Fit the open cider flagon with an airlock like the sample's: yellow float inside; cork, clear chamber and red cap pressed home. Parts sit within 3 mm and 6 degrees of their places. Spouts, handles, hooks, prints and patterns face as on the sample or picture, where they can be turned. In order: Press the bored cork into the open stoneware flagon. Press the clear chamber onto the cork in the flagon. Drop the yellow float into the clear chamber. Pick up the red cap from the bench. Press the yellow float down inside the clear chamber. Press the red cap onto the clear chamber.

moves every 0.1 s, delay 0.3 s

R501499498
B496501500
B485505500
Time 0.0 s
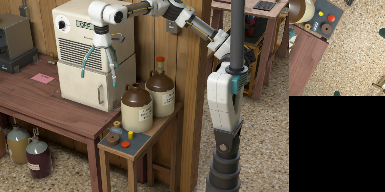C533 R450725639500600500452500412175t500404700i583548700m417548700e525666691

B469510500
R502498495 B456515500
B447518501
B444519501
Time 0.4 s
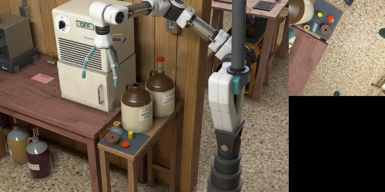C533 R452725638501600500452500412175t500404700i583548700m417548700e526666690

B445518501
B452515500
R501499502 B463511500
B479506500
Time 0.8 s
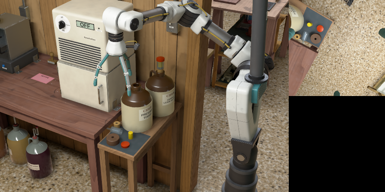C533 R468725618500600500452500412175t500404700i583548700m417548700e540667673

hold
hold
hold
hold
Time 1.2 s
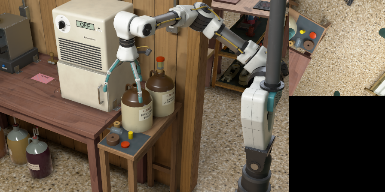C533 R478724608500600500452500412175t500404700i583548700m417548700e552667662

hold
hold
hold
hold
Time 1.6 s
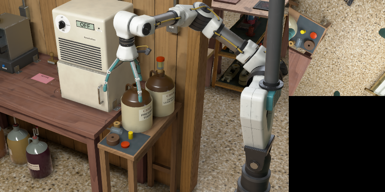C533 R478724610500600500452500412175t500404700i583548700m417548700e552667662

hold
R499506505501504500500t500505500i496498500m504498500
R496515513501509500500t500510500i491495500m509495500
R493526523502515501500t500512500i490494500m510494500
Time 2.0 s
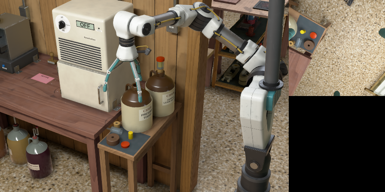C533 R477725609500600500452500412175t500404700i583548700m417548700e552666662

R490534531502520501500t500511500i491495500m509494500
R489539536503523501500t500511500i491495500m509495500e500514518
R489541537503524501500t500511500i491495500m510495500e500514517
R488542537503524502500t500511500i491494500m510495500e500514516
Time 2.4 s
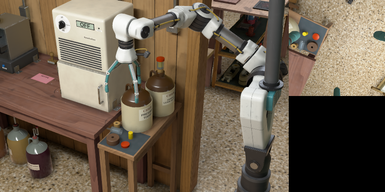C533 R476728613500600501445501416158t500414700i574543700m426543700e552668664

R488543537503524502500t500511500i491494500m509494500e500516516
R489543538503524502500t500511500i490495500m509494500e499517515
R489543538503524502500t500511500i490495500m510494500e498517513
R489544538503524503500t500511500i490495500m510495500
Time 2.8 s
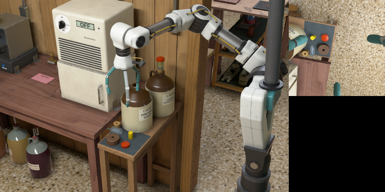C533 R472743626499600504424502435126t500431700i561535700m440535700e552672670

R489543537503524503500t500511500i490494500m510495500
R489544538503524503500t500512500i490494500m510494500
R488544538503524503500t500512500i490494500m510494500
R489545538503524504500t500512500i490494500m510494500e496522509
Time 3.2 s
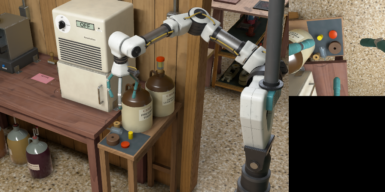C533 R468755637499600507411502455100t500444700i550529700m451528700e551677674

R489545537503524504500t500512500i490494500m511494500e496522507
R489546537502524504500t500512500i489494500m511494500e495524506
R489546537502524504500t500506500i490494500m509495500e493526504
R489547536502524504500t500504500i495497500
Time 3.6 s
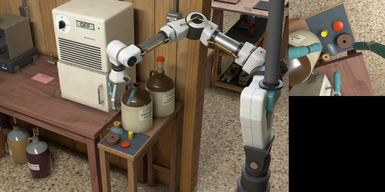C533 R463772652498599511401500484066t500462700i535520700m465520700e550684678

R490547535503524505500t500505499i496497499m505497499
R491548532503524505500t500501500i499499500m501499500
R492548529503523505500
R493546525502522505500e491530497
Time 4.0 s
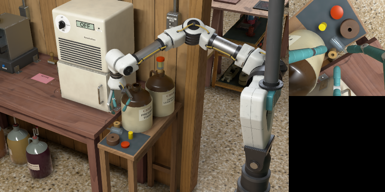C533 R459787664497599513401496510044t500472700i525514700m476514700e548691679

R494542519502519504500
R497534513502515504500
R498525507502511503500
R499514503501507502500
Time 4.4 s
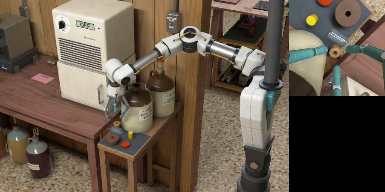C533 R456803674496599517407490535042t500472700i524514700m476513700e546701680

hold
hold
R501499499
hold
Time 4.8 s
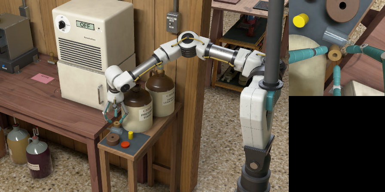C533 R455811677495598518412487546042t500472700i524514700m476513700e544706679

hold
hold
hold
R501497498
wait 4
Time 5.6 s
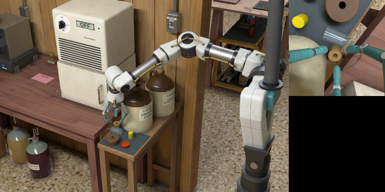C533 R455811677495598518412487547042t500472700i524514700m476513700e544707679

R502506504
R503513509500499500500
R504520514
R503521515
R503519512500499501500
R502516507e499512500
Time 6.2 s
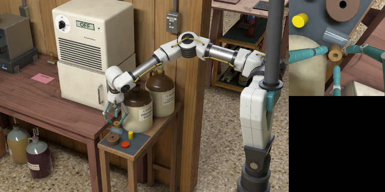C533 R456812678496598518412487547042t500472700i524514700m476513700e545708679

R501513504e497510497
R500512501
R500508500
hold
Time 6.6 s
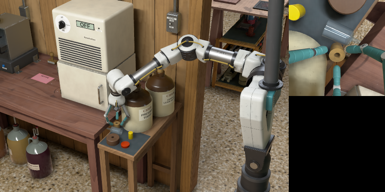C533 R456819682495598518412487546042t500472700i524514700m476513700e545712681

hold
hold
Rt500504500i496499500m503498500
Rt500506500i495498500m505497500
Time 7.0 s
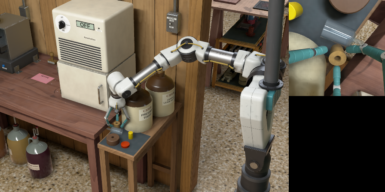C533 R456822683495598518412487545042t500472700i524513700m476513700e545714680

Rt500506500i495498500m505497500
Rt500506500i495497500m505497500
Rt500502499i498499499m502499499
Rt500516494i479488492m521488492
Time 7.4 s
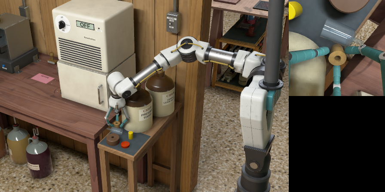C533 R456822683494598518412487545035t500476700i521512700m479512700e545714680

Rt500531487i461478480m539478480
Rt500541480i449470469m551471469
R501498499t500540481
R501495498t500538483i450469469m550470469
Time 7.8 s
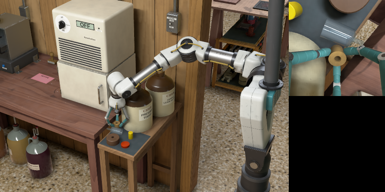C533 R456822683495598518412487545026t500481699i517510699m483510699e545714680

R501491497t500537484i449468468
R501484495
R500475493
R499459490
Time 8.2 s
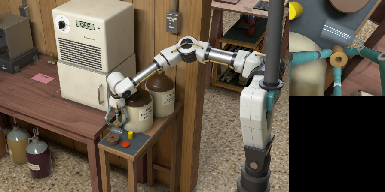C533 R456822683495598518412487545024t500484697i517511699m484511699e545714680

R498445486500500499500e501471496
R497434484e502465494
R498430484499500499500e502464493
R501428487e507464497
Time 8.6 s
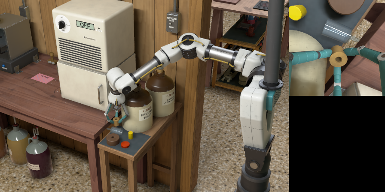C533 R456814681494598518412487545024t500484697i517511699m484511699e546710681

R505428491e510464500
R512428498499500499500e515464505
R518430504e520463509
R525434512498500499500
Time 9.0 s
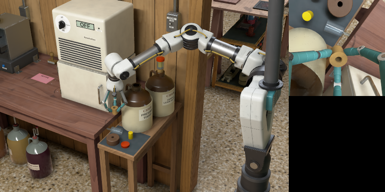C533 R455792677495598517412487545024t500484697i517511699m484511699e547697680

R531438517
R538443523498500499500
R544450526498500499500e543472529
R546461527498500499500t500536484m550470468e543477529
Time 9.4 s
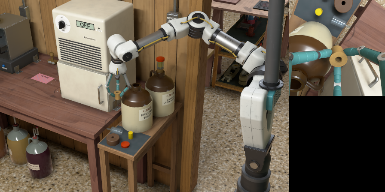C533 R461770678495599516412488545024t500484697i517511699m484511699e553685683

R545474526497500499500e541484528
R535489520497500499500
R524501514497500499500
R513506506
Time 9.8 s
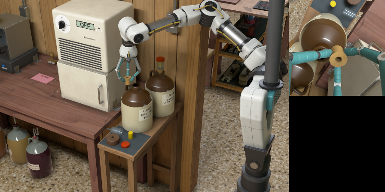C533 R474755687496599514412490546024t500484697i517511699m484511699e566675693

R506504501499500499500
R502501499
hold
hold
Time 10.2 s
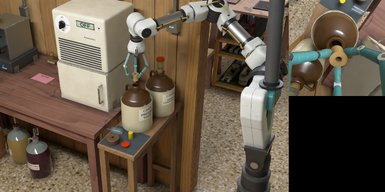C533 R482755692496599511411492546024t500484697i517511699m484511699e575673699

Rt500536485i448469467m550470468
hold
R501503499501500501500
R503512499503500504500
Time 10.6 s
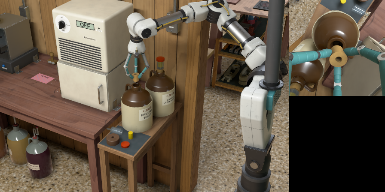C533 R482755692497599510411492546024t500484697i517511699m484511699e575673700

R504519499504500506500
R504522498504500506500
R502521498
R501521498
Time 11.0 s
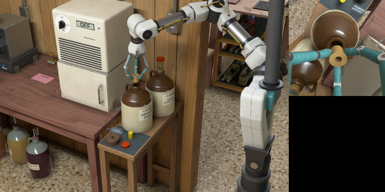C533 R482757692495599512412490546024t500483697i517511699m484510699e576674700

R500519499
R501517499e497507502
R501516499
R501518499
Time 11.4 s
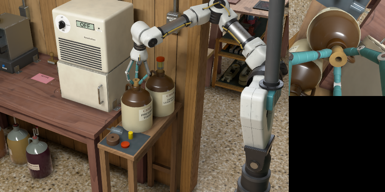C533 R482764692491598515412485545024t500483697i517511699m484510698e578676703

R500518500
R500519500t500538483i451469470m549470470
hold
hold
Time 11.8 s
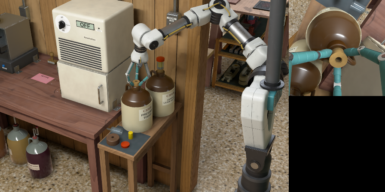C533 R483766692489598515412484545024t500484697i516512698m484511698e578676703

hold
R500511500
R500505500
R500500500
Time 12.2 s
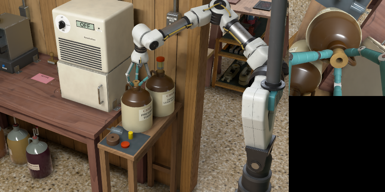C533 R483766692489598515412484545024t500485696i516513698m484511698e577677703

R500496500
R500495499
hold
R501496499
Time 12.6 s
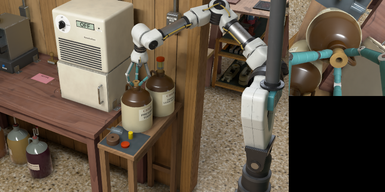C533 R483766692490598514412485545024t500485696i516512699m484511699e577677703

hold
hold
Rt500520493i473484489m527484489
Rt500501500i499500500m500500501
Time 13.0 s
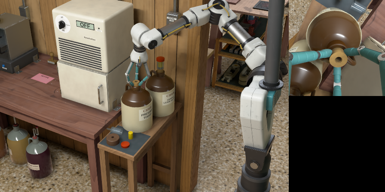C533 R483766692491599514412485545024t500484697i516511699m484510699e578677703

Rt500499500i501500500m499500500
Rt500499499i501500499m499500499
Rt500499499i500500499m499501499
Rt500499500i501501500m498501500
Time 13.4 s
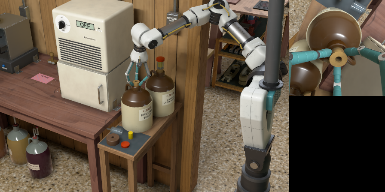C533 R483766692491598514412485545028t500482697i518512700m483511700e578676703

Rt500493501i505503500m494503500
Rt500491502i506503500
Rt500494502i504501500m496502500
hold
hold
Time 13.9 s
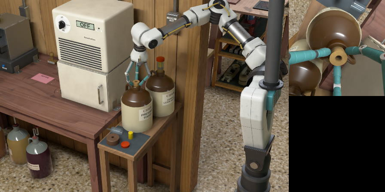C533 R483765693490598515412485545035t500478697i521514699m479512699e578676703

Rt500499500
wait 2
R500492499499500499500
R500486499498500499500
R499484500496500497500
R499487500493500496500e495501497
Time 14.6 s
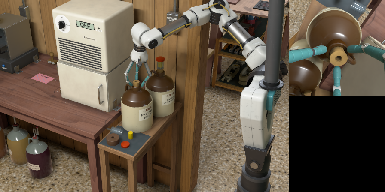C533 R483765693491598515412485545045t500471699i525515699m476514699e578676703

R498490501492500495500e491504496
R498492501491500494500
R499493500492500495500
R499494499493500496500
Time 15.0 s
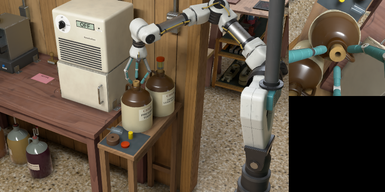C533 R483762693493599511412489546045t500471699i525515699m476514699e577676703

R500496499
hold
hold
hold
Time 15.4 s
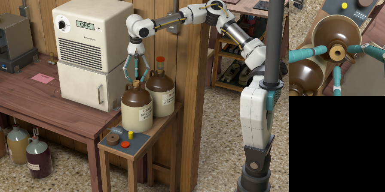C533 R482760693499600501411499547045t500471699i525515699m476514699e575677702

Rt500502500i498499500m501499500
Rt500508500i493496500m506496500
Rt500511500i490494500m509494500
Rt500511500i490494500m509495500
Rt500503499i496497499m504498499
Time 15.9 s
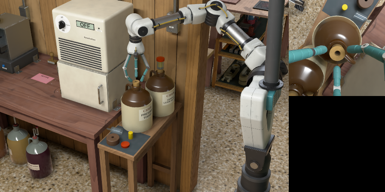C533 R482759693500600500411500547043t500472699i524514699m476514699e574678702

Rt500516494i480488492m520489492
Rt500503501i497498501m502499501
Rm499501503
Rt500502500i495498499m505498499
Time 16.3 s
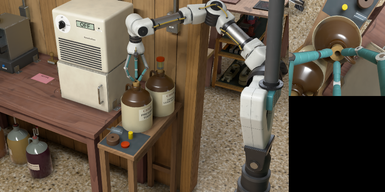C533 R482759693500600500411500547020t500484699i514508699m485508699e574678701

Rt500499501i502502501m499501501
Rt500498501i503502501
R501500499
R501503499
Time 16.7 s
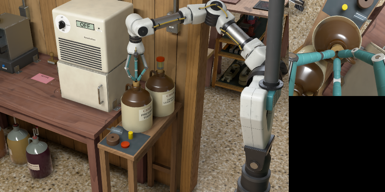C533 R482759693500600500411500547002t500491698i506503697m494504697e574678701

R501505499m499500500
R500507498
R500509498
R500512498
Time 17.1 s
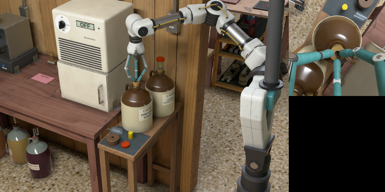C533 R482760693500600500411500547012t500487700i511506699m490506700e574678702

R500516498
R500519499
R500517498
Ri501500501
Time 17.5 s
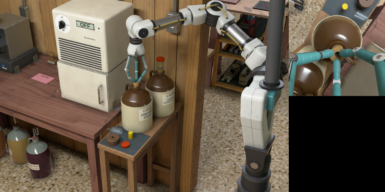C533 R482761693499600500411499546013t500487700i511506699m489506699e574679702

R499517498t500503499i495496498m505497498
Rt500510497i487491495m514492495
Rt500517494i478486490m523487490
Rt500525490i471483484m529483484
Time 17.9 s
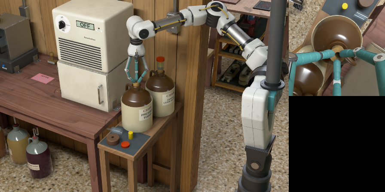C533 R483762693499600500411499547012t500488699i510507699m489507699e574680702

Rt500521492i475486486m526487486
R496514498500500500500t500520493i477487488m524489488
Rt500518494i479489489m522490489
Ri479490490m522491490
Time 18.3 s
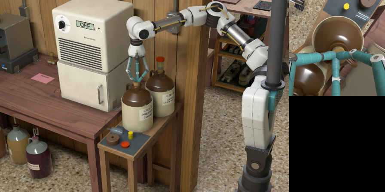C533 R483763693500600500411500546000t500492696i503501696m496500695e573680702

Rt500518494m521491490
Rt500519494i478490489m523491489
Rt500520493i477489488m524490488
R492510495t500517494i481491490m520492490
R488504490t500501500i497501498m504502498
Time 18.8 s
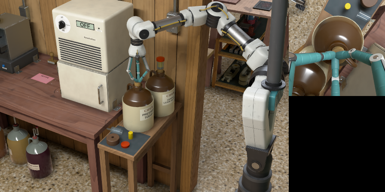C533 R484763693501600500411501546000t500491695i503499695m496499695e573680702

R481503481t500481503i519513503m483514503e487498489
R472508469t500472505i528517505m475518504
R464518461500501500500t500470505i527515505m475521505
R457531460t500485502i512507501m481523504
R453545464498501500500t500498500m495529505
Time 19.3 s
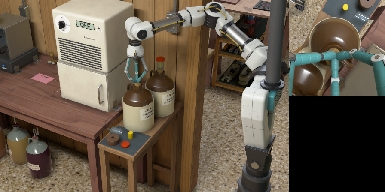C533 R481763691501600500411501546005t500490695i505503695m490498695e571680700

R451555470497501500500t500503500m511537507
R451570474494501500500m522537509e459551471
R454586479491500500500m533535511e465558475
R496503505498499500500t500496500i504502500m541536513e509496511
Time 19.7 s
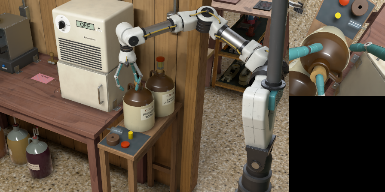C533 R472765681503600503413501549076t500462700i531518699m441493691e559683690

Rm554533515
R507493515m565532512
Rm571529510
Rm573528506
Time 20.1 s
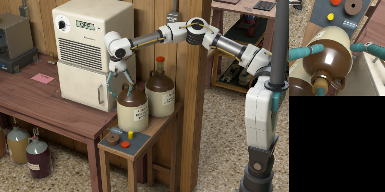C533 R466769676509599513418500557088t500464700i531518699m421505689e546690674

Rm565531501
Rm558533498
Rm554532496
hold
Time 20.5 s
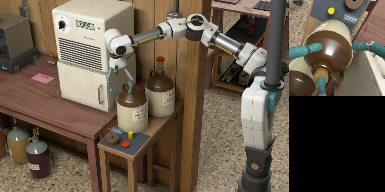C533 R467766680509598515417500555079t500460700i534520699m442495699e551685679

Rm554534495
Rm555534495
Rm556534494
Rm557533494
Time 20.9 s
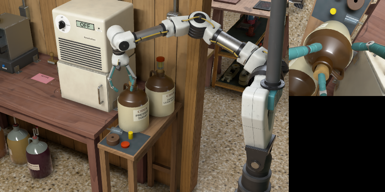C533 R468765681508599511416501554076t500460700i534520699m446492699e552685682

hold
R495509491496498502500m556533495
Rm555532495
hold
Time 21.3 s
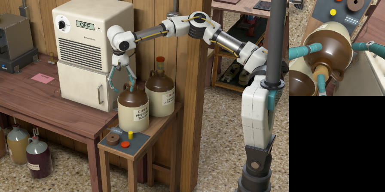C533 R468766681507599510415501553076t500460700i534520699m446493696e553685682

Rm547530496
Rm544529497
R497509493m543530498
R501506493m542530499
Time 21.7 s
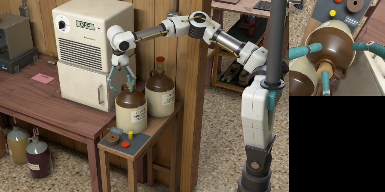C533 R467766680507599510415501553068t500460700i534520699m458497695e553685682

R506503494m541531499
R510501494m539530499
R511498495m537528498
R510495495m533525497
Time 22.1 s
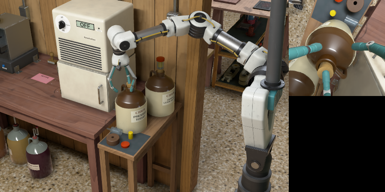C533 R468765680507599510415501553067t500460700i534520699m459498696e553684683

R508490496m530522497e515490511
R504482497m526521496
R502477503497499503500m521518495
R502479514496499505500m517516495
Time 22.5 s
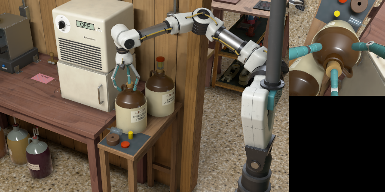C533 R472764680507599509415501553062t500460700i534520699m470514699e557682687

R506487525495499506500m490500501
R508494530494499506500m477491504
R507497525495499505500m479491503
R505499515m486491501
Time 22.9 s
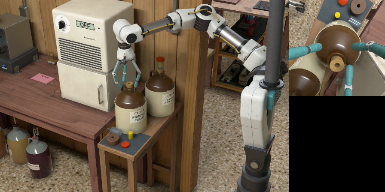C533 R473758681505600506415501553064t500460700i534520699m494535695e561678689

Rm493494501
Rm496496500
hold
hold
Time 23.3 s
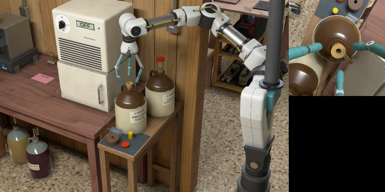C533 R474757689499600500414499552066t500460700i534520699m471525699e568680697

hold
hold
hold
R501500499
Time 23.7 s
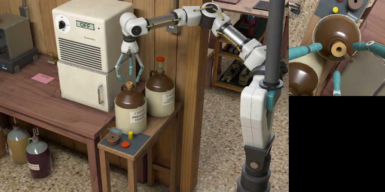C533 R475757690499600500414499552067t500460700i534520699m465520699e568680697

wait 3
R498503497500500497500t500501500i499500500m501500500
R495508495500500494500t500505500i496498500m504498500
R493513494500500493500
R494515494501500493500t500505500i496498500m504497500
R497516496t500505500i496498500m504497500e483510489
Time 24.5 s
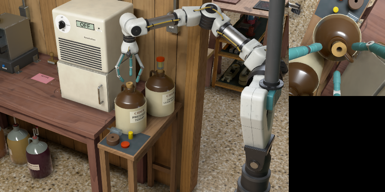C533 R475758690499600500414499552067t500460700i534520699m465520699e568680697

R500515497i496498500m504497500
Rt500505499i494497499m506497499
R502506499t500517496i480489495m520489495
Rt500499500i500500501m500500501
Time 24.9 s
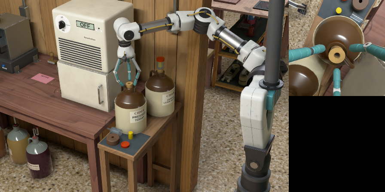C533 R473762688507600500415506552055t500467700i529517699m470517699e561683692

Rt500494501i506503502m494503502
Rt500491502i509505502m491505502
Rt500498500i503502500m497502500
R500498498t500506500i494496500m507496500
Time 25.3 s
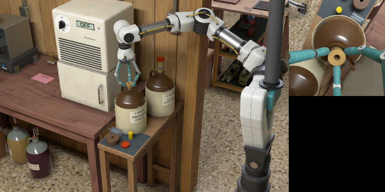C533 R473765689507600500415506552031t500477698i519511698m481511698e561684692

R500497498t500512500i490494500m511494500
Rt500512500i490494500m510494500
Rt500505499i493496498m507496498
R501498499t500518493i477487490m524486490
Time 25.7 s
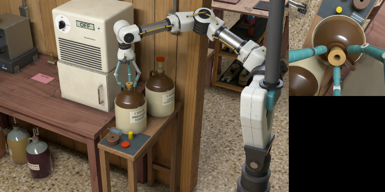C533 R474765689507600500415506552045t500471699i525515699m475514700e561684692

R503498499500500502500t500533485i460476478m542476477
R505497500500500504500t500541481i451471470m551471469
R506497501500500506500
R507497501500500506500t500538482m550471469
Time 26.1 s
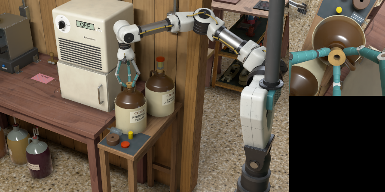C533 R473765689507600500415506552027t500480699i517510699m483510699e561684692

R508497502499500505500i451469470
R509497502499500504500t500537483
R511497504
R513498505
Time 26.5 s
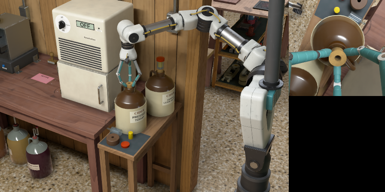C533 R474765689501600500414501552025t500483697i516511699m484510699e565683696

R515498506
R516498507
R515498507
R514498507
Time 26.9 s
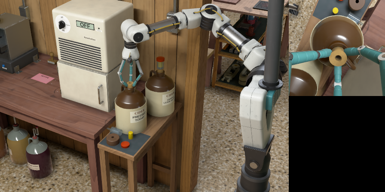C533 R476765689498600499414499552025t500483697i517511699m485511699e569682700

R514498506i449471470m547468469
R514498506
R514498506
R513499506t500536484i448473469m545467469
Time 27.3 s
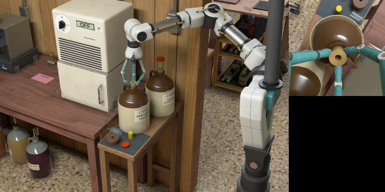C533 R479765691497600499414498552025t500483697i518510699m486512699e573682703

hold
hold
Ri447474470m544466470
hold
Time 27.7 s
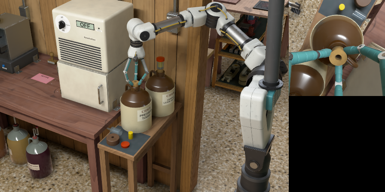C533 R482765693497600499414499552025t500483697i519509698m487512698e576682705

hold
R502498499i446475469m544465469e495498495
R500496496
R499491496
R499485496
R500480497i445475468m544464469
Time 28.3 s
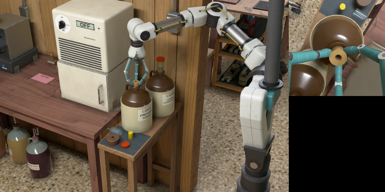C533 R482765693498600499414499551025t500483697i519510698m486512698e576681705

R501477497
R502483497i449473469m547467469
Ri463465474m560481468
Rt500521491i489462488m527513496
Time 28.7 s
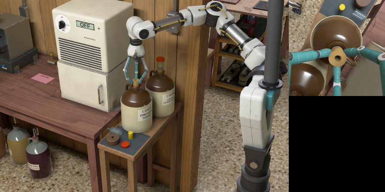C533 R482763692498600499414499552025t500482697i516511698m484510699e575680703

Rt500508500i503466499m509524512
Rt500493506i520475507m492532519
Rt500480511i527486509m481533520
Rt500473512i530492508m475537520
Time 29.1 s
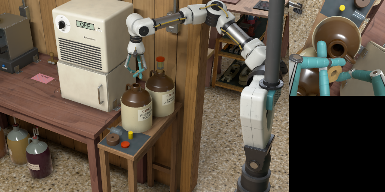C533 R482759692499600499414499552047t500512685i468519681m517462671e575679703

Rt500477509i524492505m479534516
Rt500485507i519506507m487513507
Rt500481506i522507507m485515507
Ri518505505
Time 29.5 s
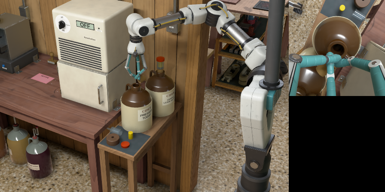C533 R482759692499600499414499552006t500502693i489506692m497486693e575679703

Ri509498501m499511501
hold
hold
Ri500499500
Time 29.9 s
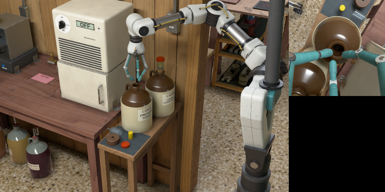C533 R482759692499600499414499552021t500483699i512512699m483501700e575679703

hold
hold
hold
hold
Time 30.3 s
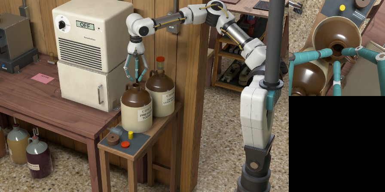C533 R482759692499600499414499552021t500483699i515509699m485509700e575679703

hold
hold
hold
R503494500501496500500t500495500i505503500m495503500
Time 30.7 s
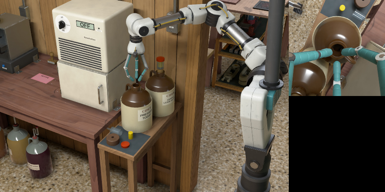C533 R482759692499600499414499552021t500483699i515509699m485509700e575679703

R507489502501492500500t500489500i509505500m491505500
R513482505500486500500t500485500i513508500m487508500
R518478508500481500500t500486500i512507500m488507500
R523479510500478500500t500492500e521495511
R527483513501476499500
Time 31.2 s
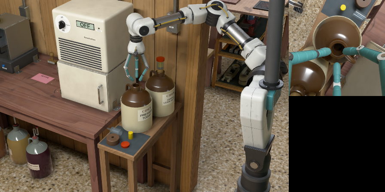C533 R482759692499600499414499550028t500480699i517510699m482510700e576678703

R529486514501476499500
R530489514501476499500
R528489514500478499500
R525490512500481499500
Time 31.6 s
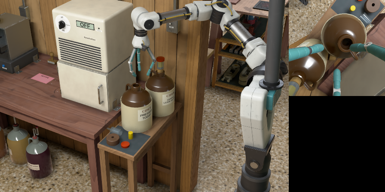C533 R489752696499600499404499529059t500464699i531518700m469518700e582676706

R520492509500485499500
R514494506500489499500
R508496503500493499500
hold
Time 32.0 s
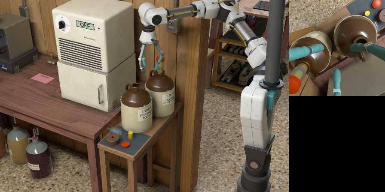C533 R497749700500600500400500506059t500464699i531518700m469518700e590677711

hold
hold
hold
R498501502501505500500t500505500i495497500m505497500
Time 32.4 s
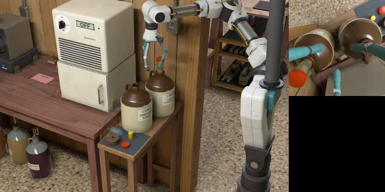C533 R502748703501600499400501494059t500464699i531518700m469518700e593678713

R496503505501510500500t500511500i490494500m510494500
R492506510501516500500t500512500i490494500m511494500e492501497
R489508514501521500500t500512500i490494500m511494500e488502496
R488509516502524500500t500512500i490494500m511494500e487502495
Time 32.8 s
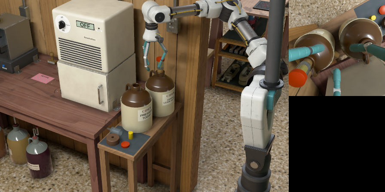C533 R501748704501600500400501496053t500467699i528517700m471517700e593678713

R487510518502526500500t500512500i490494500m511493500e487503495
R487510518502526500500t500504499i494497498m506496498
R487510518502526500500t500517494i478487491m522487490
R487509518502526500500t500503500i497498500m501499500
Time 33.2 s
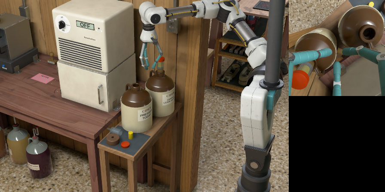C533 R498750708501600500401501515024t500482699i516510700m484509700e590678711

R487510518502526499500t500511496i487492494m514492494
R487510518502527499500t500497502i503502502m497503502
R487510518502526500500t500499501i500501501m500501501
R487511518502526500500t500500501i498500500m501500500e480508491
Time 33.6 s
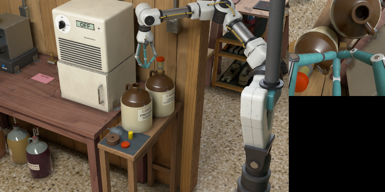C533 R493754715502600502411501546000t500493698i506503698m495503698e585679709

R488513518502526500500t500499501i502501501m498501501
R490523517502524500500
R493536516502521500500
R496548515502516500500
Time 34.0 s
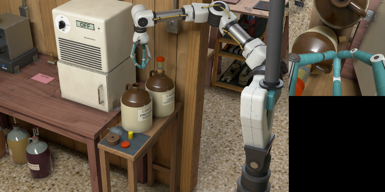C533 R489758721503600503428501569001t500492699i506503698m494503698e579681707

R499555514502513499500e488528501
R500558512502510499500e488528501
R501558510502509499500
R501555507502507500500
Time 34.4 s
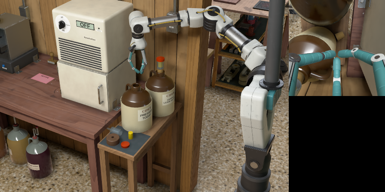C533 R486770726505600504445500584005t500491700i508504699m493504699e574686706

R501550505
R501545502501503501500
R501543500e493525500
R501542499e491523498
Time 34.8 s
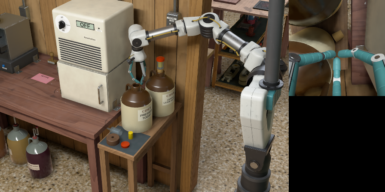C533 R486789730506600505454499589005t500491700i508504699m492504699e571695706

R500541499
R501537499
R501530499
R500519499
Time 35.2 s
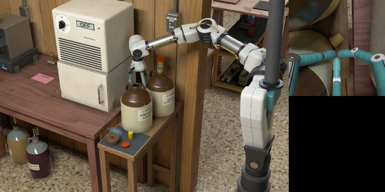C533 R486803731506600505456498590005t500491700i508504699m492504699e569702707

hold
hold
R501499498
hold
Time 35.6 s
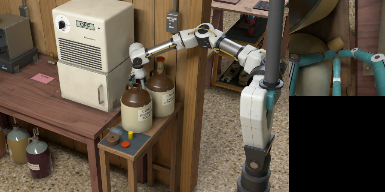C533 R486812731506600505456498590005t500491700i508504699m492504699e567708706

hold
R501505498
R501512499
R501516498500500501500
R501515499
R501511499
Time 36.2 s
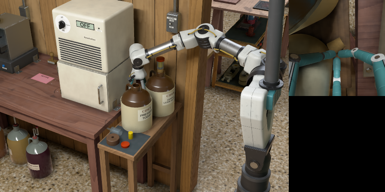C533 R486813731506600505455498590005t500491700i508504699m492504699e567709706

R501508498
R500506496499498500500
R500503493497496500500
R501503491495495500500
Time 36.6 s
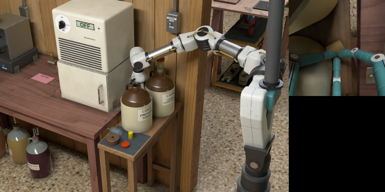C533 R486818731505600505456498590005t500491700i508504699m492504699e567712706

R500502490494494500500
R500502490493494500500t500497501
R500502490493494500500t500497501
R501501490493494500500t500498501
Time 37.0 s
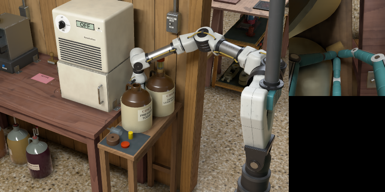C533 R486819729505600503453500588004t500493699i508504699m492504699e567713706

R501501490493494500500m498502502
R500501489493494500500t500501500m497502502
R500501489493494501500
R500501490493494501500m495504503
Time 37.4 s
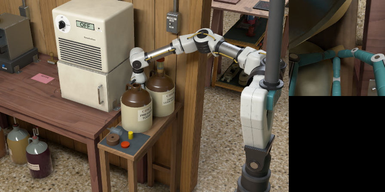C533 R486820726505600496447506585005t500490700i508504699m494503698e566715706

R500501490493494501500m495505503e494508495
R500501491494494501500m495505503
R499501491495494501500m494505503
R500501493496496500500
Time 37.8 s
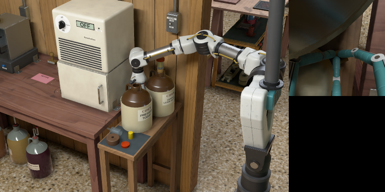C533 R486820723505599489442512580004t500490700i508504699m494502698e566717706

R501500495
R501498497
R501496498500500500500m494505502
R502492500501501500500m494505502
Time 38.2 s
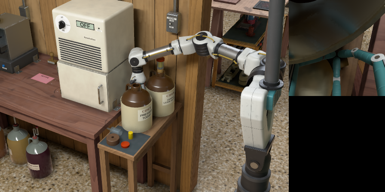C533 R485820720505598483437516576005t500490700i508504699m493503699e565718705

R503489502503503500500m495504502
R503489507507506499500
R503491512510509499500m503498499
R503495514512510499500m504496498
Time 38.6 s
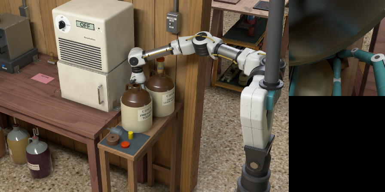C533 R485819720506598482437517576008t500490700i508504699m490507700e565718705

R503497515512511499500m504497498
R503499512511509499500m502498499
R502500509508507500500
R501499505505504500500
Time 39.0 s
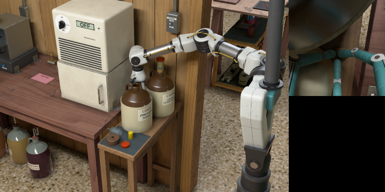C533 R486817724505599490443511582008t500490700i508504699m490507700e567714706

hold
hold
R501499499
hold
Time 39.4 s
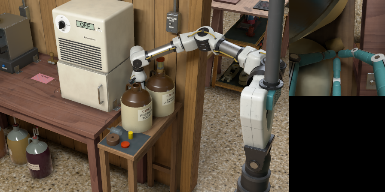C533 R486817728505600500450503587006t500490700i508504699m492505700e567712706

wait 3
R501498499
hold
hold
R501501499499500498500
R500504498498500497500
R500508498498500496500
R500508497498499497500
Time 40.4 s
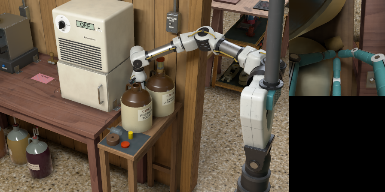C533 R486817729505600500451502587006t500490700i508504699m492505699e567712706

R500506496498497499500
R501502494497495500500e495506495
R500500492496493501500
R500500491496493501500
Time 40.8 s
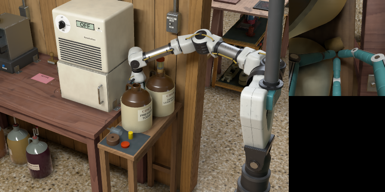C533 R486819729508600498451505587006t500490700i508504699m492505699e564716704

R500500491496492502500t500497501
R500500492496492502500
R500501492495492502500t500497501
R500501492495492502500t500496501
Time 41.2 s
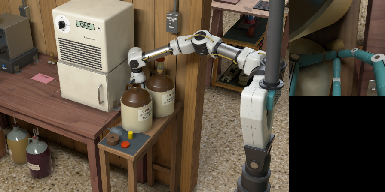C533 R486820727509600495447509584005t500493699i508504699m492505699e563716703

R500501491495492502500
R500501491496492502500
R501502491496492502500
R501502491495492502500t500496501
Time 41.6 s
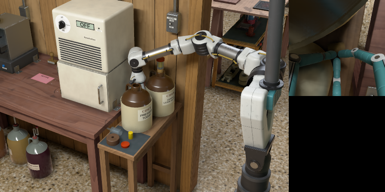C533 R486819725507599491439511579005t500492699i508504699m492505699e564717704

R501502492495492502500
R500501493495492502500t500497501
R500500492496492503500t500504499i495497498m505497498
R500500491496492503500t500513495i486492494m514493494
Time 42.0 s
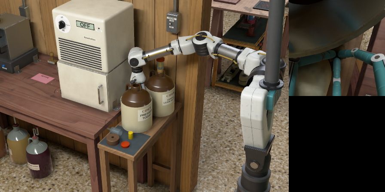C533 R485820722506599486432514572006t500490699i508504699m492505699e565718704

R500500491496492503500t500520492i478488489m522489490
R499499492496492503500t500513495i484491493m516492493
R499499492496493502500t500508497i489494495m511495496
R499498493496494502500t500502500i496498499m504498499
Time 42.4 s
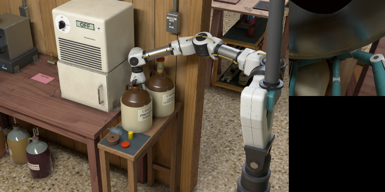C533 R485820720505598482426516566002t500490699i505503698m494502698e565719705

Rt500497502i504503502m496503502
R500497496m496503502
R500496497
R501495498m497503502
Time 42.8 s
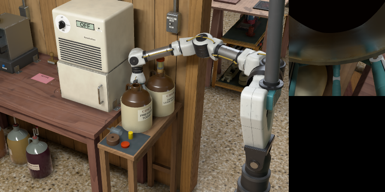C533 R485820717504597477420517558000t500493698i505502698m496502697e565720705

R501493500501502500500
R502492502502504499500
R503492505503508498500e496495498
R503494507504511496500m500499500
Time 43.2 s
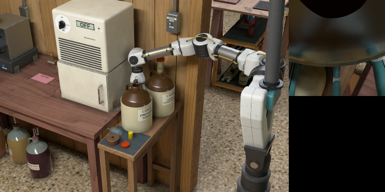C533 R484819717504597476419517556005t500491699i508504699m492504699e565720705

R503496507504513496500
R503497507505513496500
R503497506504511497500
R503498505503508497500
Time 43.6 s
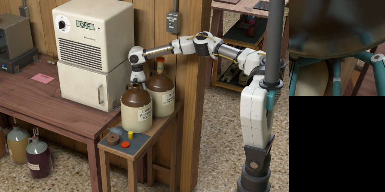C533 R485818718504597478422517561006t500491699i508504699m491505700e566718705

R502498503502505498500
hold
hold
hold
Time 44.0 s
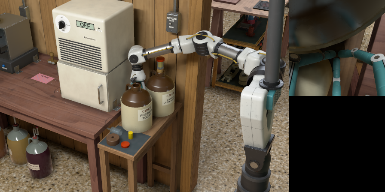C533 R485817721506598482433517572006t500491699i508504699m491504700e565717705

hold
R501499498t500497500i502502500m498502500
R502500498499499499500t500491500i507504500m493504500
R502500498499498499500t500487500i511507500m489507500
R502501497498498498500t500484500i514508500m486508500
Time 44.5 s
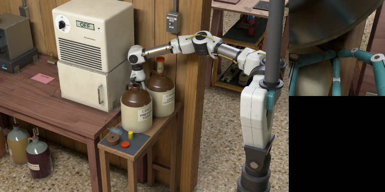C533 R486817722506598483434517574006t500491699i508504699m491504700e565717704

R501501497498497499500t500487500i512507500m488507500
R502501497498498498500
R502502498499498499500
R502504498
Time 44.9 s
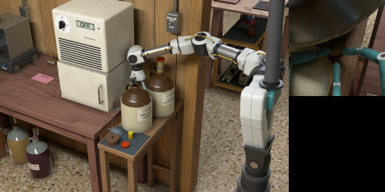C533 R486817722508598482434519572033t500476700i519511699m480511700e564718703

R501505498
R501505498
R501505498
R501505498
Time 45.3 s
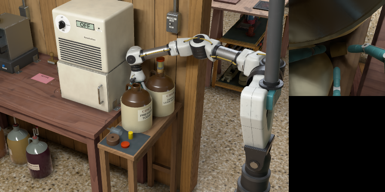C533 R486819721510598480432521571049t500469700i527516699m473515700e562720701

R501505498
R501506498
R501506498
R501505499
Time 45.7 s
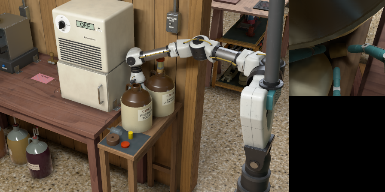C533 R486821721510598480432521570049t500469700i527516699m473515700e561722701

hold
hold
R502499498
hold
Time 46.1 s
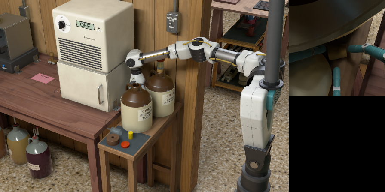C533 R486823721510598480432521570049t500469700i527516699m473515700e560724700

hold
hold
hold
hold
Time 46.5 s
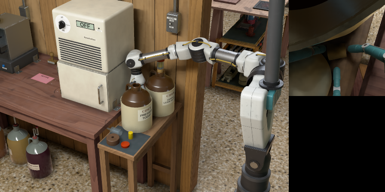C533 R486824721510598480432521570049t500469700i527516699m473515700e560724700

R502498498
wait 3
Rt500503500i498499500m503498500
Rt500505500i496497500m505497500
Rt500505500m505497500
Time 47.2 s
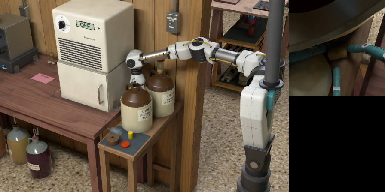C533 R486824721509598480432521570049t500469700i527516699m473515700e561724700

Rt500505500i496497500m504498500
Rt500504499i495497499m505497498
R501498498t500510497i487492496m512493496
Rt500515495i480488493m518489493
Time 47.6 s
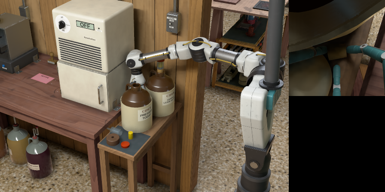C533 R486824721509598480432521570040t500473700i524514700m478513700e561724700

Rt500515495i481486492m515491494
Rt500517496i483482493m510495497
Rt500515496i486481494m507497498
Rt500512498i490482496m504499500
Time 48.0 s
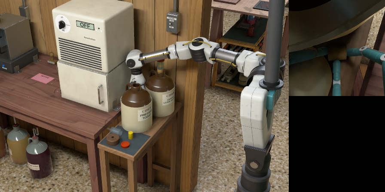C533 R486824721509598480432521570025t500477698i518516699m491505695e561724700

R501494498t500508498i495485497m499502501
R501490498t500507499i496487498m497503502
R501486498t500505499i497490498m494504502
R501485498t500504499i497493498m495502501
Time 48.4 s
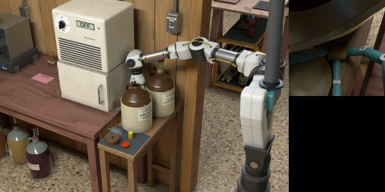C533 R486824721509598480432521570026t500476699i519515699m491505696e561724700

R501485498
R501486498t500506499i495493498m500499500
Rt500509498i490489497m505497499e496497497
Rt500513496i485486494m511494496
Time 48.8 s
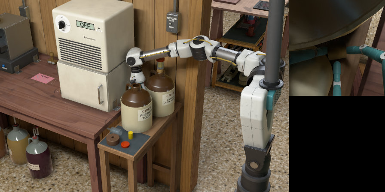C533 R486820721509598480432521571032t500475699i522513699m486509698e561722701

R501496498i485486495m509495497
Rt500510497i490488496m501499499
Rt500507498i493489497m497502501
Rt500506499i494489498m495503502
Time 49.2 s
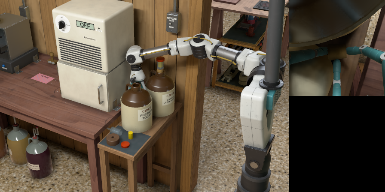C533 R486818721509598480432521571026t500476699i521514699m492505696e562720702

R501493498m498501501
R501483498t500510498i491487496m502498499
R501471499501500501500t500510498i490488496
R501463499t500509498i491489496m502499499
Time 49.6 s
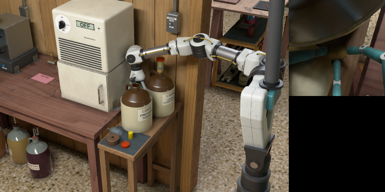C533 R486817721509598480432521570029t500476699i522514700m488507697e562719702

R501456499502502502500t500507499i492490497m498501501e509475508
R501451498502503501500t500505499i494492498m496503502e508472505
R501445498503504500500t500504499i495493498m495503502e507470503
R501440498503505499500t500504499i496495498m496503501e506469499
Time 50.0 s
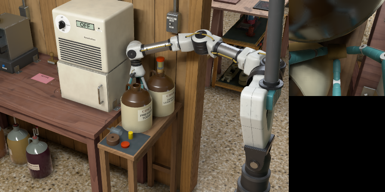C533 R486811722509598481432520571027t500476699i522513700m491505696e564715703

R503438494504507498500t500503499i497495499m497502501e505468499
R507436490505510497500t500506499i494493498m501499500e509463499
R513436481506513496500t500511497i488489496m507496497
R519436472507515495500t500514496i484487494m512493495
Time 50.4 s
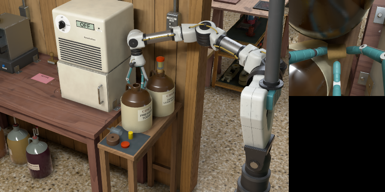C533 R486795722508598483435518574032t500475699i522513699m486508698e567705706

R523443459507515495500t500512497i486487495m507496497
R524454448506513496500t500509498i491487496m500500501e524458499
R522467438504509497500t500506499i494489498m496503502
R519478431t500505499i496490498m495504502
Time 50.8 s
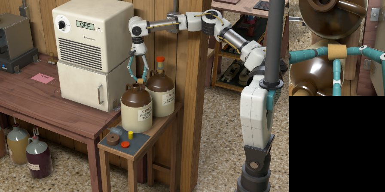C533 R489775718509599488445515582026t500476699i520514699m491505696e573691706

R512489427t500504499i497492498m495503501
R502499426t500503499i497494498m496502501e492487488
R491508427t500506499i494493498m500499500
R481515429t500510498i488489496m506496498
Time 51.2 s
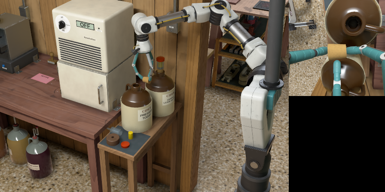C533 R497762698511599493456511589030t500475699i521513699m488508697e580678706

R476525434t500516496i482485494m513492495
R475536440e461514476
R477548449t500511497i489486496m502499500
R480556457t500508498i493487497m497502501
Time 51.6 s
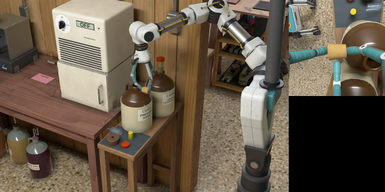C533 R495765675512599493456511589028t500476699i521514699m490506696e576675701

R484562466t500506499i496489498m495504503
R488563475500500501500t500504499i497491498m494505502e473532488
R492563483t500504499i497493498m495503501
R496561489t500503499i497495499m496501501
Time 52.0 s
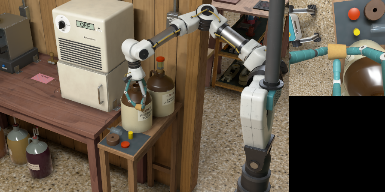C533 R487780659512599493456512589027t500476699i520514699m491506696e564680693

R499560493t500505499i495494498m500499500
R500558497t500509498i490491497m505497498e487534497
R500552498t500513497i485488495m510494496e490530497
R500541499t500511497i486488495
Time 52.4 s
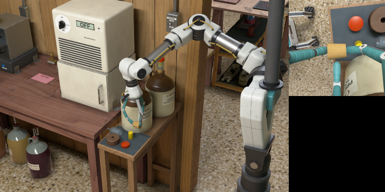C533 R485798654512599493456511589033t500475700i522513700m485509698e556690690

R501528499t500508498i492488497m501499500
R501515499t500506499i495489498m496503502
Rt500504499i497491498m494504502
Rt500504499i498493499m494503502
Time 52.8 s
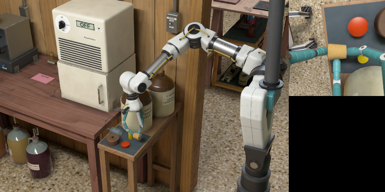C533 R485816653512599493456511589026t500476699i520514699m492505696e552700689

Rt500503499i498495499m496502501
Ri497495499
Rt500505499i495494498m501500500
Rt500508498i490491496m505497498
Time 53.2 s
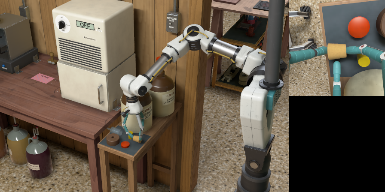C533 R485819653511599493456511589032t500475700i522513700m486508698e552702688

R500499500t500511497i487489495m508495497
R499499500t500510497i489489496
Rt500509498i492489497m502499500
Rt500507498i494489497m498501501
Rt500506499i495489498m497502501
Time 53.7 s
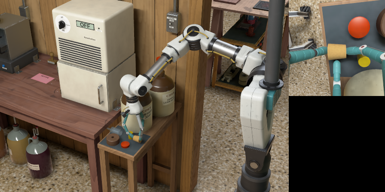C533 R485819653511599493456511589028t500476699i520514699m489506696e552702688

Rt500505499i497491498m496502501
hold
R501500499t500507498i494491497m500500501
R501504499t500510497i489488496m505497498
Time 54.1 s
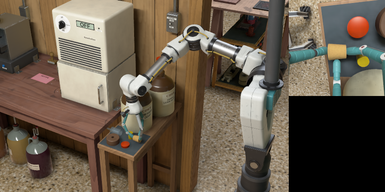C533 R484819653511599493456511589028t500476699i521514699m489506697e551702688

R501509499t500513497i485486495m509495497
R500511499t500511497i486487495m506497497
R500510499t500510498i489487496m501500500
Rt500508498i492488497m497502501
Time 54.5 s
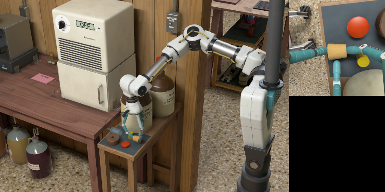C533 R484820653511599493456511589029t500476699i522513699m489506697e551703688

Rt500506499i494489498m495503502
Rt500505499i495492498
Rm497502501
Ri494492498m499500500
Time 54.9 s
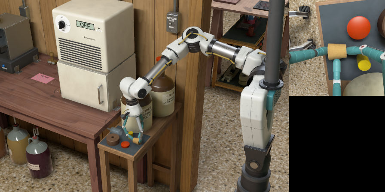C533 R484823653511599493456511589027t500476699i521514699m491505696e551705688

Rt500508498i492490497m502499499
Rt500504499i496495499m501499500
Rt500499500i500500501m500500501
Ri501500500m498501501
Rt500498500i502501500m498502500
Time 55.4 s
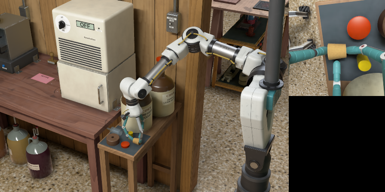C533 R484823653511599493456511589030t500475699i522513699m487507697e551705688

Rt500498500m497502500
Rt500497500i503501500m497502500
Rt500494500i505502500m489506501
Rt500496500i503501500m489506501
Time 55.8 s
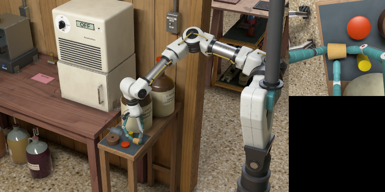C533 R484823653511599493456511589033t500473699i523514700m487508698e551705688

Ri502501500m491505501
hold
Rm498501501
hold
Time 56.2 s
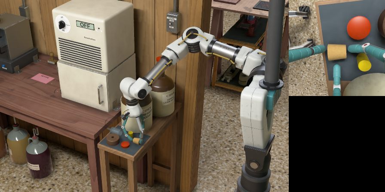C533 R484823653511599493456511589048t500468699i528516700m477513698e551705688

hold
R501490498501497501500t500498500i502501500m498501500
R502482497502494502500
R505481495503489504500e506482503
R507487493504484506500e505482502
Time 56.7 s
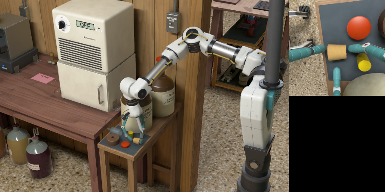C533 R484823653511599493456511589052t500468699i528516700m472516700e551705688

R509495491505481508500
R509498491505479508500
R511499490505478508500
R511499490505478508500e509495509
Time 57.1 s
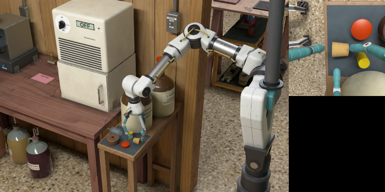C533 R485819652507600497445506583056t500466699i530517700m471517700e552700689

R511500490505478508500e510504513
R509501491505480508500e510505513
R507505493504483507500e508510512
R504511495503487505500e505516510
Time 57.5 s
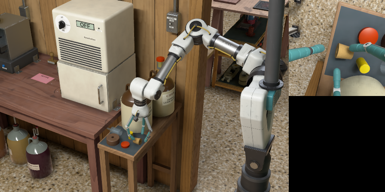C533 R488819651499600503428497570056t500466699i530517700m471517700e554696690

R502516497502490504500e504525511
R500518499502493503500
R500514500
hold
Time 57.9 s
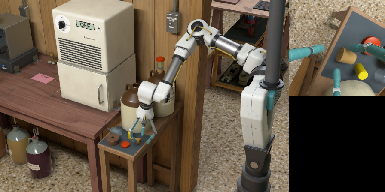C533 R489820649490599506416488554056t500466699i530517700m471517700e557698694

R500502499
hold
hold
R499499499t500505500i495497500m505497500
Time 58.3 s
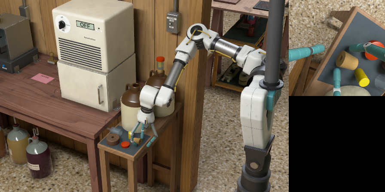C533 R489825649487599507414485548056t500466699i530517700m471517700e557704695

R498499500t500511500i490494500m510494500
Rt500512500i490494500m510494500
Rt500508498i490494497m510494497
Rt500516495i478488492m521488492
Rt500524491i466482485m533482485
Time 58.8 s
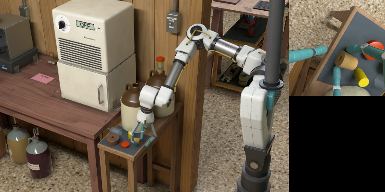C533 R489825649487599507414485548039t500474699i523513700m478513700e557704695

R501497499t500521492i464483484m535483485
R501494499t500485506i500506502m500506503
R501489499t500480508i500508502m499508503
R500486499t500480507i500509502m500509502
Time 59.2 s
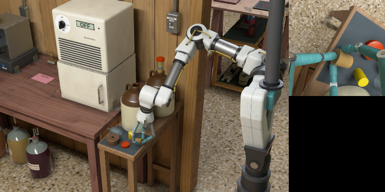C533 R488825649487599507414485548018t500493694i519504698m481502697e557704695

R500485499t500496501i497506500m503508500
R500488499t500502499i497504500m504506500
R500491499i496502500m505503500
Ri496500499m505500499
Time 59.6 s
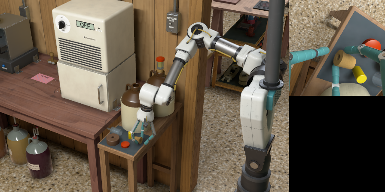C533 R488823649487599507414485548034t500476701i521511700m478509700e557703696

Rt500501500i495498499m505498499
Ri495497499m505497498
Ri494497499m506497498
Ri494497498m506497498
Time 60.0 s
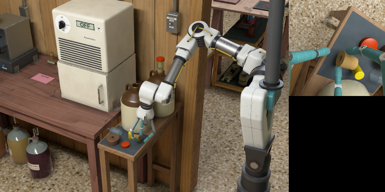C533 R488820649487599507414485548036t500478700i521515701m479515701e558701696

Ri493497498m506497498
R501496498501498500500i493497498m507497498
R501491498503494501500
R501483499507489501500i492498498
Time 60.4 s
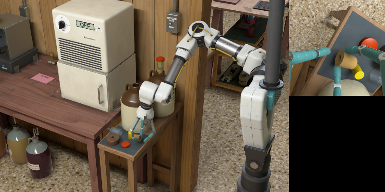C533 R488820649487599507414485548033t500479700i521512700m479512700e558701696

R502476500510484501500i492498498m508498498
R501470501512480501500e499475491
R501468503513479500500i491498498m509498498e499472490
R501467504514478500500e501469489
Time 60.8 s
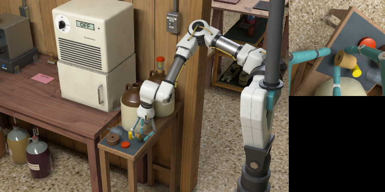C533 R489817649486598510411483541032t500479700i520511700m480511700e558700696

R501468506515479499500m509498498
R500467508515479499500i490498497
R500468509515479498500m510498498
R499468510516479497500
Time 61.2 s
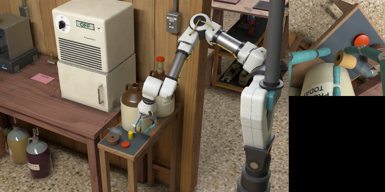C533 R488807651481596520404478517032t500479700i520511700m480511700e558691693

R499469511516479497500i490498498m511498498
R499469511516480496500i489498498
R499469512516480496500
R499470513516481495500m512498497e504476487
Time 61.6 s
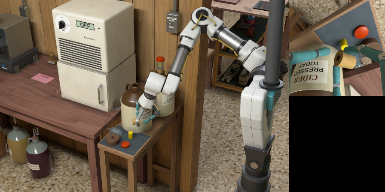C533 R488797655477592531403479490032t500479700i520511700m480511700e559682689

R499471513517481494500i488498497e505479490
R498470514517481494500e505489497
R498471514517482493500m513498497e505494501
R498472515517482493500i487498497
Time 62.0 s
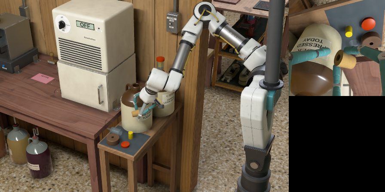C533 R487787660473587541407487466032t500479700i520511700m480511700e561675686

R498473514518482492500
R499473514518483492500i487498496m514498496e504489495
R498474514518483491500e503496500
R498475515518484491500i486498496e503497501
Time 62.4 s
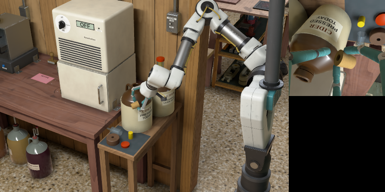C533 R486779665470581549414499448032t500479700i520511700m480511700e563671685

R498476515518484490500m514498496
R499477514518485490500e503495499
R499478514519485490500i485498496m515498496e502500502
R499480515519486489500e501501502
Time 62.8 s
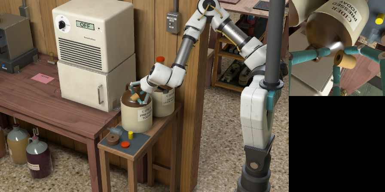C533 R485769672466573560428521433031t500479700i520511700m480511700e564668684

R498481516519486488500e500507506
R499482515519487488500i484498496e500506505
R499484514519487488500
R499486514519488487500m516498496e498503500
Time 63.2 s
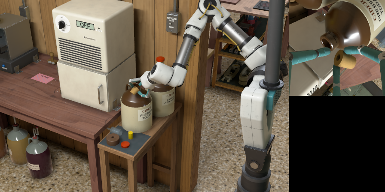C533 R484762677463564568443542429031t500479700i520511700m480510700e565666684

R499486514520489487500e498506504
R499488513520489487500i483498496
R499491513520490486500m516498495
R499493512520491486500i483498495
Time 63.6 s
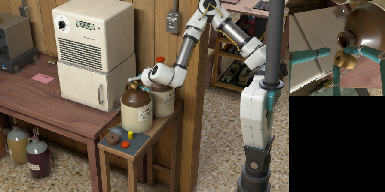C533 R483757683460554575461563433031t500479700i520511700m480510700e565667685

R499494510519491485500i482498495m517498495
R499497509519492485500
R500500508519492485500
R500503506519493485500m517499495
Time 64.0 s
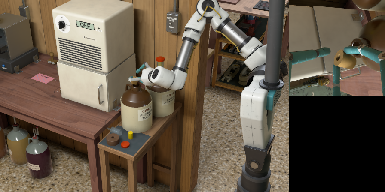C533 R483753688459543581478581446031t500479700i520511700m480510699e563668684

R500505504518494486500i481497495
R500506502515496488500m518499495
R500506500512497491500
R501504499508498494500
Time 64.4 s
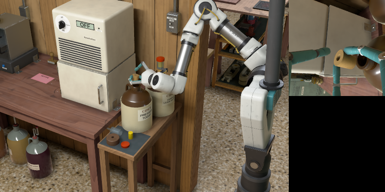C533 R482753691458532585497593464031t500479700i520511700m480511699e560667679

Ri480497495
R501499499m519497495
Ri480497494
hold
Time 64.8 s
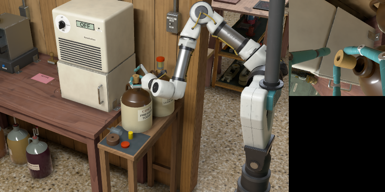C533 R482754692458525587507597475031t500479700i520511700m481511699e556669674

Ri479497494
hold
R500500499m520497495
R500506499499500499500
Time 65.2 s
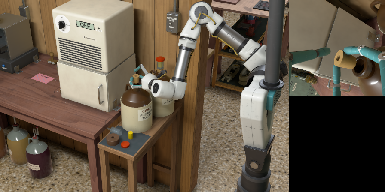C533 R482754692458524587508597477031t500479700i519511700m480511700e556669673

R499513499i479497494e497512509
R499518499498500498500m521496495e496520514
R500519499499500499500e494525514
R500518499i478497494m521496494e494520509
R501517498
R501516498m522498494
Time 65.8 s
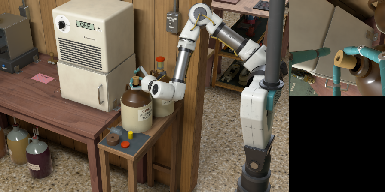C533 R482758692458526587509597476031t500479700i519511700m480511700e555672675

R500516498m522499494
R500515499i478501494m522501494
R500516499i478504494m522503494
R500512499i478505494m522504494
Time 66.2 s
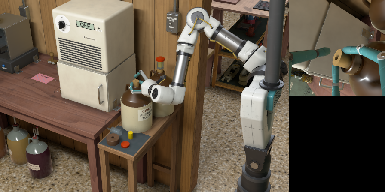C533 R482763692458526587509597476029t500479700i519507699m480507700e553677677

Rm522506495
Ri479509496m521507495
Ri480510496m521509496
Ri480511497m521510496
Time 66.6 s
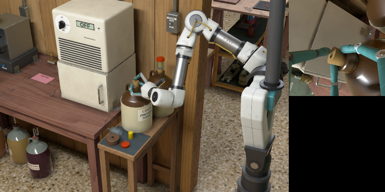C533 R482766692458525587508597476027t500479700i519503698m481504699e551680676

Ri480513497m521511496
R501505499i480514497m521512496
R501501499i480515497m520514496
R501498499i480516497m520515496
R500496499i479517497m521516496
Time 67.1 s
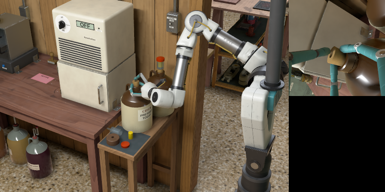C533 R482766692458525587508597476027t500479700i519502698m482504698e551680676

R501497499i478518497m521515496
R501499498i478516496
hold
hold
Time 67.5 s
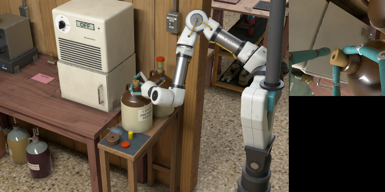C533 R482764692458525587508597476030t500479700i520509699m482511699e552679677

Rm521506495
Ri477510495
Rt500497500i480511495m518506495
Rt500492500i485513495m512509496
R500503497t500490500i489515495m508510496
R500502497i491516496m506510497
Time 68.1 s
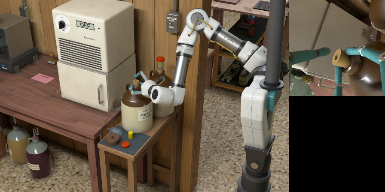C533 R482763692458525587508597476033t500479700i519513700m482515700e552678677

R501500496i492516497m504510498
R501495495i493515498m503509499
R501489495i495514499m502508499
R501482495i496512499m501507499
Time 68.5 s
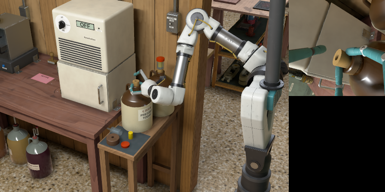C533 R482763693458525587508597476042t500469700i520515698m481517698e553678677

R500479496i496511499m501506499
R500482497i496508499m497499501
R500488498i498501500m492492502
Ri499495500m492490502
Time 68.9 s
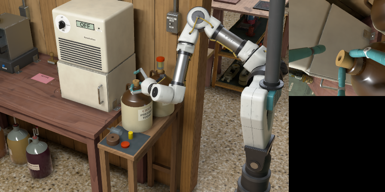C533 R482761692458526587509597476052t500468700i521525698m481526698e554676677

Ri500492501m495493501
Ri500491501
Ri500492501
R502500499i500492500
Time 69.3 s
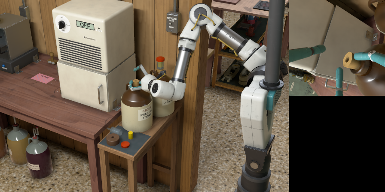C533 R482756692458526587509596475056t500468700i520533698m474519699e556673678

R505501499i500493500
R508502499i504492500
R509500499i505495501
R508497499
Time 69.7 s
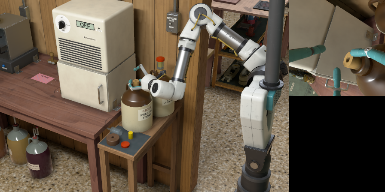C533 R482756692458526587509596475052t500468700i523524699m472516699e556672678

R506492499
R503489498499501500500e506492502
R500487498497503501500e506491501
R498488498496503501500
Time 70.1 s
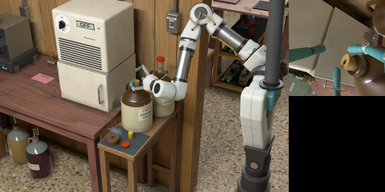C533 R484757692458526587509596475051t500468700i527516700m472516699e557672679

hold
hold
R500498499499501500500
hold
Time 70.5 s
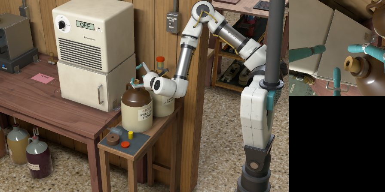C533 R485753692459528587508596473051t500468700i527516700m472516699e558670679

hold
R501499498
Rt500503500i497498500m502498500
R500499499497503501500t500509500i492496500m507496500
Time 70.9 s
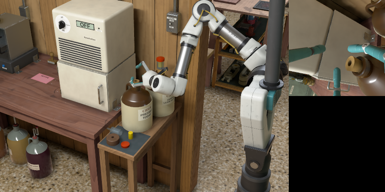C533 R484753692461530587508595471051t500468700i527516700m472516699e559669679

R499498499494506502500t500512500i489494500m510494500
R497498500489510503500t500513500i489494500m510494500
R497497500485513504500t500506500i495497500m510494500
R496497500483515505500t500505500i495497500m504498500
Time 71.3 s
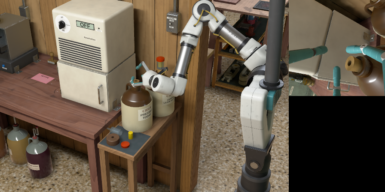C533 R485753692461530587507595470043t500472700i524514700m475514699e559669679

R496496500482515505500t500501500i499499500m501500500
R496497500481516505500t500510497i488493496m510494496
R496496501481516505500t500501500i499499500m502499500
R496497501481516505500t500507498i491495497m508495498
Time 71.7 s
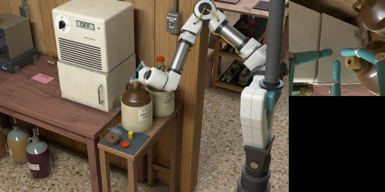C533 R484753692472543586498589454018t500485700i513508700m487508699e560670682

R496497501481516505500t500496501i505503501m496502502
R496497501481516505500t500497501i504502501e505504509
R497497502482516505500
R497496502482516505500i502501501
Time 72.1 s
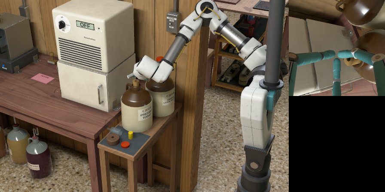C533 R484754693483558580486579440006t500490699i507504698m492505698e562671685

R498497502482516505500
R497497503481516505500
R497497503481516505500
R497498503481516505500
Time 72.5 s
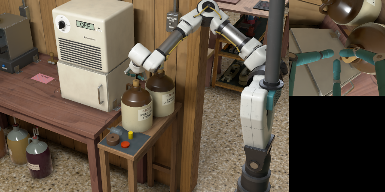C533 R483754693494574567468562428013t500487700i511506699m489506699e563673688

R498498503482516505500
R498498503482516505500
R498498504482516505500
R498498504481516505500e507509512
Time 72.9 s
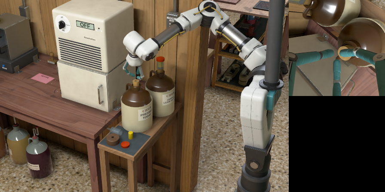C533 R483755693500585552454547424014t500487700i511506699m489506699e565675692

R498498504481516505500
R499499504481516505500
R500501503482515505500
R500504503483514505500
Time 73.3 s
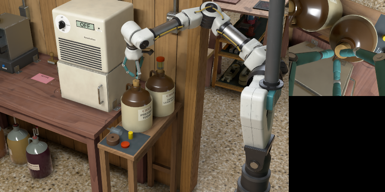C533 R482755693504595531437526427014t500487700i511506699m489506699e567678696

R500506502485513504500
R501506501488511503500
R501505500491508502500
hold
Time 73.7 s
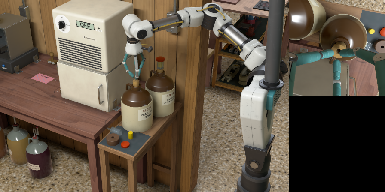C533 R481756693503599513426511434014t500487700i511506699m489506699e571681700

R501501499497502501500
hold
hold
hold
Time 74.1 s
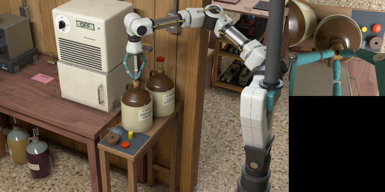C533 R481758693501600501419501441014t500487700i511506699m489506699e573684704

hold
R500503498
R501507498
R501510498
R501510498
R501510498e500504501
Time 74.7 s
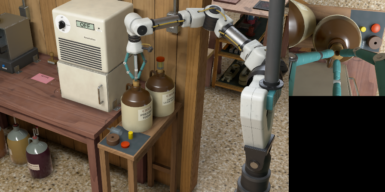C533 R481759693500600500419500441014t500487700i511506699m489506699e573685704

R501513498e500504501
R500517499
R500519499i501501501
hold
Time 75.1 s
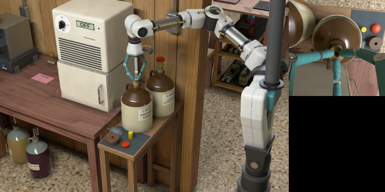C533 R482761693500600500419500441013t500487699i511506699m489506699e573686705

Ri499500500m501499500
Rt500507498i491495497m509495497
Rt500514495i481490493m518489493
Rt500522492i472484487m527484487
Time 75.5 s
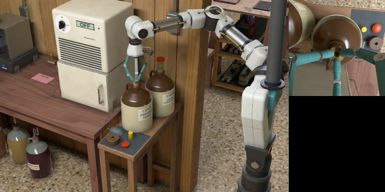C533 R482762693500600500419500441013t500487699i511506699m489507699e573686704

Rt500520492i476487487m524487487
R498509498t500515496i481490491m519490491
R499503498t500512497i484492493m515492493
R500495498t500511497
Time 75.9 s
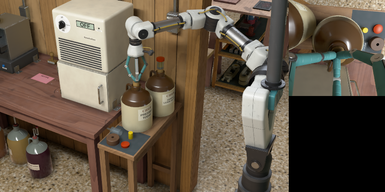C533 R482763693500600500419501441000t500493695i504501696m496502696e573686704

R500486498t500509498i486493494m513493494
R501478498t500507499i489495496m511494496
R502472498t500493504i507505504m492505504
R502475498i507505503
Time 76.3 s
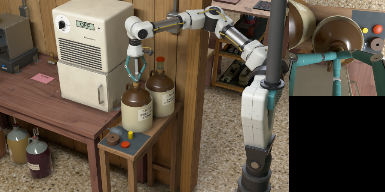C533 R482763693501600500419501441000t500494695i504501696m496502696e573686704

hold
hold
hold
hold
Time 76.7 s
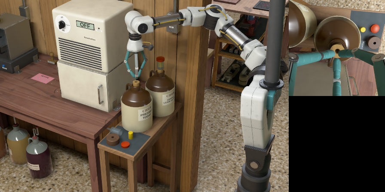C533 R482755693500600500419500441011t500488699i510506699m490506699e574684704

hold
R496500492500504500500t500495500i504503500m496503500
R490502484501509499500t500489500i509505500m491505500
R482506475501516499500t500485500i513507500m487507500
R477509469502521498500t500484500i515508500m485508500
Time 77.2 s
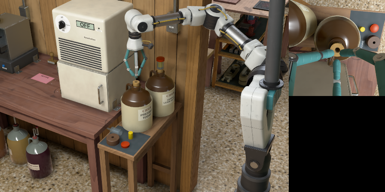C533 R482754693501600500419500441013t500487700i511507700m488507700e574683704

R474514467502524498500t500489500i511506500e468503472
R474519467503525498500
R475524469503525498500
R476528472503525499500
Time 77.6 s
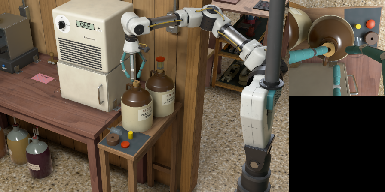C533 R478756687502600501412502453046t500470700i525514700m475514700e568683699

R477533476503525499500
R478536478503526499500
R480540481503526499500
R482543483503525499500e473526473
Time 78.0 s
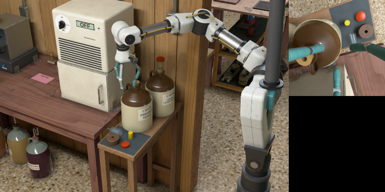C533 R470763678505600503402505479058t500465700i531517700m469517700e558685690

R484545485504525500500e476525474
R487546487504525500500
R490547489504525500500
R493548491504525500500
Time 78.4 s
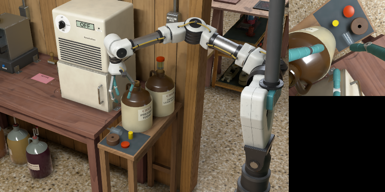C533 R463776671507600504401507508058t500465700i531517700m469517700e549692681

R495549493504525500500
R497548494505525500500
R498545495505523500500e486531479
R500540496504521500500e488528481
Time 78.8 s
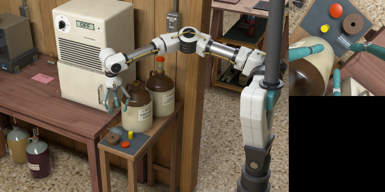C533 R459791668510599506407507535058t500465700i531517700m469517700e543701674

R500532497503517500500e491523483
R501524498503512500500
R501514499502507500500
hold
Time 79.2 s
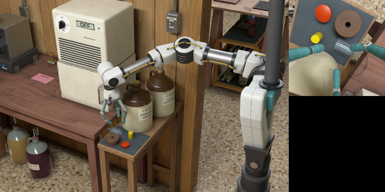C533 R458806667512599508419505558058t500465700i531517700m469517700e539710668

hold
hold
R501508501500501500500
R500516503
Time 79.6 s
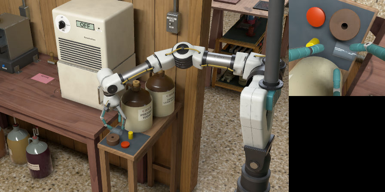C533 R459812667513599509426504567058t500465700i531517700m469517700e538714666

R500523503
R500524502
R502522500
R502519500
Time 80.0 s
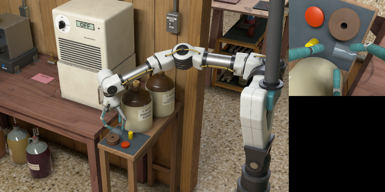C533 R459814667513599509426504568058t500465700i531517700m469517700e538716665

R502512499
hold
hold
hold
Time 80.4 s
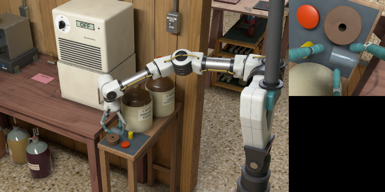C533 R458822668513599509427504568058t500465700i531517700m469517700e537722663

hold
R501499499
Rt500506500i495497500m506497500
Rt500511500i490495500m510495500
Rt500508498i490495498m510495497
Rt500501500i499500500m502499500
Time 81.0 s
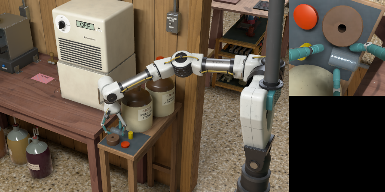C533 R458824668513599509427504568057t500465700i531517700m470517700e537723663

Rt500503500i495498499m505498499
Rt500515497i481490495m519490495
Rt500526491i467482487m532482487
Rt500523491i464481485m535482485
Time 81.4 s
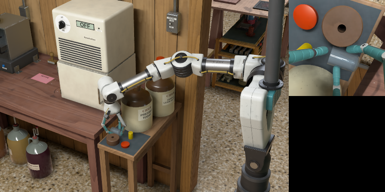C533 R458824668513599509427504568042t500473699i525514699m476513699e537724663

Rt500487504i498503501m500507501
Rt500482506i498504501m500508502
R503500499500501500500t500481506i497505501m500509502
R503498499501502500500t500496501m503506501
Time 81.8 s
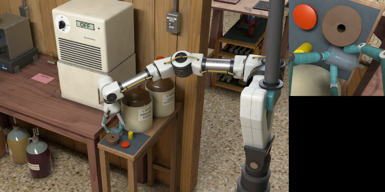C533 R458824668513599509427504568024t500490694i522509698m479505698e537723663

R504497499501503499500t500503499i496502500m504504500
R505497498502503498500t500505499i496500500m505502500
R506496497502504497500m505500499
R507496497502504497500i495498499m506498499
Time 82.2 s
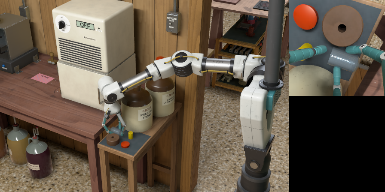C533 R459824668513599509427504569042t500472700i523514700m476515701e537723663

R506495498501503497500i494498499m506497498
R505493499500502498500i493498498m506497498
R503489498i493498498m507497498
R502483497499500499500i493497498m507497498
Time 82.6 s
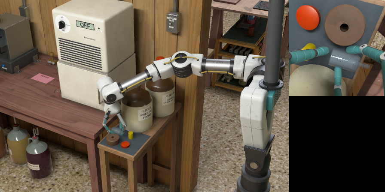C533 R460823668517598510430504572040t500476700i523514701m477516701e537723662

R502478496i492497498e500488499
R503474494498500500500m508497498e501482504
R504474493
R504476493i491498498m509498498
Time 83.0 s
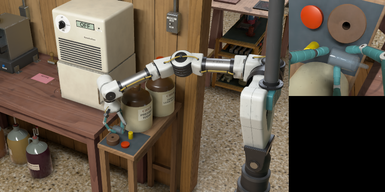C533 R461821668518598510431506572039t500476700i523513700m477513700e537722662

R503483493
R502490495i490498497m509498498
Rm510498498
hold
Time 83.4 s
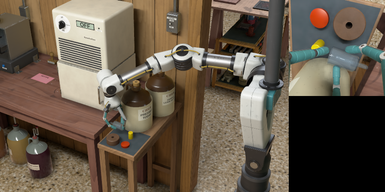C533 R462813666518598508431507572038t500476700i523513700m477512700e538716664

Ri490498497
Rm511499497
Ri489498497
Rm512499497
hold
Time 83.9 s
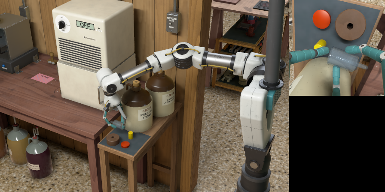C533 R462811665518598508431507572037t500476700i522512699m477512700e538714665

R501498498i488497498
Rm512499498
Rm513499498
R502499498i487498497
Rm513499497
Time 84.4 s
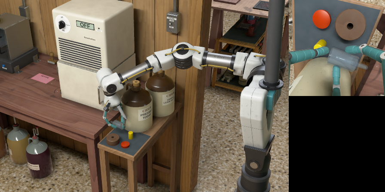C533 R462811665518598508431507572037t500476700i523512699m478512699e538714665

Ri486498497
Rm514499497
R501498498
R501494497502496501500i485498496
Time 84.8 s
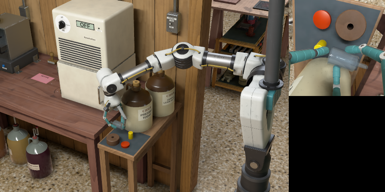C533 R462811665518598508431507572037t500476700i523512700m478512700e538714665

R502489494503491501500m514498496
R503483492506485502500
R505478491507481502500i484497496m515498496
R505475491509479501500
R506473492509478501500e505472503
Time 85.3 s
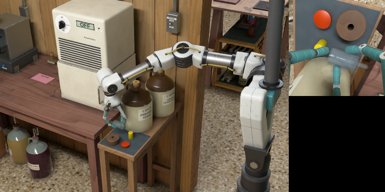C533 R462811665518598509430506571037t500476700i522512700m478512700e538712666

R506472494510477500500e505471500
R507471496510477499500i483497495m516498496
R507472497510477498500
R507472498510478498500
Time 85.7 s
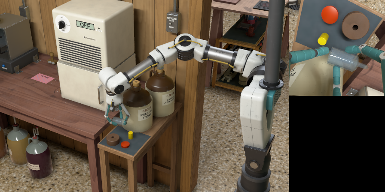C533 R463803663512597521415499553037t500476700i522512700m478512700e540704668

R507472499511478497500
R508472501512478497500i482498496m517498496
R509472502512478496500i482498496e506475496
R509472504512479495500i482498495
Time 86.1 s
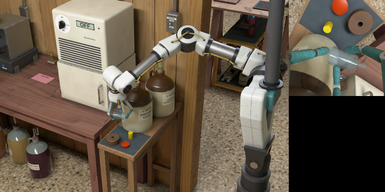C533 R464794663506594534405495530037t500476700i522512700m478512700e542694669

R509472504512479494500
R510473505513479494500i481497495
R509473506513480493500m518498496
R510473507514480493500m518498495
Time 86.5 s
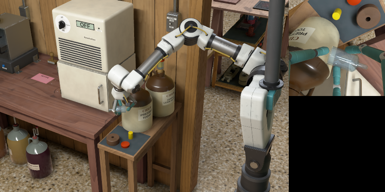C533 R466785665499588547400496505037t500476700i522512700m478512700e545686668

R510473508514481492500i481497495
R510474508514481492500m519497495
R511475509514482491500i480497495e509480495
R511476509514482491500e509481496
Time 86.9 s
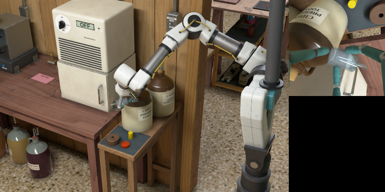C533 R469776668493581558402504482037t500476700i522512700m478512700e547679668

R511475510515482490500i480497494e507487499
R511476510516483490500i479497494e507494507
R511477511516484489500m520497495e506495506
R511478511516484489500
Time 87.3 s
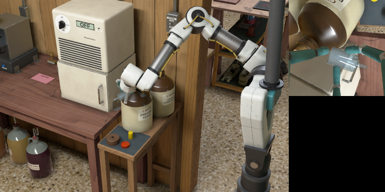C533 R471768672486572568408516464037t500476700i522512700m478512700e550672667

R511477511516485489500
R511478511517485488500
R511479512517486488500i478497494m521497494
R511481512517487487500e505493500
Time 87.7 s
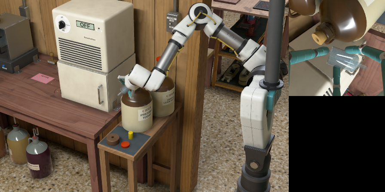C533 R474761676481563575418531453037t500476700i522512700m478512700e553669668

R511482512518488487500e504499506
R510483511518488487500e503500506
R510485511518489487500e502497500
R509485511518490486500i477497494m522497494
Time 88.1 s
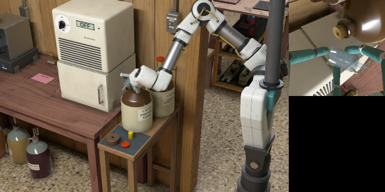C533 R477753681474550583433553448037t500476700i522512700m478512700e556664668

R509487509519490486500
R508489509519491486500
R508492509519492486500
R507494508519492486500
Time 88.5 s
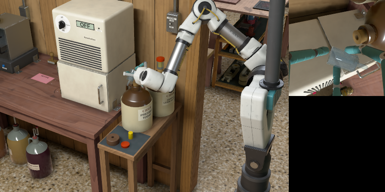C533 R480747686470537588448571452037t500476700i522512700m478512700e557663668

R506497506519493486500i477497493
R506499505519494486500i476497493m523497493e490507489
R505502504518495486500e488517499
R503504502517496488500i476496493e488523509
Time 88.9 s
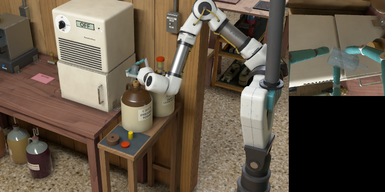C533 R482744690465523591465587465037t500476700i522512700m478512700e557661665

R502505501514497490500e490525516
R502504500510498493500m524497493e492522514
R501502499506499496500e495515510
Ri475496493
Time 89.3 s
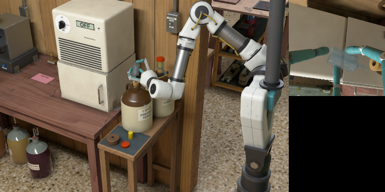C533 R483743691462509592480596482037t500476700i522513700m478512699e554664663

hold
hold
R501499499
Rm525497493
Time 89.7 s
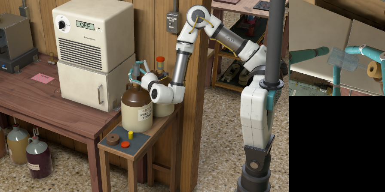C533 R483744692461503592486599491037t500476700i522513700m478512700e552669666

R501502499501500499500i475495492
R500507500502500497500i474495492e496512506
R499513500503500497500e493519508
R499516500e493523512
R499517500m526497493e493522510
R500517499e494521510
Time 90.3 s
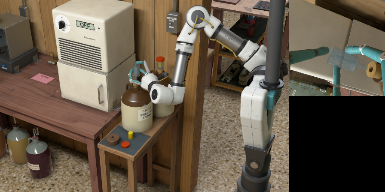C533 R483745692461503592487599492037t500476700i522512700m478512700e551670667

R501517499e494519507
R501516499i473495492e495518507
R501515498e495518506
R501513498e496516506
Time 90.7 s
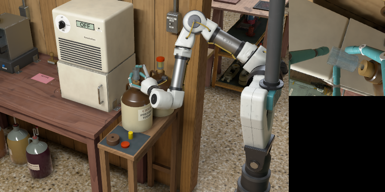C533 R483750692461502592489599493037t500476700i522512700m478512700e549677670

R500514498e496517506
R500515499m528500492e496515504
R500514499i474501492m529503492e497514505
R500511499i475504493m528504493
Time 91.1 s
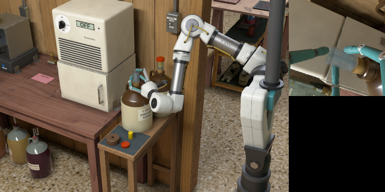C533 R483754692461501592489599494035t500476700i521510699m477510700e547683671

Ri476506494
Ri477507494m528507493
Rt500502499i478509495m528509494
Ri478510495m528511494
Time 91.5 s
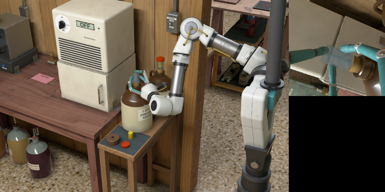C533 R483757692461500592488599494033t500475700i520502698m477502699e546686673

R501506499i479512495m528513494
R501501499t500503499i479513496m529514494
R501494498i479515496m529515494
R501489498i479516496m529516494
R501487499i478516495m529517493
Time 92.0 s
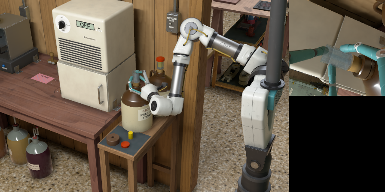C533 R483757692461500592488599495033t500475700i520502698m477502698e546687673

R501490499t500499501i476514495m530516493
Rm529512492
Rm529507492
Ri474502494
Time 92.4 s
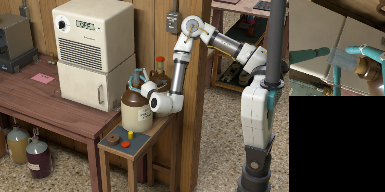C533 R483753692461501592488599494037t500477699i522515699m479515700e548684673

Ri474500494m529503492
Ri473499493m530502491
Rt500493500i479501494m524504492
Rt500488500i485504495m517507493
Rt500488500i489505495m514508494
Ri490504496m512508495
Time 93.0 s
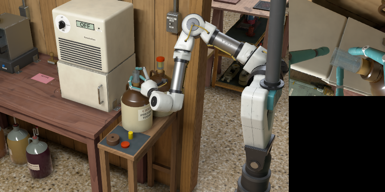C533 R483752692461501592489599494042t500476700i523519700m480520700e548682673

Ri492504497m510508496
R501502498i494504498m509508497
Ri495504499m507507498
Ri497504500m506507499
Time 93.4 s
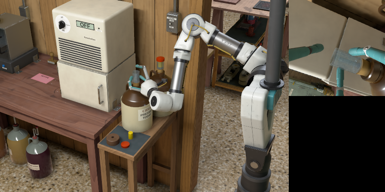C533 R483752692461501592488599494052t500463700i523520698m479521698e548682674

Ri499504500m504505500
Ri500504500m502504500
Ri502503501m501501501
Ri503502501m499500501
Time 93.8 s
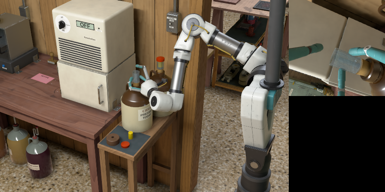C533 R483752692461501592488599494055t500463700i523520697m478525697e548682674

Ri503502501m497499501
Ri506497501m496498501
Ri506495501m492493501
Rm492493501
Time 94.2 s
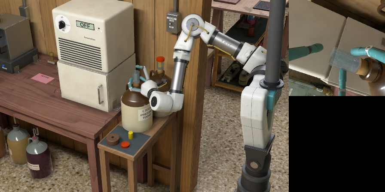C533 R483753692461502592489599493059t500463700i526524699m477527698e548683674

hold
hold
R502498494496500501500
R504498489492500503500
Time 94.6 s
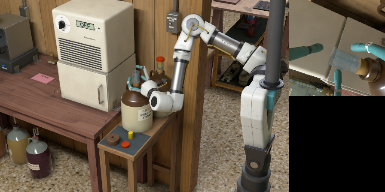C533 R483753692461502592489599493062t500463700i532519700m469520699e548682674

R506498482486501506500
R507500478482502507500
R507501476479503508500
R506504475478503508500e510500516
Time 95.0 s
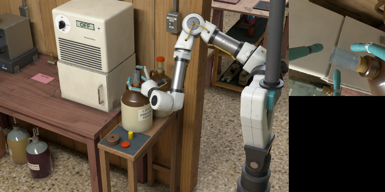C533 R483753691461504592488599490062t500463700i532519700m468519700e549682674

R505506476477504509500e508501512
R503509476477505509500e506498507
R502511476477506509500e505494503
R501513476478506508500e504497504
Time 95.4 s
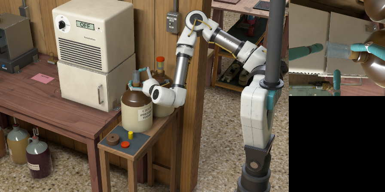C533 R486755683462524590479592467062t500463700i532519700m468519700e552681679

R500515476478507507500e503505508
R499517478478508507500e502511510
R498519479478509507500
R497520479478509507500
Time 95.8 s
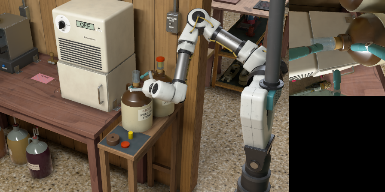C533 R486760676464542583468579447062t500463700i532519700m468519700e553680680

R497521479478510506500
R496522481479510505500
R494523483479511505500
R494524485479512504500
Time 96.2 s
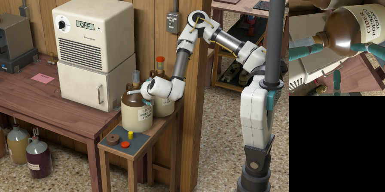C533 R486768669468559574458561433062t500463700i532519700m468519700e554684683

R492525487479513504500
R492526489479513504500
R491526492480513503500
R490526494480513503500
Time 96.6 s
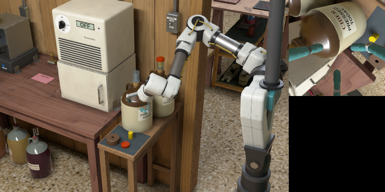C533 R485777663474574562446542427062t500463700i532519700m468519700e554690687

R490526497480514502500
R489527500480515501500
R489528503481515500500
R488528505481515499500
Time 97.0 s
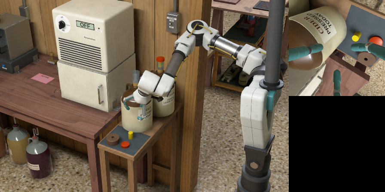C533 R482786659480586548434524429062t500463700i532519700m468519700e555698691

R489529507482516499500
R489528509482516499500
R490529510482516498500
R490528510482516497500
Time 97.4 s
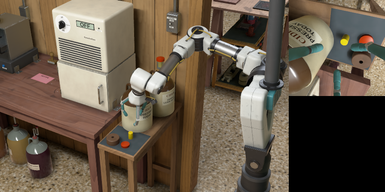C533 R479795659487593533424512436062t500463700i532519700m468519700e556707695

R492527509484515496500
R494524507486514496500
R497519505489511497500
R499514502492508498500
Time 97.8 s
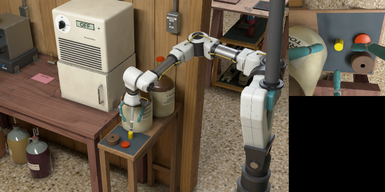C533 R476805661494599516414503449062t500463700i532519700m468519700e558715698

R500508501495505499500
R500503499
hold
hold
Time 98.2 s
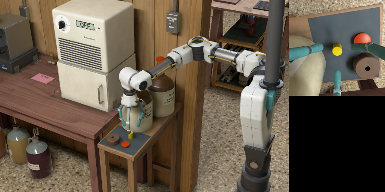C533 R475813662500600501408500462062t500463700i532519700m468519700e558722698

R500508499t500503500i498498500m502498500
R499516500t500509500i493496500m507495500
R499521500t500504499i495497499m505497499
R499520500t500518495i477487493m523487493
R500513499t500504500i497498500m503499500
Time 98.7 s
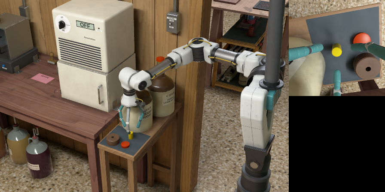C533 R475813662500600500407500463061t500463700i532519700m468519700e559723698

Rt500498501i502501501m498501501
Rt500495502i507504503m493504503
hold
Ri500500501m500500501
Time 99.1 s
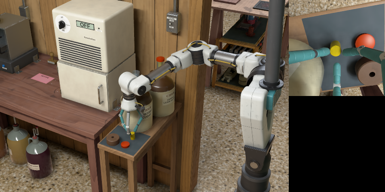C533 R475820663500600500407500463026t500479697i516509696m484509696e558727697

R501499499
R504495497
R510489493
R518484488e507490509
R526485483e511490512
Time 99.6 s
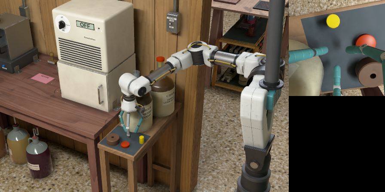C533 R475821663500600500407500463040t500473699i523513700m477513700e558727697

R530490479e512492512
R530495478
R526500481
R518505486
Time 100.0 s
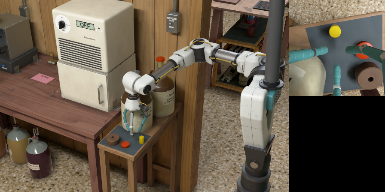C533 R479817660500600500407500463040t500473699i523513700m477513700e560724700

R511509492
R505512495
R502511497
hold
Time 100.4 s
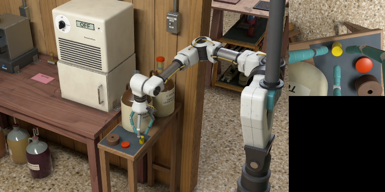C533 R488817654499600500407500463040t500473699i523513700m477513700e564724703

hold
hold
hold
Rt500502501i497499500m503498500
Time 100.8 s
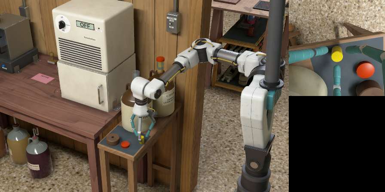C533 R489821654500600500407500463040t500473699i523513700m477513700e564726703

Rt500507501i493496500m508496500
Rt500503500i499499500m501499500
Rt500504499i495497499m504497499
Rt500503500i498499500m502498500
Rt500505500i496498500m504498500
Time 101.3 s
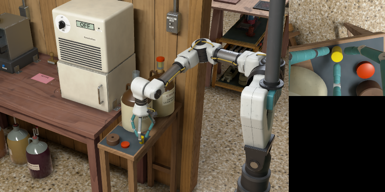C533 R489821654500600500407500463030t500478700i518511700m482511700e564726703

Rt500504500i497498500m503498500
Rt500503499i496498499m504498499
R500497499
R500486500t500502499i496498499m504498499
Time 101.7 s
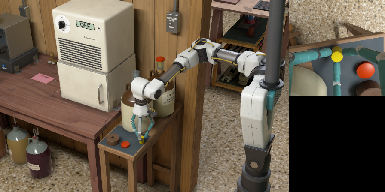C533 R489821654500600500407500463023t500482699i515509699m485509699e564726703

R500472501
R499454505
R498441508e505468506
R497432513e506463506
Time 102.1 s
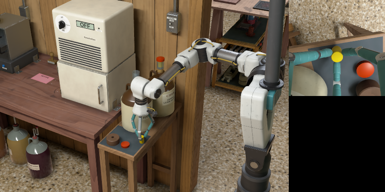C533 R489820654500600500407500463021t500483699i515509699m485508699e564726703

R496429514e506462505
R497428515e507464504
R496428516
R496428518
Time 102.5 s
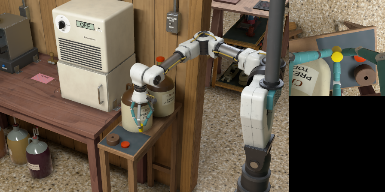C533 R488801657499600500407499463021t500483699i515509699m486508699e565717705

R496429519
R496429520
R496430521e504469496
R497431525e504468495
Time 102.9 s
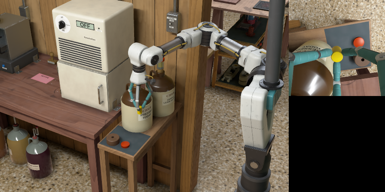C533 R486779662499600500407499463021t500483699i515509699m486508699e568706706

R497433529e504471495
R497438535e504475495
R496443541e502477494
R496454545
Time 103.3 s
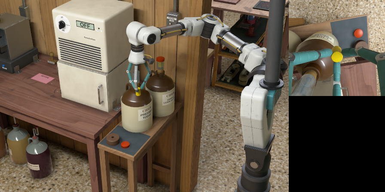C533 R485759669500600500407500463021t500483699i515509699m486508699e570696705

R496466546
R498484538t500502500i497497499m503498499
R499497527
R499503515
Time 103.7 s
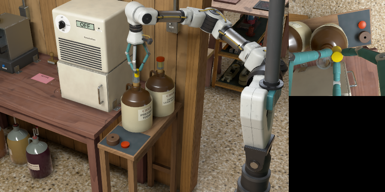C533 R483741681500600500407500463021t500483699i514509699m486508699e571688704

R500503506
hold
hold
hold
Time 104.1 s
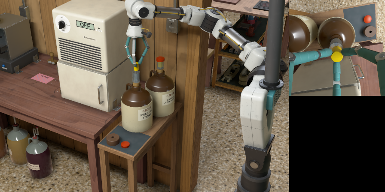C533 R482738693500600500407500463021t500483699i515508699m486508699e571687704

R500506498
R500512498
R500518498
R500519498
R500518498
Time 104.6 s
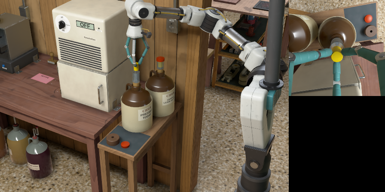C533 R482739693500600500407500463021t500483699i515508699m486508699e571688704

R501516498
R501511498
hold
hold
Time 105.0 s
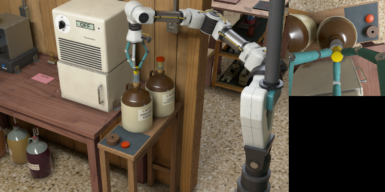C533 R482744693500600500407500463021t500483699i515508699m486508699e572691706

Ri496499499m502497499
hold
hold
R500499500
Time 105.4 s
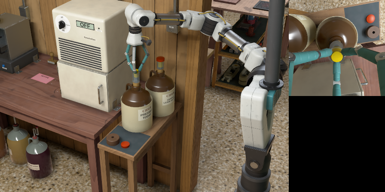C533 R482748693500600500407500463021t500483699i515508699m486508699e572692706

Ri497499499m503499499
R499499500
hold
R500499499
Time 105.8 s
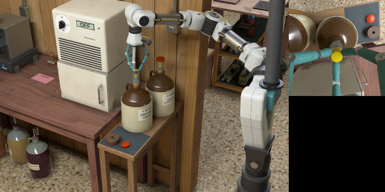C533 R482748693500600500407500463021t500483700i514508699m485507699e572693706

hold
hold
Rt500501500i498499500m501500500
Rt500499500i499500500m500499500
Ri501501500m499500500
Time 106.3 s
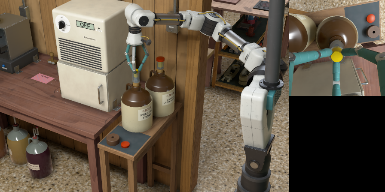C533 R482748693500600500407500463020t500483700i514508699m486507699e572693706

Rt500498500i502501500m498501500
Rt500498500i503502500m497502500
Rt500497500i503502500m497502500
Rt500493499i509505500m492505500
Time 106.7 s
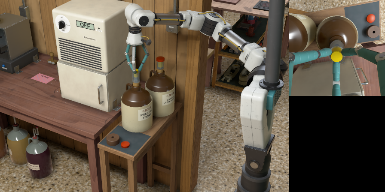C533 R482748693500600500407500463021t500482700i515508699m485507699e572693706

Rt500494500i511506501
Rt500496500i507504500m496504500
Ri501501500
hold
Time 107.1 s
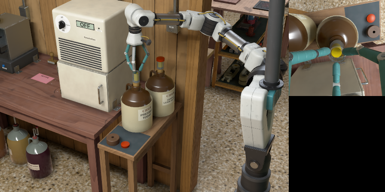C533 R482748693500600500407500463031t500477699i519511699m481510699e572693706

hold
R498499490500503500500t500494500i504503500m494503500
R495501481500507500500t500491500i507504500m492505500e493497495
R490515468500510500500
R487532459500512500500
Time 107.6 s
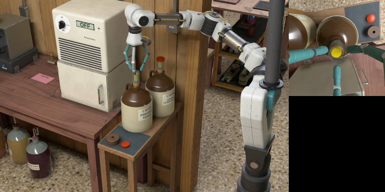C533 R482748693500600500407500463042t500473699i524514699m477514699e572693706

R486548454500513500500
R486556455500513500500
R486558456500514500500e480524489
R487559457500514500500
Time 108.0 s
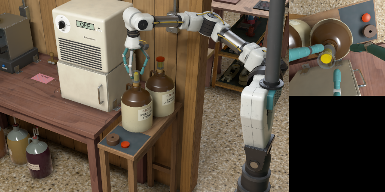C533 R479751686500600500404500471059t500464700i531518699m469518699e569693704

R487560457500515500500
R488561458500515501500
R489562460500516501500
R490562461500516501500e481531483
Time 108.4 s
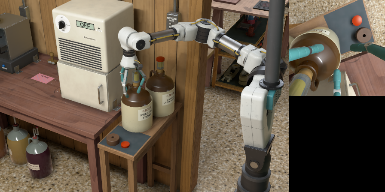C533 R476767673500600500401500484059t500464700i531518699m469518699e562700700

R491563463500517500500e480532480
R492563465500517500500e482532480
R494562470500516500500e485534481
R496557476500514501500e488533484
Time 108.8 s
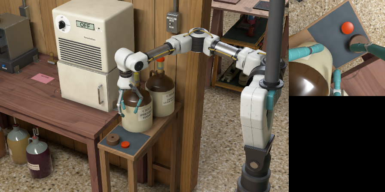C533 R472790659500600500400500504059t500464700i531518699m469518699e556710695

R497546485500512501500e493527488
R499534490500509501500
R500520496500506501500
R501510497
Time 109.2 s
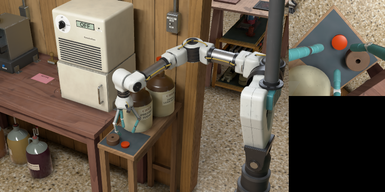C533 R469808650501600500402501520059t500464700i531518699m469518699e551720689

hold
R500500499
hold
hold
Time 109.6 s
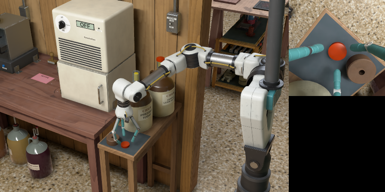C533 R469819647500600500404500530059t500464700i531518699m469518699e550725687

R500507499
R499515500
R499521500
R500520500
R500513500
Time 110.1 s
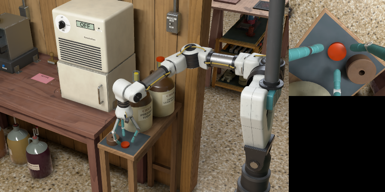C533 R469820647500600500405500530059t500464700i531518699m469518699e550726687

hold
hold
hold
hold
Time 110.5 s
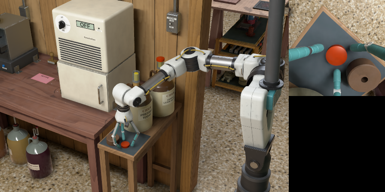C533 R468826647500600500404500530059t500464700i531518699m469518699e549730686

Rt500506500i496497500m504497500
Rt500511500i491495500m509494500
Rt500512500i490494500m509494500
Rt500505500i496498500m504498500
hold
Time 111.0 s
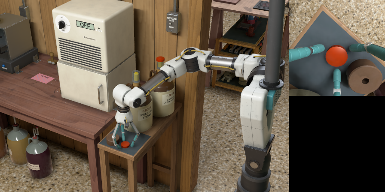C533 R468827647500600500404500530053t500468700i529516699m471517699e549730685

Rt500511497i487492496m513492496
Rt500521493i474484490m526485491
Rt500528490i465480485m534480486
R501493499
R502482500t500525491i466479485
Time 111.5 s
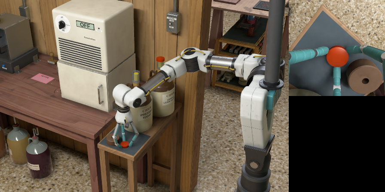C533 R468827647500600500404500530038t500476699i523513699m478513699e549730685

R503466503i466478485e503480508
R505450508
R506439512
R508434516500500501500
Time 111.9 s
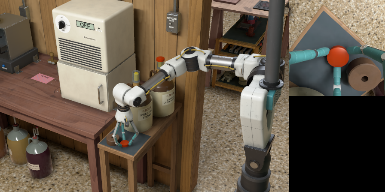C533 R469824648500600500404500530036t500478698i522514699m478513699e550729686

R508433518e513465517
R507433520e513465515
R506432520501500500500e512465511
R505432519e512467509
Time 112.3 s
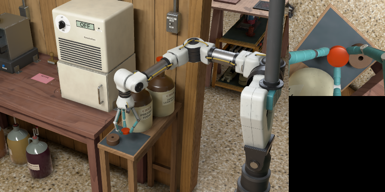C533 R470809651499600500404499530036t500478698i522514699m478513699e552720691

R504432520e512468507
R504433520500500501500e511468506
R504434522t500524492i467477485m534481486
R504434524
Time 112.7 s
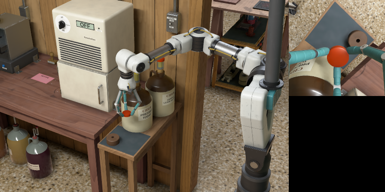C533 R472785659498600501405498530036t500478698i522514699m478513699e557708696

R506436527501500500500
R508438530501500500500
R511443536
R515448542i465480485m531480486e520480509
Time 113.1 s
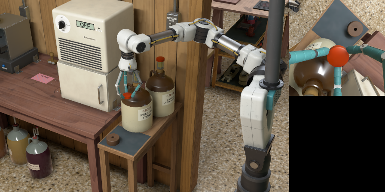C533 R473767665497600500405497530036t500477698i523513699m479514699e561698698

R518458545e522483511
R520470545500500501500
R520485539
R515498530501500500500
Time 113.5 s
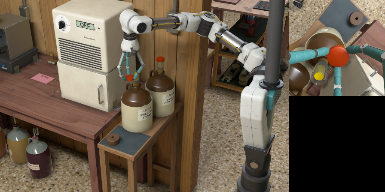C533 R476746679497600501405497530036t500477698i523514699m479513699e565691700

R510504518
hold
Ri466478485m533481486
hold
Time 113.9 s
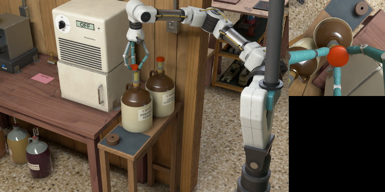C533 R481741691496600501405496530036t500477698i522514699m479513699e573688705

hold
hold
hold
hold
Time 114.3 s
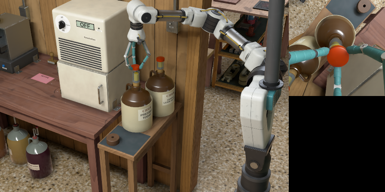C533 R482743693496600501405496530036t500477698i523513699m479513699e574689706

R500499498
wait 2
R501502498t500535486i451471474m545472475
R502506499499500500500t500538484i448469470m548470472
R503508499t500539484i448469470m549470472
R503508500
R502505499499500501500i448468470
hold
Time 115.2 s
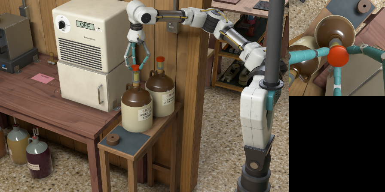C533 R482743693497600501405496530036t500478698i522514699m479513698e574689706

hold
hold
R501501498500500499500
R501503499
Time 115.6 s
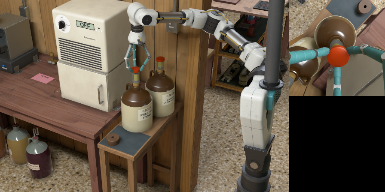C533 R482746693496600500405496530036t500478698i522514699m479513698e575691708

R501506499
R500507499
R501506498
R501504498
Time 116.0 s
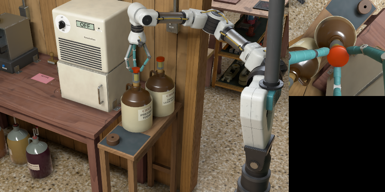C533 R483746693496600500405496530036t500478698i522514699m479513698e575691708

R501503498i448467469m550471471
R500503499
R500503499
R500504499
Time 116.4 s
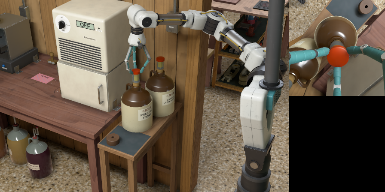C533 R483749693497600500405497530036t500478698i522514699m479513698e575692708

R500507498
R500511498
R500511498
Ri449468470m549470472
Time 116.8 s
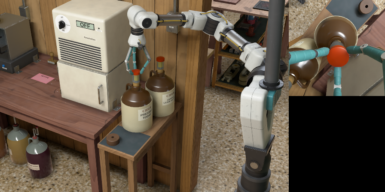C533 R483750693497600500405497530036t500478698i523513699m480513698e575693708

R500510499t500540482i449470472m548470473
hold
hold
hold
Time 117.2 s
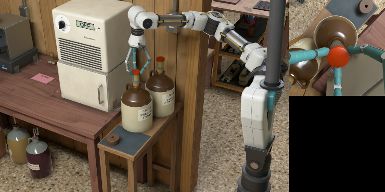C533 R483750693496600500405496530035t500478698i523514699m480513698e575693709

R500506499
R500502499e499498499
R500498499
R500496498
R501496498
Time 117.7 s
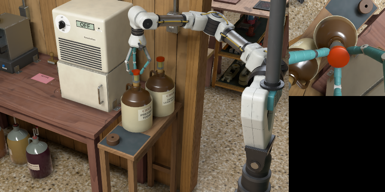C533 R483750693496600500405496530035t500479697i522515699m480514698e575694709

hold
R501497498
hold
hold
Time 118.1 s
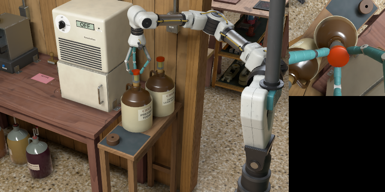C533 R483750693497600500405497530035t500479697i522515699m480513698e575692708

hold
R500497498t500535486i454471476m545473477
R500496498t500532488i457473479m541475480
R500495499t500530490i460475481m539477482
R501495499t500529490i462476482m537478482
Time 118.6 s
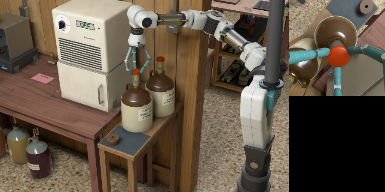C533 R483749693497600500405497530035t500479697i522515699m480513698e575692708

R501495499t500528491i463477484m536479484
R501494498t500527491i464478485m535479485
R501494498i465478485m534480485
R500494498t500526491m533480485
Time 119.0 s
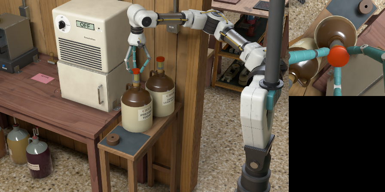C533 R482748693497600500405497530036t500478697i522514699m479513698e575692708

R500492498
R500489498i465479485m532480486
R501486498i466479485
R501484498
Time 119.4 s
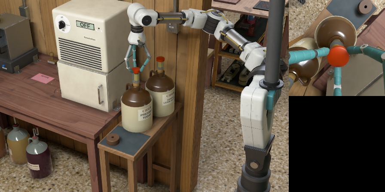C533 R483747693497600500405497530036t500478697i523514699m479513699e575691708

Rt500525492m532481486
R500492499
hold
hold
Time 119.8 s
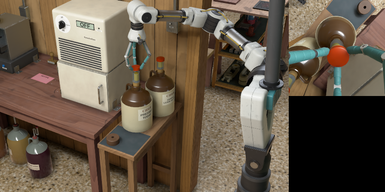C533 R483743693497600500405497530036t500478697i523514699m479513699e574690707

hold
R498493491
R494490482i466480486
R488497466e484496487
R483512454e481501485
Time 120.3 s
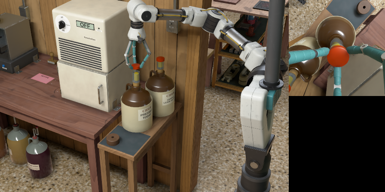C533 R482742693497600500405497530036t500478698i523514699m479513699e574689707

R482528447500500501500
R483539446
R486545448
R488548451
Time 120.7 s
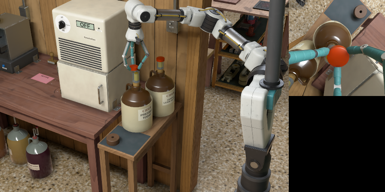C533 R480741685497600500405497530036t500478698i523514699m479513699e570687703

R491553454
R493556458e482525491
R495559462e486526493
R497561467e486528493
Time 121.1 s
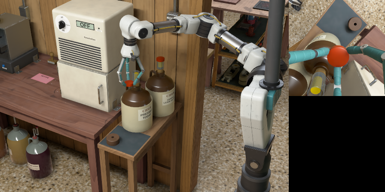C533 R475752670496600500405496530036t500478698i523514699m479513699e564693699

R500564472e490531496
R503566478
R505568484
R507568490
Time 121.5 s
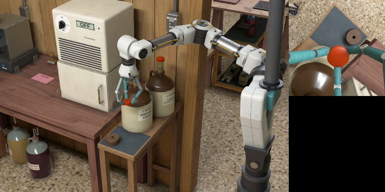C533 R473773656496600500405496530036t500478698i523514699m479513699e559701696

R509568496500500501500e501536503
R510568501e505535505
R509563505e505532504
R508556505
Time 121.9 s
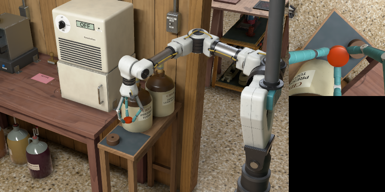C533 R474795651496600500405496530036t500478698i523514699m479513699e556712696

R505544504
R503533503501500501500
R502521501
R501513500
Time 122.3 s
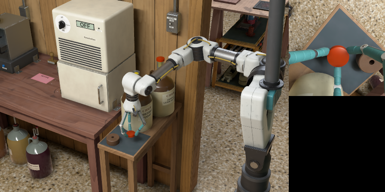C533 R476813652496600500405496530036t500478698i523514699m479513699e557722697

R501509499
R500507499
hold
hold
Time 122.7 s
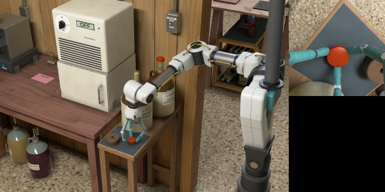C533 R477825653495600501405495530036t500478698i523514699m479513699e558727697

hold
hold
Rt500513497i482490495m516490495
Rt500501500i500500501m500500501
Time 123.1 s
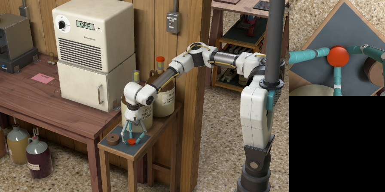C533 R477827653495600501405495530036t500478698i523514699m479513699e558728697

Rt500499500i501500500m499500500
Rt500499500i501500500m499500500
Rt500498500i501500499m499500499
Rt500498499i502501499m499501499
Rt500490501i507503500m493504500
Ri506503500
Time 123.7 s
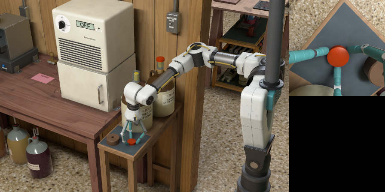C533 R477827653495600501405495530041t500475698i525515700m477515699e558728697

hold
Rt500498500m498500500
Rt500498500
Rm499500500
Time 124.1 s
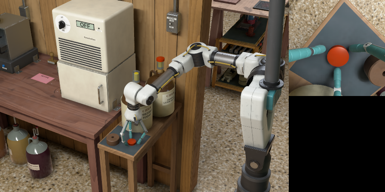C533 R477827653495600501405495530052t500468698i529517699m473517699e558728697

hold
Rt500499501
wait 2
R500488497
R498475496500500499500
R494456494e495476498
R490443493500500498500e493469495
R487434494e490466492
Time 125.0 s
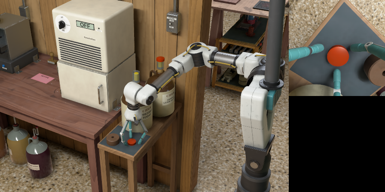C533 R477826653495600501405495530059t500464700i531519699m469518699e558728697

R485431497500500498500e491466491
R485430503e493467492
R485431509e495469493
R487432515500500499500e499469495
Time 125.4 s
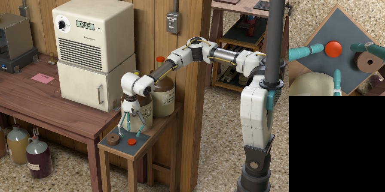C533 R475814651496600500405496530060t500464700i531519699m469518699e556720695

R489434521e500471496
R493435527e504471499
R496437531e505472500
R500439535e507473502
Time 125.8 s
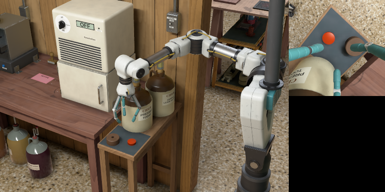C533 R470789653497600500405497530060t500463700i531519699m469518699e554709693

R503441538500500499500
R508444541
R512446544
R519450546
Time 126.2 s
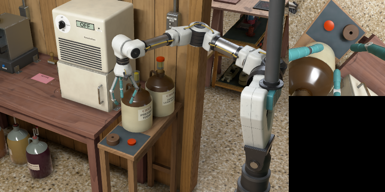C533 R467772661498600500405498530060t500463700i531519699m469518699e556699694

R524455546e522481515
R529465543
R531477537501500499500
R527492526
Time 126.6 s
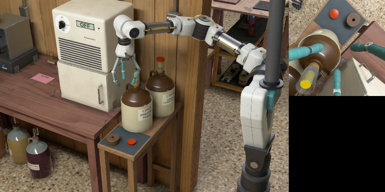C533 R470752677498600500405499530060t500463700i531519699m469518699e561693697

R520503516500500498500
R512506507
hold
R502501499
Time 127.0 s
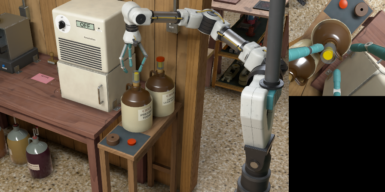C533 R479743690499600500405499530060t500463700i531519699m469518699e570689703

hold
hold
R499499497501504500500
R499499496500509500500
R497499495500515500500
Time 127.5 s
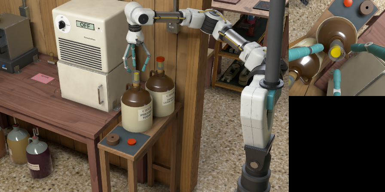C533 R482745693500600500405500530060t500463700i531519699m469518699e572690705

R496499494500520500500
R495500493500523500500
R495499493500524500500e496497495
R495499493500524500500e497497495
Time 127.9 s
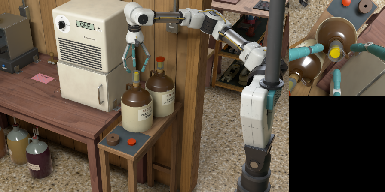C533 R482745692500600500406500535060t500463700i531519699m469518699e571690705

R496499493500524500500e495497495
R495499492500525500500e494497494
R495500493500525500500
R495499493501525500500
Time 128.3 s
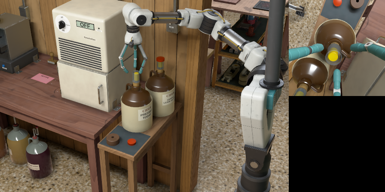C533 R480746691500600500417500556060t500463700i531519699m469518699e570689703

R496499493501524500500
R496499493500523500500
R496500494500521500500
R497501495500517500500
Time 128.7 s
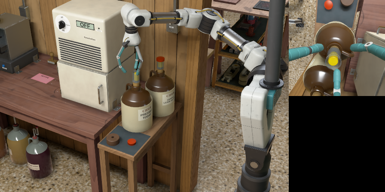C533 R478746689500600500436501577060t500463700i531519699m469518699e568687701

R498502495500513500500
R499506496500508501500
R500509497
R500509499
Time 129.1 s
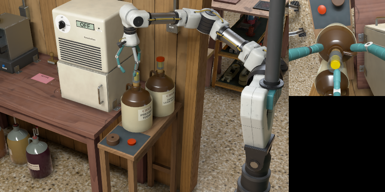C533 R477746687501600500459500591060t500463700i531519699m469518699e567687700

R500505499
hold
hold
hold
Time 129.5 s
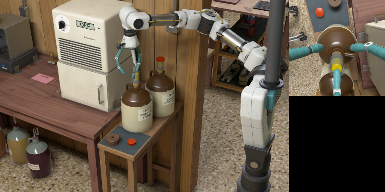C533 R476749686500600500466500594060t500463700i531519699m469518699e567688701

R501500499
R501502498
R502504498
R501504498
hold
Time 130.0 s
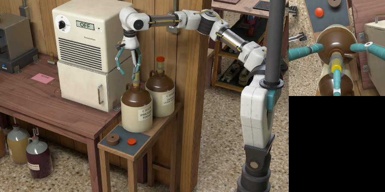C533 R476749686500600500466500594060t500463700i531519699m469518699e567689701

R500502498m499500501
R499502497
hold
Rm499500501
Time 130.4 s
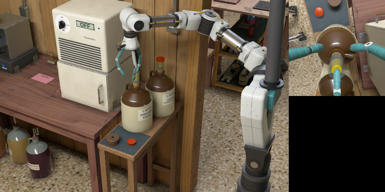C533 R476750686500600500466500594059t500463700i531519699m470518699e567689701

R499502497m499500501
hold
R499502496
hold
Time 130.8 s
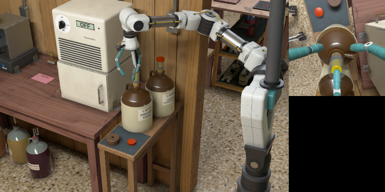C533 R476750686500600500466500594060t500463700i531519699m469518699e567689701

Rm500499501
R499502497
Rm501498501
Rm502498501
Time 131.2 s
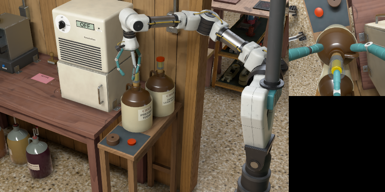C533 R476750686500600501466500594061t500463700i531519699m467519699e566689700

hold
Rm504497501
hold
hold
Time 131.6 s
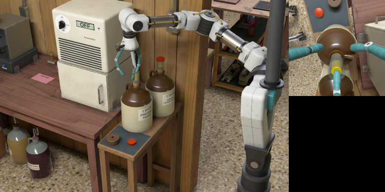C533 R476750686500600501466499594062t500463700i531519699m466519700e566689700

R500503497499500500500m505497500
Rm505496500
R499502496
Rm504497500
hold
R499501497m501499500
Rm499500500
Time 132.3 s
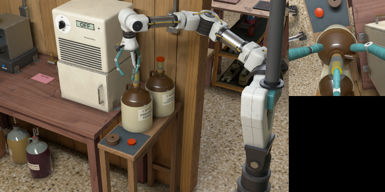C533 R476750685500600501466500594059t500463700i531519699m470517700e566689700

R500501498m498501500
Rm498502500
Rm498502501
hold
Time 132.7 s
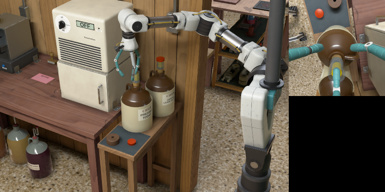C533 R475750685500600500466500594057t500463700i531519699m471515699e565689700

Rm497503501
hold
R501498499m496503501e500498499
R501495499
R502490500m495504501
R502483500
R504479501500500501500
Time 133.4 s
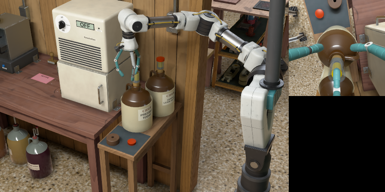C533 R475750685500600500466500594058t500463700i531519699m471516699e566689700

R506478501501500503500m501499499
R510483502502500507500m502498499
R515489504503500512500
R519495505503500516500
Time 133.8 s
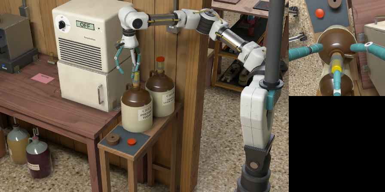C533 R476747685500600500466500594062t500463700i531519699m467520700e566687699

R522499505503500518500e553506536
R522500504503500519500e556508534
R522501504504500519500
R522501504504500519500
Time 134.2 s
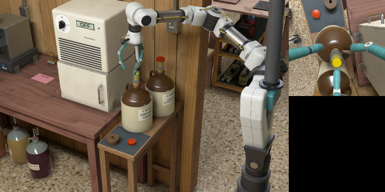C533 R479743687490599502466494594060t500463700i531519699m468518699e575686706

R521503504504500519500
R519504503503500519500
R516507502503500519500
R512510500504500519500
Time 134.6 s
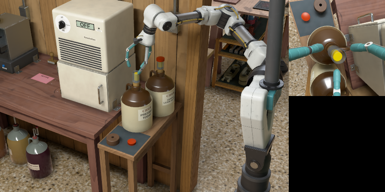C533 R483743689471596506468485594060t500463700i531519699m468518699e592688717

R509512499504500519500
R507514498504500519500
R506514498504499519500
R505515498503499518500e531528507
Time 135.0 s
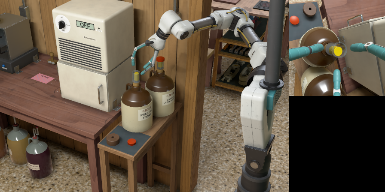C533 R488744691452587509473475593060t500463700i531519699m468518699e607695723

R504514498503499516500
R504514497502500512500
R503515497501500508500
R502513497
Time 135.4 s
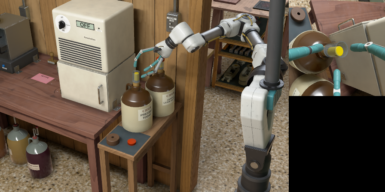C533 R489748692433573512479465592060t500463700i531519699m468518699e617704727

hold
hold
R500500499
hold
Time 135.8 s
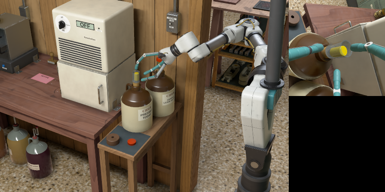C533 R489752692425565513483462591060t500463700i531519699m468518699e622710728

R500499499
hold
hold
R500503498
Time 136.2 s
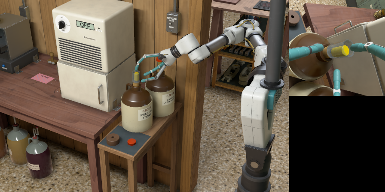C533 R489754692425565513484462591060t500463700i531519699m468518699e622711728

R500508499
R500510499
R500509499
R501506499
R501505498
hold
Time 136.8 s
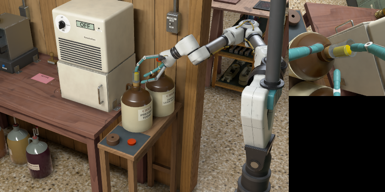C533 R489756692425565513483462591060t500463700i531519699m468518699e622712728

R500500498
R499499497i500499500
hold
R499499497
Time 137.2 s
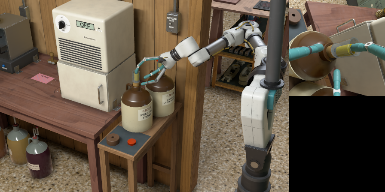C533 R489758692425565513484462591060t500463700i532519699m468518699e622713728

Ri499499500
R499499497
hold
R499499497i499499501
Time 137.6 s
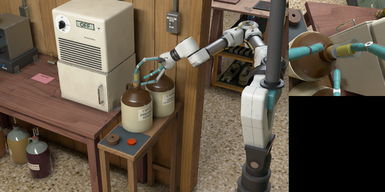C533 R489758691425565513484462591061t500463700i532519699m468518699e622713728

R499499497
hold
R499499497i498498500
hold
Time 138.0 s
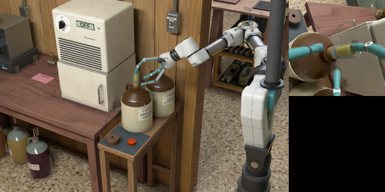C533 R489758691425565513484462591061t500463700i532519699m468518699e621713728

hold
hold
Ri499498499
R500499498
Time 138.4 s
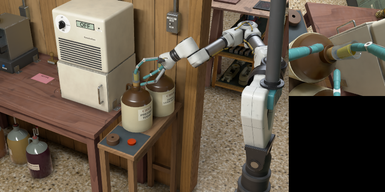C533 R488758691425565513484462591060t500463700i532519700m468518699e621713728

R500498498
hold
R500497498
R500496498
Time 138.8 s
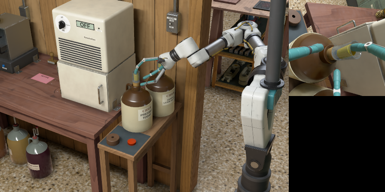C533 R488758691425565513484462591060t500463700i531518700m468518699e621713728

R500494498
R501493499i500501500
R501490499
R501489499
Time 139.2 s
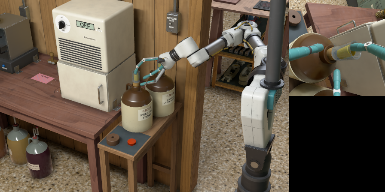C533 R488758690425565513484462591060t500463700i531517699m468518699e620713728

R500488498e503492500
R500488498
R500491498501500500500
hold
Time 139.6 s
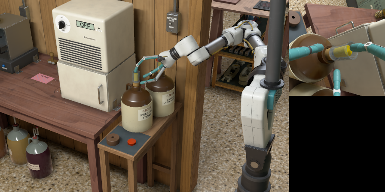C533 R488755691425565513484462591060t500463700i531518699m468518699e621712728

hold
hold
hold
R503497493502498497500
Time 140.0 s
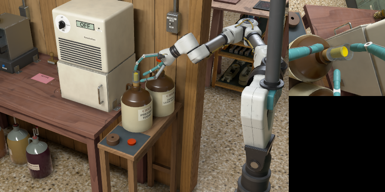C533 R488752690425565513483462591060t500463700i531518699m468518699e620710728

R505496487504495493500
R504500477506492489500
R501507469508489485500
R496517462509488483500
R491525458509486482500e452482489
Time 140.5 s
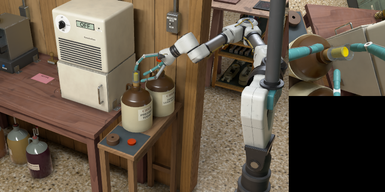C533 R489752689426566513481461590060t500463700i531518699m468518699e620709728

R486532454508486481500
R483537452507485481500
R481540452507485482500
R480543453506484482500
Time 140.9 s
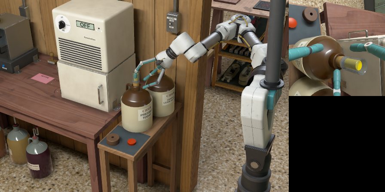C533 R489756681435575512466458584060t500463700i531518699m468518699e608703725

R481544455506483483500e441503472
R481546458505483483500e444505470
R482547464504483483500e449508470
R483548470503483483500e453513470
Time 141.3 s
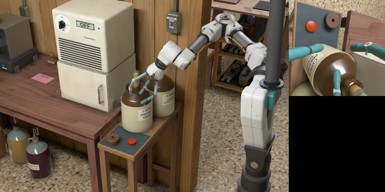C533 R485770664452587509442461571060t500463700i531518699m468518699e588700718

R484550479502482483500e460518473
R486551487501482484500e464523474
R488553497500482484500e470525477
R491555504500482484500
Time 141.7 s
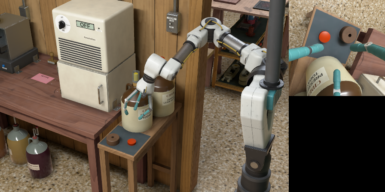C533 R480786652468595506423470556060t500463700i531518699m468518699e570702708

R494553509500483485500
R496547511499484487500
R497537509499488490500
R499527505499491493500
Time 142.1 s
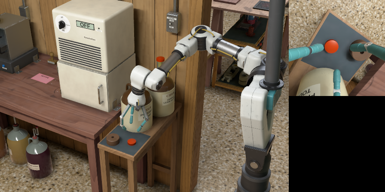C533 R477801649483599503411484542060t500463700i531518699m468518699e560709699

R500515502
R500506500500497498500
hold
hold
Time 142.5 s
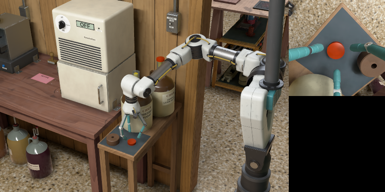C533 R476818652498600500403498525060t500463700i531518699m468518699e555718694

hold
hold
hold
hold
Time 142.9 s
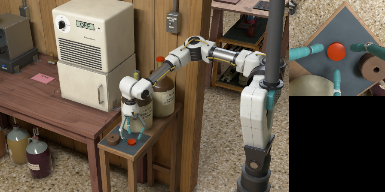C533 R476819652500600500403500522060t500463700i531518699m468518699e554719694

R500499500
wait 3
R501507499
R501515499e498507497
R501520499
R501519499
R501513499
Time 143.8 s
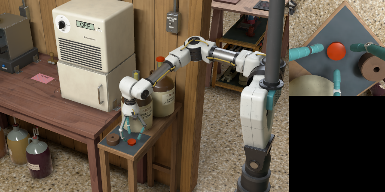C533 R476820653500600500403500523060t500463700i531518699m468518699e554719694

hold
hold
hold
hold
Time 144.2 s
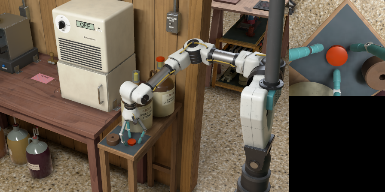C533 R476826653500600500403500523060t500463700i531518699m468518699e554722693

Rt500506499i496497500m505497500
Rt500512499i491495500m510494500
Rt500512500i490494500m510494500
Rt500502500i497498500m504498500
Rt500510497i486492496m514492496
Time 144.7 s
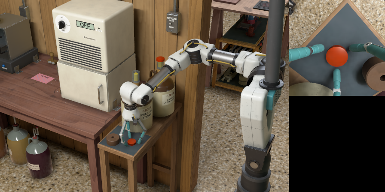C533 R476827653500600500403500523053t500467699i529516699m471517699e554722693

Rt500520493i474485490m526485490
Rt500526491i466481486m533481486
Rm533481486
R500493498
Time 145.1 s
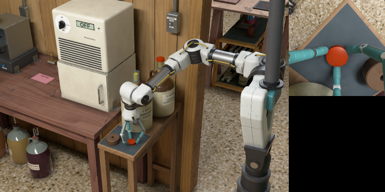C533 R476827653500600500403500523038t500475699i523513699m478513699e554722693

R500481498t500523493
R498464498
R497448497
R495438497e501467501
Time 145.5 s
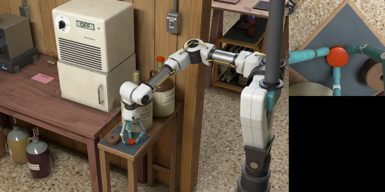C533 R476826653500600500403500523036t500477698i522513699m478512699e554722693

R493432498e501464499
R492429500e502463498
R493429503e503466498
R494429507500500500500m534482486e505466499
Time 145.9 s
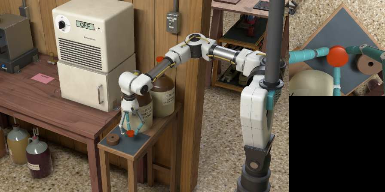C533 R475811652500600500403500523036t500477698i522513699m478512699e554716694

R496430512
R498431516501500501500
R500432520
R503435525
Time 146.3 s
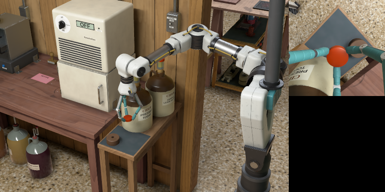C533 R473788654500600500403500523036t500477698i522513699m478513699e555704693

R505437531
R508440535500500500500e518475507
R510443539t500522493m533481485e519475507
R513447543500500501500i466482485
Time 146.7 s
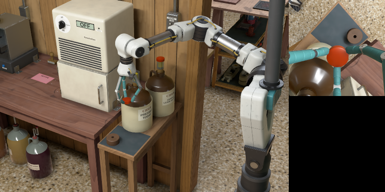C533 R472767661499600500403499523036t500477698i522513699m478513699e559694695

R516451547
R519461549501500501500
R520472549
R518486542
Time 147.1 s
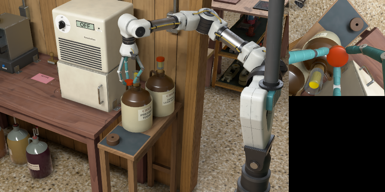C533 R475749674498600500403498522036t500477698i522513699m478512699e565686697

R514498530i467482486m534483486
R509505517501500501500e512503510
hold
R502502502
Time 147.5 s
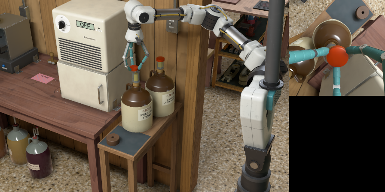C533 R481741689497600501403497522036t500477698i522513699m478512699e572683703

R501500499
hold
hold
hold
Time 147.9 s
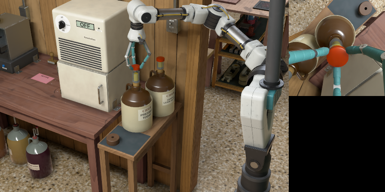C533 R482743693496600501403496522036t500477698i522513699m478513699e575684705

hold
hold
R501499497
hold
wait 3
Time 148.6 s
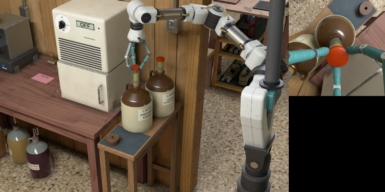C533 R482743693496600501403496522036t500477698i522513699m478513699e575684705

R501502499t500533487i453475475m547475475
R501505500499500500500t500536486i449473472m551473472
R501508500t500537485i449473471m551472471
R501508500499500499500t500536486i448472471
Rm552472471
hold
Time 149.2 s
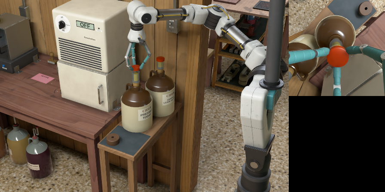C533 R482744693496600501403496522036t500478697i522513698m478513699e575684706

hold
hold
R501502498501500501500
R501504497501500502500
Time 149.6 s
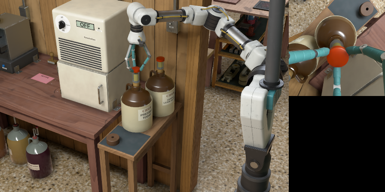C533 R482746693497600500403497522035t500478697i522513698m478513699e575685706

R502507498
R501507498501500501500
R501507499
R500505498
R501504498
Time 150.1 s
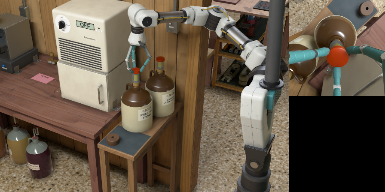C533 R482747693496600501403496522035t500478697i522513698m478513699e576686707

R501503498
R501503499
R500505499
R500508499
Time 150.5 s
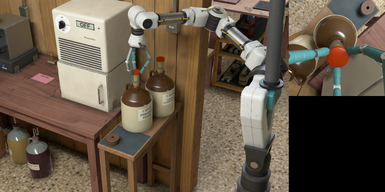C533 R482749693495600501403495522035t500478697i522513698m478513699e576687707

R500511499
R500514499t500535487i448473471m553473471
R500516499
R500517499t500537484i450471473m550471472
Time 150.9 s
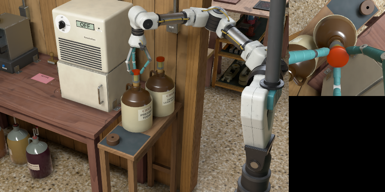C533 R482750693495600502403495522035t500478697i522513698m478513699e576687708

R500516499
hold
hold
R500511499
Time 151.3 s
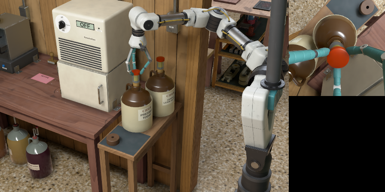C533 R483750693494600502403494522035t500479696i521513698m478513698e576688708

R500508499
R500505499
R500502499
R500499499
R500497499
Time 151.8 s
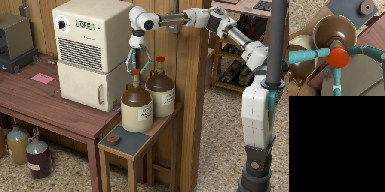C533 R483750693494600502403494522035t500479696i521514698m478513698e576688708

hold
hold
hold
R501497498
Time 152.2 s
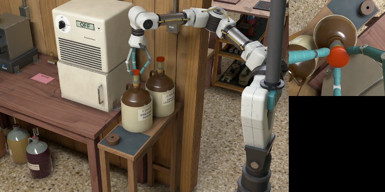C533 R483750693495600501403495522035t500479696i522513698m478513698e576688708

R501496498
hold
hold
hold
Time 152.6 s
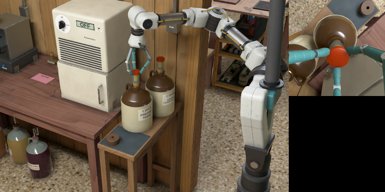C533 R482750693495600501403495522035t500479696i522513698m478513699e576688708

Rt500519494i473484490m527484490
Rt500499500i500500501m500500501
Ri501500500m499500500
Rt500499500i501500500m499500500
Rt500499500i501500499m499500499
Rt500498499i501501499m499501499
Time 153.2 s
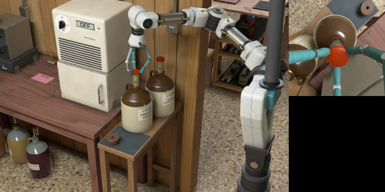C533 R482749693495600501403495522036t500478696i521514699m478513699e576688708

Rt500493502i505502500m495503500
Rt500492502m496502500
Rt500494503
Rt500497501m499500500
Ri501500500
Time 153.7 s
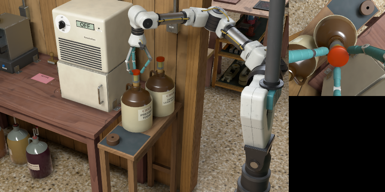C533 R483749693495600501403495522045t500473696i525516699m474516699e576687708

Rt500499500
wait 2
R501490498t500494500i505503500m494503500e501495498
R502479498t500488500i510506500m489506500e500490496
R507464496t500484500i514508500m486508500e504482495
R514455493t500486500i513507500m488507500
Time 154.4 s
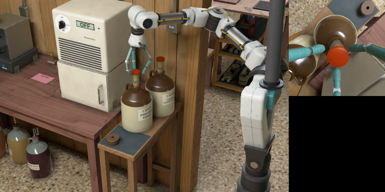C533 R483749693495600501403495522054t500466699i529517699m471517699e576687708

R526455487
R535461483
R540470481
R537476482
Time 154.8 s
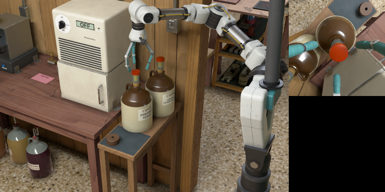C533 R484741692495600501403495522088t500449699i543525699m457525699e578683706

R530482486
R522487489
R513492493
hold
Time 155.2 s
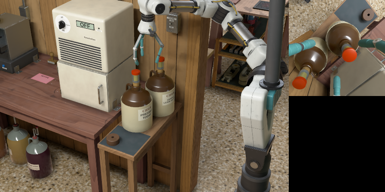C533 R495730688495600502403495523095t500446699i547527699m454527699e586678709

R503498497
hold
hold
hold
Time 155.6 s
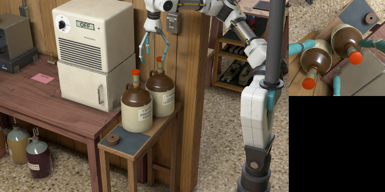C533 R501727685495600502403495522095t500446699i547527699m454527699e590677711

hold
hold
hold
hold
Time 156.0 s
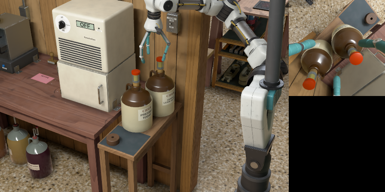C533 R501727685495600501403495522095t500446699i547527699m454527699e590677711

hold
hold
hold
hold
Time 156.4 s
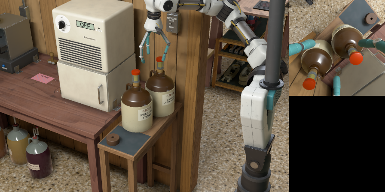C533 R501727685495600501403495523095t500446699i547527699m454527699e590677711

done
